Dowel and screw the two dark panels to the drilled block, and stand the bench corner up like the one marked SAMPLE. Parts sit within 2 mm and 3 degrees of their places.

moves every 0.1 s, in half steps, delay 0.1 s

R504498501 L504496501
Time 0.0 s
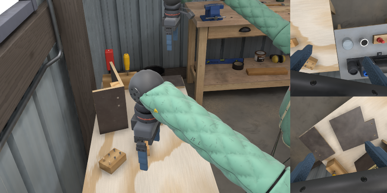C532 R524623548500600500470500405110e604586644 L496642395500600500470500405110e590622318

B501496505
B505486518
B510474535
B516462551
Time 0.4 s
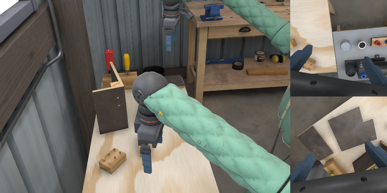C532 R521623544500600500475500403110e596586646 L501642391500600500475500403110e598622319

B520453562
L501496504 B521450567
B520451566
B519454562
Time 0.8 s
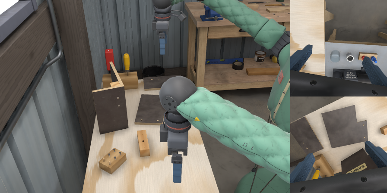C532 R511624536500600500493500400110e566586648 L519642381500600500493500400110e629622328

B515463550
R502496498 B510474535
B505488517
hold
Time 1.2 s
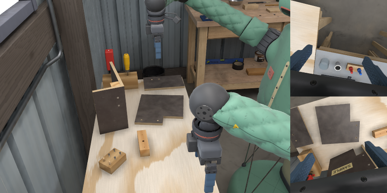C532 R506623529500600500504500400110e549585646 L531642376500600500504500400110e646623335

hold
hold
hold
hold
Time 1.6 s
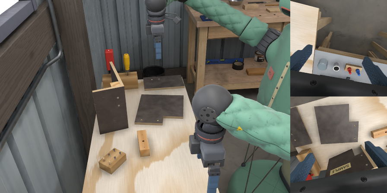C532 R506623528500600500504500400110e549586647 L531642375500600500504500400110e646622335

hold
hold
hold
hold
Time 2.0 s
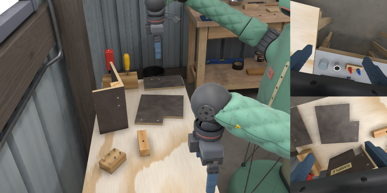C532 R506623529500600500504500400110e549586647 L531642375500600500504500400110e645623335

hold
hold
hold
Re491502492 L502498502e494490501
Re490498492 Le494486501
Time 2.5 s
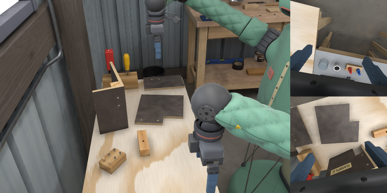C532 R506623529500600500504500400110e549586647 L531642375500600500504500400110e645622335

Re489494494 Le496484501
R503500503e489494494 Le496482499
R502500502e489492494 Le496478499
Re487488493 Le496476499
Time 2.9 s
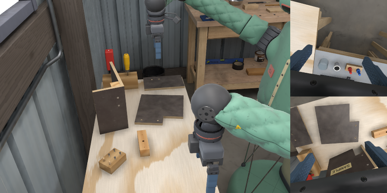C532 R506624529500600500504500400110e548583647 L531642375500600500504500400110e646620334

Re487486495 Le496474499
Re487484495 Le496472499
Re487484495 L504500501e498470500
Re487482495 Le498466500
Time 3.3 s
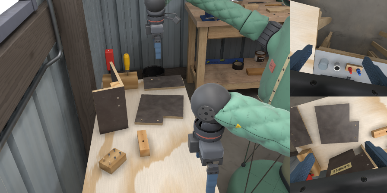C532 R506624529500600500504500400110e547579648 L531642375500600500504500400110e647615334

Re487482495 Le496464499
Re485482495 Le496464499
Re485482495 Le496462499
Re485480493 Le496460499
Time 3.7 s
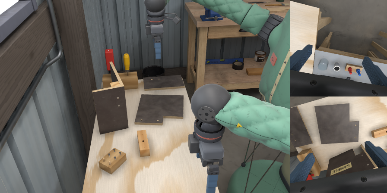C532 R506624529500600500504500400110e546574649 L531642375500600500504500400110e648609333

Re487480493 Le494460501
Re487482493 Le494462501
Re487484493 Le494462501
Re485484493 Le492460500
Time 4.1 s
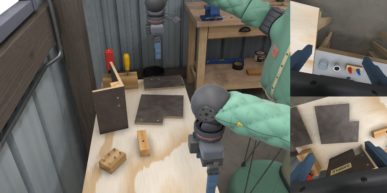C532 R506624529500600500504500400110e544569650 L531643375500600500504500400110e650603333

Re485482493 Le492458500
Re485480493 Le492454500
Re486480491 Le492452500
Re488480491 L503494503e489454502
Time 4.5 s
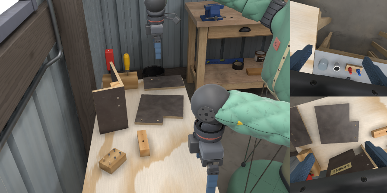C532 R506624529500600500504500400110e543564650 L531642375500600500504500400110e650595333

Re488482491 Le489456502
Re488486491 Le487460501
Re488490491 Le487464501
R502496502e490492490 Le487468501
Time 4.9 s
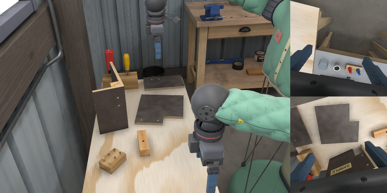C532 R506624529500600500504500400110e542559650 L531642375500600500504500400110e651589333

Re490492490 Le487470501
hold
Re492498490 L502494502e485476501
R503496503 Le487478501
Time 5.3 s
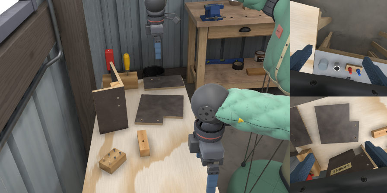C532 R506624529500600500504500400110e541557650 L531642375500600500504500400110e651586333

L502492502
hold
hold
hold
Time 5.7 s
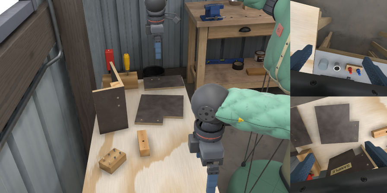C532 R506623529500600500504500400110e541557650 L531642375500600500504500400110e651585333

L486498515500500500460
L467502530500500500460e439464509
L442506549500500500460
L430512560500500500460
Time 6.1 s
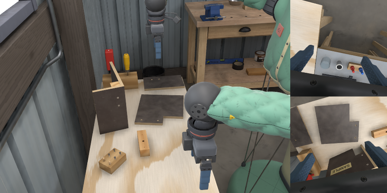C532 R506623529500600500504500400110e541557650 L524644381500600500504500400082e642580334

L422510567500500502460
L422512567500500502460
L422516565500500500479e384446542
L425520564e383454548
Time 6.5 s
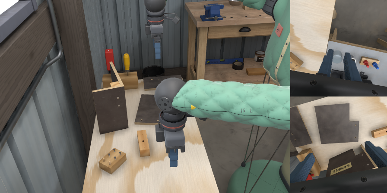C532 R506623529500600500504500400110e541557650 L507648394501600500504500400022e620568341

L425524564e387466551
L425528562e388480553
L425532562e390506552
L427536562e400538546
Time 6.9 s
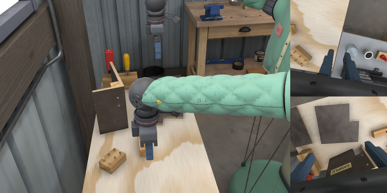C532 R506623529500600500504500400110e541556650 L491654407501600500504500400022e599564350

L427540562e402554546
L430542558e405540553
L430544558e405528561
L432546559e406524568
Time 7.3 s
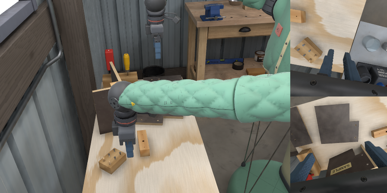C532 R506623529500600500504500400110e541556650 L475664419501600500504500400022e582571360

L432550559e407528572
L435548555e415528572
L442544549
L452534541
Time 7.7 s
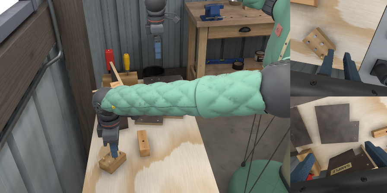C532 R506623529500600500504500400110e541556650 L461675431501600500504500400022e566575373

L470520526
L487506514
hold
L502496502
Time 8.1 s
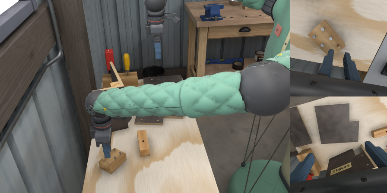C532 R506623529500600500504500400110e541556650 L457678434501600500504500400022e562578377

hold
hold
hold
hold
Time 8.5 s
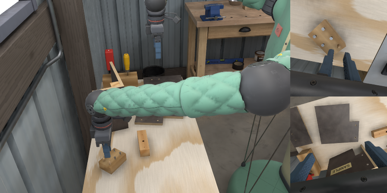C532 R506623529500600500504500400110e541556650 L457678434501600500504500400022e562578377

L503494503
L505492503
R503498503
L504494501
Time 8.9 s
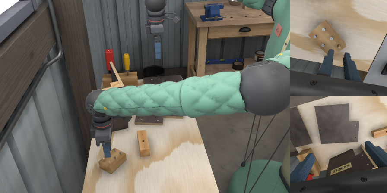C532 R506623529500600500504500400110e541556650 L457678434501600500504500400022e562578377

hold
hold
L502532502
L502564500e475542523
L502566500e474538525
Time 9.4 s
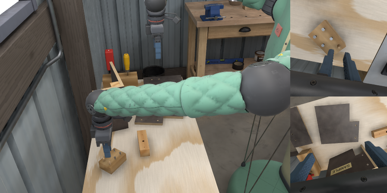C532 R506623529500600500504500400110e541556650 L457682434501600500504500400022e561581377

L502542502500500502500
L502516502
L504502501
hold
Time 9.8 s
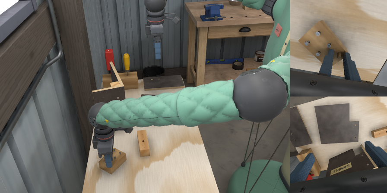C532 R506624529500600500504500400110e541556650 L457690434500600500504500400022e560583378

L504496501
L502496500500500500478
hold
hold
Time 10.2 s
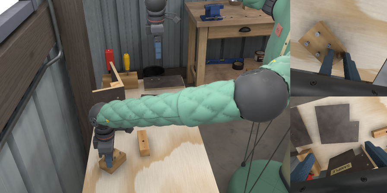C532 R506623529500600500504500400110e541556650 L457690434500600500504500400010e560583378

hold
hold
L503488503
L503474503
L503450503
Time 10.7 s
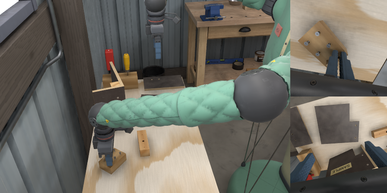C532 R506623529500600500504500400110e541556650 L457689434500600500504500400006e560582378

L509436508
L534450532e499480504
L561474558e499482504
L577490572e497488505
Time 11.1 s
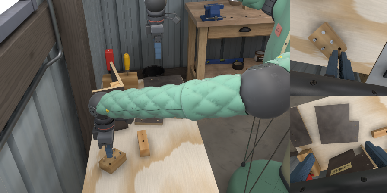C532 R506623529500600500504500400110e541556650 L462680438500600500504500400006e563576375

L578496572
L578498572
L577498572
L570498566e487500514
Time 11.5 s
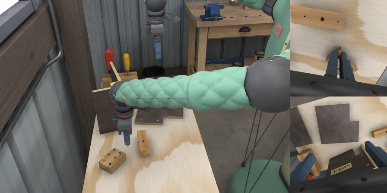C532 R506623529500600500504500400110e541556650 L477679453500600500504500400006e565574374

L560498556e484498517
L539498537
L519498516
L507496506
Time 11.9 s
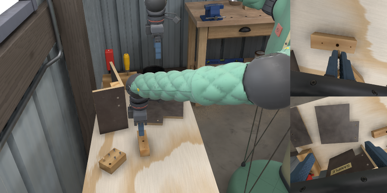C532 R506623529500600500504500400110e541556650 L487680462500600500504500400006e564573375

hold
hold
hold
L502506502
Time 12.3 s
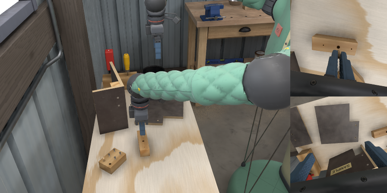C532 R506623529500600500504500400110e541556650 L488680463500600500504500400006e564573375

L502516502
L502524502500498500500
L502524500
L502518500500500500500
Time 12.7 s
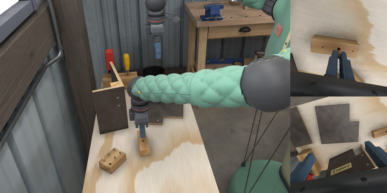C532 R506623529500600500504500400110e541556650 L488684463500600500505500400006e563576376

L502512502
L502508502
L502506502
hold
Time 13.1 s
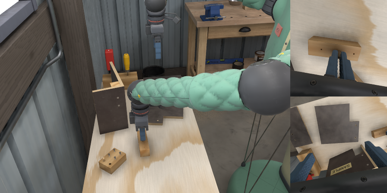C532 R506623529500600500504500400110e541556650 L488687463500600500504500400006e563577376

hold
hold
L504496501500500500514
L504494501
L502492502
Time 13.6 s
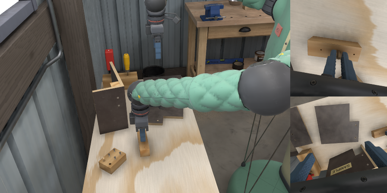C532 R506623529500600500504500400110e541556650 L488687463500600500504500400020e563577376

L502490502
L502492502
L502490502
L502484502e489498512
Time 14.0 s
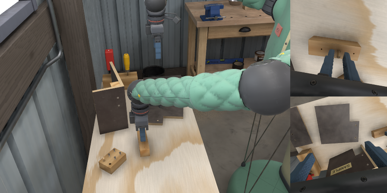C532 R506623529500600500504500400110e541556650 L488686463500600500504500400020e563577376

L502476502e492492510
L502480502
hold
hold
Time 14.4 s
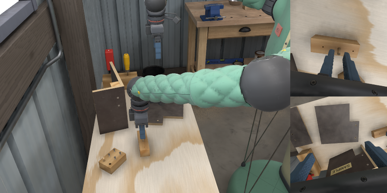C532 R506623529500600500504500400110e541556650 L488683463500600500504500400020e563574376

hold
hold
L502496500500500500480
hold
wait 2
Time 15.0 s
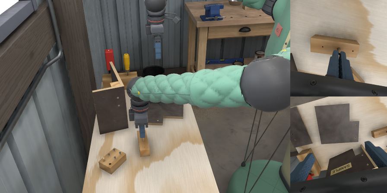C532 R506623529500600500504500400110e541556650 L488683463500600500504500400000e564575376

L502498502
L502502502
L502508502
L502514502
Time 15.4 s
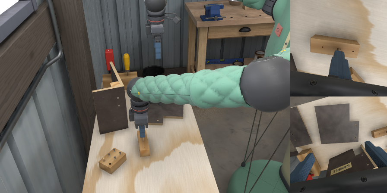C532 R506623529500600500504500400110e541556650 L487684463500600500504500400000e563575376

L502522500
L502528500
L502532500
L502538500
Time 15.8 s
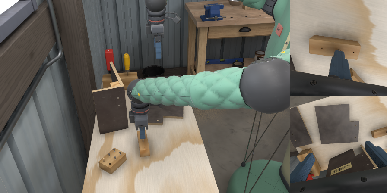C532 R507623529500600500504500400110e541556650 L487686463500600500504500400000e563577376

L502542500
L502544500
L502542500
L504540501
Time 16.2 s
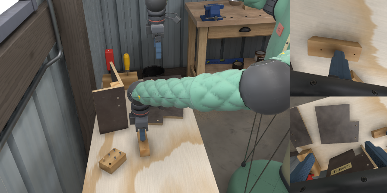C532 R507623529500600500504500400110e541557649 L487688463500600500504500400000e562578376

hold
hold
hold
L504542501
L504546501e482524517
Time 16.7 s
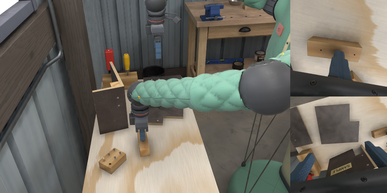C532 R506623529500600500504500400110e541557649 L487688463500600500504500400000e562579377

hold
hold
hold
hold
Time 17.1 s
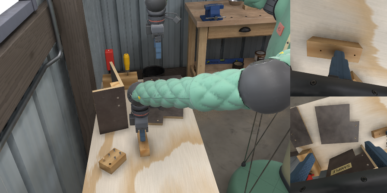C532 R506623529500600500504500400110e541557649 L487688463500600500504500400000e561578377

L502532500500500500540
L502520500500500500540
L502502502500500500540
L503480503500500502540
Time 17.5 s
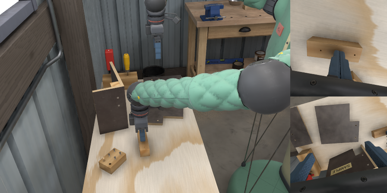C532 R506624529500600500504500400110e541557649 L487690463502600500504500400023e561579377

L503436503502506502535e507474497
L507416504502514502500e509468496
L507442504500532502500e499484504
L505480505500548500500e490504510
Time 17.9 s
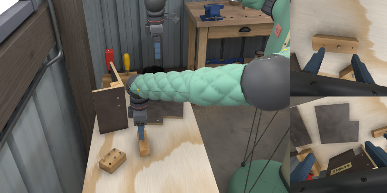C532 R506623529500600500504500400110e541556650 L488677463500600500493500400058e565572375

L501506506500556500500e485514513
L497510505500558500500
L499508504500558500500
L503506505500558500500e488516510
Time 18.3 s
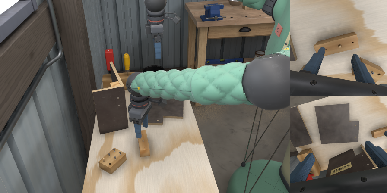C532 R506624529500600500504500400110e541556650 L487679464500600500454501411058e564574375

L505504505500560500500
L503502505500558500500
L501504504500558500500e484510515
L501504504500558500500
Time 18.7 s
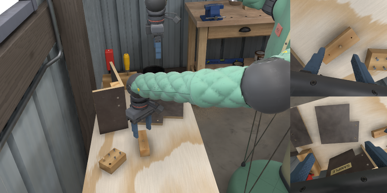C532 R506623529500600500504500400110e541556650 L487681464501600500421501439058e563575376

L501504506500558502500
L501506504500556502500
L501504504500550500500e484512515
L503502505500542500500
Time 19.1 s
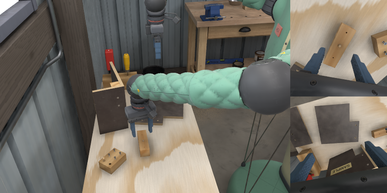C532 R506623529500600500504500400110e541556650 L487682465501600500403501475058e563576376

L503500505500528500500
L502500502500514500500
hold
hold
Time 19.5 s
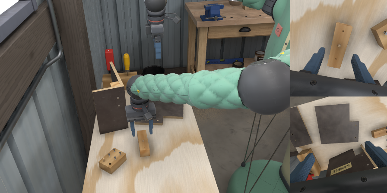C532 R506623529500600500504500400110e541556650 L487683465501600500401501488058e563577376

hold
L503526503
L503552503498500502500
L503556503e477530522
L502540502
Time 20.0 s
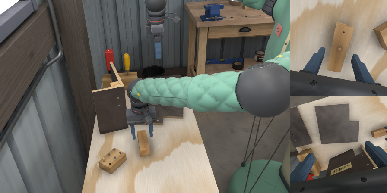C532 R506623529500600500504500400110e541556650 L487690465500600500401500488058e561581378

L503518503
hold
hold
L502496500
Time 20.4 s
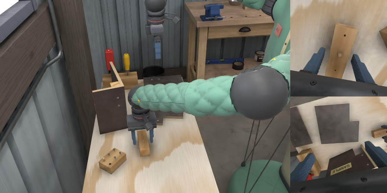C532 R506623529500600500504500400110e541556650 L487694465500600499401500488058e560582378

hold
hold
L502498502
L502498502
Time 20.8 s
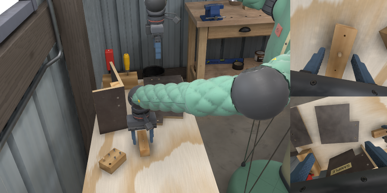C532 R506623529500600500504500400110e541556650 L487694465500600499401500488058e560582378

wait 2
L502496500500500500460
L502498500500500500460
L502498502500500500460
L502498502500500500460
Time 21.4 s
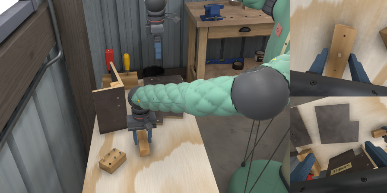C532 R506623529500600500504500400110e541556650 L487694465500600500401500488037e560582378

L502496502500500500490
L502496502500500500490
R508502512 L502490502500500500490
R518510529 L502478500
R532520552 L507462504495492505500
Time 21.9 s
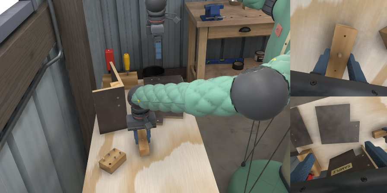C532 R508625531500600500504500400110e542557652 L487693465500600500401500488037e560581378

R545530575 L516448510487480512500
R554536590e541530576 L525446516480468516500e485460523
R555538594e546528580 L533458517475458519500e476460536
R554538590e549530576 L535472516473454523500
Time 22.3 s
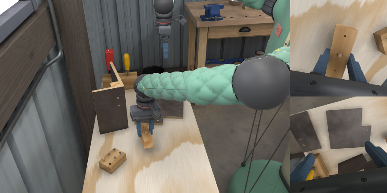C532 R518632548500600500504500400110e552562669 L491683468491599486406487468037e560573380

R555540588e553536577 L536482514473454523500
R552538583e554536571 L534484513472452525500
R545530573e552530562 L537486516471452522500
R534522552 L539492517471452522500
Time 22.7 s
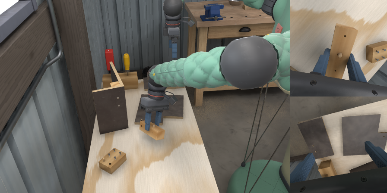C532 R528640565500600500504500400110e564568685 L499680470483591462426463444037e553567390

R518512529 L540496515473452523500
R508502510 L540502513472452525500
L543508511472452525500e449520583
L542512513473452523500e451526584
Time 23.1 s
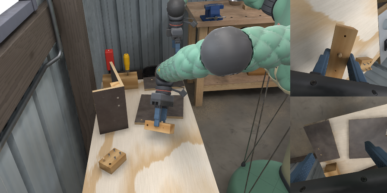C532 R530642569500600500504500400110e567569688 L507681474485578440456440433037e544568405

L544514516473452523500e453536584
R504498499 L546520516472452525500e458546579
L548524516470452524500e461554575
L538530512477460520500e471556559
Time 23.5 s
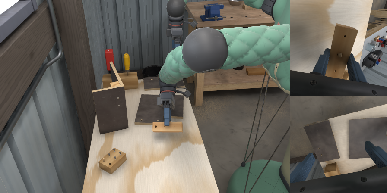C532 R530642570500600500504500400110e567569688 L516685477498563422490422438037e536576420

L525532507485474513500
L512532501
L506522499498496502500
L502510498
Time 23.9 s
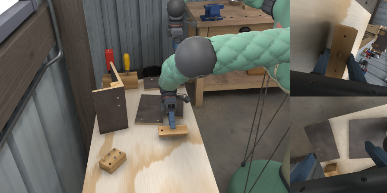C532 R530642569500600500504500400110e567569688 L519692478504557418502418443037e533583425

hold
hold
hold
hold
hold
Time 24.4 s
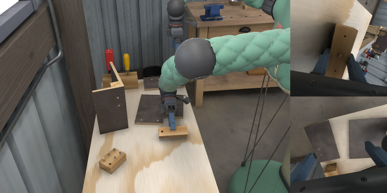C532 R530642569500600500504500400110e567569688 L519692479504557418502418443037e533583425

hold
R503494495 L503498495
hold
hold
hold
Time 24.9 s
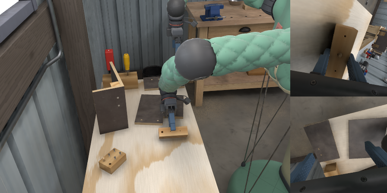C532 R530642569500600500504500400110e567569688 L519693478504557418502418443037e533583425

L502496498500500500510
hold
hold
hold
hold
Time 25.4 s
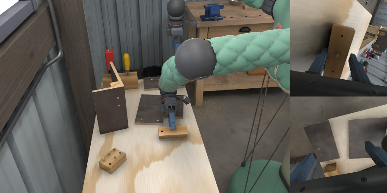C532 R530642569500600500504500400110e567569688 L519692478504557418502418443047e533583425

hold
L502496498
L502494500
L501494506
L501496516
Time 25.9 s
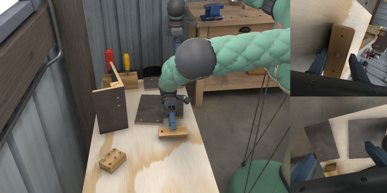C532 R530642569500600500504500400110e567569688 L519692478504557418502418443047e533583425

L501494525
L501486533
L496470530504500501500
L481442512508500502500e505464495
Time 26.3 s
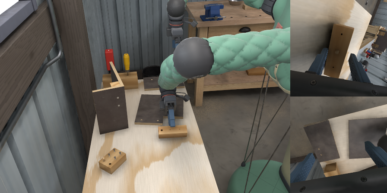C532 R530642569500600500504500400110e567569688 L519690484504557418502418443047e532582429

R505496497 L462434486516500501500e517454461
L438454458526500502500e531466425
L422484436534500501500e536490410
L413500428536500502500e541504405
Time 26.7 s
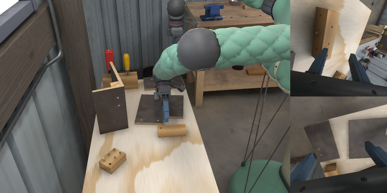C532 R531642569500600500504500400110e567569688 L508680480503568427503427432047e538575414

L410494431536500502500e541504413
R502500500 L410498431536500502500e543514417
L412494436536500504500e541520425
L414494434536500504500e536526436
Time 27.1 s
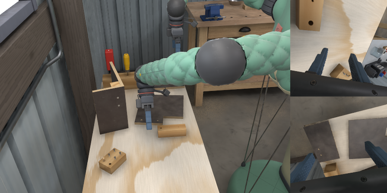C532 R530642569500600500504500400110e568569688 L489680466503585447504447415047e547575396

L414494434538500502500e535530442
L412494432538502502500e531530451
L412494432536500504500
L414494436536500504500
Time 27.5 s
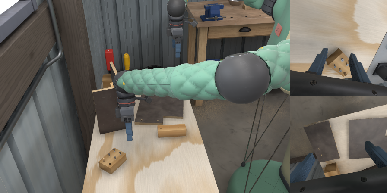C532 R530642569500600500504500400110e567569688 L471679452502596472504472404047e555580384

L417494439536500504500
L426492445532500503500
L445492459524500501500e495528505
L470496479514500501500
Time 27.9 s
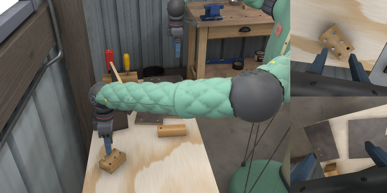C532 R530642569500600500504500400110e567569688 L454678440501600495505495400047e559587379

L488494491
hold
hold
hold
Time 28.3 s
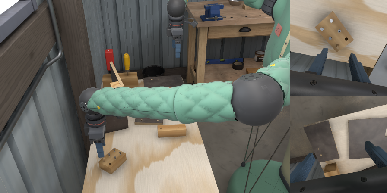C532 R530642569500600500504500400110e567569688 L451678438500600500505500400047e559587379

L502498500
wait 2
L503498503
L503496505
hold
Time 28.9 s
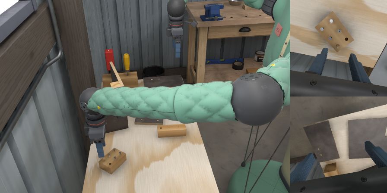C532 R530642569500600500504500400110e567569688 L451678438500600500505500400047e559587379

L502496500
hold
L502498500500500500475
hold
hold
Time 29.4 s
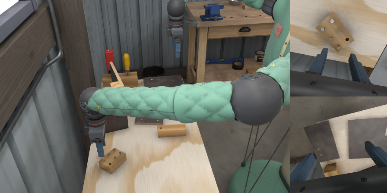C532 R530642569500600500504500400110e567569688 L451678438500600500505500400026e558587380

hold
L502498500
L502524498
L502558498502502500500
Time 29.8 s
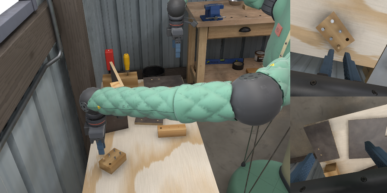C532 R531642569500600500504500400110e567569688 L451680438500600500505500400022e558588380

L502566498
L500544500
L502520502
L504504501
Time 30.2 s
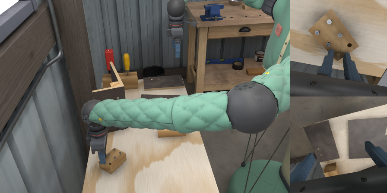C532 R530642569500600500504500400110e567569688 L451691438500600500504500400022e557594381

hold
hold
L502496500500500500478
Le486502517
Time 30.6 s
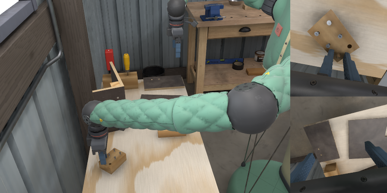C532 R531642569500600500504500400110e567569688 L451691438500600500504500400022e557594381

hold
hold
hold
L502488500
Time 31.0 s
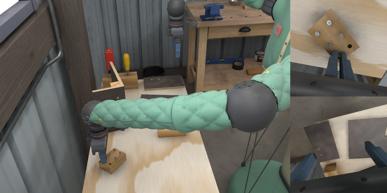C532 R530642569500600500504500400110e567569688 L451691438500600500504500400006e557593381

L502476500
L505454503
L514434509
L541446529
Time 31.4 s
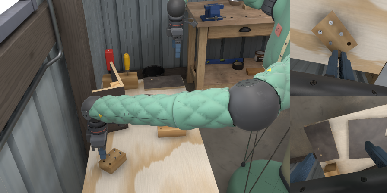C532 R530642569500600500504500400110e567569688 L452683439500600500504500400006e559590379

L571472552e508486491
L590494567e508492491
L593498571e505492495
L593500571
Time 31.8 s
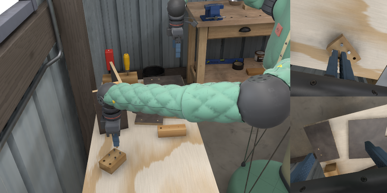C532 R531642569500600500504500400110e567569688 L468679451500600500504500400006e563585375

L591498571
L593500571
L595500572500500500500e492500509
L593500569e489494512
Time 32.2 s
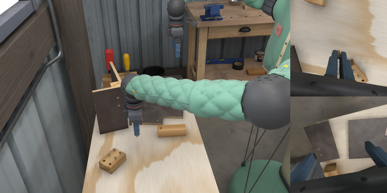C532 R530642569500600500504500400110e567569688 L487680466500600500504500400006e564585373

L590498567
L584498563
L572498555
L548498535
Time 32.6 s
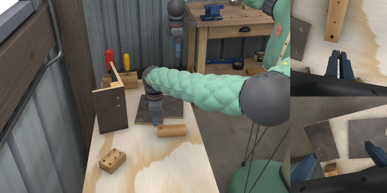C532 R530642569500600500504500400110e567569688 L504680479500600500504500400006e563584375

L527498518
L511498506
hold
hold
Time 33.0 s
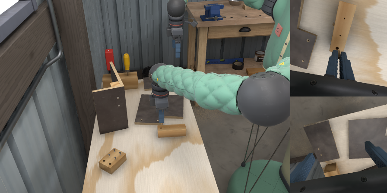C532 R530642569500600500504500400110e567569688 L507680482500600500504500400006e563584375

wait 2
L500506500
L498514502
L497522503e484510517
L499524504500498500500
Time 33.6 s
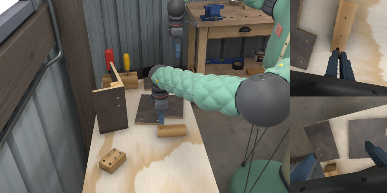C532 R530642569500600500504500400110e567569688 L507683482500600500504500400006e562585376

L500520502
L502514500
L502508498
L504506499
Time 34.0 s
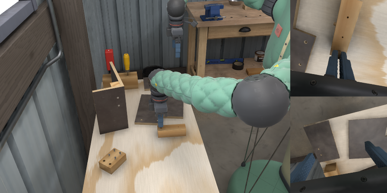C532 R530642569500600500504500400110e567569688 L506687482500600500505500400006e561587377

L502506498
hold
hold
L502500498500500500514
L502498498
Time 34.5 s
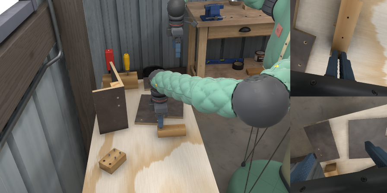C532 R530642569500600500504500400110e567570688 L506687482500600500505500400006e561587377

L502496498
L502494500
L504492501
L504490501
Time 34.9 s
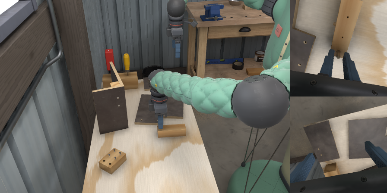C532 R530642569500600500504500400110e567570688 L506687482500600500505500400020e561587377

L502480500
L500470500
L500478498
L502490498
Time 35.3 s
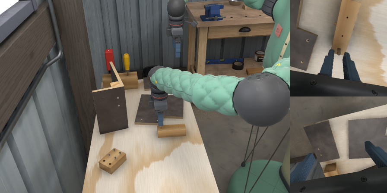C532 R530642569500600500504500400110e567570688 L506683482500600500505500400020e561585376

hold
hold
L500498500500500500480
hold
hold
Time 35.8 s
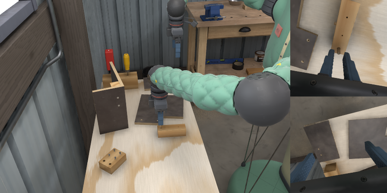C532 R530642569500600500504500400110e567570688 L506682482500600500505500400020e561585377

hold
hold
L502502498
L502508498
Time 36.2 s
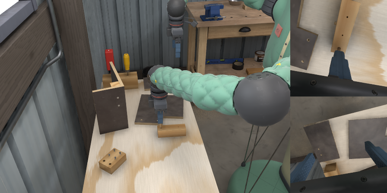C532 R530642569500600500504500400110e567570688 L506683483500600500505500400000e561586377

L502516498
L502520500
L502526500e487512514
L502532500
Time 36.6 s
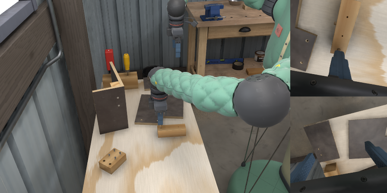C532 R531642569500600500504500400110e567569688 L506685482500600500505500400000e561587377

L502538498
L502544498
L502542498
L502542498
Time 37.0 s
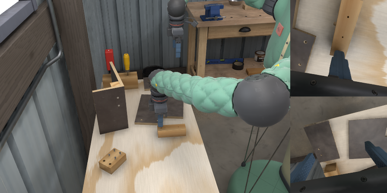C532 R531642569500600500504500400110e567569688 L506687482500600500505500400000e560588378

L502540498
hold
hold
L502542498
L502546498
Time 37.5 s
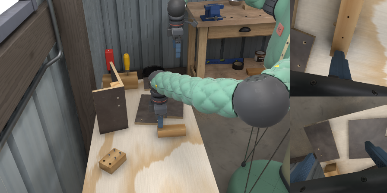C532 R531642569500600500504500400110e567569688 L506688482500600500505500400000e560588378

L502546498
hold
hold
R495508505500512500460 L502534498500500500540
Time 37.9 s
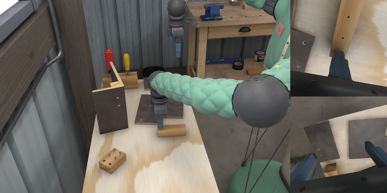C532 R531642569500600500504500400110e567569688 L506689482500600500505500400000e560589378

R489522512500526500460 L502520498500500500540
R483536521500542500460 L502502500500500500540
R480544526500552502500e506520510 L503478503502500500540e502490500
R481548531500558502475e508520510 L510444510503500503500e503474495
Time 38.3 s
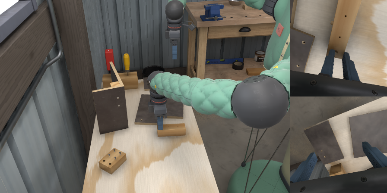C532 R527648572501600500481500402078e569573690 L506688482501600499505499400041e560588378

R485546532500558500500 L518418522507496508500e508468493
R483548531500558500500 L531430554517488514500e508490491
R479552532502558502500 L543456585531482519500e503512497
R477554530502558502500 L548476600536480522500e498530502
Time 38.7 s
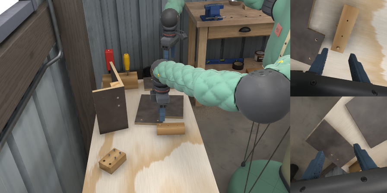C532 R523659579500600500443500418064e571578693 L510675490494599508510509401046e563584375

R475554529500560500500 L548478607538478525500e493532505
R477554530500558500500 L551486605538478523500
R475550529500558500500 L548482607538478523500
R477554530500558500500 L552492608538478525500
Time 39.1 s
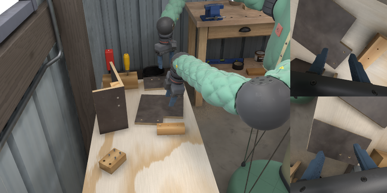C532 R517670585500600500414500449064e572583695 L520671512475592531521537409046e561592377

R477552530500558502500 L553498606538478525500e474596535
R480544526500552502500 L553506604538478525500e474616545
R483538521500542500500 L551510603538478525500e478638557
R492522510502526500500 L550516599538478525500e486654564
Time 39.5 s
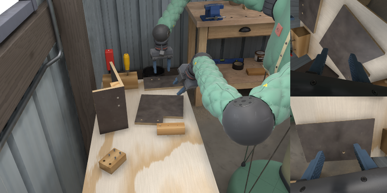C532 R512681592500600499401500487064e573588696 L530671535454575547526563426046e556615386

R497510503502512500500 L549522597538480525500e498666573
R500500500500504502500 L549528595538480525500e510672586
L549532593536478524500e521670593
R502496498500500500500 L550538591534478524500e532664597
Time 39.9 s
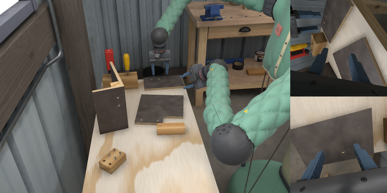C532 R511684593500600500400500496064e574589696 L540676555435552556523583450046e556649403

L547544586532480523500e544654598
L547552584532480523500e555646598
L546554582532480521500e561632597
R503496497 L547554578532482521500e565616596
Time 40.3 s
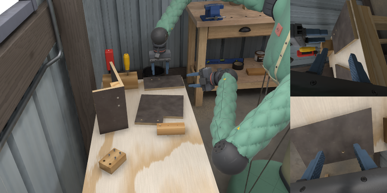C532 R511684593500600500400500496064e573589696 L549685573421527554515595474046e567679424

L545552575530482521500e563600596
L528544569525484518500e555578586
L507532561519488514500e569574568
L493524552516492512500e591580551
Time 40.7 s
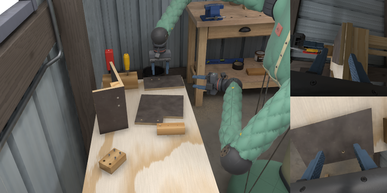C532 R511683593500600500400500496064e573589695 L556695589412506548504600494046e581698441

L477516540e571560540
L464504525e523520525
L469498512500500500500e497500516
hold
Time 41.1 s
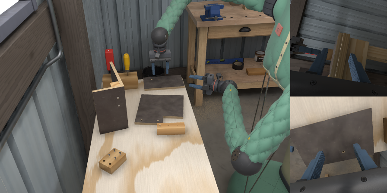C532 R511683593500600500400500496064e573589695 L550698597411500545500600500046e590705447

hold
hold
hold
hold
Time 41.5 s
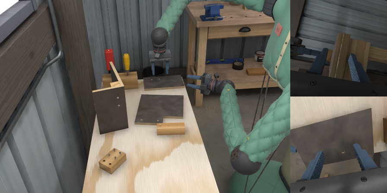C532 R511684593500600500400500496064e573589695 L550698597411501545500600500046e590705447

hold
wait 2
R502540498e488516491
R504578499e481532484
R504568499
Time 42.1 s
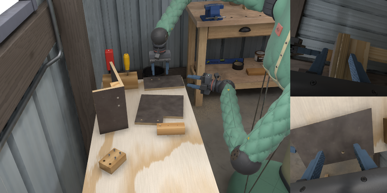C532 R512689593500600500400500496064e571592694 L550698597411500545500600499046e590705447

R502530500
R502510500
R504508499
R502508498
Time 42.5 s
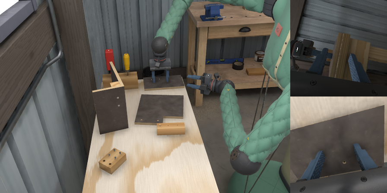C532 R511696593500600500400500496063e571594694 L550698597411501545500600499046e589705447

R507514495
R528514486
R551514472 L500498498
R565514465
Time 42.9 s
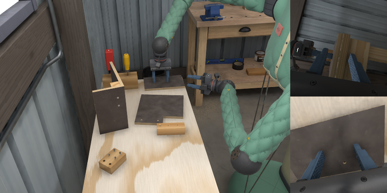C532 R514696591500600500400500496063e571594694 L550698597411501545500600499046e589705447

R569514464e491512492
R571514464e491512492
R566512467e490512490
R545506479
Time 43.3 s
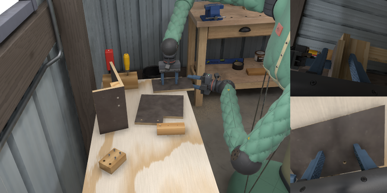C532 R527696585500600500400500496063e570595693 L550698597411500545500600499046e590705447

R523492489
R507462487500496500500
R501432476500490500500
R495436450500478500500
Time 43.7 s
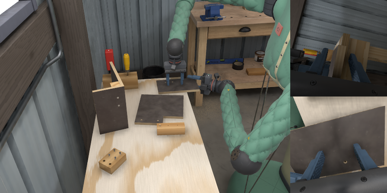C532 R530692582500600500400500494064e569593692 L549698597411501545500600499046e590705447

R494460425502468500500e440480446
R490476412500462500500e429486429
R489476410500462500500e432486428
R490478412500462500500e437488431
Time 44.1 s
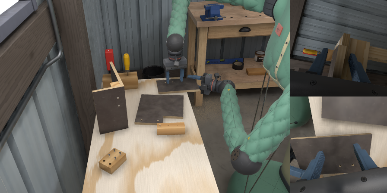C532 R528684566500600500404500471064e556589679 L550698596411501545500600500046e589705447

R492476414500462500500
R492476412500460500500
R490476412500460500500
R490478412500460500500e449490423
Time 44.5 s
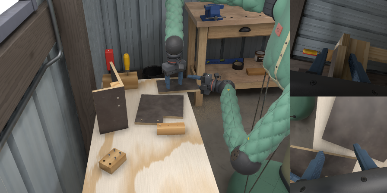C532 R526680549500600501416501445064e544586664 L550698597411501545500600500046e590705447

R490478412500462500500
R490476412500462502500
R490478414500462500500
R490476412498462500500
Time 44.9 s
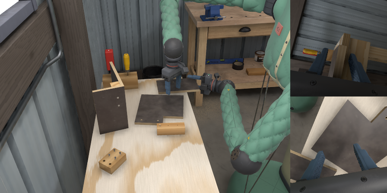C532 R524675531500600501435501424064e535584647 L550698596411501545500600499046e590705447

R490478412498462500500e466494419
R492478412500460500500
R490476412500460502500
R491476410500460502500
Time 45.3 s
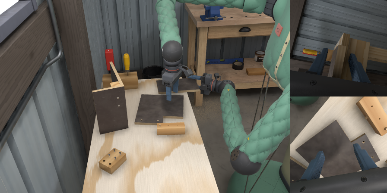C532 R521671513501600501459501409064e528581631 L550698597411501545500600500046e590705447

R490478412500462500500
R490478412500462500500
R492478414500462500500e483500419
R492480423500466500500e487496428
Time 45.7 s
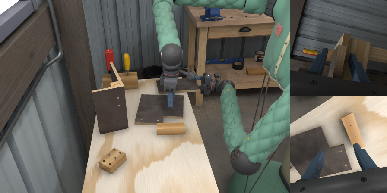C532 R519667494500600500486501401064e524581613 L550698597411501545500600500046e590705447

R494482435500472502500
R496488460500482502500
R500492482
R501496496498498500500
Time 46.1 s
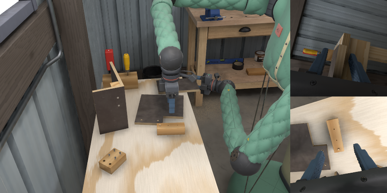C532 R517664483500600501504501400064e523580604 L550698596411500545500600500046e589706447

hold
R502498500500500500500
hold
L502498498500500500460
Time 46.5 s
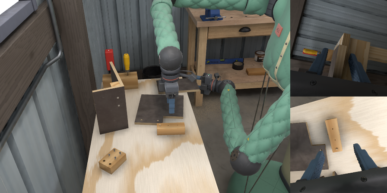C532 R517664483500600500504500400064e523580604 L550698596411501545500600500046e589706447

L502498498500500500460
L502498500500500500460
L502498500500500500477
hold
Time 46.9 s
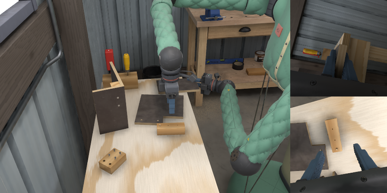C532 R517664482500600500504500400064e523580604 L550698596411500545500600500013e590706447

L502500500500500500500
hold
L502494500e508502500
L502484500e521510498
L503462497e541522499
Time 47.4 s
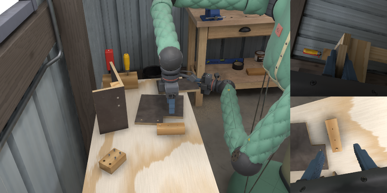C532 R517664483500600500504500400064e523580604 L550697596411501545501600500013e592707447

L503444484e561532493
L506448446499500504500e591538458
L508466408501500506500e615536423
L510480386500502508500e631530404
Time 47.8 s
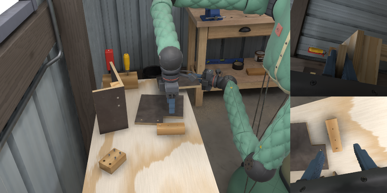C532 R517664483500600500504500400064e523580604 L550688586411500546500600500013e610714439

L509482383500502508500e627518407
L507484385500502510500e595498400
L502484386498502510500e581484401
L497482389498502510500e582480407
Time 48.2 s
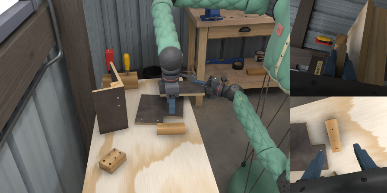C532 R517664482500600500504500400064e523580604 L551685562412495548494600499013e632715418

L496482389498502510500e600480415
L495482392497504512500e609480432
L491484390497504512500e617480440
L491488390498504508500e615480451
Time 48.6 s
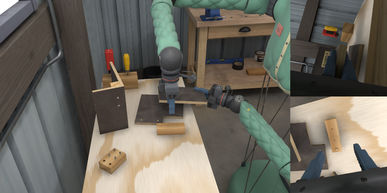C532 R517664482500600500504500400064e523580604 L550682538415490551488599498013e655710402

L491494390e610478463
L492498388498500498500e603474467
L492502388499498494500e593470469
L494506386502498490500e581464464
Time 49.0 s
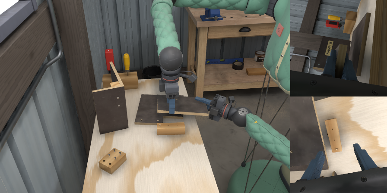C532 R517664482500600500504500400064e523580605 L548682514415493553490599498013e677704393

L495510390503496488500e561458456
L497512401503496488500e542454450
L497508421502496490500e529462459
L498504451501498494500e517478479
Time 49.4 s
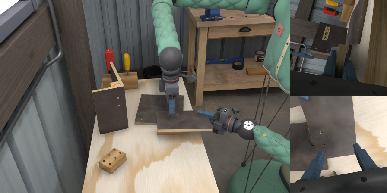C532 R517664482500600500504500400064e523580605 L547684494414499551499600500013e688694383

L499500477
L501498496500498500500
hold
hold
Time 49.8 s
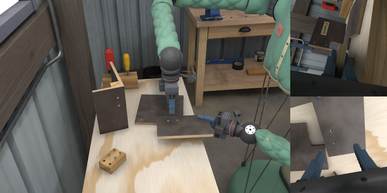C532 R517664482500600500504500400064e523580605 L547685490413501550501600500013e690693382

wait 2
L502496500497500503500
R490514508500500500460 L502500500497502503500
R470546516500500500460 L500504500499504504500
R453572520500500500460 L500508500
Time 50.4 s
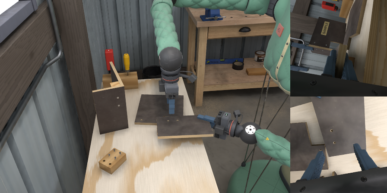C532 R515667483500600501504501400053e523583605 L547685490414500551500600500013e690693382

R448580522500500500460 L500510500
R457564517500500502476 L502506502
R481532510 L502502500
R499510504 L504498501
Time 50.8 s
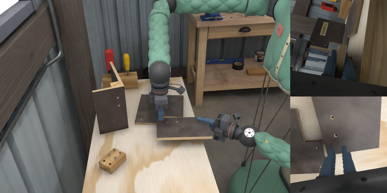C532 R506682486500600501504501400000e522591606 L546688490414499552499600500013e692694383

R504504501 L506498501
R502504500 L503498503
R502504502 L501500504
R502504502
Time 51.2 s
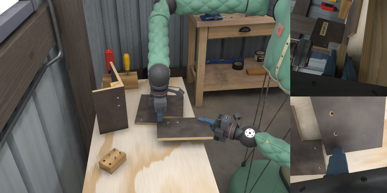C532 R506683486500600501504501400000e522592606 L547688490414499552499600500013e692694384

R502504502 L502500502
R502506502 L502500500
R502510502
R502510502
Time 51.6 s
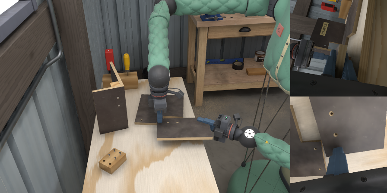C532 R506685487500600501504501400000e522593606 L546688490414498552498600500013e693695385

R502510502
R502512500
R502514500
R502516500
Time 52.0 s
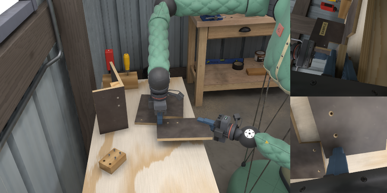C532 R506687487500600500504500400000e522594606 L546688490414500552500600500013e692694383

hold
hold
R502506502500500500540
R502492502500500500540
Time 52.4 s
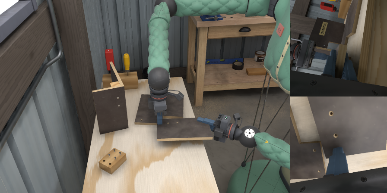C532 R506687487500600501504501400000e522594605 L546688490414500552500600500013e692694383

R502462502500500500540
R501428504500500500540e501460504
R487412530500500502522
R472412555
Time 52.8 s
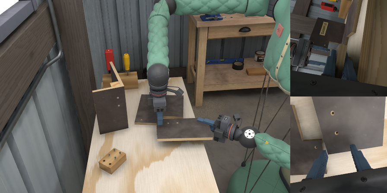C532 R505678487500600501504501400061e523587609 L546688490414499552499600500013e692695384

R462420574498498500500
R458426579
R456428582
R456430580
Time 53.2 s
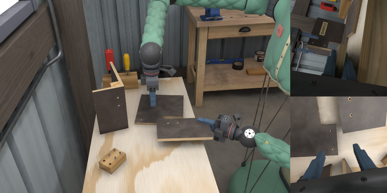C532 R497662502500600500505500400061e527579624 L546688490414499551499600500013e692695383

R454432582502498500500e520468558
R453436586e522470558
R450438589500498500500e523476556
R449446593
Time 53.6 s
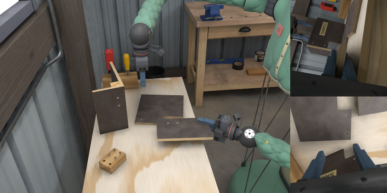C532 R487648519500600500506500400061e532572638 L546688490414500552499600500013e693694384

R447450595
R449458593500498500500
R444464596
R446470597e520498539
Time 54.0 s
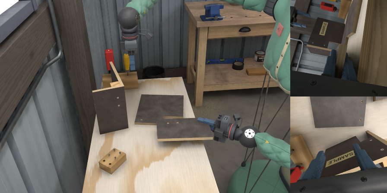C532 R475639539500600500507500400061e538571650 L546688490414499551499600500013e693694384

R446478599e519498535
R445482603502498500500e519504535
R443492600e516512530
R444498598500498500500e513514525
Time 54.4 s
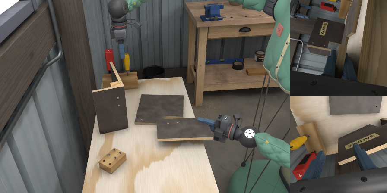C532 R463635559500600500508500400061e543570659 L546688490414499551499600500013e693694384

R444506598e510516521
R446508597500498502500e508518518
R452510588e505518513
R461508575
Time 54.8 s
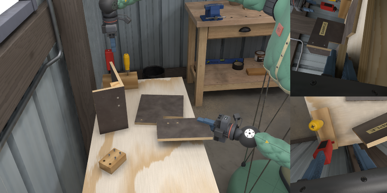C532 R451637580500600500510500400061e546573665 L546688490414499551499600500013e693694384

R476504546
R489500520
R497496505
hold
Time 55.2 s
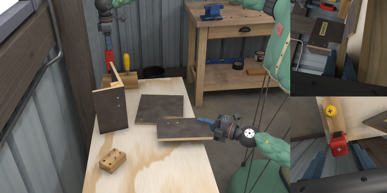C532 R446638588500600500510500400061e547574666 L546688490414499551499600500013e693694384

hold
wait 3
R503498503
hold
hold
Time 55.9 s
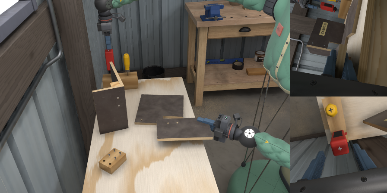C532 R446638589500600500510500400061e547574666 L546688490414499552499600500013e693694384

hold
R497512497
R493528494500498500500
R495544495
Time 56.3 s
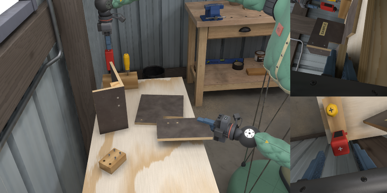C532 R446640588500600500510500400061e546576665 L546688490414500552499600500013e693694384

R498550498
R502554500
R504550501500500500500
R504550499e487526485
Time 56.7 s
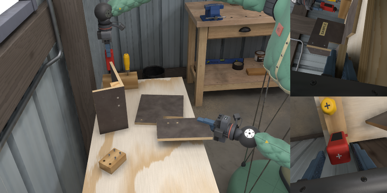C532 R445651588500600500511500401061e545581665 L546688490414499552499600500013e693694384

R502548498e489522485
R502538500
R502528500
R502514500
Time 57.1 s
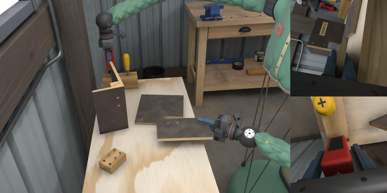C532 R445661588500600500511500401061e544584664 L546688490414499552499600500013e693694384

hold
hold
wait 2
R502498500500500500460
R502498500500500500460
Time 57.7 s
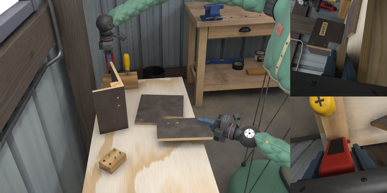C532 R445662588500600500511500401061e544585664 L546688490414499552499600500013e693694384

R504498501500500500460
R504496499500500500460
R502496498500500500490
R502496500500500500490
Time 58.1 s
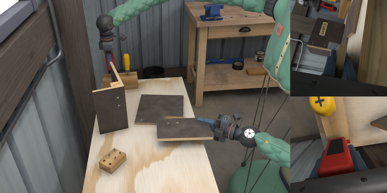C532 R445662588500600500510500401042e544585664 L546688490414499552499600500013e693694384

R502490500500500500490
R502478500
R502460498
R502444498
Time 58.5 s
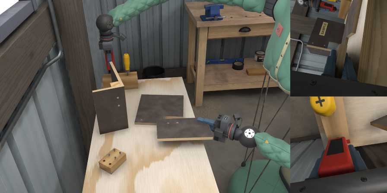C532 R445660588500600500511500401042e544583664 L546688490414499552499600500013e693694384

R504436501
R502432500
R503426497
R503416486e494464482
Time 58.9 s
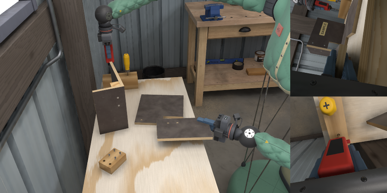C532 R445648588500600500511500401042e545578665 L546688490414499552499600500013e693694384

R506406471
R509400449502502502500
R512404435
R511402429502502502500
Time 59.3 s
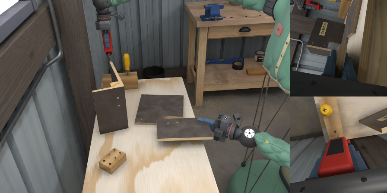C532 R446630580499600501510501400042e544569660 L546688490414499551499600500013e693694384

R511404431502504502500e477458446
R511406433e479456444
R511402431502502502500e480454440
R511404433502502502500e482458441
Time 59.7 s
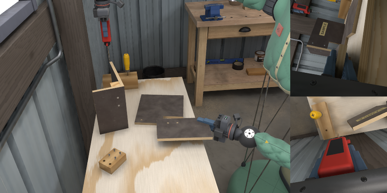C532 R448610566498600501508502400042e541559650 L546688490414499552499600500013e693694384

R511406431e481460437
R514408427500502502500e482460433
R515416423e482464431
R514420417499502504500e482466424
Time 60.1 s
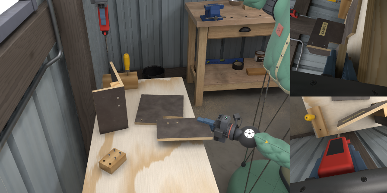C532 R450592551497600502506502400042e538549639 L546688490414499552499600500013e693694384

R516434409e482472422
R517446401497500503500e479480418
R519460394496498501500e479486416
R519474392496496501500e480494414
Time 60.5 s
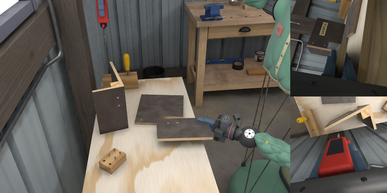C532 R452579530495600501506501400042e535543624 L546688490414499552499600500013e693694384

R521490392495496503500e479500416
R522502390495496503500e479510416
R521514394496496501500e481514416
R521528394496496501500e480520414
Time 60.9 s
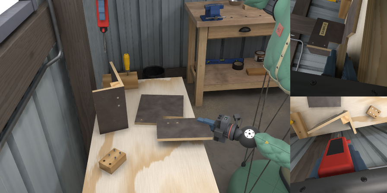C532 R456579507494600498509499400042e532543608 L546688490414499552499600500013e693694384

R519544402496498501500e479528418
R518558410498498500500e481536420
R516570417e482542422 L502498502
R516576428500500498500e483546429
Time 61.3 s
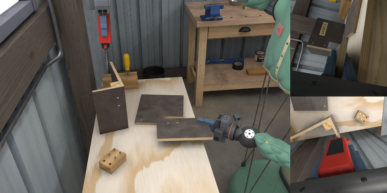C532 R459590486494600497511497401042e529548594 L546688490414499552499600500013e693694384

R516584434e482550431
R514588436500500498500e485554429
R513588439501500496500e487556428
R514588437501500496500e490558424
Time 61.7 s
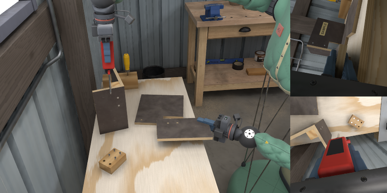C532 R462609471496600497510498401042e526558582 L546688490414499552499600500013e693694384

R513586439502500498500e494558425
R516590438502500498500e495560417
R514588437502500498500
R513586439500500498500
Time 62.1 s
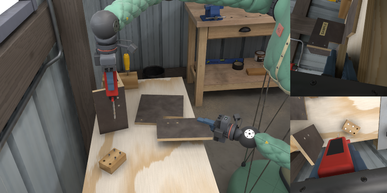C532 R464628457499600499510499401042e525568568 L546688490414499552499600500013e693694384

R511582447500500498500
R510570461
R509556477
R504534493500500500500
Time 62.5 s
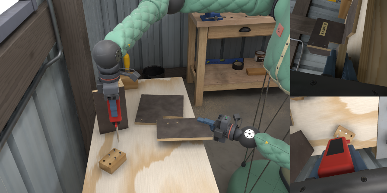C532 R466646447500600500510500401042e525578558 L546688490414499552499600500013e692694384

R502518500
R503504503
R503498503
hold
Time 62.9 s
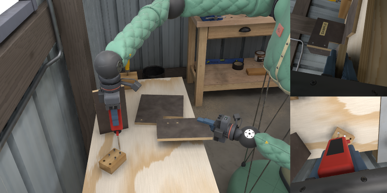C532 R466650446500600500510500401042e525580558 L546688490414499552499600500013e693694384

hold
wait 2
R503494505
hold
hold
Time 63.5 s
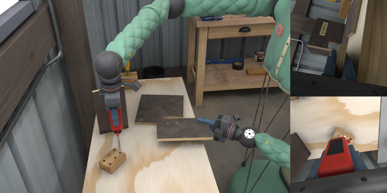C532 R466650446500600500510500401042e525580558 L546688490414499552499600500013e693694384

hold
R502498502
R499502504
R499506504
R502510502
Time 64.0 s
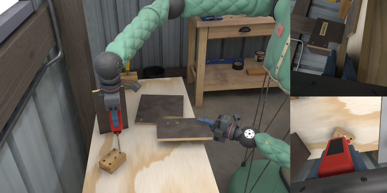C532 R465652447500600500510500401042e525580558 L546688490414499552499600500013e693694384

R502512502
R502510502
R502506502
R503508503
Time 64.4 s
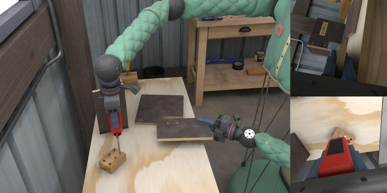C532 R465653446500600500510500401042e525582558 L546688490414499552499600500013e692694384

hold
hold
R502492502
R503478503
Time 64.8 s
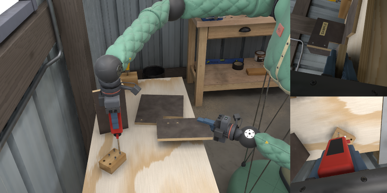C532 R465654446500600500510500401042e525582557 L546688490414499552499600500013e692694384

R503456503
R505438505
R516432512
R530434521
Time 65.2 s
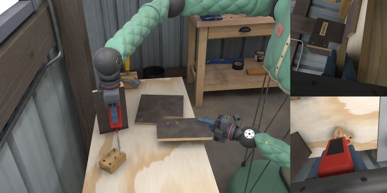C532 R466644447500600500510500401042e525576559 L546688490414499552499600500013e693694384

R555456541e494470548
R578478558e491474572
R590492567e492482584
R592494565e494488574
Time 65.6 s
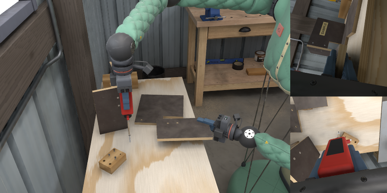C532 R480639457499600500510500401042e524569576 L546688490414499551499600500013e693694385

R595494564e498488575
R595494564e499490569
R593494563e502490568
R590492565e504488564
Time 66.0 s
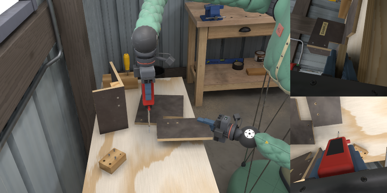C532 R499638470500600500510500401042e524565593 L546688490414499552499600500013e693694384

R590494565e505490560
R591494563e507490561
R584494557
R567494547
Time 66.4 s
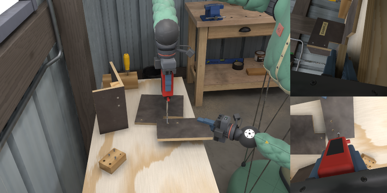C532 R517638482500600500510500401042e526561606 L546688490414499551499600500013e693694384

R544496532
R523496515
hold
hold
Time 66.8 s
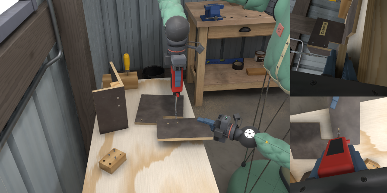C532 R523638486500600500510500401042e527560610 L546688490414499552499600500013e693694384

R502496502
hold
hold
R505500503
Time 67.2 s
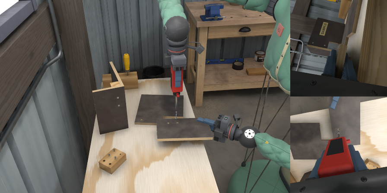C532 R523638486500600500510500401042e527561610 L546688490414499552499600500013e693694384

R508508502
R508514500
R508516500
R506514501
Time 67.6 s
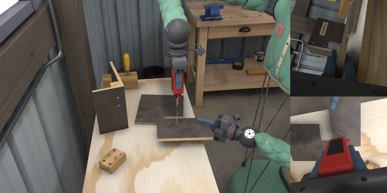C532 R524641486500600500510500401042e526562610 L546688490414499552499600500013e693694384

R503512503
R502514502
R502516502
R502514502
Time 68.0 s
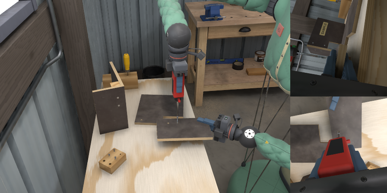C532 R524645486500600500510500401042e526565609 L546688490414499552499600500013e693694384

R502508502
R503502503
hold
hold
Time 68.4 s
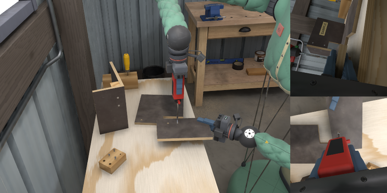C532 R524646486500600500510500401042e525565609 L546688490414499552499600500013e692694384

hold
R502502502
hold
hold
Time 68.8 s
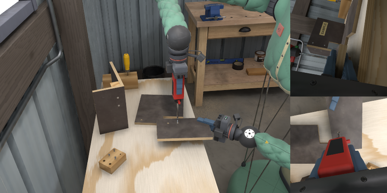C532 R524646486500600500510500401042e525565609 L546688490414499552499600500013e692694384

R502502502
hold
hold
hold
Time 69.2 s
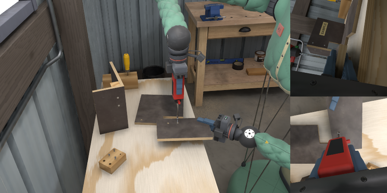C532 R524646486500600500510500401042e525565609 L546688490414499552499600500013e692694384

hold
hold
R502512502e498506491
R502518502
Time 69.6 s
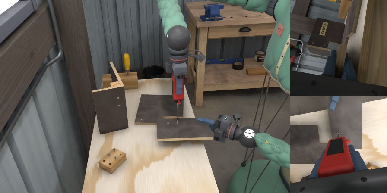C532 R524646486500600500511500401042e525565609 L546688490414500552499600500013e692694384

R503520503
R503522503
hold
hold
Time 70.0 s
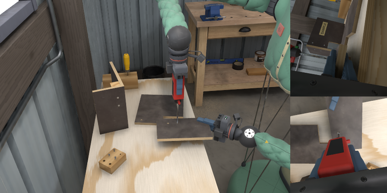C532 R524646486500600500511500401042e525565609 L546688490414500552500600500013e692694383

R501522504
hold
hold
R503522503
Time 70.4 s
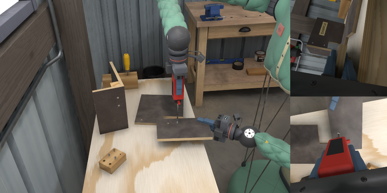C532 R524647486500600500511500401042e525565609 L546688490414500552500600500013e691694383

hold
hold
hold
R503520505
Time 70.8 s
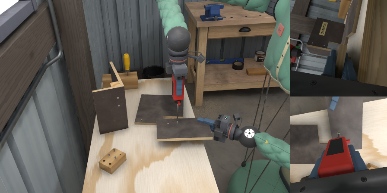C532 R524647486500600500511500401042e525565609 L546688490414500552500600500013e691694383

R503520505
hold
R502520502
hold
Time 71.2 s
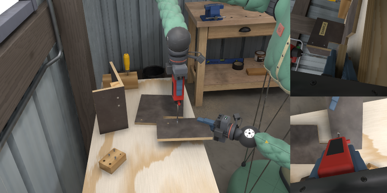C532 R524648486500600500511500401042e525566609 L546688490414500552500600500013e691694383

R503520503
hold
hold
hold
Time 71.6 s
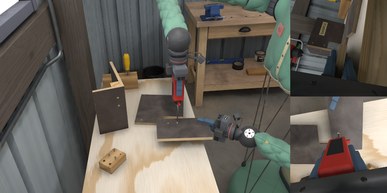C532 R524648486500600500511500401042e525566609 L546688490414500552500600500013e691694383

R501518504
R501518504
hold
R503518503
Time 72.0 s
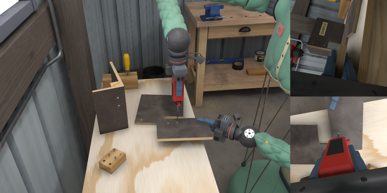C532 R524648486500600500511500401042e525566609 L546688490414500552500600500013e691693383

R503518503
hold
hold
R502518502
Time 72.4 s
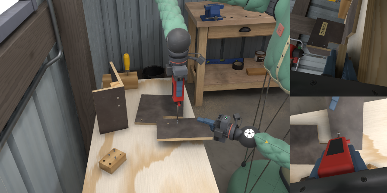C532 R524649486500600500511500401042e525566609 L546688490414500552500600500013e691693383

hold
hold
R503518505
hold
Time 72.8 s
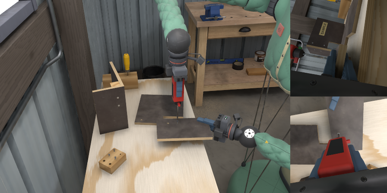C532 R524649486500600501511500401042e525566608 L546688490415500552500600500013e691693383

hold
hold
R502518502
hold
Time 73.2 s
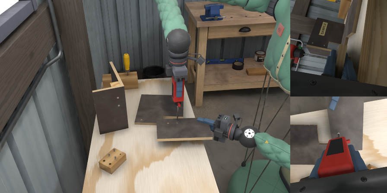C532 R524649486500600500511500401042e525567609 L546688490415500552500600500013e691693383

hold
hold
R503518505
hold
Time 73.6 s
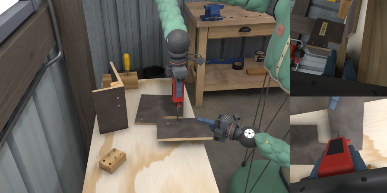C532 R524650486500600500512500401042e525567608 L546688490415500552500600500013e691693383

hold
R502518502
hold
hold
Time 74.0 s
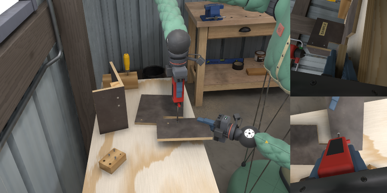C532 R524650486500600501512500401042e525567608 L546688490415500552500600500013e691693383

R503518505
hold
hold
R502518502
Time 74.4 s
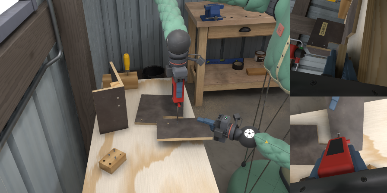C532 R524650486500600500512500401042e525567609 L546688490415500552500600500013e691693383

hold
R503518503
hold
R503518505
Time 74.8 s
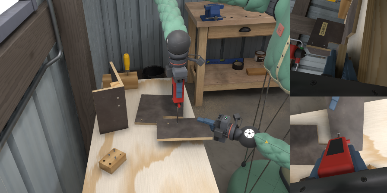C532 R524650486500600501512501401042e525567608 L546688490415500552500600500013e691693383

R501520504
hold
hold
R503520503
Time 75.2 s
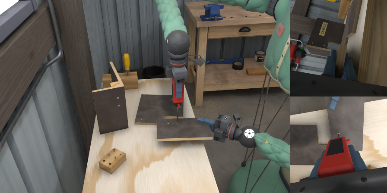C532 R524650486500600500512500401042e525567609 L546688490415500552500600500013e691693383

hold
hold
hold
R501520504
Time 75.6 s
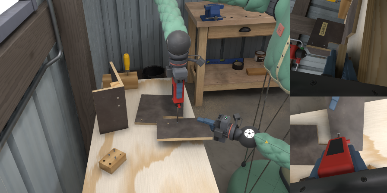C532 R524651486500600501512500401042e525567608 L546688490415500552500600500013e691693383

hold
R503520503
R503520503
hold
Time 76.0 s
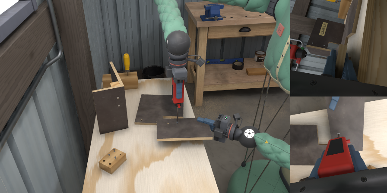C532 R524651486500600501512501401042e525567608 L546688490415500552500600500013e691693383

hold
R501520504
hold
R503522503
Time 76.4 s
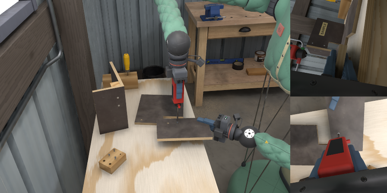C532 R524651486501600500512500401042e525568608 L546688490415500552500600500013e691693383

hold
hold
hold
R501522504
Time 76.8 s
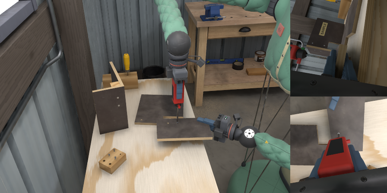C532 R524651486500600501512501401042e525568608 L546688490415500552500600500013e691693383

hold
hold
R503522503
hold
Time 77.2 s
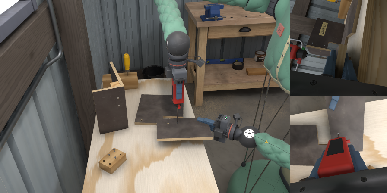C532 R524651486500600500512500401042e525568608 L546688490415500552500600500013e691693383

R503522503
hold
hold
hold
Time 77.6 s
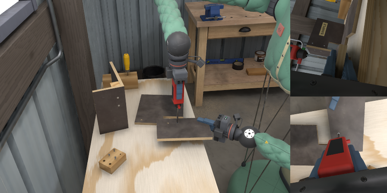C532 R524652486500600501512501401042e525568608 L546688490415500552500600500013e691693382

hold
hold
hold
R503514505
R503506505
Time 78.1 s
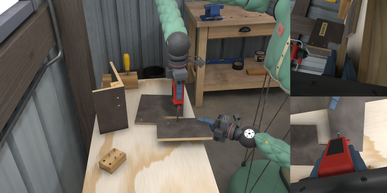C532 R524652486500600501513501401042e525568608 L546688490415500552500600500013e691693382

R502494502
R500478502
R489452496
R470436485e503472484
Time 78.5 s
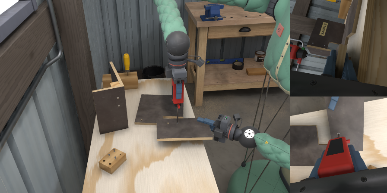C532 R524650486501600500510500401042e525566609 L546688490414499552499600500013e693694384

R442454467e497488465
R416482451e491512447
R399498445e488524432
R399502445e491524430
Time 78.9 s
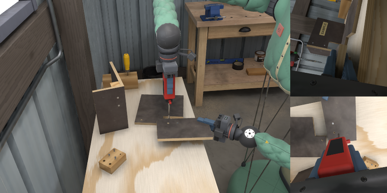C532 R510642478501600500510500401042e524566599 L546688490414499552499600500013e692694384

R401500448e492526425
R401498448e495528421
R399498447e496532413
R399500447e500534408
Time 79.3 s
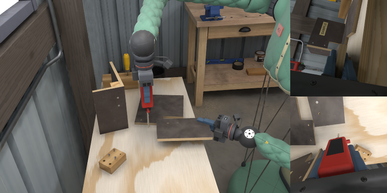C532 R488643466501600500510500401042e523570584 L546688490414499552499600500013e692694384

R399500445e504536398
R401502446e509538391
R414510455e511544394
R432516465e514542409
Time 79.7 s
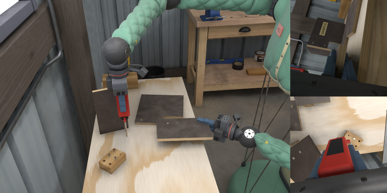C532 R467644454501600500510500401042e524576565 L546688490414499552499600500013e692694384

R461520481e511534439
R489520496e506526464
R499510504
R503502505
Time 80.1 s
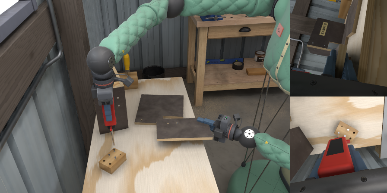C532 R460649451500600500510500401042e525580559 L546688490414499552499600500013e693694384

hold
hold
R502496500
hold
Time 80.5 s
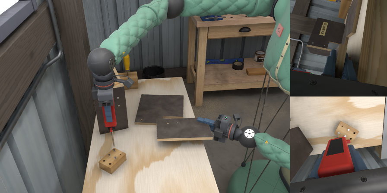C532 R460650451500600500510500401042e525580559 L546688490414499552499600500013e692694384

R502496502
R501500504
R502504502
R502508502
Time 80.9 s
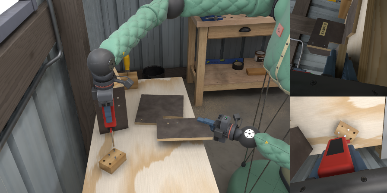C532 R460650451500600500510500401042e525580559 L546688490414499552499600500013e692694384

R502512502
R502512502
R502510502
R502506502
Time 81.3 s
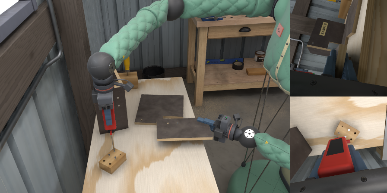C532 R459653451500600500510500401042e525582559 L546688490414499552499600500013e692694384

R503508503
R503510503
R502508502
R502490502
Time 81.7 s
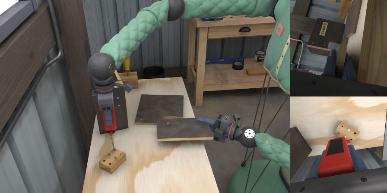C532 R459654451500600500510500401042e525583558 L546688490414499552499600500013e692694384

R503474503
R503450503
R507434506
R525436518
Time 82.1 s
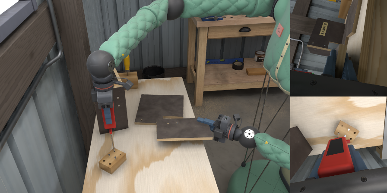C532 R459648451500600500510500401042e525578559 L546688490414499552499600500013e693694384

R546440533
R569460550
R587480560
R596492566e494482585
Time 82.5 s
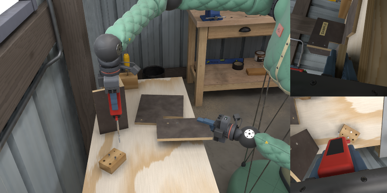C532 R470639458499600500510500401042e524571576 L546688490414499551499600500013e693694384

R598494566e498482584
R599494564e500484574
R599494564e503488572
R598494566e505488571
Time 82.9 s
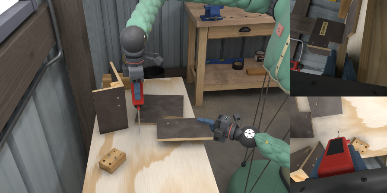C532 R490639471500600500510500401042e524565594 L546688490414499551499600500013e693694384

R598494566e508490569
R588494558e508494559
R573496549e507496544
R547496531
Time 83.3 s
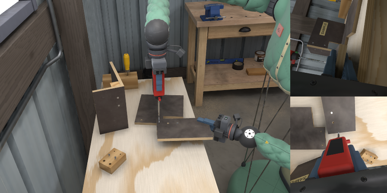C532 R509638483500600500510500401042e526562608 L546688490414499551499600500013e693694384

R523496515
R509496506
hold
hold
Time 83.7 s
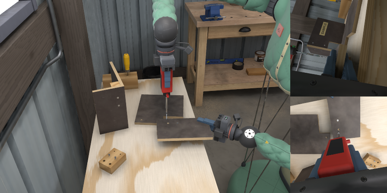C532 R513638486500600500510500401042e526562610 L546688490414499552499600500013e692694384

hold
R506500501
R508506500
R508512500
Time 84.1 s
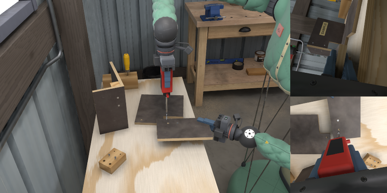C532 R513639486500600500510500401042e526562610 L546688490414499552499600500013e693694384

R508516500
R506516501
R503512503
R503512503
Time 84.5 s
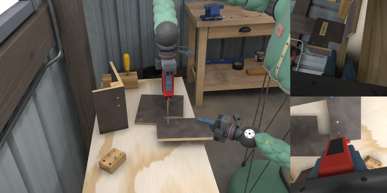C532 R514643486500600500510500401042e526564609 L546688490414499552499600500013e693694384

R503516503
R502514502
R502508502
hold
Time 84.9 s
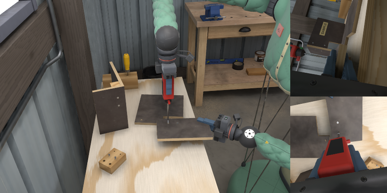C532 R514646486500600500510500401042e525566609 L546688490414500552499600500013e692694383

hold
hold
hold
hold
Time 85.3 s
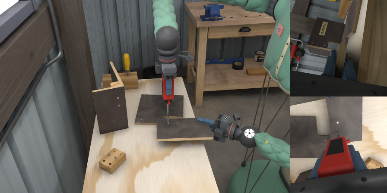C532 R514646486500600500510500401042e525566609 L546688490414500552500600500013e692694383

hold
hold
hold
hold
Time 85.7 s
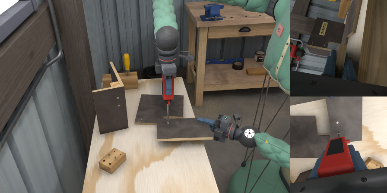C532 R514646486500600500511500401042e525566609 L546688490414500552500600500013e692694383

hold
hold
R503510503
R503520503
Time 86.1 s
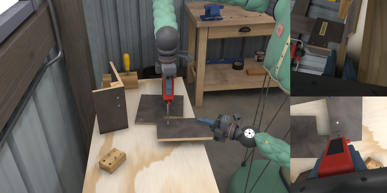C532 R514646486500600500511500401042e525567609 L546688490414500552500600500013e692694383

R503522503500500500500
R502522502
hold
R502522502
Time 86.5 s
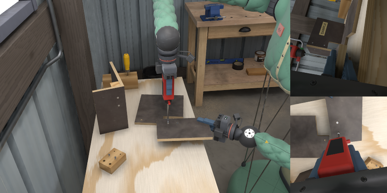C532 R514646486500600500511500401042e525567609 L546688490414500552500600500013e691694383

hold
R503522503
hold
R503522503
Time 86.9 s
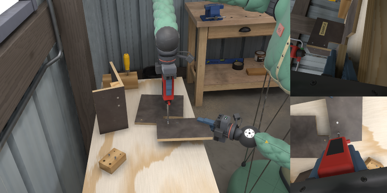C532 R514647486500600500511500401042e525567609 L546688490414500552500600500013e691694383

R502522502
hold
R503522505
hold
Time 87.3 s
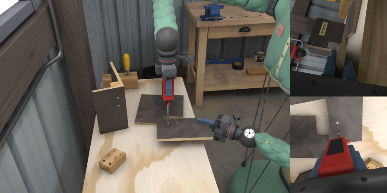C532 R514647486500600500511500401042e525567609 L546688490414500552500600500013e691694383

R503522503
hold
hold
hold
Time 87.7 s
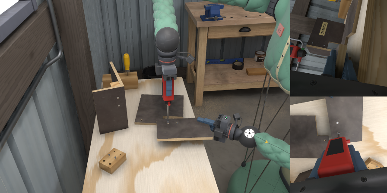C532 R514648486500600500511500401042e525568609 L546688490414500552500600500013e691694383

R501520504
hold
R503520503
R503520503
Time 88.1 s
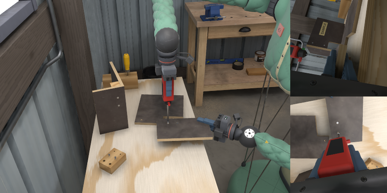C532 R514648486500600500511500401042e525568609 L546688490414500552500600500013e691694383

hold
hold
R502520502
hold
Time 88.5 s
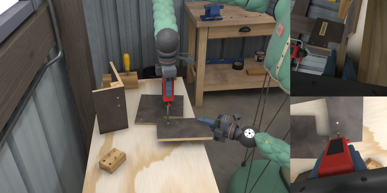C532 R514648486500600500511500401042e525568609 L546688490414500552500600500013e691694383

hold
hold
R503518503
R503518503
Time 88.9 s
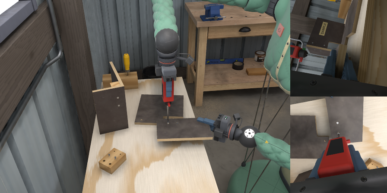C532 R514649486500600500511500401042e525568609 L546688490414500552500600500013e691694383

hold
R502518502
hold
R503518503
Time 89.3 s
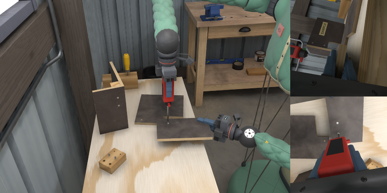C532 R514649486500600500512500401042e525568609 L546688490414500552500600500013e691694383

R503518503
hold
R502518502
hold
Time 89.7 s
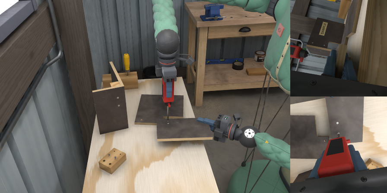C532 R514649486500600500512500401042e525568609 L546688490414500552500600500013e691694383

R503518503
R503518503
hold
R502518502
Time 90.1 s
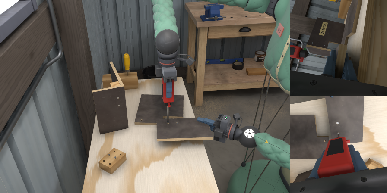C532 R514649486500600500512500401042e525569609 L546688490414500552500600500013e691694383

hold
R503520503
hold
hold
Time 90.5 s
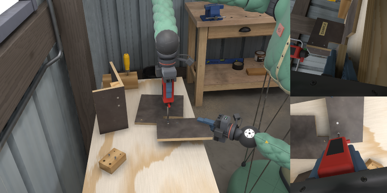C532 R514650486500600500512500401042e525569609 L546688490414500552500600500013e691694383

hold
R501520504
hold
hold
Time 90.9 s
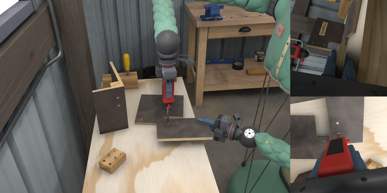C532 R514650486500600500512500401042e525569609 L546688490414500552500600500013e691694383

R503520503
Re497510493
hold
R502520502
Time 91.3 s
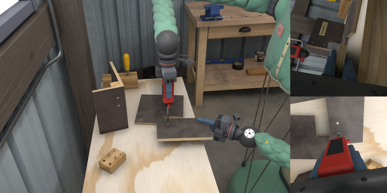C532 R514650486500600500512500401042e525568609 L546688490414500552500600500013e691694383

hold
hold
R503520503
hold
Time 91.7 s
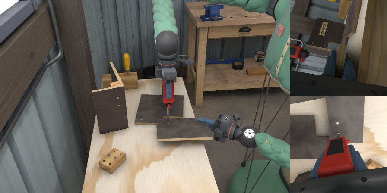C532 R514650486500600500512500401042e525569608 L546688490414500552500600500013e691694383

R503520503
hold
R502520502
R502522502
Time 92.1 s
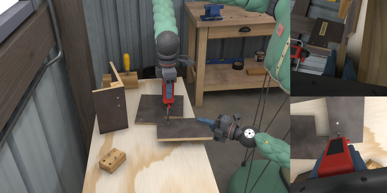C532 R514651486500600500512500401042e525569608 L546688490414500552500600500013e691694383

hold
hold
hold
R503522505
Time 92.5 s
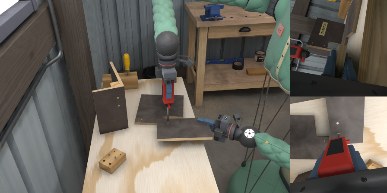C532 R514651486500600501512501401042e525569608 L546688490414500552500600500013e691694383

hold
hold
R502522502
hold
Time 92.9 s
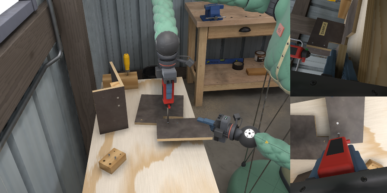C532 R514651486500600500512500401042e525569608 L546688490414500552500600500013e691694383

hold
R503522503
hold
R503522503
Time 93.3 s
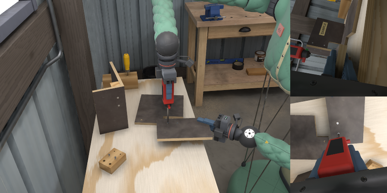C532 R514651486500600501512501401042e525569608 L546688490414500552500600500013e691694383

hold
R502522502
R502524502
hold
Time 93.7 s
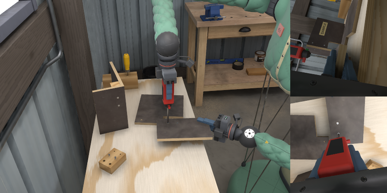C532 R514651486500600501512501401042e525569608 L546688490414500552500600500013e691694383

hold
hold
hold
hold
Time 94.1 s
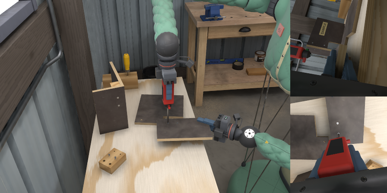C532 R514652486500600501512501401042e525569608 L546688490414500552500600500013e691694383

hold
hold
hold
hold
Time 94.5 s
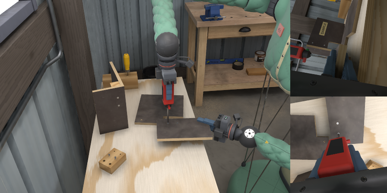C532 R514652486500600501513501401042e525569608 L546688490414500552500600500013e691694383

R503516505
R503508505
R503496503
R502480502
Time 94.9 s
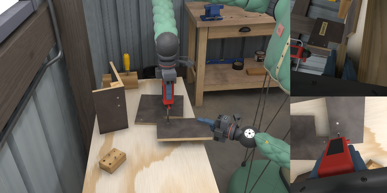C532 R514652486500600500511500401042e525569609 L546688490414500552500600500013e692694383

R498454510
R491434521
R471446549e511478543
R451474575e512494558
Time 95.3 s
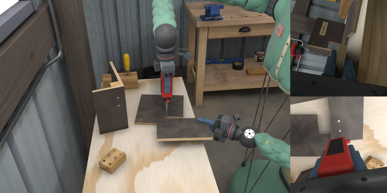C532 R511642490500600500511500401042e527564614 L546688490414499551499600500013e692694384

R440496589e513510570
R439498591e514514567
R440496589e515510561
R440494589
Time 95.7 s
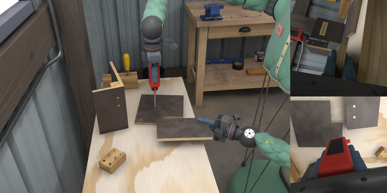C532 R498642509500600500511500401042e530565629 L546688490414499551499600500013e693694384

R440494587
R439494591
R442496590
R440496589e517512545
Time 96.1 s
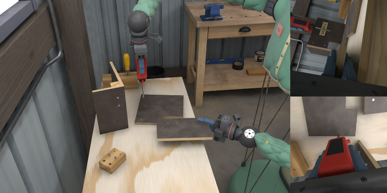C532 R485642527500600500511500401042e535568642 L546688490414499552499600500013e693694384

R439496591e518506541
R440492589
R440494587
R440494587
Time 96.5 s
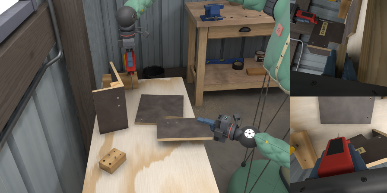C532 R472641546500600500511500401042e539569652 L546688490414499552499600500013e693694384

R439496591
R440494589e511510523
R439494591e508510518
R440492589e507508514
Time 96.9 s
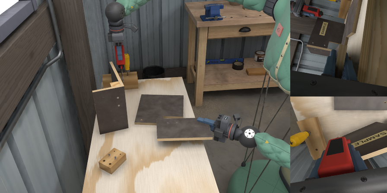C532 R459641565500600500511500401042e542571659 L546688490414499551499600500013e693694384

R442494588
R440494587
R446494578
R458496562
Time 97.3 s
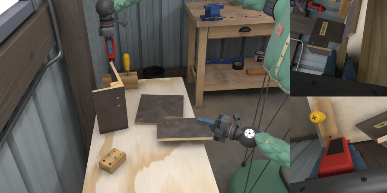C532 R446641582501600500511500401042e544573662 L546688490414499551499600500013e693694384

R475496540
R490494518
R499494504
hold
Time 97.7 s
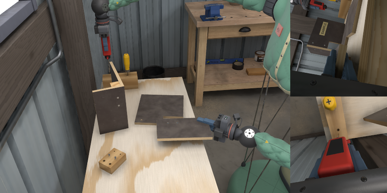C532 R442641588500600500511500401042e545574662 L546688490414499551499600500013e693694384

hold
hold
hold
R502496498
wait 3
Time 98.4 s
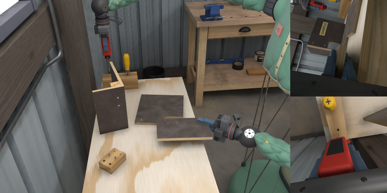C532 R442641588500600500511500401042e544574662 L546688490414499551499600500013e693694384

R508502500
R513508499
R515516499
R515520499
R512520501e495510495
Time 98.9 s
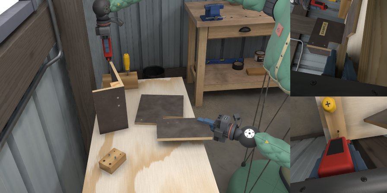C532 R444644587500600500511500401042e545575664 L546688490414499551499600500013e693694384

R506516499e492508490
R502522498e490512488
R502534498
R502544500
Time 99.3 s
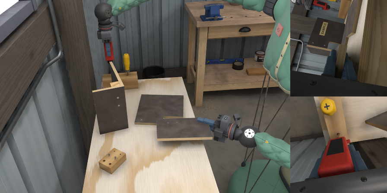C532 R445649588500600500510500401041e545576664 L546688490414499551499600500013e693694384

R502564500
R500578502498500500500
R500582502
R500524502 L500498502500500502500
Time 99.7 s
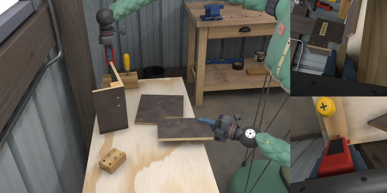C532 R445660587500600500511500401042e544582663 L546689490414499552498600500013e693695385

R506500499
hold
R504494499
hold
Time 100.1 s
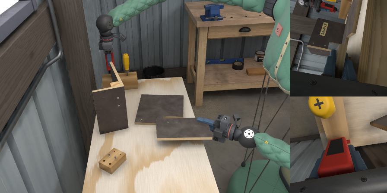C532 R445662588499600500511500401042e544582664 L546689490414499552499600500013e693694385

hold
hold
hold
R504496501500500500520
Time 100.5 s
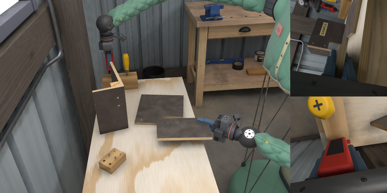C532 R445662587500600500511500401042e544582663 L546689490414499552498600500013e694694385

hold
hold
hold
R502490500 L502492500
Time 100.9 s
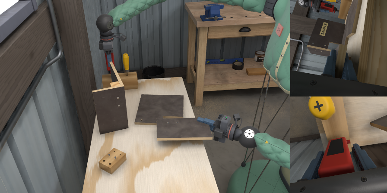C532 R445662588500600500511500401062e544582663 L546689490414499552498600500013e693694385

R502476500 L502482500
R502454500 L501462496506500501500
R502434498 L503442488518500504500
R502424498e500468492 L502434480534500503500
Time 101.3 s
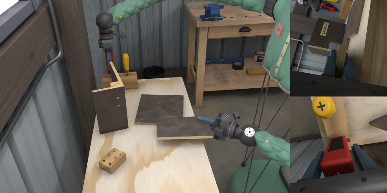C532 R445656588500600500511500401062e545579664 L546684490414498552500600503013e693693383

R504422499 L502438474546500504500e552546583
R512428492500506500500 L501444467554498504500
R528440475500518500500 L500450463558496504500
R548472457500530500500 L499458465556498504500
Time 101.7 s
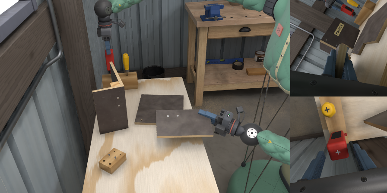C532 R446641586500600500508500400062e546572664 L546672484414480548499593536013e705702402

R564500440500542500500 L500464463557498502500e530540599
R572526432500548500500 L498470461557498502500e521534591
R575534426500550500500 L498478461559498503500e517532590
R575538428500550500500 L500484461558498504500e513530591
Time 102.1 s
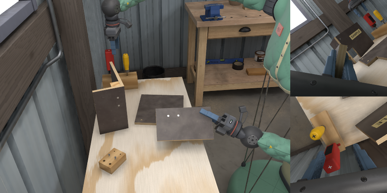C532 R459643574499600500477500403062e546571664 L546666476414463535498570571013e712709421

R572542432498548500500 L500488461556498504500e510528588
R574548432498546498500 L500494461556498504500e505526581
R572550434498546498500 L500500461557500502500e502522576
R567552435500544500500 L500506461555500502500e500518567
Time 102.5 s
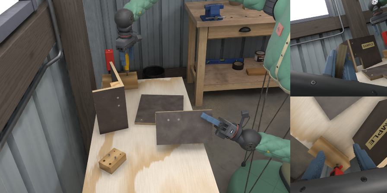C532 R474653559500600500446500416062e544573661 L545665468414451515497536593013e715713438

R567556437500544500500 L500514461554498504500e499514563
R567560437500544500500 L500520469542498503500e495510542
R565562438500542500500 L500522482522500503500e494506509
R562562440500540500500 L501516494508500502500e492502488
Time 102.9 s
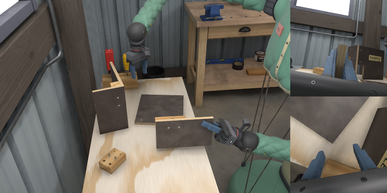C532 R488665546500600500422500437062e539576655 L545668461414449498496503600013e716714446

R562566442498540500500 L502512498e493502486
R559564445498538500500 L502506500e491502492
R549554453500534500500 Le491504494
R538538465500524500500
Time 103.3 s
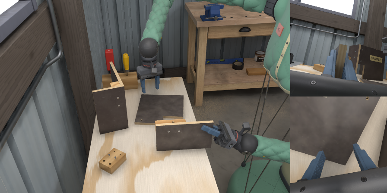C532 R500679535500600500408500461062e535582647 L545671460414449497496501600013e716713445

R520520482500512500500
R510506494500506500500
hold
R502498500
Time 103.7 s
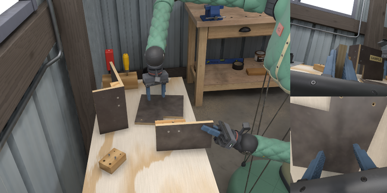C532 R504683531500600500405500470062e534584645 L545671461414449497496501600013e716714445

hold
hold
R500540500500500500503
R500578502
R500568502
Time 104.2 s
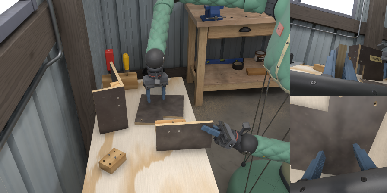C532 R503692531500600500405500470065e533589644 L545671460414449497496500600013e716714445

R500530500
R502510500
R504510499
R502508500e495502493 L502500498
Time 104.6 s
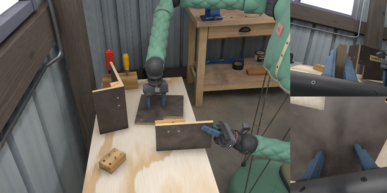C532 R503696531500600500405500470065e533592643 L545671461414449497496501600013e716714445

R504512501e497506493
R515514507e501508504
R531514517
R550514531
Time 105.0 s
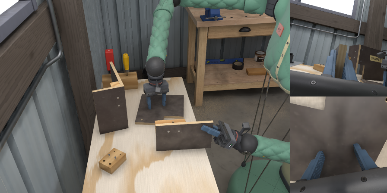C532 R506696533500600500405500470064e533591645 L545671460414449497496500600013e716714445

R561514540
R566514543
R570514546
R574514547e524504542
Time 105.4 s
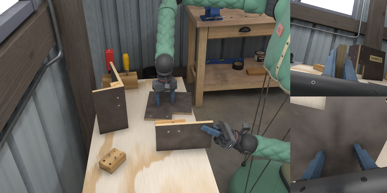C532 R518696541500600500405500470064e538591654 L545671460414449497496500600013e716714445

R569514542
R556514535
R542512525
R525504516
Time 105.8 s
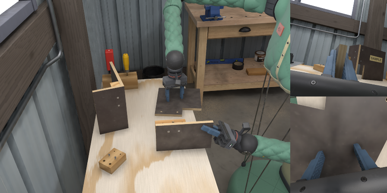C532 R529696548500600500405500470064e542590661 L545671460414449497496500600013e716714445

R513492507500498500500
R510462500496496499500
R515436499490494498500e520472529
R524444501480488496500e535484548
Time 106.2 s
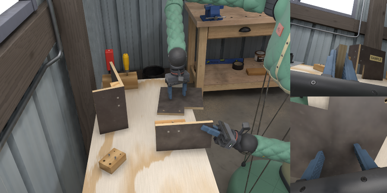C532 R531690549501600497405500468065e545587666 L545671461414449497496501600013e716714445

R535470499473480494500e541506556
R538486502469478491500
R538488502469478491500
R538490502469478493500
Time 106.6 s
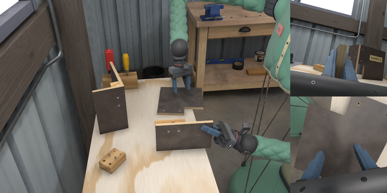C532 R538686549508597477411496454065e555590678 L545671461414449497496501600013e716714445

R541488501466478495500
R543488501464480494500
R545488502464484496500
R545486502464486498500
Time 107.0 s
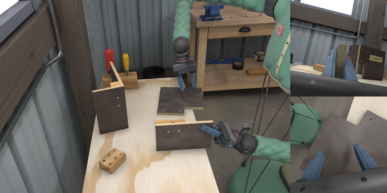C532 R547683550516588455418486444065e567597690 L545671461414449497496501600013e716714445

R546484504463488500500e566530553
R544484503463490502500e566528547
R545488502462494506500
R543492501463498510500
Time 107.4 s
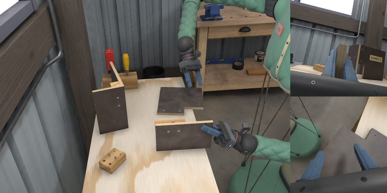C532 R556681551518573434423469444065e581603701 L545671461414449497496501600013e716714445

R543494501464500515500
R536498502466504517500
R534502501467508519500
R528508502472514525500
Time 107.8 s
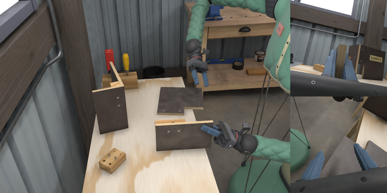C532 R563681552508556418427448457065e597610709 L545671461414449497496501600013e716714444

R522512503478516526500
R516514503483516523500
R512512503488514518500
R508512502493514515500e528518510
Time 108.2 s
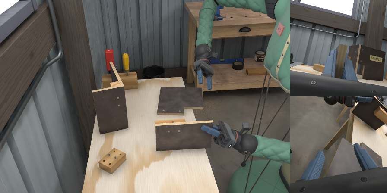C532 R567684553490545411433431472065e606613713 L545671461414449497496501600013e716714445

R506508499495512513500e533532507
R507506497496508511500e536540506
R504504499496506509500
R503504497498506508500
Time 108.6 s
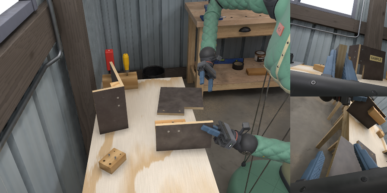C532 R567686554481541411437425479065e614620714 L545671461414449497496501600013e716714445

R503504497498508508500
R505504497498508508500
R504502499498506508500
R502502498498506508500
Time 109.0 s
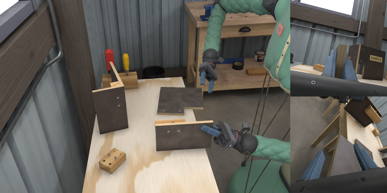C532 R568687554475538411440422483065e621628715 L545671461414449497496501600013e716714445

R502504498496508507500
R502506498498508508500
R502504498498508510500
R500504498498508510500
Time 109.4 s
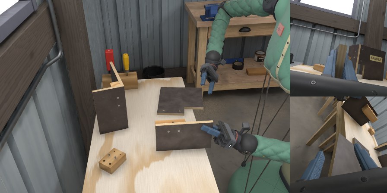C532 R567688554468535412444418487065e630637714 L545671461414449497496501600013e716714445

R500504498498508508500
R500504498500508508500
R502504498500508508500
R502504498498510510500
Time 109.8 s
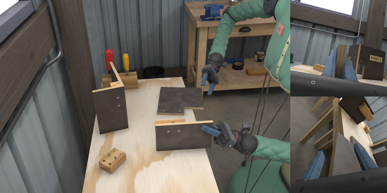C532 R567689554461533414449415491065e639645712 L545671461414449497496501600013e716714445

R500504498497512512500
R500506498499512512500
R500506498499512512500
R500506498499512512500
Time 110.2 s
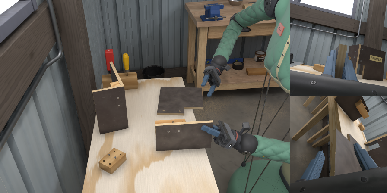C532 R567691554452528417455411496065e652657708 L545671461414449497496501600013e716714445

R502508498499516514500
R502508498499518516500
R502510498500520518500
R500510500502522521500
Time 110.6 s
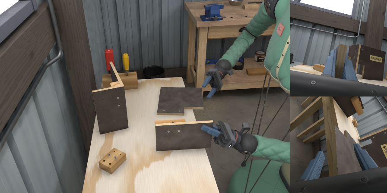C532 R567693554440522423465406501065e675674696 L545671461414449497496501600013e715714445

R502510500502524521500 L502500498500500502500
R504508501504526519500
R502508502504528519500
R502508502504528519500
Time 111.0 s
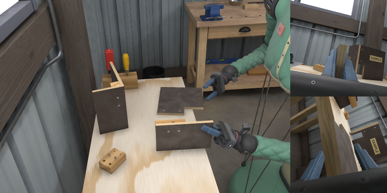C532 R567695554425514436479402503065e705690670 L545671461414449497496501600013e715714445

R502508502506528520500
R502508502508530520500
R490506498506530520500
R473506490506528518500
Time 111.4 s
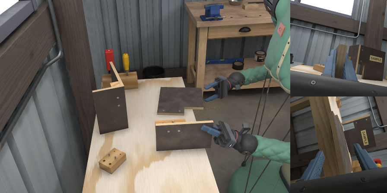C532 R567697555412504453494400502065e728698636 L545671461414448497496501600013e715714445

R451504479503518513500
R437500472e464552404
R438500474e452546430
R453498482e462532449
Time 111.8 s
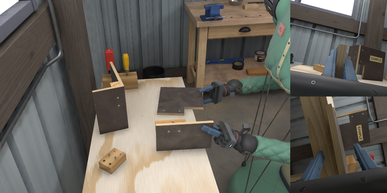C532 R556698550408499460500400501065e724707614 L545671460414449497496501600013e715714445

R473498490e478518471
Re492506488
hold
R502498500
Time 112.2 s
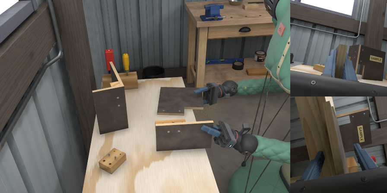C532 R552698549408500460500400501065e721710610 L545671460414449497496500600013e715714445

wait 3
R500498500
hold
hold
R500498502500500500460
R500498502500500500460
R500498500500500500460
R502498500500500500460
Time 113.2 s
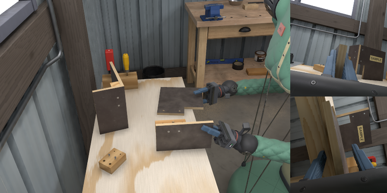C532 R552698549408500460500400501035e720710610 L545671460414449497496500600013e715714445

R502498500500500500475
hold
hold
hold
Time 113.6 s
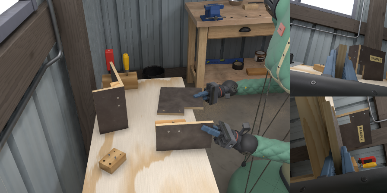C532 R552698549408500460500400500012e721710610 L545671460414449497496500600013e715714445

hold
R500496500 L502492500
R500490500 L502482502
R500476500 L496468518
R500458500e507502460 L492460539
R491438494499498504500e494510435 L483470568
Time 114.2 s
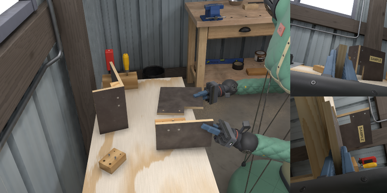C532 R552695549408502460498400500012e721710605 L544667463414449497496501600013e714716450

R479418483499494506500e472522420 L479488589
R464410476501492506500e443534432 L475504597
R457414470499490506500 L477512589
R456416468499488504500 L487516559
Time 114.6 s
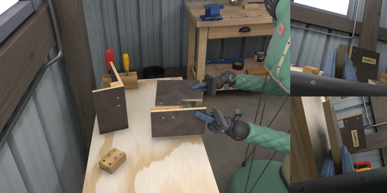C532 R546680545410501456499400500012e711716590 L539666480414449497496501600013e707720465

R458416468499488504500 L496516526
R465420472499490506500 L503516505
R474432476499492506500 L502510498
R485454486499494504500
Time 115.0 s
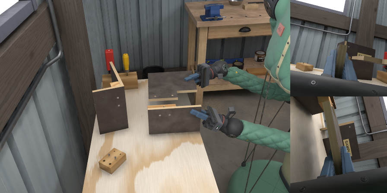C532 R538664538414501448499400500012e692723584 L538670486414449497496501600013e707720465

R493474494
R498488500
hold
hold
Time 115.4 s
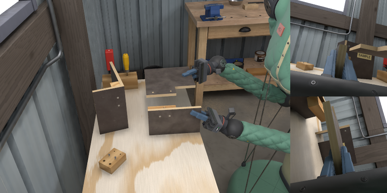C532 R536660537415501447499400500012e689724583 L538671486414449497496501600013e707720465

R502496500499498504500
hold
hold
hold
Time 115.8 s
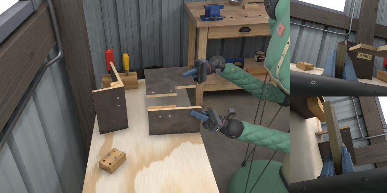C532 R536660537416500446500400500012e688724584 L538671485414449497496501600013e707720465

hold
hold
R504494501 L503496503
hold
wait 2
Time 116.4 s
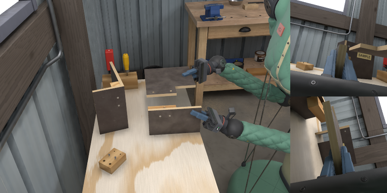C532 R536660537416500446500400500012e688724584 L538671486414449497496501600013e707720465

R503508466497502503500e507498487
R506520434e512496484
R507522428497500503500e507498497
R507514450e496500520
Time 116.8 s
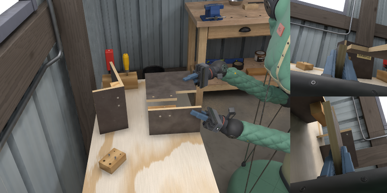C532 R536663527415499447500400501012e691723581 L538671486414449497496501600013e707720465

R504508474e491502521
Re493502515
Re494502509
Re496500507
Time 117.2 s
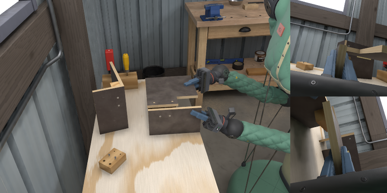C532 R536665524416499446500400501012e690724583 L538671486414449497496501600013e707720465

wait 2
R504500499
R507504497e510496494
R505504495e507498497
R503500495e496500509
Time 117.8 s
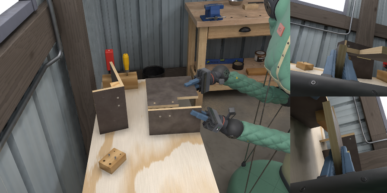C532 R537666523416499446500400501012e692723582 L538671486414449497496501600013e707720465

R501502496e496500509
R500504500e500498498
R502502502e502498498
R504500501e501500504
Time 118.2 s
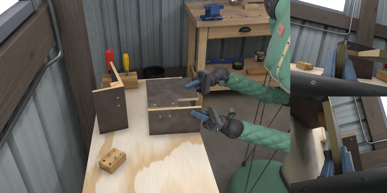C532 R537668522416499446500400501012e692723581 L538671486414449497496501600013e707720465

Re498500508
R502498500
R502498500
R504500501
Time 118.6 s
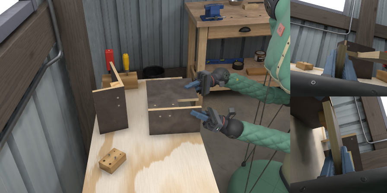C532 R537668522416499446500400501012e693723582 L538671486414449497496501600013e707720465

R504500501
R502502502
hold
hold
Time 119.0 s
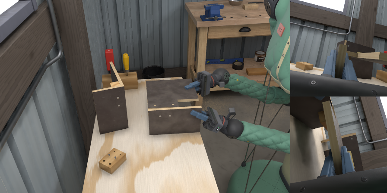C532 R537669523416498447501400502012e693723583 L538671486414449497496501600013e707720465

hold
L502496500502500500527
hold
hold
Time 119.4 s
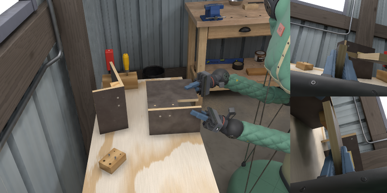C532 R537669523415498447501400502012e693723583 L538671486414449497496501600027e707720465

hold
L504500501
L516506501
L533516501
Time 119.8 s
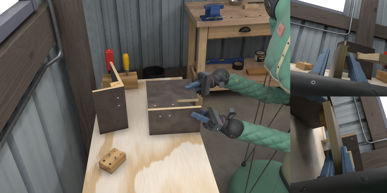C532 R537669523415498447501400502012e693723583 L539671486414449497496500600040e708719464

L555524502498500500500
L567520500494502501500e564470461
L552470497483506502500e541478445
L528416494469508501500e507488428
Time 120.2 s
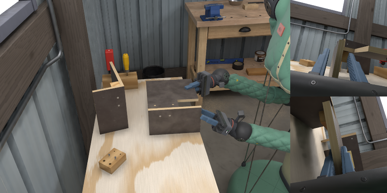C532 R537669523415498447501400502012e693723583 L550673486414449501498506600040e719714456

L506388491458508505500e474500411
L496390489453506510500
L486402489448502515500
L478414487445498519500
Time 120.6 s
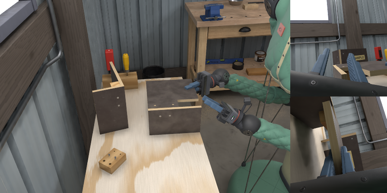C532 R537669523415498447501400502012e693723583 L550651483418448522500538592040e710714436

L472434488443496518500
L472450490441496516500
L470466489440496512500
L466478487441494510500
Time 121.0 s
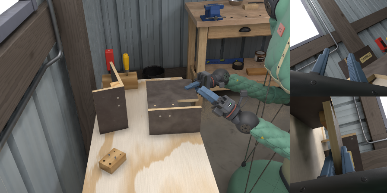C532 R537669523415498447501400502012e693723583 L543641480422452541492573568040e692709407

L466484487441494508500
L466488488441494506500
L466488488440496505500
L468488489440496505500
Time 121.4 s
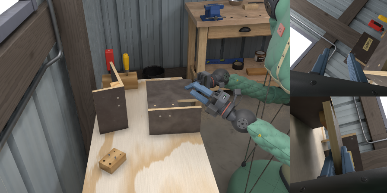C532 R537669523415498447501400502012e693723584 L535638477423469555486594532040e676694380

L468488487440498505500
L472492490442500504500
L473492494440504503500e414348387
L475496501442506502500e416352408
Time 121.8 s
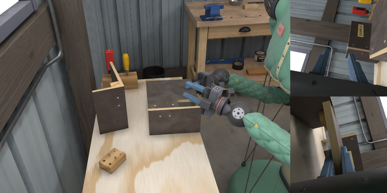C532 R537669523415498447501400502012e693722584 L529637475423492564482598490040e659667355

L480500506451510500500e425370431
L486504509458512497500e436388447
L490506510462512496500e443406463
L491508512464512496500e446422476
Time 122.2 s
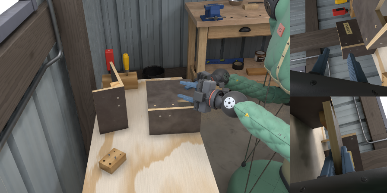C532 R537669523415498447501400502012e694722584 L525638476428515568481590461040e645644344

L493510515464514496500e448442487
L494512517466516495500e451468498
L493514521461518492500e445498509
L491518525453522490500e431524524
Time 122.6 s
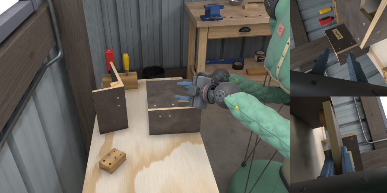C532 R537669523415498447501400502012e694722584 L523641479436535569479578441040e634638343

L490522528447528489500e413524532
L488522526447530489500
L489520524449528489500
L487520522450528487500
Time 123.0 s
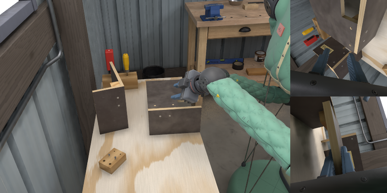C532 R537669523415498447501400502012e694722584 L520647484454564561470553421040e614641350

L488520520448530485500
L486520519450532483500
L484520519451532481500
L484520517451532481500
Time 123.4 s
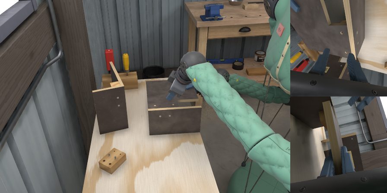C532 R537669523415498447501400502012e694722584 L516652487475587542455528415040e592639362

L484518515451530481500
L483518515451532481500
L485514513457530482500
L488510510462526486500e429466554
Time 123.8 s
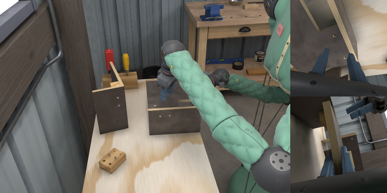C532 R537669523416498447501400502012e694722584 L512656490494599514439508421040e572635375

L492506507472518490500e445454537
L495502505483510494500e468462516
L500498502
hold
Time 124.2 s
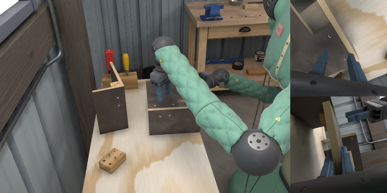C532 R537669523415498447501400502012e694722583 L511657491500600501432500427040e564628380

hold
hold
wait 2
L501498504
hold
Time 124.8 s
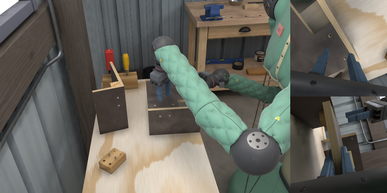C532 R537669523415498447501400502012e694722584 L511657491500600501432500427040e564628380

hold
L503500503500500500460
L505514505498500498500
L505528505e499508506
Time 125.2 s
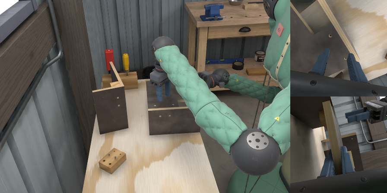C532 R537669523415498447501400502012e694722583 L511659491500600501432501426018e564628381

L505526505
L503512503
L503510503
L502514502
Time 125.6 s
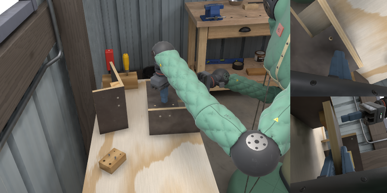C532 R537669523415498447501400502012e694722583 L511663492501600500432501426000e564630381

L502516502
L502516502
L502516500
L502514500
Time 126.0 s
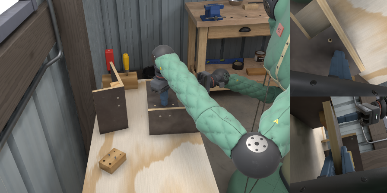C532 R537669523415499447501400502012e694722583 L511667492501600500432501426000e565631381

R502496500 L502514500
L502516500
hold
hold
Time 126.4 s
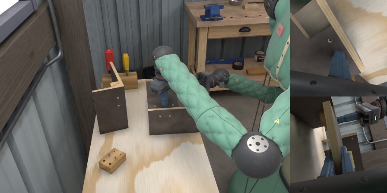C532 R537669523415499447500400502012e694722583 L511667492501600500432500427000e565632381

L502508500500500500540
L502494500500500500540
L502464502500500500540
L498434508500498500540e482466506
L479430539500490502535e455438529
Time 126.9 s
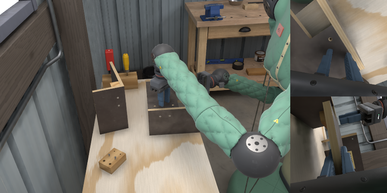C532 R537669522416499446500400502012e694722583 L511661492501600500433501426046e564629381

L458446571500484502500e433446561
L444466590498478500500e429474583
L438476597500476500500e430484595
L438478597500476500500e433460592
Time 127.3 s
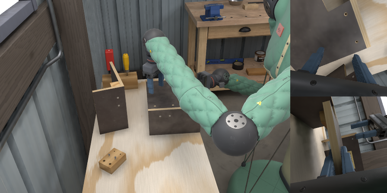C532 R537669523416499446500400502012e694722584 L500653508501600500444500417063e550620396

L438480597500476500500e440460589
L441478594500476502500e447476593
L440480596500476502500e452490600
L438478597500476502500e454490607
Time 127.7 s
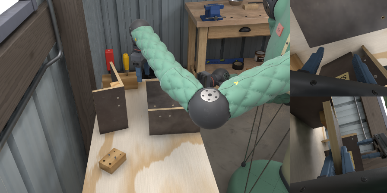C532 R537669522416499447500400502012e694722583 L487649528501600499459500409063e538614416

L436480597502476502500e458486610
L438482595502476502500
L438480595500476502500
L438478597500476502500
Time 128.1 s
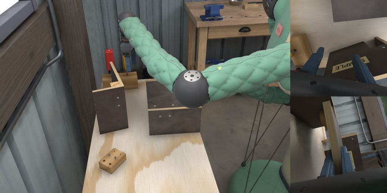C532 R537669522416499446500400502012e694722583 L473646548501600500476500403063e530610438

L438480597500476502500
L438480595502476502500
L438478595502476502500e489472625
L439480593500478502500e496466632
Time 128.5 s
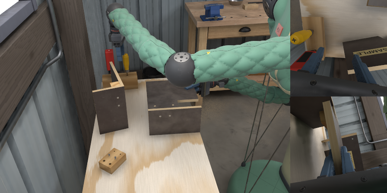C532 R537669523416499446500400502012e694722583 L459642569501600500493500400063e526605464

L442480590500478502500
L448482581502480502500
L455484568502482502500
L471490539500488502500
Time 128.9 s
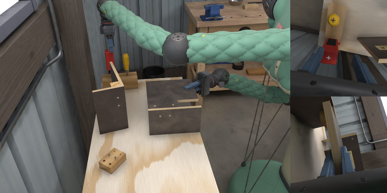C532 R537669523416499446500400502012e694722583 L448639586501600500508499400063e528599489

L486492517
hold
hold
hold
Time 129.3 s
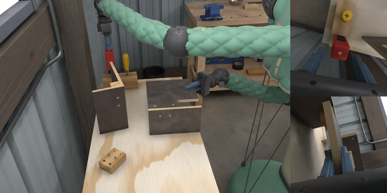C532 R537669523416499446500400501012e694722583 L446639588501600499510499401063e528598494

hold
hold
hold
L503496495
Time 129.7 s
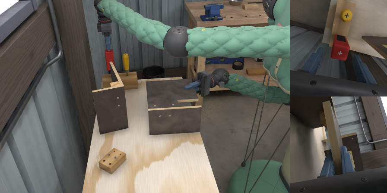C532 R537669523416499446500400502012e694722583 L446639589501600499510499401063e528598494

L504494493
hold
L505496497
hold
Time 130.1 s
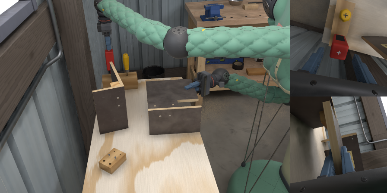C532 R537669523416499446500400502012e694722583 L446639588501600499510499401063e528598493

hold
L499516496502500500500
L495538493
L497558493502498500500
L501562496e504534511
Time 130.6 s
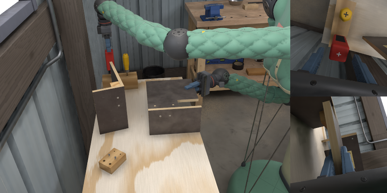C532 R537669523416499446500400502012e694722583 L445644587501600500510500401063e528602493

L502568498e506532511
L502566498
L504552499
L505536497
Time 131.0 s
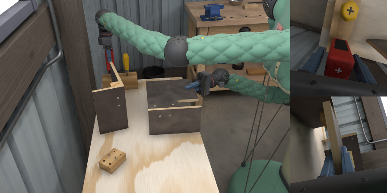C532 R537669523416499446500400502012e694722583 L445659587501600500511500401063e529609492

L503518497
hold
hold
hold
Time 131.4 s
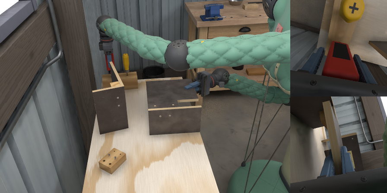C532 R537669523416499446500400502012e694722583 L445663587500600500511500401063e529610492

L504496499500500500460
L504496499500500500460
L502496498500500500460
L502496498500500500460
L503496497500500500490
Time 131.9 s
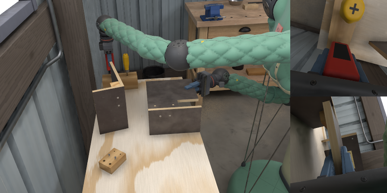C532 R537669523416499446501400502012e694722583 L445663587501600500511500401042e529610493

L503496497500500502490
L503490497500500502490
L502478498500500500500
L502460498
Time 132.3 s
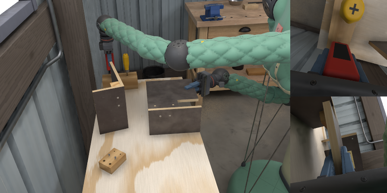C532 R537669523416499446500400502012e694723583 L445662587501600500511500401042e529610493

L502444498
L503436497
L503432497e501468513
L506428491e499464504
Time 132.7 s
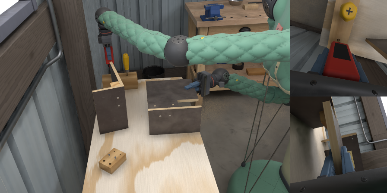C532 R537669523416499446500400502012e694722583 L445650587501600500511500401042e529604492

L510418482502500500500e494460490
L519416461504502499500
L530422435507504497500
L539426416509504496500
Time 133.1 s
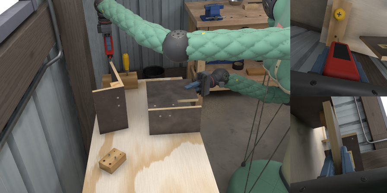C532 R537669523416499446500400502012e694722583 L448634580501600503510503400042e527598481

L540432410510504494500
L540432410508504493500e500494406
L541432415507504495500e503492409
L541432413507504495500e508492408
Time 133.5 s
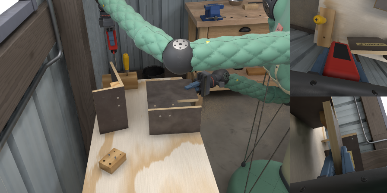C532 R537669523416499446500400502012e694722583 L456621562504600509507508401042e526597458

L542436409508504493500e511470400
L541440405508506493500e514462399
Re487504501 L540444398505506495500e521450394
L541454396503506495500e526464399
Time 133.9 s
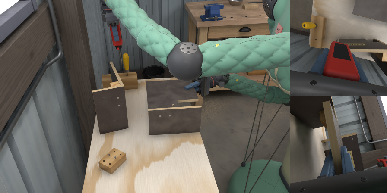C532 R537669523416499446501400501012e694722583 L464610543508599513503513401042e530590436

L539462394504506493500e529480404
L537472394502506492500e532472409
L534480393499506494500e536472410
L534488391497508493500e537486416
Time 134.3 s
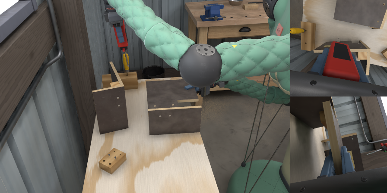C532 R537669523415499447500400502012e694722583 L472604521512598514500514401042e537583415

L533494386497508493500e543474413
L527506385497506495500e547476416
L520510390497504497500e542494427
L512522390495502497500e539516435
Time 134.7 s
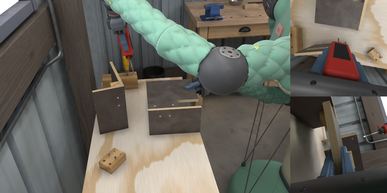C532 R537669522415499447500400502012e694723583 L477605497516598511496512401042e547580396

L504532395494500499500e537522441
L496544397493498503500e539524443
L488548403493496505500e538526449
L481556410494494507500e532526458
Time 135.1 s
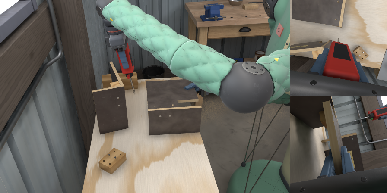C532 R537669522415499447500400502012e694723583 L476615475515599508497508400042e556584383

L472564414494492509500
L467566417494490511500
L466568421494488511500
L466568421494490511500
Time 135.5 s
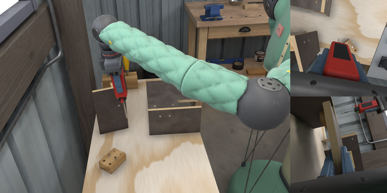C532 R537669522415499447500400502012e694722583 L469630457508600504503504400042e562590375

L466568419494490511500
L472564431494490509500e516526485
Re488502499 L479560446494492507500e510522490
L486548468497496505500e502518498
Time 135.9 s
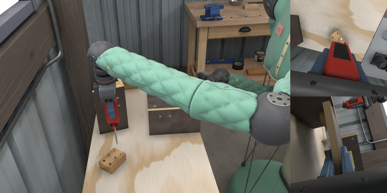C532 R537669522415499447501400501012e694721584 L463644442502600501510501400042e567595371

Re487510495 L494534489e500518502
L500514500
L503506503
L502494502
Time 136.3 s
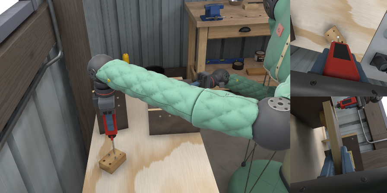C532 R537669522416499447501400502012e694722583 L462650440501600500510500401042e567597370

hold
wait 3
L503494507
hold
hold
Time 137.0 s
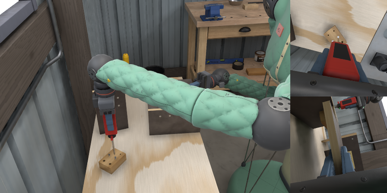C532 R537669522415499447501400501012e694722583 L462650440501600500510500401042e567597371

L502494502
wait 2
L503498503
L503504503500498502500
L503508503
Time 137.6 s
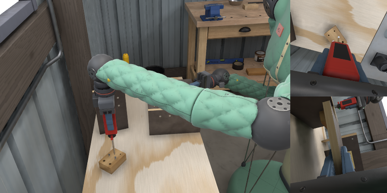C532 R537669522415499447501400501012e694722583 L462651441501600500510500401042e567597370

L504510501
L504510501
L502510500
L502506502
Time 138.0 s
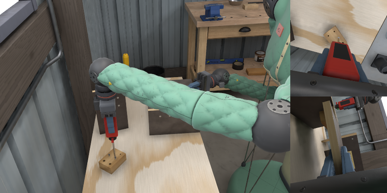C532 R537669522415499447501400501012e694722583 L462654440500600500511500401042e567599370

L502508502
L502510502
L502506502
L503496503
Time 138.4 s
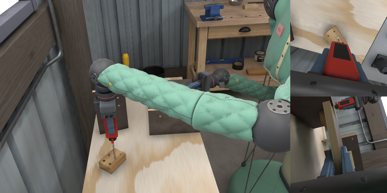C532 R537669522415499447501400501012e694722583 L462654440500600500511500401042e567599371

L503484503
L503462503
L503440503
L507424508e490470508
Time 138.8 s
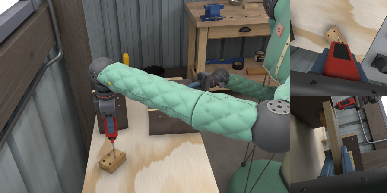C532 R537669522416499446501400502012e694722584 L462650440500600500511500401042e567597370

Re489502496 L513420515e492468507
L530422539e492472509
L548430562e490478510
L556432573
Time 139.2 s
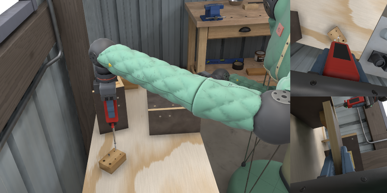C532 R537669522415499447501400502012e694722583 L466635446500600500511500401042e567590371

L559436578
L560444581
L560452583
L565460588e479488522
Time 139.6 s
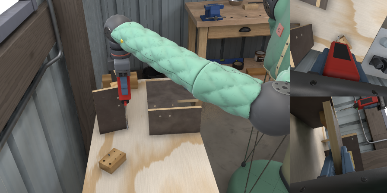C532 R537669522415499447501400502012e694722583 L478624461500600500511500401042e565586373

L565468588e478484524
Re488504499 L567478588
L567486588
L561492579
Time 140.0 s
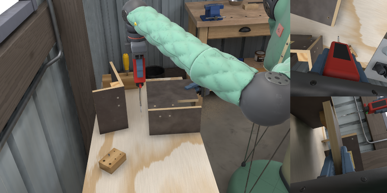C532 R537669522415499447501400502012e694722583 L492619479500600500511500401042e561583377

L551498566
L531498544
L516496522
hold
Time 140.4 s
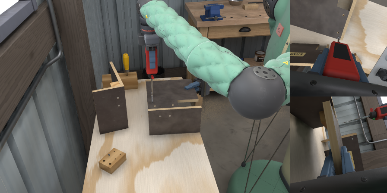C532 R537669522416499447501400502012e694722583 L500619490500600500511500401042e558583381

hold
hold
L491502486
L476512468
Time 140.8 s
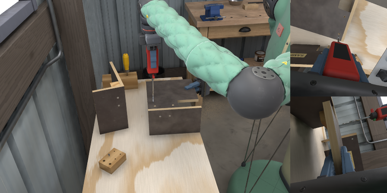C532 R537669522415499447501400501012e694722583 L500619491500600500511500401042e558584380

L459524444
L448532429
L443536422e519516480
Re487502501 L443536422
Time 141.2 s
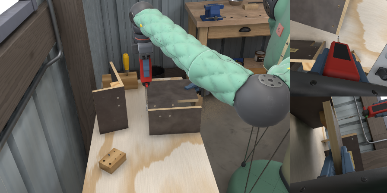C532 R537669522415499447501400501012e694723583 L491625478500600501511501401042e562588375

L441536422
L443534424
L441538422
L441534422
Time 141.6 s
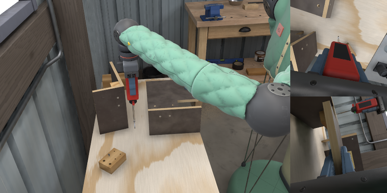C532 R537669522415499447501400502012e694722583 L478634461500600500511500401042e566591371

L441536422
L443536424
L454538437
L470538457
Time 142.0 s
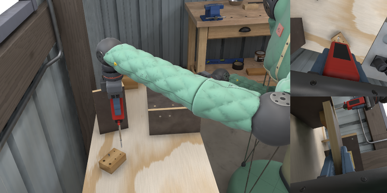C532 R537669522415499447501400502012e694722583 L465643445500600501511500401042e567595370

L486530481
L495520495e490508510
Re488504499 L502518502
L505520505501502496500
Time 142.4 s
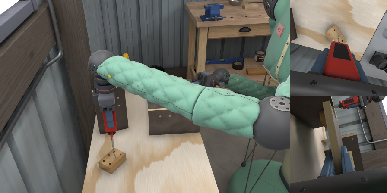C532 R537669522415499447500400501012e694721583 L462647440499600499511500401042e567597370

hold
L502488502
hold
hold
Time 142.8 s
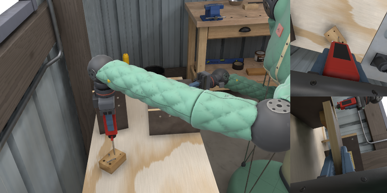C532 R537669522416499446501400502012e694722583 L462651440501600500511500401042e567598370

hold
hold
L495478503e487490512
L489466504
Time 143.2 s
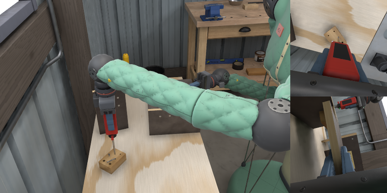C532 R537669522415499447501400502012e694722583 L462650440501600500511500401042e567597371

L491476504
L499502504
L502512500
L502512500
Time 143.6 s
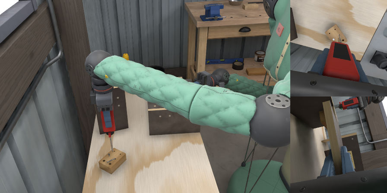C532 R537669522416499447501400502012e694722583 L461648441501600500511500401042e566596371

hold
L503500505
hold
hold
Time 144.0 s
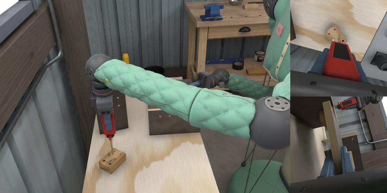C532 R537669522415499447501400502012e694722584 L461650441501600500511500401042e566597371

hold
L496476499500500502500
L490464498
L492476500
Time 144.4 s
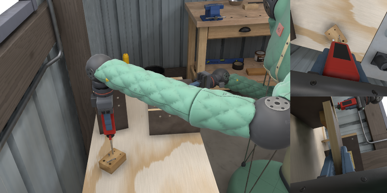C532 R537669522416499447501400502012e694722584 L460648440500600500511500401042e566596372

L500504502
L502514502
L502512500
L502504502
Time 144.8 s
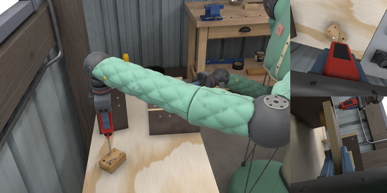C532 R537669522416499447501400502012e694722584 L459649440500600500511500401042e565597372

L503500503
hold
hold
hold
L496476501498498500500
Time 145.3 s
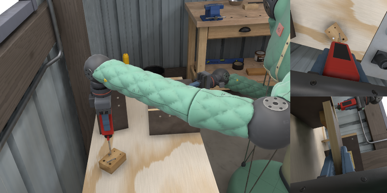C532 R537669522415499447501400502012e694722583 L459650440500600500511500401042e565598372

L490464500e484486515
L493478503500500500500e490490510
Re486506497 L500502502
L502512500
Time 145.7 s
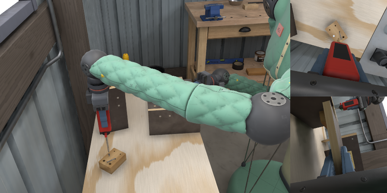C532 R537669522416498447501400502012e694723583 L457647440500600500511500401042e564595373

L502508500
L503510503
hold
hold
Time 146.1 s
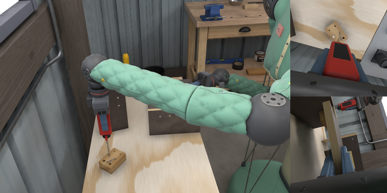C532 R537669522416499447501400502012e694722583 L457650440500600500511500401042e564596373

hold
L496478501
L490466500
L491478502
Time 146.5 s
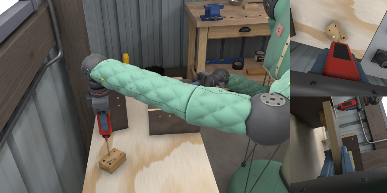C532 R537669522416499447501400502012e694722583 L456648440500600500511500401042e564595374

L498502502
L502514502
L502510502
L503506503
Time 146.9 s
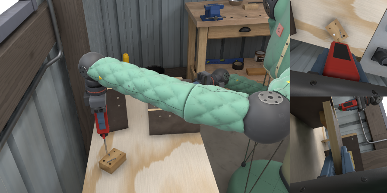C532 R537669522416499446501400502012e694722583 L455649440500600500511500401042e563596374

hold
hold
hold
L506476522
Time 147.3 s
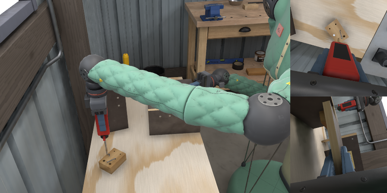C532 R537669522416499447501400502012e694722583 L455650440500600500511500401042e563596374

L508464539
L507476534500500500500
L505502515
L504516501
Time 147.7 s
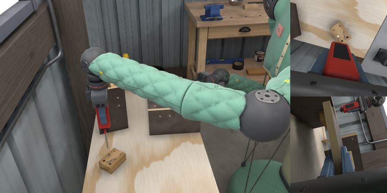C532 R537669523416499447501400502012e694722583 L456647445500600500511500401042e562596376

L502512498
L502504500
hold
L503496505
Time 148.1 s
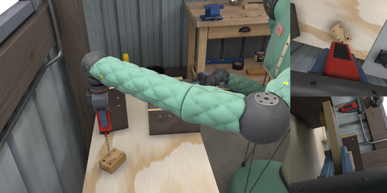C532 R537669522415499447501400501012e694722583 L456650445500600500511500401042e562597376

hold
hold
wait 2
L502498500
L500504500
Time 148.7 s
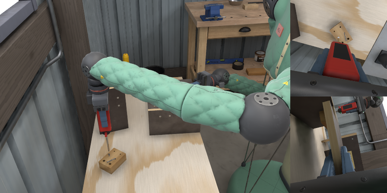C532 R537669522415499447501400502012e694722583 L456650445500600500511500401042e562597376

L500508500
L502510502
L502510502
L503510503
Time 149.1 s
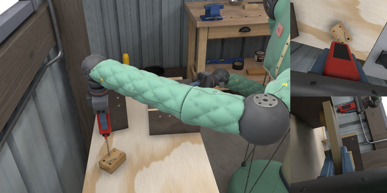C532 R537669522416499447501400502012e694722583 L456653445500600500511500401042e562599376

L504506501
L504504501
L502506500
L502504502
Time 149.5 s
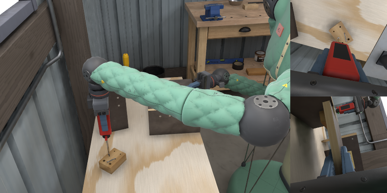C532 R537669522415499447501400501012e694722583 L456654444500600500511500401042e562599376

L502496502
L502482502
L503462503
L503446503
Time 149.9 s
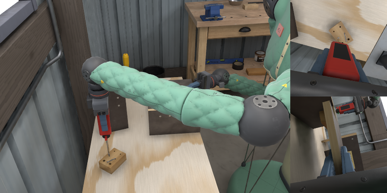C532 R537669522416498446501400502012e694723584 L456653444501600500511500401042e562598376

L503440503e495474505
L503442503
L503436503
L509432508
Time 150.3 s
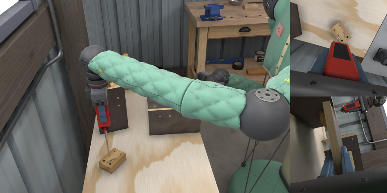C532 R537669522415499447501400502012e694722583 L456642445500600500511500401042e562593376

L528430531
L552432554
L567436568e497478503
L570440573e500478502
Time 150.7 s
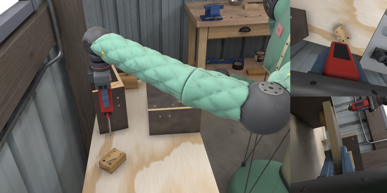C532 R537669522415499447501400502012e694722583 L463629452500600500511500401042e562588375

L573448577e494482507
L575458578e494488507
L578466582e489490512
L579476581e486496515
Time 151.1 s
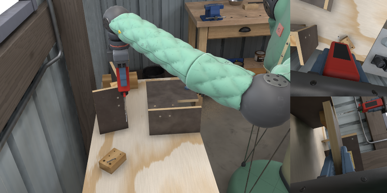C532 R537669522415499447501400502012e694722583 L478619467500600500511500401042e562584376

L580484585e484496519
L580494583e484504517
L570500573e484504517
L560502562e484506517
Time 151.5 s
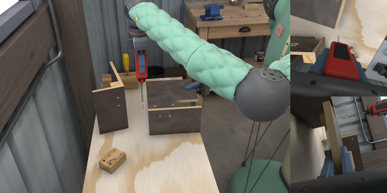C532 R537669522416499447500400501012e694722583 L494617483500600500511500401042e559583379

L538502541e489502512
L520498523
hold
L503496503
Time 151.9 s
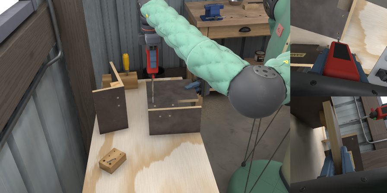C532 R537669522415499447501400502012e694723583 L501618490500600500511500401042e558583381

hold
hold
L505500505
L507506506
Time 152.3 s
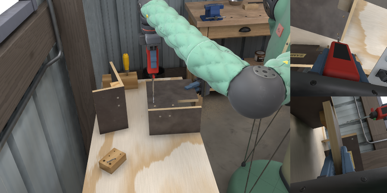C532 R537669522415499447501400502012e694723583 L501619490500600500511500401042e558583381

L509514504
L510516502
L508516502
L503512503
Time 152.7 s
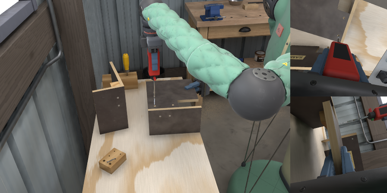C532 R537669522415499447501400502012e694723583 L502622491500600500511500401042e558585380

L503514503
L503516503
L503514503
L502508502
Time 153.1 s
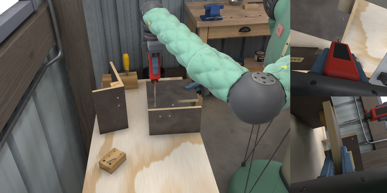C532 R537669522415499447501400502012e694723583 L502626491500600500511500401042e558587380

L502502502
hold
hold
hold
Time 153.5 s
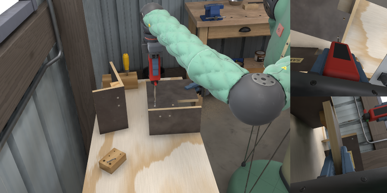C532 R537669522415499447501400502012e694723583 L502627491500600500511500401042e558587380

hold
hold
hold
hold
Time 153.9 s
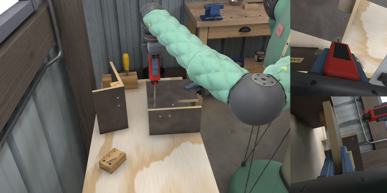C532 R537669522415499447501400502012e694723583 L502627491500600500511500401042e558587380

hold
hold
hold
L504510501
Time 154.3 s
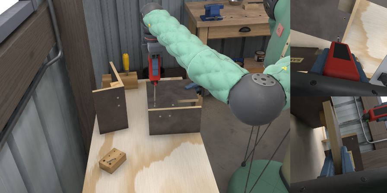C532 R537669522415499447501400502012e694723583 L502627491500600500511500401042e558587380

L504518501
L504520501
L502522500
hold
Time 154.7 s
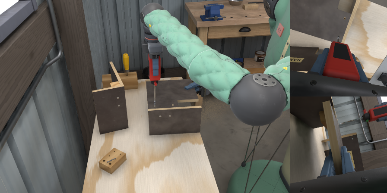C532 R537669523415499447500400502012e694722582 L502627491499600501511501401042e558588380

hold
L502522500
hold
hold
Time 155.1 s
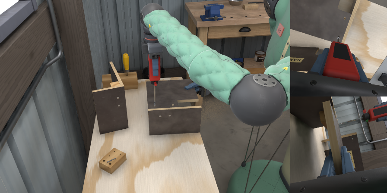C532 R537669523415499447500400502012e694723582 L502627491500600501512501401042e558588380

L502522500
hold
L504522501498502500500
hold
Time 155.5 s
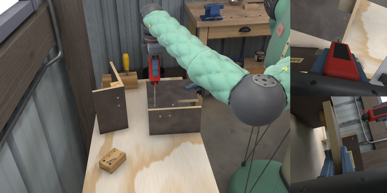C532 R537669523415499447500400502012e694723582 L502628491500600501512501401042e558588380

hold
L502520500
L502520500
hold
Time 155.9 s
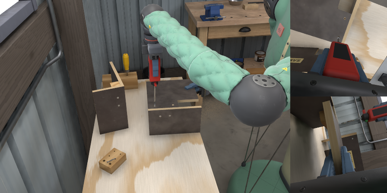C532 R537669523415499447500400502012e694723582 L502628491500600501511501401042e558588380

L504520501
hold
hold
L502520500
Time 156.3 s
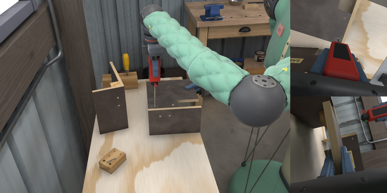C532 R537669522415499447500400502012e694723582 L502628491500600501512501401042e558589380

hold
hold
hold
L504518501
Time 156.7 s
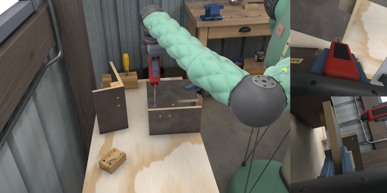C532 R537669522415499447500400502012e694723582 L502629491500600501512501401042e558589380

L504518501
hold
L502518500
hold
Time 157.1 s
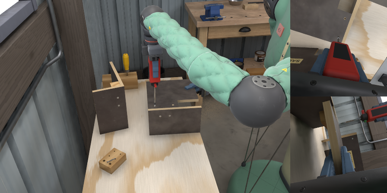C532 R537669522415499447500400502012e694723582 L502629491500600501512501401042e558589380

L504518501
L504518501
hold
hold
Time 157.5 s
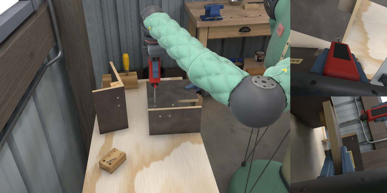C532 R537669522415499447500400502012e694722582 L502630491500600501512501401042e558589380

L502518500
hold
hold
L504518501
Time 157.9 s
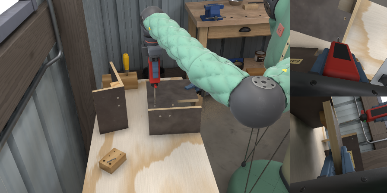C532 R537669522415499447500400502012e694723582 L502630491500600501512501401042e558589380

hold
hold
L502518500
hold
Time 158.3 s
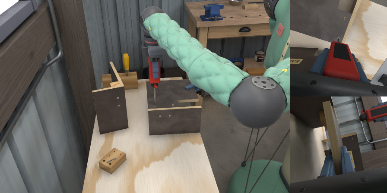C532 R537669522415499447500400502012e694723582 L502630491500600501512501401042e558589380

hold
L504518501
hold
L504518501
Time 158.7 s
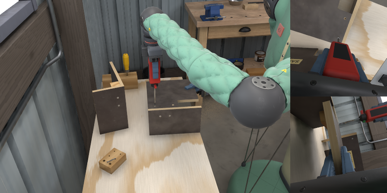C532 R537669522415499447500400502012e694722582 L502630491500600501512501401042e558589380

hold
L502518500
hold
L502518500
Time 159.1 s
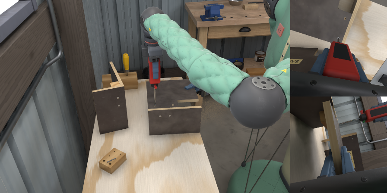C532 R537669522415499447500400502012e694722582 L502630491500600501512501401042e558590380

L504518501
L504520501
hold
hold
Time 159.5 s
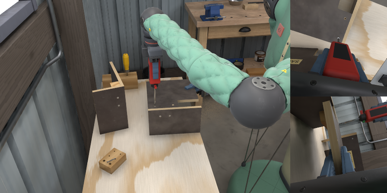C532 R537669522415499447500400502012e694722582 L502631491500600501512501401042e558590380

hold
L502520500
hold
hold
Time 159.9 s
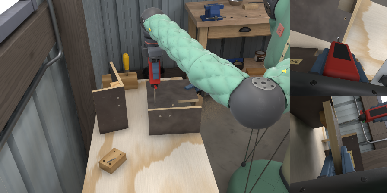C532 R537669522415499447500400502012e694722582 L502631491500600501512501401042e558590380

L504520501
hold
hold
L502520500
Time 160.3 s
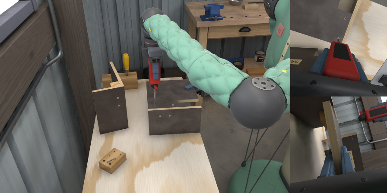C532 R537669522415499447500400502012e694722582 L502631491500600501512501401042e558590380

hold
hold
L504520501
hold
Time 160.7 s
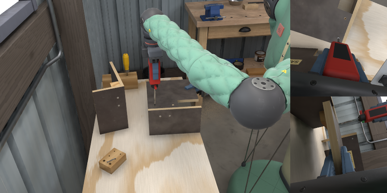C532 R537669522415499447500400502012e694722582 L502631491500600501512501401042e558590380

L504522501
hold
hold
L502522500
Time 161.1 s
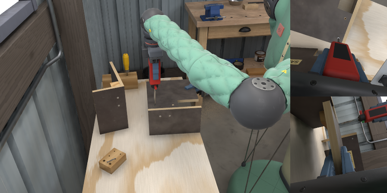C532 R537669522415499447500400502012e694722582 L502632491500600501512501401042e558590380

hold
hold
L504522501
hold
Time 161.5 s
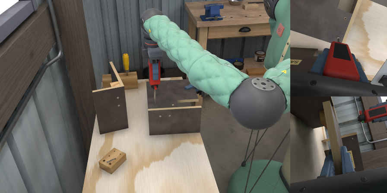C532 R537669522415499447500400502012e694722582 L502632491500600501512501401042e558590380

hold
L502522500
hold
hold
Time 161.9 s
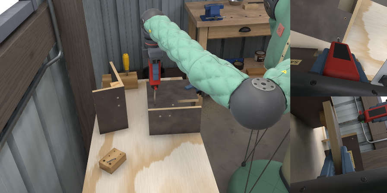C532 R537669522415499447500400502012e694722582 L502632491500600501512501401042e558590380

L504524501
hold
hold
hold
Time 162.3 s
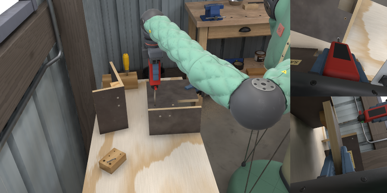C532 R537669522415499447500400502012e694722582 L502632491500600501513501401042e558591380

hold
hold
hold
hold
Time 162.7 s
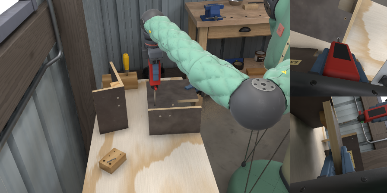C532 R537669522415499447500400502012e694722582 L502632491500600501513501401042e558591380

hold
hold
hold
hold
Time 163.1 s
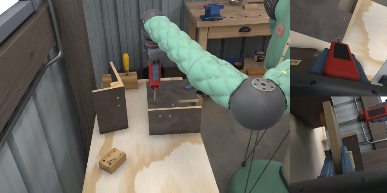C532 R537669522415499447500400502012e694723582 L502632491500600501513501401042e558591380

hold
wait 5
L503514503
L503506503
L502494502
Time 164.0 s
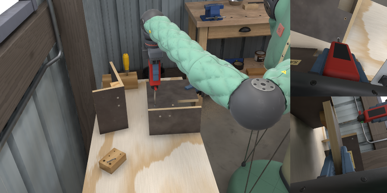C532 R537669522415499447500400502012e694723583 L502632491500600500512500401042e558590380

L502478502e497490503
Re492498500 L497448512e491474512
L490424528e480466524
L473434558e460470553
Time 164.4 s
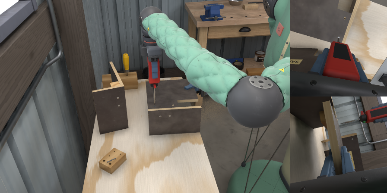C532 R537669522416499446501400501012e694722583 L501626492500600500511500401042e556586382

L454448582
L446462597
L443466600
L444472598
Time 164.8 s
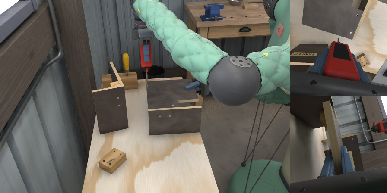C532 R537669523416499446500400501012e694723583 L491617509501600500511500401042e544581400

L444476598e449486602
L444486598e452490606
L444494598e459494604
L446506599e463502606
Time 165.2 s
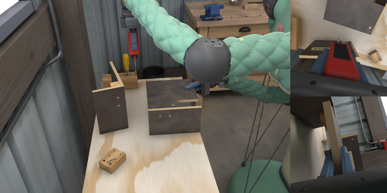C532 R537669522416499446501400501012e694722583 L479613529501600500511500401042e535578421

L443510600e466506611
L444520596e470514612
L445526594e476516611
L447534593e479520614
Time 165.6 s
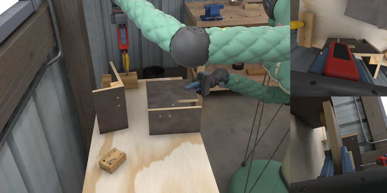C532 R537669523416499446501400502012e694722583 L467617549501600500511500401042e529579444

L450540589e483522617
L450548589e489528618
L450554587e495532620
L452554582e498534624
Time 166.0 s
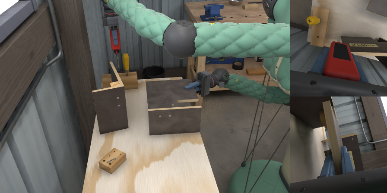C532 R537669523416499446500400502012e694722583 L456627568501600500511500401042e526583467

L452556578e505532626
L458550569
L467542558
L478522534
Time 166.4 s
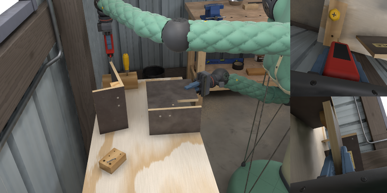C532 R537669523416499446500400502012e694723583 L446638585501600500511500401042e528588490

L491508512
L498498500
hold
hold
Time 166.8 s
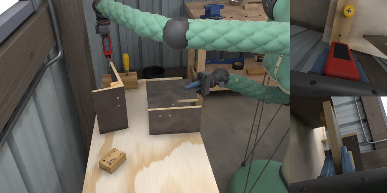C532 R537669523416499446500400501012e694723582 L444641588500600500511500401042e528589494

hold
hold
hold
L504496493
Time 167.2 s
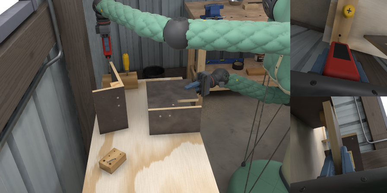C532 R537669523416499446500400502012e694723583 L444641589500600500511500401042e528589494

L504496491
hold
hold
hold
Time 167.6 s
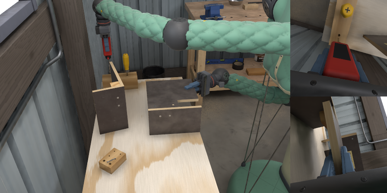C532 R537669523416499446500400502012e694723583 L444641587500600500511500401042e528589493

L509502498
L511512496500502500500
L513520497
L513524497
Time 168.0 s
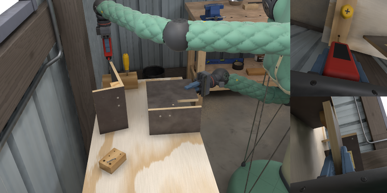C532 R537669523416499446500400502012e694723583 L445644587500600500510500401042e528591492

L509526498
L505530497
L502538498e504524517
L505552497e505530513
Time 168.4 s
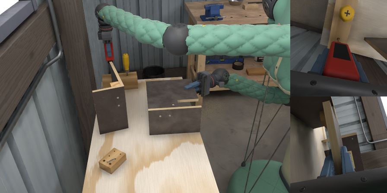C532 R537669523416499446500400502012e694723582 L446649588500600500510500400042e528595491

L503558497e504538517
L503542497e507532514
L505524497e504522517
L505510497e505510515
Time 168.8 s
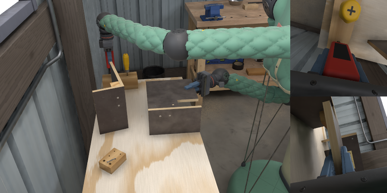C532 R537669523416499446500400502012e694722583 L445661587500600500510500400042e528600491

hold
hold
L504494499
hold
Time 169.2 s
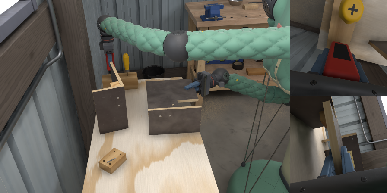C532 R537669523416499446500400502012e694722583 L446663587500600500510500400042e528600491

L504496499500500498520
hold
hold
hold
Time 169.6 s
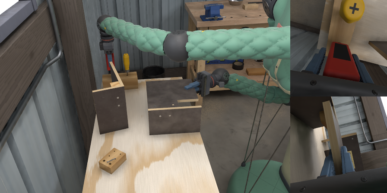C532 R537669523416499446500400502012e694722583 L446662588500600500510500400062e528600491

L503496497
L503482497
L503462497
L502438498
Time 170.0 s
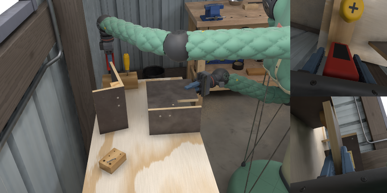C532 R537669523416499446500400502012e694722583 L446661587501600500510500400062e528599491

L502422498
L502414498
Re489504504 L502410492e500458508
L503416466e498458479
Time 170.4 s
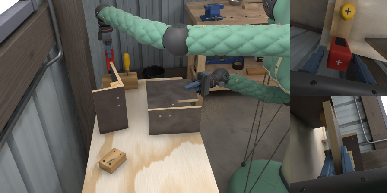C532 R537669523416499446500400502012e694722583 L446645587501600500510500400062e528591491

L504424435502498502500e492466441
L504436407502494502500e489476418
L504450395500494500500e495486411
L504452388500494500500e498484407
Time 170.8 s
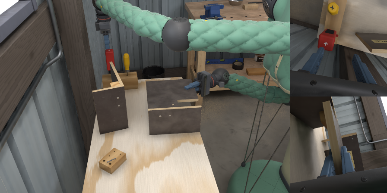C532 R537669523416499447500400502012e694722583 L446631573499600500512501401062e526584472

L503454390500494500500e501490410
L506458389500494500500e506492407
L506464389500494500500e509492410
L506472387500494500500e514496409
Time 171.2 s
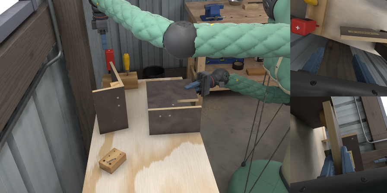C532 R537669523416499446500400502012e694722583 L446623550499600501516501401062e527580450

L507480385500494500500e515504411
L509488385500492500500e519504412
L510498386500490500500e523508411
L511506384500490500500e525512411
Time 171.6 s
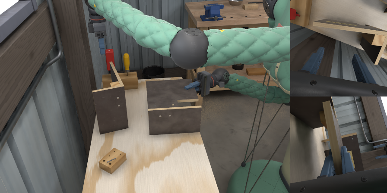C532 R537669523415499447500400502012e694722583 L447620526498600501522501402062e532580429

L512514388500490498500e528522416
L512526386500488498500e530526418
L512534388500488500500e534526419
L512540396500488500500
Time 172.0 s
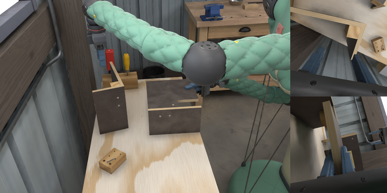C532 R537669523415499447500400502012e694722583 L449624502498600501529502404062e539584410

L512546398500488500500
L513554404500488500500
L514562407498488500500e533534444
L513570413498488498500e531530451
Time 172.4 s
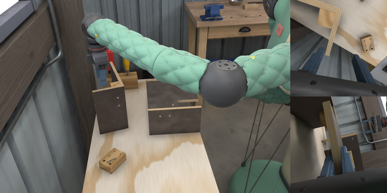C532 R537669523415499447500400501012e694722583 L451635480498600501538502407062e548590394

L513574419500488498500
L513582421500488500500
L513582423500488500500
L512582425498488498500
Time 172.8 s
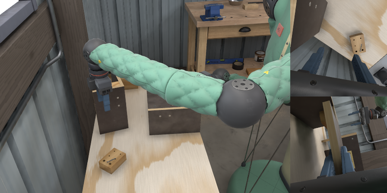C532 R537669523415499447500400501012e694722583 L454652463499600501545502411062e555598384

L512582425498488498500e527534471
L512582427500488500500
L514582427500490500500
L512576437498492500500
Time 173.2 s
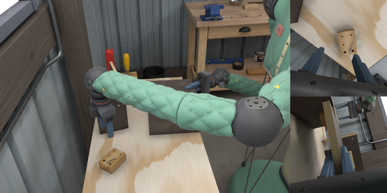C532 R537669523415499447500400502012e694722583 L456670446500600501553501415062e562605376

L509570449498492500500
L506552473
L504532493500498500500e497512505
L502514502e492508510
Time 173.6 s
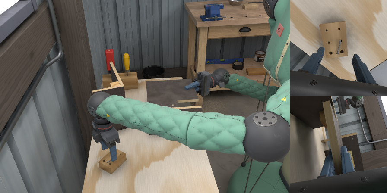C532 R537669522415499447500400501012e694722583 L457684437500600500557500418062e565610374

L502504502e494508509
hold
hold
hold
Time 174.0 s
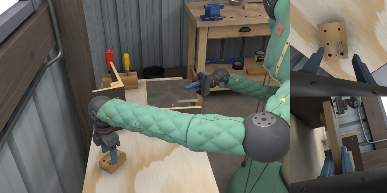C532 R537669522415499447500400501012e694722583 L457686437500600501557500418062e565610374

hold
hold
L501496504
L501494506
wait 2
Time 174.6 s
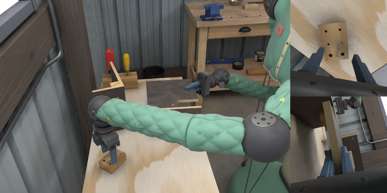C532 R537669522415499447500400502012e694722583 L457685438500600500557500418062e565610375

hold
L503498503500500500460
L503498503500500500460
L502496502500500500460
hold
L502496502500500500477
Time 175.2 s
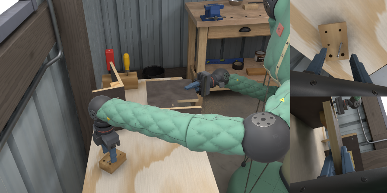C532 R537669522415499447500400502012e694722583 L457686438500600501557500418030e565610375

hold
hold
L502502500
L504510501498498500500
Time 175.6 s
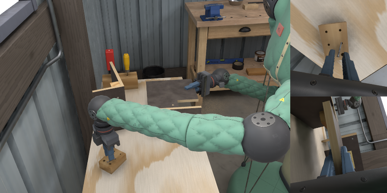C532 R537669522415499447500400502012e694722583 L457686438501600501557500418018e565610375

L504516501
L503518503500498502500
L502514500
L502510500
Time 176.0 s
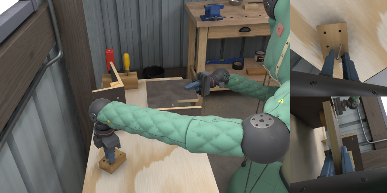C532 R537669522415499447500400502012e694722583 L457690438500600500558500419018e565612375

L502506502
hold
hold
L503500503500500500482
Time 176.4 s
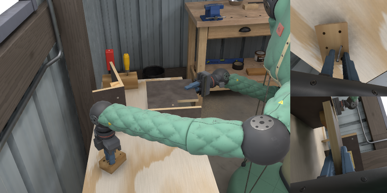C532 R537669522415499447500400501012e694722583 L457691438500600500558500419018e565613375

hold
hold
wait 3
L502492502
L502484502
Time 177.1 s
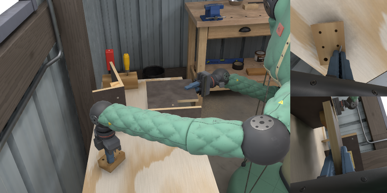C532 R537669522415499447500400502012e694722583 L457691438500600500558500419003e565613375

L502466502
L503450503e496478499
L510438508503506507500
L517442516505512513500
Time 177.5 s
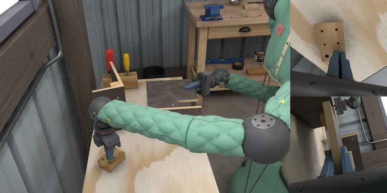C532 R537669522415499447500400502012e694723583 L457684438499600500558501418003e566609373

L526456524508520520500
L530472531511524525500
L532482533511526527500
L532484533511526527500
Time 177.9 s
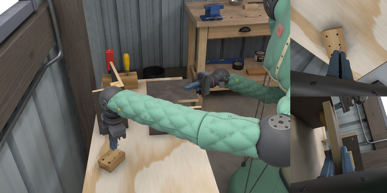C532 R537669522415499447500400501012e694723583 L462677443485599508544514411003e574608365

L533484536513526527500
L534484534513526525500
L534482534511526527500
L534482534511526527500e541504472
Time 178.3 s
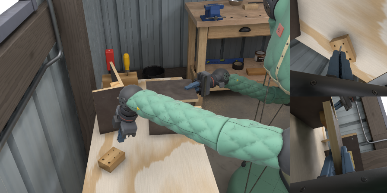C532 R537669522415499447500400501012e694723583 L469674450469593520523528407003e584610358

L536482534513526527500
L536480534513528527500
L535482536513526527500
L535480536513526527500
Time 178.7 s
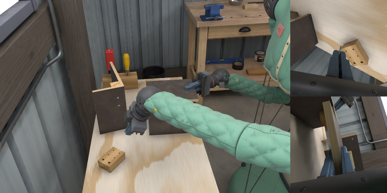C532 R537669522415499447500400502012e694722583 L476670456456583534498537407003e593611352

L537480537511526527500
L537480535510526529500
L537480535512526529500
L537480535513528527500
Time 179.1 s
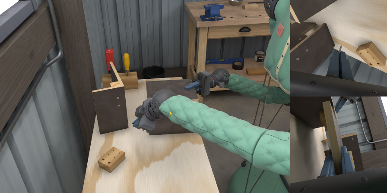C532 R537669522415499447500400502012e694722583 L483667463449570549474541413003e601613348

L539478535511528527500
L539480535511526527500
L539480535513526527500e520500492
L539480535513526527500
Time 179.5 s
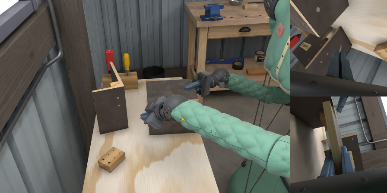C532 R537669522415499447500400502012e694722583 L491663470447555565449540424003e607614346

L539478535511526527500
L541480538511526527500
L541480536511526527500
L540482533511526527500
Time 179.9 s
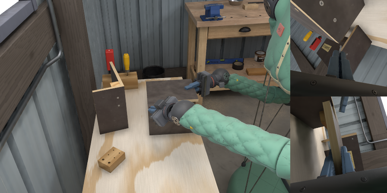C532 R537669522415499447500400502012e694722583 L499659477452540578429534438003e611616344

L538482531511524525500e523564505
L538482531509522523500
L538480531509522524500
L542480534511526527500
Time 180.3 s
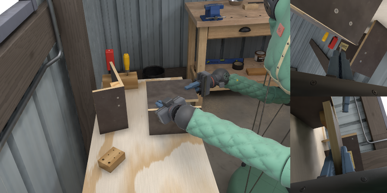C532 R537669522415499447500400502012e694722583 L506656483460526588415524454003e616629345

L542480532513526527500
L542480532513526527500
L544486532511526527500
L539498529509522524500
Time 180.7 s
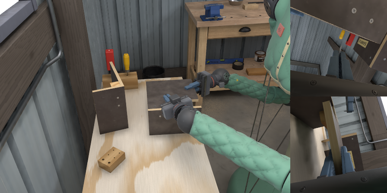C532 R537669522415499447500400502012e694722583 L515653489473512596405510472003e620645350

L530512521508516518500
L515520514504510509500e504536517
L505520505e500514508
L502512502
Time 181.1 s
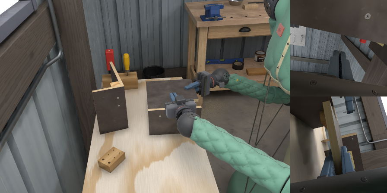C532 R537669522415499447500400501012e694722583 L520656492482505598402501482003e622653353

hold
hold
hold
L502502502
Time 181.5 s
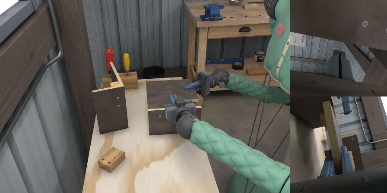C532 R537669522415499447500400502012e694722583 L520657492482506598402501482003e622653353

L503508503500500502500
L503514503
L504516501
L502514500
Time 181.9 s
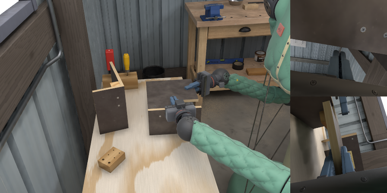C532 R537669522415499447500400502012e694722583 L520660492482506598402500482003e623655354

L502512502
L502510502
L502510502
L502512502
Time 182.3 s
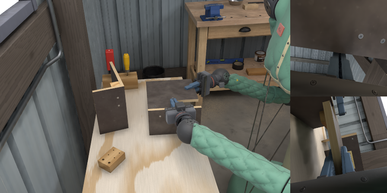C532 R537669522415499447500400502012e694722583 L520662492482505598402500482003e624657355

L502516502
hold
hold
L502502500
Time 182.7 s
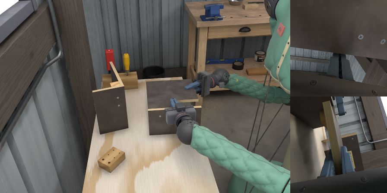C532 R537669523415499447501400502012e694722583 L520662492482503598402500482003e624658356

L502492500e492478488
hold
hold
L505498503
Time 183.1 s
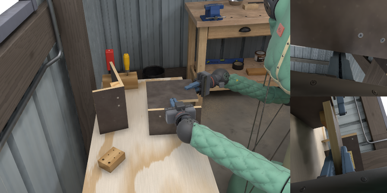C532 R537669522416499446501400502012e694722583 L520661492482506598402500482003e623655354

hold
L503500503
L502500500
hold
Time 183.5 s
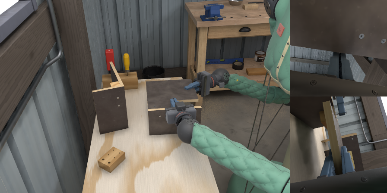C532 R537669522415499447501400501012e694722583 L520662492482506598402500482003e623655354

hold
L500498502
L499500504
L501500504
L503500503
L503502503
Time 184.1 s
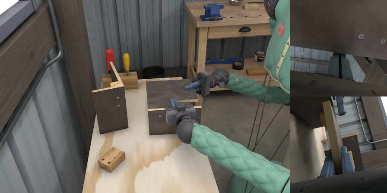C532 R537669522415499447500400502012e694722583 L520662492482505598402500482003e623656354

hold
L502502502
hold
hold
L502500500
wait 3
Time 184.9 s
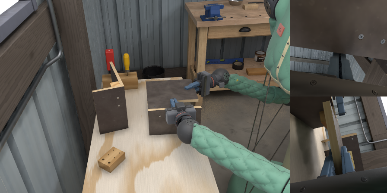C532 R537669522416499446500400502012e694722583 L520662492482505598402500482003e623656355

L503500503
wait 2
L503500505
L501500504
hold
L500500502
hold
L500500500
hold
L502500500
L504500501
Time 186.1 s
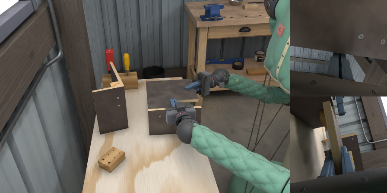C532 R537669522416499447500400502012e694722583 L520662492482505598402500482003e623656355

hold
L505500503
L503500505
L503500505498500500500
L501500504
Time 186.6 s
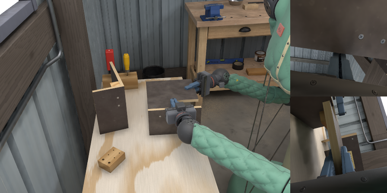C532 R537669522416499447500400502012e694722583 L520662492482505598402500482003e623656354

L499500504
L500500502
hold
L500500500
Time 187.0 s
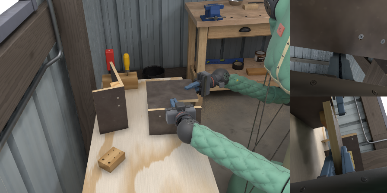C532 R537669522415499447500400502012e694722583 L520662492482506598402500482003e623656355

L500500498
L502500498
L504500499
L506500501
L505502503
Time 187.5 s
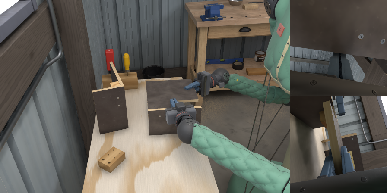C532 R537669522416499446500400502012e694722583 L520662492482505598402500482003e624656354

L505502505
L503500507
L501502506
L499502504
L498502502
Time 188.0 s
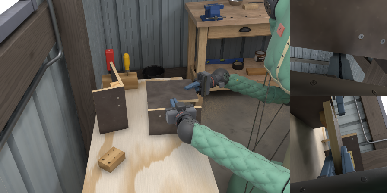C532 R537669522415499447500400502012e694722583 L520662492482506598402500482003e623656355

hold
L500502500
L502504502
hold
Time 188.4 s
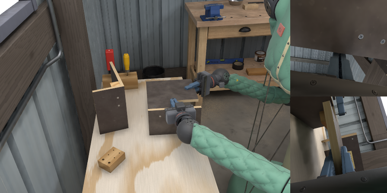C532 R537669522415499447500400502012e694722583 L520662492482505598402500482003e623657355

hold
L502502502
L501500504
hold
L503500507
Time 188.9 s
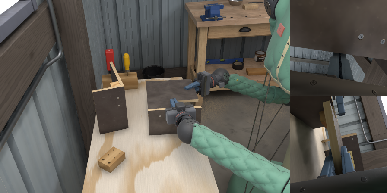C532 R537669522415499447500400502012e694722583 L520662492482506598402500482003e623656355

hold
L503500507
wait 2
L501500504
L502500502
L502500500
L502500498
R502496502502500502500 L503500497
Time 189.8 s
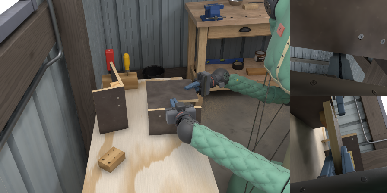C532 R537669522415499447500400501012e694722583 L520662492482505598402500482003e623657355

L503502497
hold
hold
L502496500
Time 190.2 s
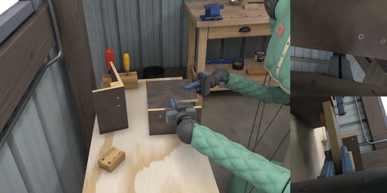C532 R537669522416499446501400501012e693722583 L520662492482505598402500482003e624657355

L502492502e493488494
hold
hold
L503498503
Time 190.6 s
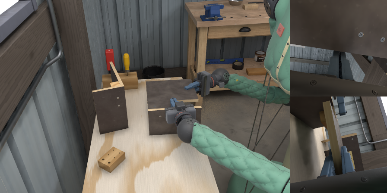C532 R537669522416499446501400501012e693723583 L520661492482506598402500482003e623655354

L503500503
L502502502
L502504502
L502506502
L502508502
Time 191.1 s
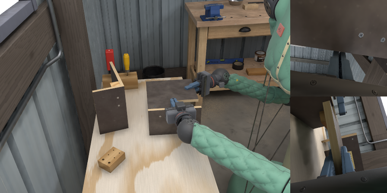C532 R537669522416499446501400501012e693723584 L520661492482505598402500482003e623656354

hold
hold
L502500502
L501494504
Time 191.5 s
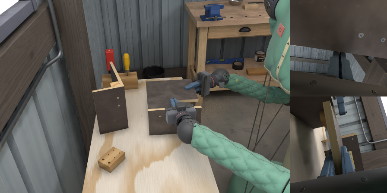C532 R537669522416499446501400502012e693723584 L520661492482505598402500482003e623656354

L501494506
L503494507
hold
L503498503
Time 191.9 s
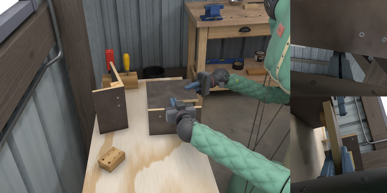C532 R537669522416499446501400501012e693723584 L520661492482506598402500482003e623655354

L502500502
L502502502
L502502502
L502502502
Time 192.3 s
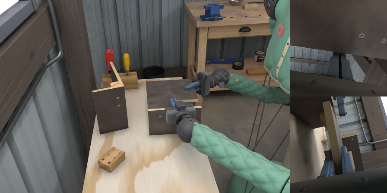C532 R537669522416499446501400501012e693723583 L520662492482506598402500482003e623656354

L502502502
L502502502
hold
hold
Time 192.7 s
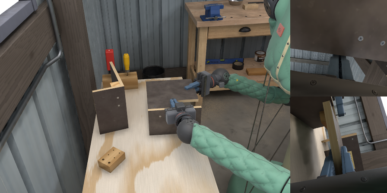C532 R537669522416499446501400501012e693723583 L520663493482506598402500482003e623656355

hold
L503500503
L502502502
L502504500
L502504500
hold
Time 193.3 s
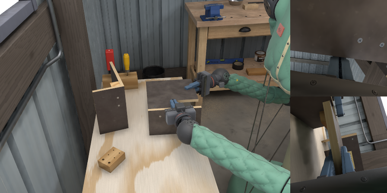C532 R537669522416499446501400501012e693723583 L520664493482506598402500482003e623657355

hold
hold
L502498500500500500527
hold
hold
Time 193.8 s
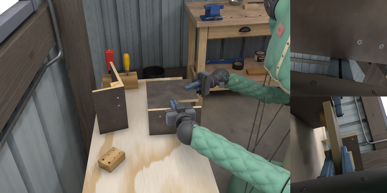C532 R537669522416499446501400501012e693723583 L520664492482506598402500482017e624658355

hold
hold
hold
L503492497500500500532
L504484489
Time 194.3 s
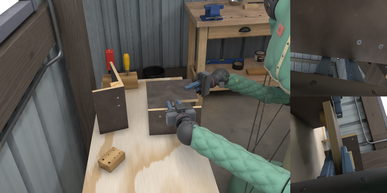C532 R537669522416499446501400501012e693723583 L520664492482506598402500482030e624657355

L507464477e510472482
L506442471498500500500e507456475
L493426486495498497500e484448478
L475422511490496492500e453448490
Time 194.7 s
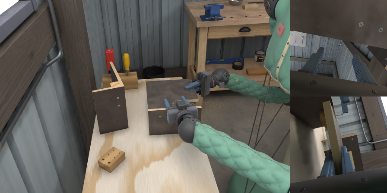C532 R537669522416499446501400501012e694722583 L520654487481507598402501481062e624649350

L453434545487496485500e421472516
L440450569483496482500e402496538
L436460580480494479500e394514555
L434460580480492479500e392516565
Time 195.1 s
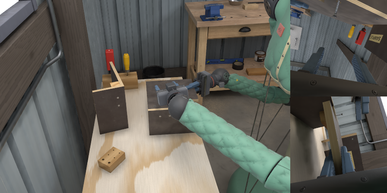C532 R537669522416499446501400501012e693723584 L508643499480521596403511478062e605646356

L434460580480492479500e388494562
L436462578480490479500e385466559
L436464578478488477500
L435468582476484476500
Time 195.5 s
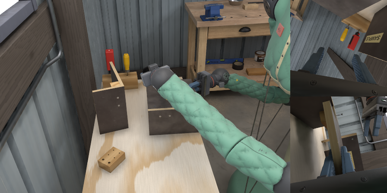C532 R537669522416499446501400501012e694722584 L494636515479537590407522469062e582640369

L435474584474480476500
L437478583475476474500
L437482583475474474500
L437484584473470474500
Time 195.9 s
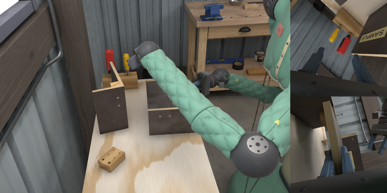C532 R537669522416499446501400501012e694722584 L480632532474557578419531451062e559628386

L439490585471466473500e405432608
L441492585469464471500e409428619
L443498586469462471500e417432629
L444502586469460471500e424436641
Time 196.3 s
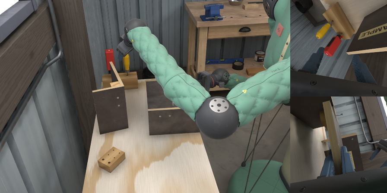C532 R537669522416499446501400501012e694722583 L466631550471577557441532426062e540613410

L449506583469460471500e436440646
L454508582470460469500e443444658
L457512583468460468500e453448670
L460514579470462469500e467458671
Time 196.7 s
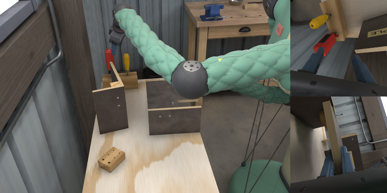C532 R537669522416499446501400501012e694722583 L456633567477593530471523407062e529600441

L462516580470462469500e479464682
L465520576472462469500e490458688
L473518570475466474500e502468680
Re492500500 L478510557478470479500e513480667
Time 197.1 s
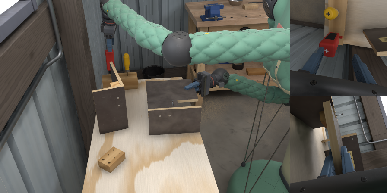C532 R537669523416499446501400502012e694722583 L448637583494600506501506400062e526591478

L489506532486482487500e517494612
L499504514495492493500
L500500498
hold
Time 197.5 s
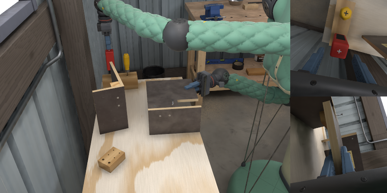C532 R537669523416499446501400501012e694723582 L446638588500600500510500400062e528590491

L502500498500500500500
hold
hold
R502496498
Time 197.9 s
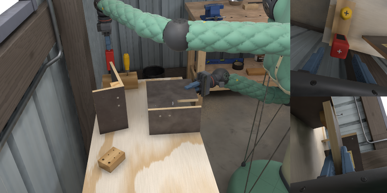C532 R537669523416499446501400502012e694723583 L446638588500600499510499400062e528590492

hold
L503496495
L504496493
L504496493
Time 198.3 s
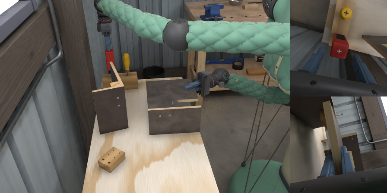C532 R537669523416499446501400501012e694723582 L446638588500600500510500400062e528590492

hold
hold
hold
L503514497
L503530497
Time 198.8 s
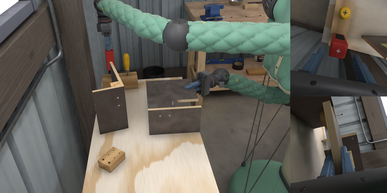C532 R537669523416499446501400501012e694723582 L446638587500600500510500400062e528591491

L500544498
L500548498
L502550498
L505550497
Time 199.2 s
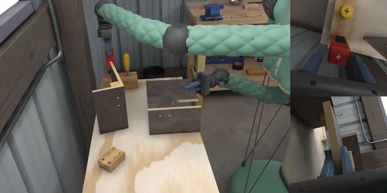C532 R537669523416499447501400501012e694723582 L445648587500600500510500400062e528597491

L504550499e505528515
L503548497
L503538497
L503528497
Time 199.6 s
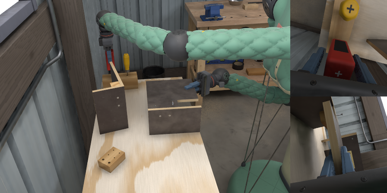C532 R537669523416499447501400501012e694722583 L446660587500600500510499400062e528602491

L502512498
hold
hold
hold
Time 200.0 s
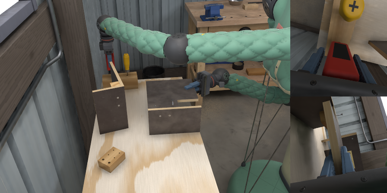C532 R537669523416499447501400501012e694722583 L445663587500600500510500400062e528603491

L502496498502500500460
L502496498502500500460
L503496497500500500460
L503496497500500500460
L503496497500500500490
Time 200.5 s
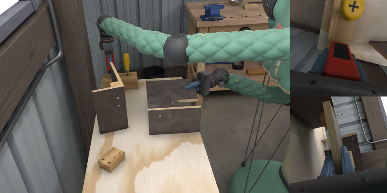C532 R537669523416499446501400501012e694722583 L445663587500600500510500400042e528603491

L503496497500500500490
L503490497500500500490
L503478497
L505462497
L505446497
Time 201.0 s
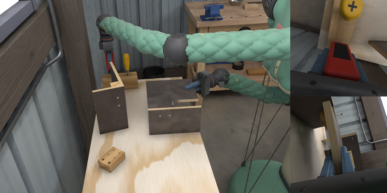C532 R537669523416499446501400501012e694722583 L445660587500600501510500400042e528602491

L503436497
L502434498498500500500e503466523
Re487502503 L508432493e501464513
L513426486e498464498
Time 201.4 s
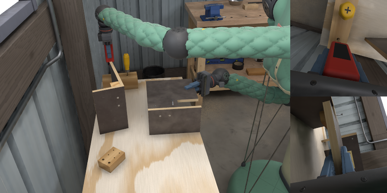C532 R537669523416499446500400501012e694723582 L446648587500600500510500400042e528595490

L526428463
L550450439
L565470418
L570476411
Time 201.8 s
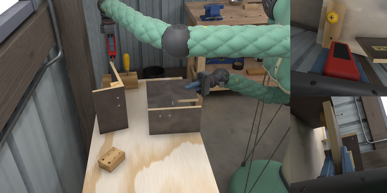C532 R537669523416499447500400501012e694723582 L454637576500600500510500400042e526591472

L572476413e505504384
L572476415e507502391
L572476415e512498396
L572478415
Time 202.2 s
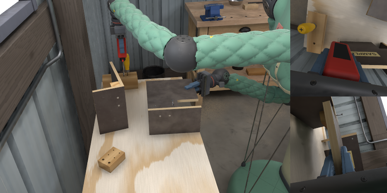C532 R537669523415499447500400501012e694722583 L468633558500600500510500400042e527591448

L572476413
L572476415
Re487506503 L572476413e527502402
L572476413e531500406
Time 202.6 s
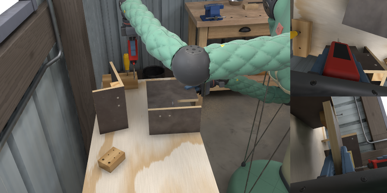C532 R537669523415499447500400501012e694722583 L483629540500600500510500400042e532590426

L570476415e534500411
L570476415e538502408
L569478417e542498411
Re487504503 L571476417
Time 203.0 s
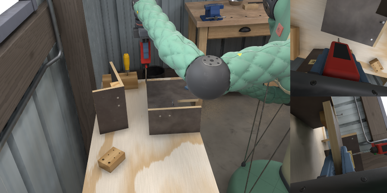C532 R537669523415499447500400501012e694722582 L497624522500600500510500400042e540589407

L571476417
L571472417
L571478419
L569476417
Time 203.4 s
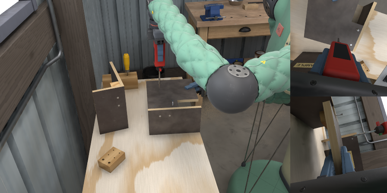C532 R537669523415499447500400501012e694722582 L511620505500600500510500400042e551588388

L563484426
L551500444
L534516466
L513518486
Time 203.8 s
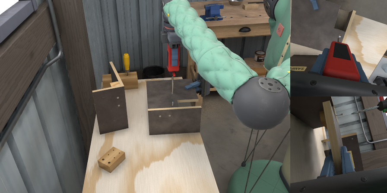C532 R537669522415499447500400501012e694722582 L522620492500600500510500400042e561589376

L504516499500500500500
hold
L502500502
hold
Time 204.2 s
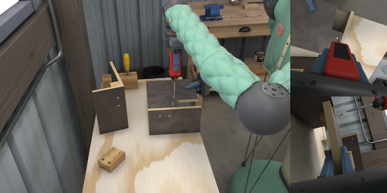C532 R537669523415499447501400501012e694722583 L522623492500600500510500400042e562591375

hold
L503494503
hold
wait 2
L501496506
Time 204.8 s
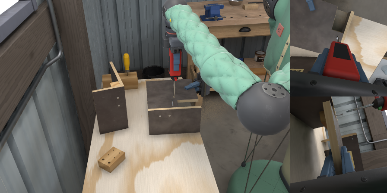C532 R537669522415499447501400501012e694722583 L522623492500600500510500400042e562591375

L502496509
hold
hold
hold
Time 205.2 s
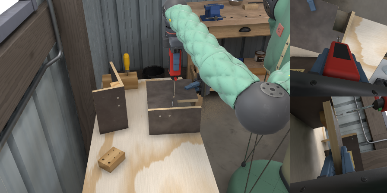C532 R537669522415499447501400501012e694722583 L522623492500600500510500400042e561591376

L500498502
L496502501
L496508501
L498510502
L502510502
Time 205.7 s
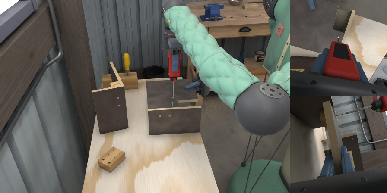C532 R537669522415499447501400501012e694722583 L521625492500600500510500400042e561592376

L502510502
L503508503
L502508502
L502510502
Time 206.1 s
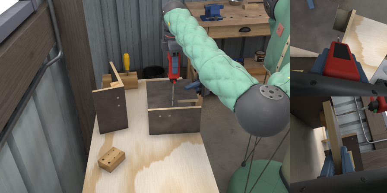C532 R537669522415499447501400501012e694722583 L521627492500600500510500400042e561593376

hold
L503508503
hold
L504510501
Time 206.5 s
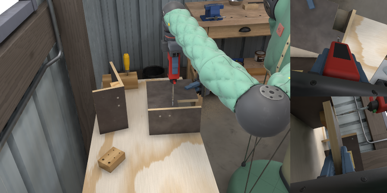C532 R537669523415499447501400502012e694722583 L521627492500600500510500401042e561593376

hold
hold
L504508501
hold
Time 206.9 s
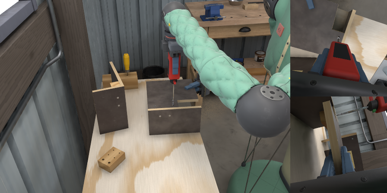C532 R537669522415499447501400501012e694722583 L521627492500600500510500401042e562593376

hold
hold
hold
hold
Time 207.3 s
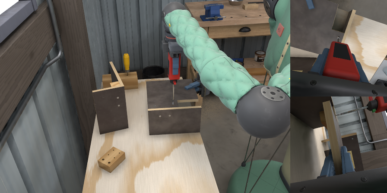C532 R537669522415499447501400501012e694722583 L521627492500600500510500401042e562593376

hold
hold
hold
hold
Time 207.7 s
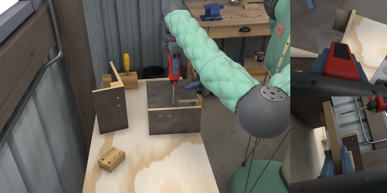C532 R537669522415499447501400501012e694722583 L521628492500600500510500401042e562593376

hold
hold
hold
hold
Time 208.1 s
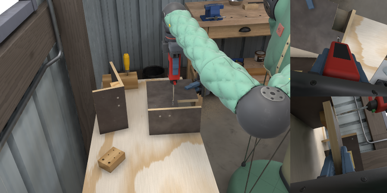C532 R537669522415499447501400501012e694722583 L521628492500600500510500401042e562593376

hold
hold
hold
hold
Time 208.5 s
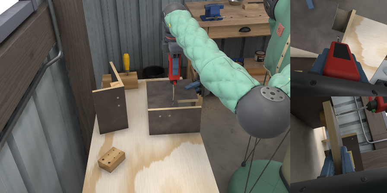C532 R537669522415499447501400501012e694722583 L521628492500600500510500401042e562593376

hold
hold
hold
hold
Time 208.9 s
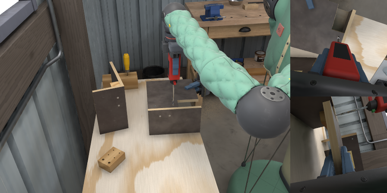C532 R537669522415499447501400501012e694722583 L521628492500600500510500401042e562593376

hold
hold
hold
hold
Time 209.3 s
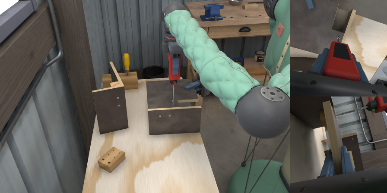C532 R537669522415499447501400501012e694722583 L521628492500600500510500401042e562593376

hold
hold
hold
hold
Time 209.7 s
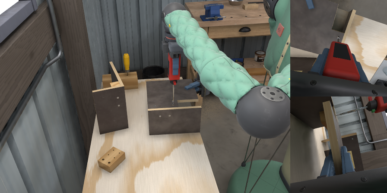C532 R537669522415499447501400501012e694722583 L521628492500600500510500401042e562593376

hold
hold
hold
hold
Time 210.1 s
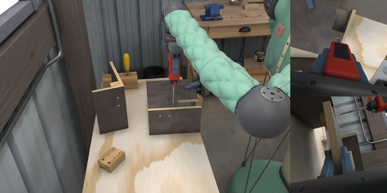C532 R537669522415499447501400501012e694722583 L521628492500600500510500401042e562593376

hold
hold
hold
hold
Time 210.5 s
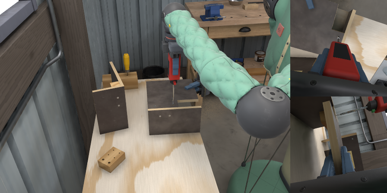C532 R537669522415499447501400501012e694722583 L521628492500600500510500401042e562593376

hold
hold
hold
hold
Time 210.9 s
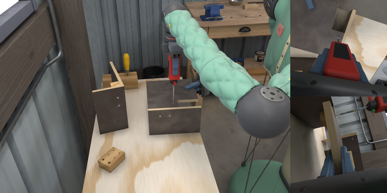C532 R537669522415499447501400501012e694722583 L521628492500600500510500401042e562593376

hold
L503512503
L503520503
L503522503
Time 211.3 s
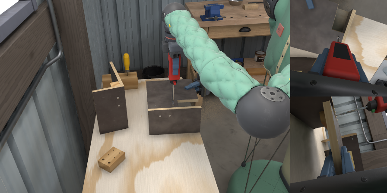C532 R537669522415499447501400501012e694722583 L521628492500600500510500401042e562593376

L502522502
hold
L502522502
hold
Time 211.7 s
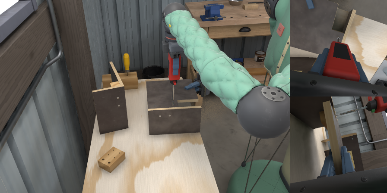C532 R537669523415499447501400502012e694722583 L521628492500600500510500401042e562594376

L503524503
hold
hold
hold
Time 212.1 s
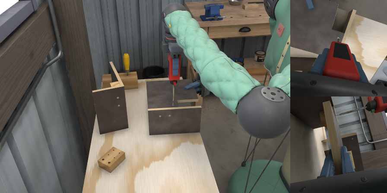C532 R537669523415499447501400502012e694722583 L521628492500600500511500401042e562594376

L502522502
L502522502
L503522503
L503522503
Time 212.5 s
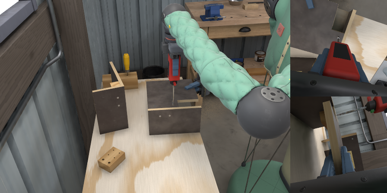C532 R537669522415499447501400502012e694722583 L521629492500600500511500401042e562594376

hold
hold
L503522503
hold
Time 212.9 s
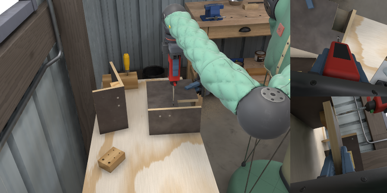C532 R537669522415499447501400502012e694722583 L521629492500600500511500401042e562594376

hold
hold
L502520502
L502520502
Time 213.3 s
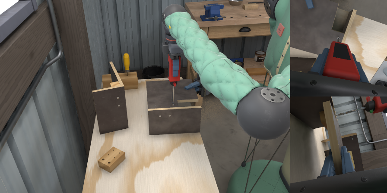C532 R537669522415499447501400501012e694722583 L521629492500600500511500401042e562594376

L503520503
L503520503
L503520503
hold
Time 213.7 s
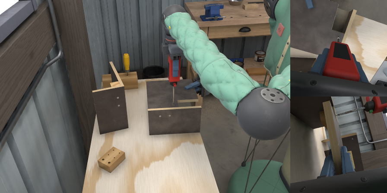C532 R537669522415499447501400501012e694722583 L521630492500600500511500401042e562595375

L503520503
hold
L503520503
hold
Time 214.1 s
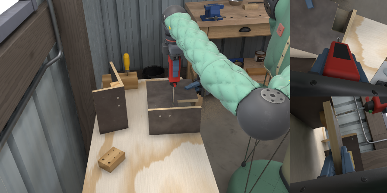C532 R537669522415499447501400501012e694722583 L521630492500600500511500401042e562595375

Le503506497
L503520503
hold
hold
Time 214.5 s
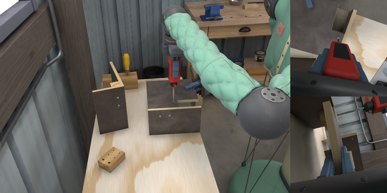C532 R537669522415499447501400501012e694722583 L521630492500600500511500401042e562594375

L502520502
hold
hold
hold
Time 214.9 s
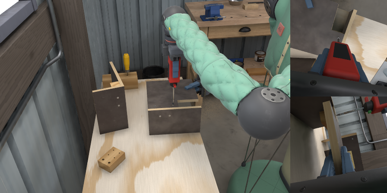C532 R537669522415499447501400501012e694722583 L521631492500600500511500401042e562594375

L503520503
hold
hold
hold
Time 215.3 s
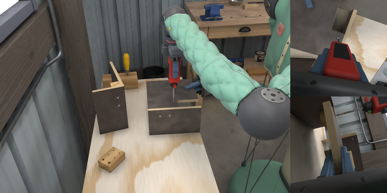C532 R537669522415499447501400501012e694722583 L521631492500600500511500401042e562594375

L503520503
hold
hold
hold
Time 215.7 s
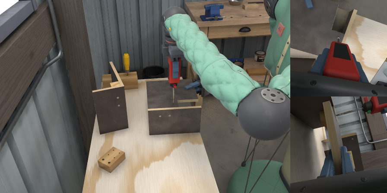C532 R537669522415499447501400501012e694722583 L521631492500600500511500401042e562594375

L503520503
hold
hold
hold
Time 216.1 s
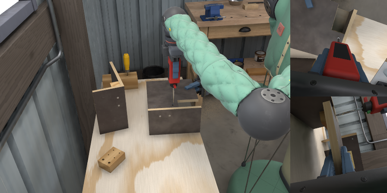C532 R537669522415499447501400501012e694722583 L521631492500600500511500401042e562595375

L503520503
hold
L503520505
hold
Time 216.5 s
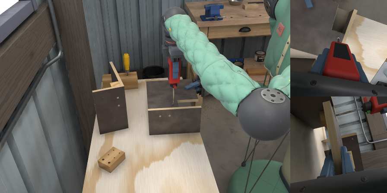C532 R537669522415499447501400501012e694722583 L521632492500600500511500401042e562595375

L503520503
hold
L503520503
hold
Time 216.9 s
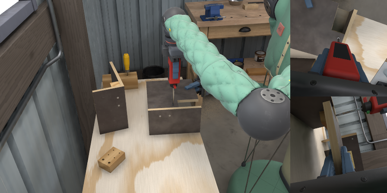C532 R537669522415499447501400501012e694722583 L521632492500600500512500401042e562595375

L503522503
hold
hold
hold
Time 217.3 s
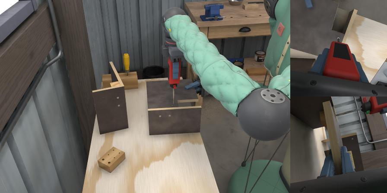C532 R537669522415499447501400502012e694722583 L521632492500600500512500401042e562595375

L503522503
hold
hold
L503522503
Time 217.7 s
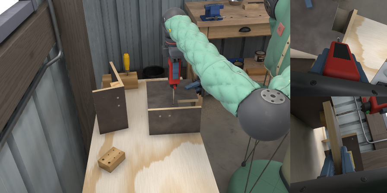C532 R537669522415499447501400502012e694722583 L521632492500600500512500401042e562595375

hold
L503522503
hold
hold
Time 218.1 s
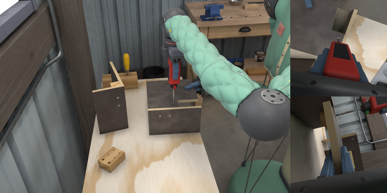C532 R537669522415499447501400502012e694722583 L521632492500600500512500401042e562595375

hold
L503516503
L503508503
L503496503
L503480505
L497450512500502500500
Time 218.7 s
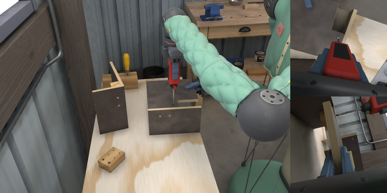C532 R537669522416499446501400501012e694722584 L521632492500600500510500400042e562595375

L489426524
L467432548
L445452572e441474573
L434466586e437480583
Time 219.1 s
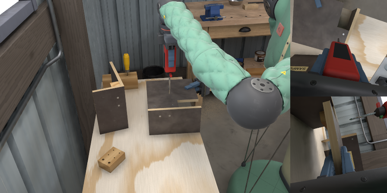C532 R537669522415499447501400501012e694722583 L514619500501600500510500401042e554589385

L431468590e441480585
L432470586
L432474586
L432482588
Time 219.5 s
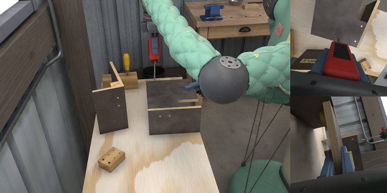C532 R537669522416499446501400501012e694723583 L499614518501600500510500401042e542584404

L431488590
L431496590
L432504588e462498600
L432510588e466502601
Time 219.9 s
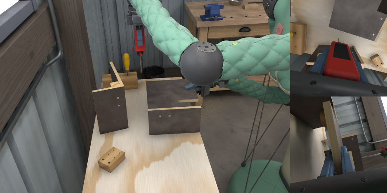C532 R537669522416499446501400501012e694722583 L484614537501600500510500401042e533583424

L432514586e473504598
Re488506499 L432522588e473508605
L432528586e479512604
L435532584e483514607
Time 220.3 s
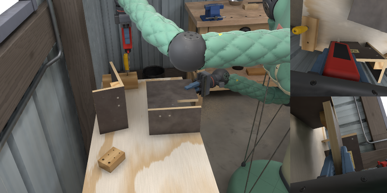C532 R537669523416499446501400501012e694722583 L469619555501600500510500400042e528583445

Re490502500 L438542579e487522608
L438544579e490522612
L438548577e495526616
L441554575e500528621
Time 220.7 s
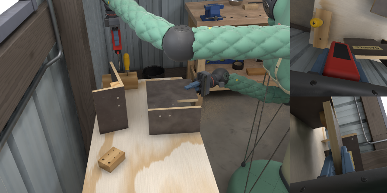C532 R537669523416499446501400501012e694722583 L456629572501600500510500401042e526587467

L442554571e505524626
L447542564
L458536552
L475522529
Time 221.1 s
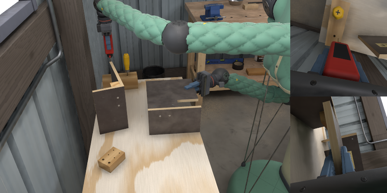C532 R537669523416499446501400502012e694722584 L445639586501600500510500401042e528590490

L490508510
L496498499
hold
hold
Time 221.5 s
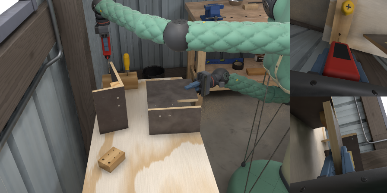C532 R537669523416499446501400501012e694722583 L443641588500600500510500401042e528591494

hold
hold
hold
L504496493
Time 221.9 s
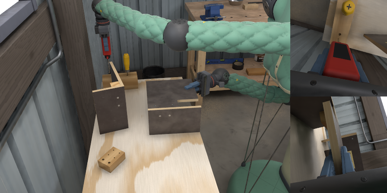C532 R537669523416499446501400501012e694722583 L443641588500600500510500401042e528591494

L504494491
L504494493
hold
hold
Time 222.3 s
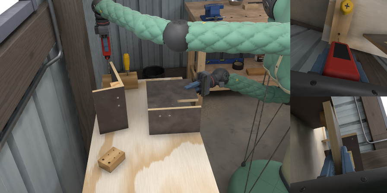C532 R537669523416499446501400501012e694722583 L443641587500600500510500401042e528591493

L508502500
L515508499
L517518498
L517520498
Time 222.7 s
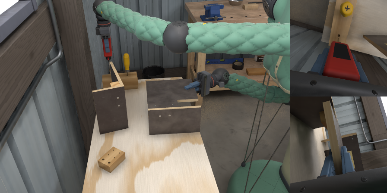C532 R537669523416499446501400501012e694722583 L444644587500600500510500401042e528593492

L513520499
L506518499
L504524499
L504532499
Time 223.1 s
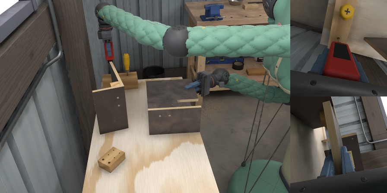C532 R537669523416499446501400501012e694722583 L446649587500600500510500401042e528597491

L503540497e506524511
L503546497e505526515
L505540497e504526517
L504532499e506526518
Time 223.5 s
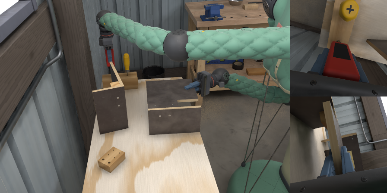C532 R537669523416499446501400501012e694722583 L446660587500600500510500401042e528601491

L504516499e506516518
L505506497
L505500497
hold
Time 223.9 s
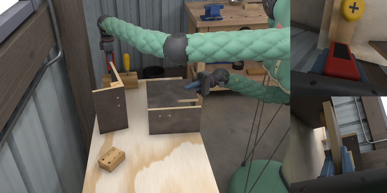C532 R537669523416499446501400501012e694722583 L446663587499600500510500401042e528603490

hold
L504498499500500498520
hold
hold
hold
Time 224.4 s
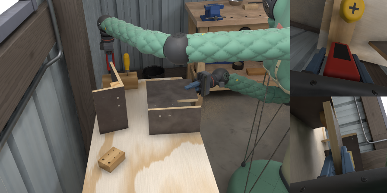C532 R537669523416499446501400501012e694722583 L446663588500600500510500401062e528603491

L503494497
L503480497
L503462497
L502438498
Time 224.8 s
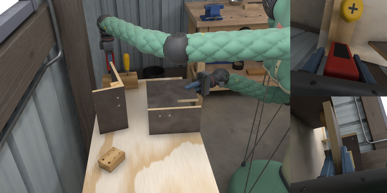C532 R537669523416499446501400501012e694722583 L446659587500600500510500401062e528601491

L502424498
L502416498e503458513
Re487504501 L506416493500502500500e500458508
L519426478500518500500e496468479
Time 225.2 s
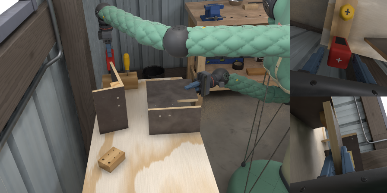C532 R537669523416499446501400501012e694721583 L446643587500600500510500400062e528592490

L536450459500534500500e494486441
L545468442502548500500e492496416
L555490434500556500500e492508412
L558500433500560498500e497514411
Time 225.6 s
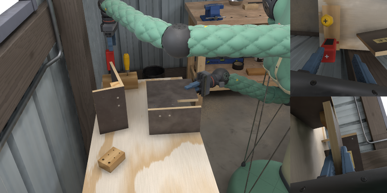C532 R537669523416499446501400501012e694722583 L454637577500600501479500402062e526590473

L560504433498562498500e501514412
L558502431500560498500
L560504433500560498500
L558504431500560500500
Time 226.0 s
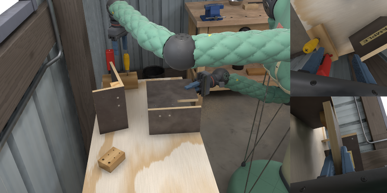C532 R537669523416499446500400501012e694722583 L466638563500600501440501420062e527592453

L558504433498560500500
L557506435498560498500e514508425
L559510435500560498500e517508424
L557510435500560498500
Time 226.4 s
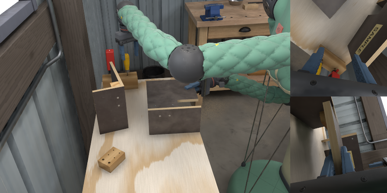C532 R537669523415499447500400501012e694722583 L477639549500600500412500453062e530593435

L557512435498560500500
L557514435498560500500
L557514437500558498500
L557516435500558498500
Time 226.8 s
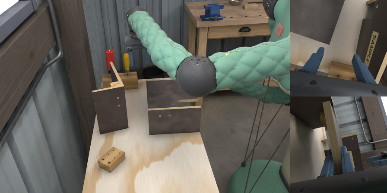C532 R537669523415499447500400501012e694722583 L489642536500600500400500495062e535596419

L557516435500560500500e529508433
Re487502503 L557518437498560500500
L557518437498560498500
L556518439500558498500
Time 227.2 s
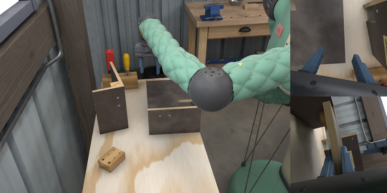C532 R537669523415499447501400501012e694722582 L500646522500600499407500537062e542597404

L557524437500560500500
L557524437500558500500
L557526435498560500500
L557526437498560500500
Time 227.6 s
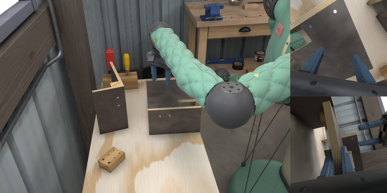C532 R537669523415499447500400501012e694722582 L512652508500600499432500573062e551601389

L556526440500558498500
L556528439500558498500e552510438
L556528439500558500500e554504440
L554528440500558500500
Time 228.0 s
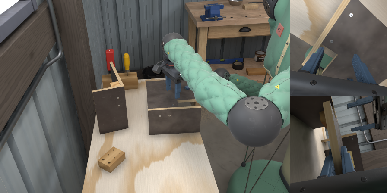C532 R537669523415499447500400501012e694722582 L523658494500600500468500595062e562602376

L551534444498554500500
L537546461498538500500
L518556481500518500500
L505558497500506500500
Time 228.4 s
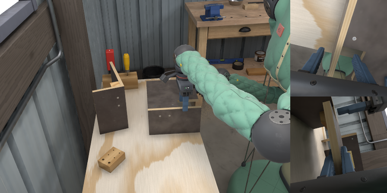C532 R537669522415499447501400501012e694723582 L531668486500600499495501600062e571606368

L502556500
L502546502
L502534500
L504516501
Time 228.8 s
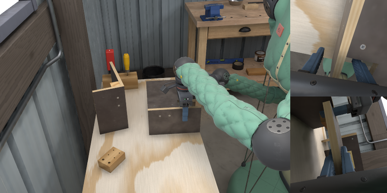C532 R537669523415499447501400501012e694723583 L531679485500600499496501600062e571611368

hold
hold
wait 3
L501496506
L500496508
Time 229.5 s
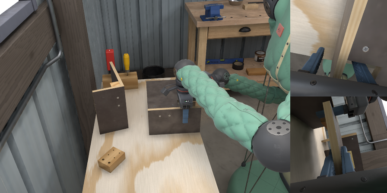C532 R537669522415499447501400501012e694723583 L531679485500600499496501600062e571612368

hold
hold
L502498502500500500460
L502498502500500500460
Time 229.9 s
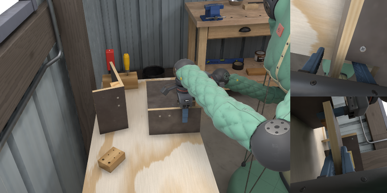C532 R537669522415499447501400501012e694723583 L531679486500600499496501600062e571612369

L502498502500500500460
L502496500500500500460
L502496500500500500472
hold
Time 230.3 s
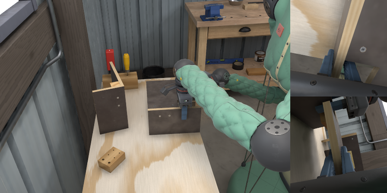C532 R537669523415499447501400501012e694723583 L530679486500600499496501600014e571612368

L503498505
hold
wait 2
R502498498500500500537
hold
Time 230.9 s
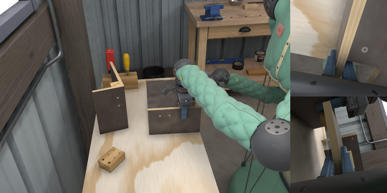C532 R537669523415499447500400501012e694723583 L531679486500600499497501600013e571612369

hold
hold
hold
hold
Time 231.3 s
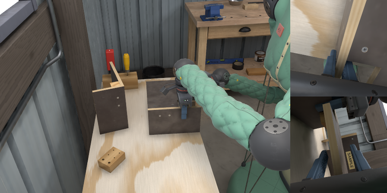C532 R537669522415499447500400501049e694723582 L531679486500600497497503600013e570612369

R505498505
R516496512497498503500e512494509
R530496521494498509500e533488515 L501496504
R547494531491500514500e551484546 L501486504
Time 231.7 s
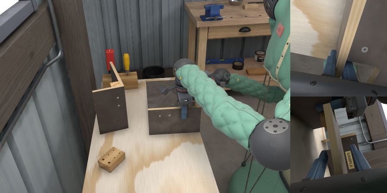C532 R540669524416496446503400503049e698721585 L531679486500600498497502600013e570611369

R555498541490502518500 L501472504503498503500
R545508557490500518500e524482646 L495452503501498513500
R530520570490500516500e500478672 L489442502499498522500
R515518573493500515500e483476662 L487444503500498527500
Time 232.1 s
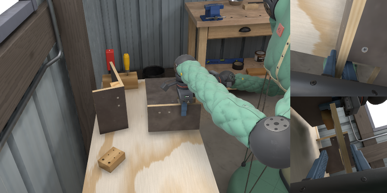C532 R549671535417482447515402510049e706716612 L529672486493600496495504600013e570608369

R508508567495500513500e470472647 L487456501500498527500
R506504565496500509500 L488466499500498527500
R511510564494500507500 L488468499498496530500e503488495
R515518561493500505500 L485464501496496536500e501488496
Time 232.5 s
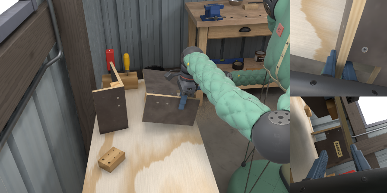C532 R550673549419474448522403513049e700708645 L526665485475597493491505599013e570605368

R515516546495500503500e460446618 L483464502496498538500e500490498
R511510525498500502500e474472564 L484468501498498538500e500496500
R506502510e488492520 L484472499498496538500e498500502
Re496504499 L484480499498496538500e497508503
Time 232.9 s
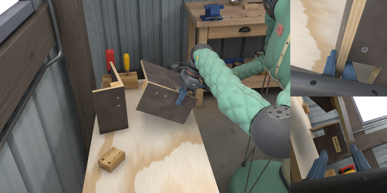C532 R552676556419472448523404516049e695699663 L522660485451586487486507599013e569603369

L484484499495496540500e495514505
Re495504493 L484490499495496540500e494516509
L485496501495496540500
L485502501496498538500
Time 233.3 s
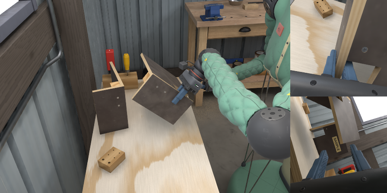C532 R552676555419472448523404516049e695699663 L518659485430569481481507598013e567606371

L486504499496496538500
R502498500 L488510499496496538500
L488518499496496538500
L488524499495496540500
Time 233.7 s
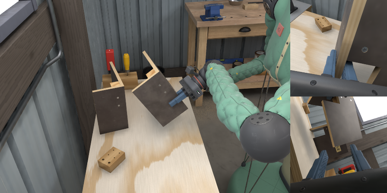C532 R552676555419472448523404516049e695699663 L515662484415546476476506597013e565612374

L488528499495496540500
L490534500496496538500
L490536500496496538500e483538529
L490538500496496538500
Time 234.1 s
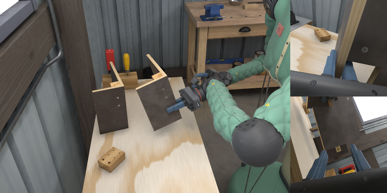C532 R552676555419472448523404516049e695699662 L512669484406520472472504596013e562621380

L492540500497496534500e494552525
L496540499498498526500e513568515
L500536500501498516500e519564506
L502524498e518546500
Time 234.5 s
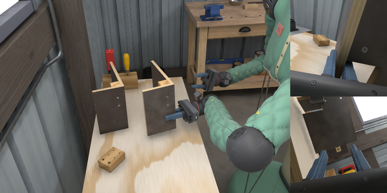C532 R552676555419472448523404516049e695699663 L510679484405501469469502595013e563633384

L502514500503500503500e517534498
L502508500e517528496
L502506500e513520499
hold
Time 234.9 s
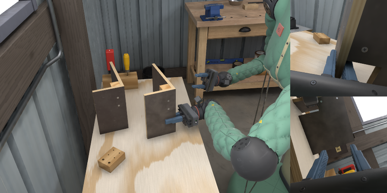C532 R552676555419472448523404516049e695699663 L510681484405500469469500595013e566638383

hold
hold
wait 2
L500500500500500498532
hold
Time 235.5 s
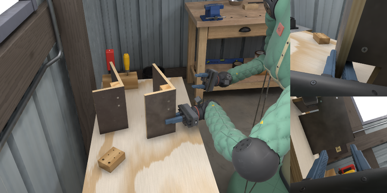C532 R552676555419472448523404516049e695699663 L510681484405500469469500595013e566638383

hold
L502498498500500500500
L508498502
L520498504e515526497
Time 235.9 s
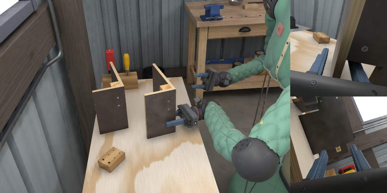C532 R552676555419472449523404516049e695699663 L510682484405500469469500595045e566639383

L533496509e530548494
L548498515e542568495
L560502517501502496500e552574495
L566518516499506484500e564574487
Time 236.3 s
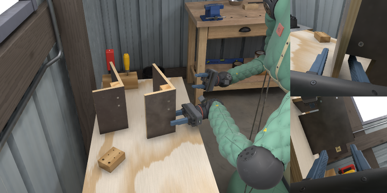C532 R552676555419472448523404516049e695700662 L518682486405501469469500595045e575651382

L563526512498510471500e566556479
L545526508496512462500e544522477
L529508500495512468500
L513462488496502499500
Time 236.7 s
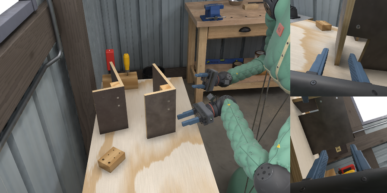C532 R553676555419472448523404516049e695699663 L529687488405521476477508597045e584657377

L506428473498492528500e517500485
L511428457502488537500e550524476
L521452451506490530500e570534470
L518472463506494520500e558528478
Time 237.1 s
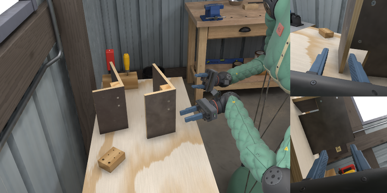C532 R552676555419472448523404516049e695700662 L531675482404506471471504596045e593660372

L508486481504496511500e535518489
L501494494
hold
L502498500
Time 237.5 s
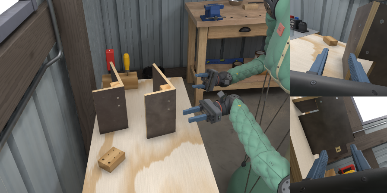C532 R552676555419472448523404516049e695699663 L532673478405501469469500595045e597662371

hold
hold
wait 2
L502498498
hold
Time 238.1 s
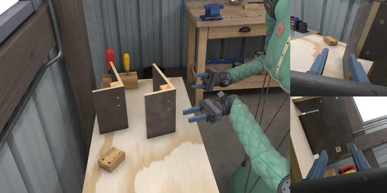C532 R552676555419472448523404516049e695699663 L532673478405501469469500595045e598662371

hold
hold
hold
hold
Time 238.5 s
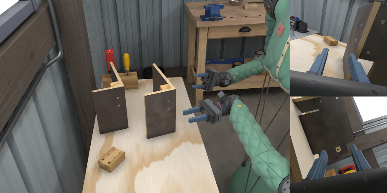C532 R552676555419472448523404516049e695699663 L532673478405501469469500595045e598662371

hold
hold
hold
hold
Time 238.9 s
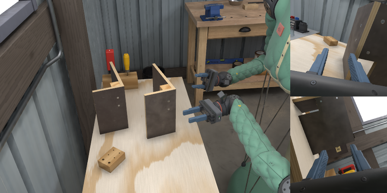C532 R552676555419472448523404516049e695699663 L532673478405501469469500595045e598662371

done
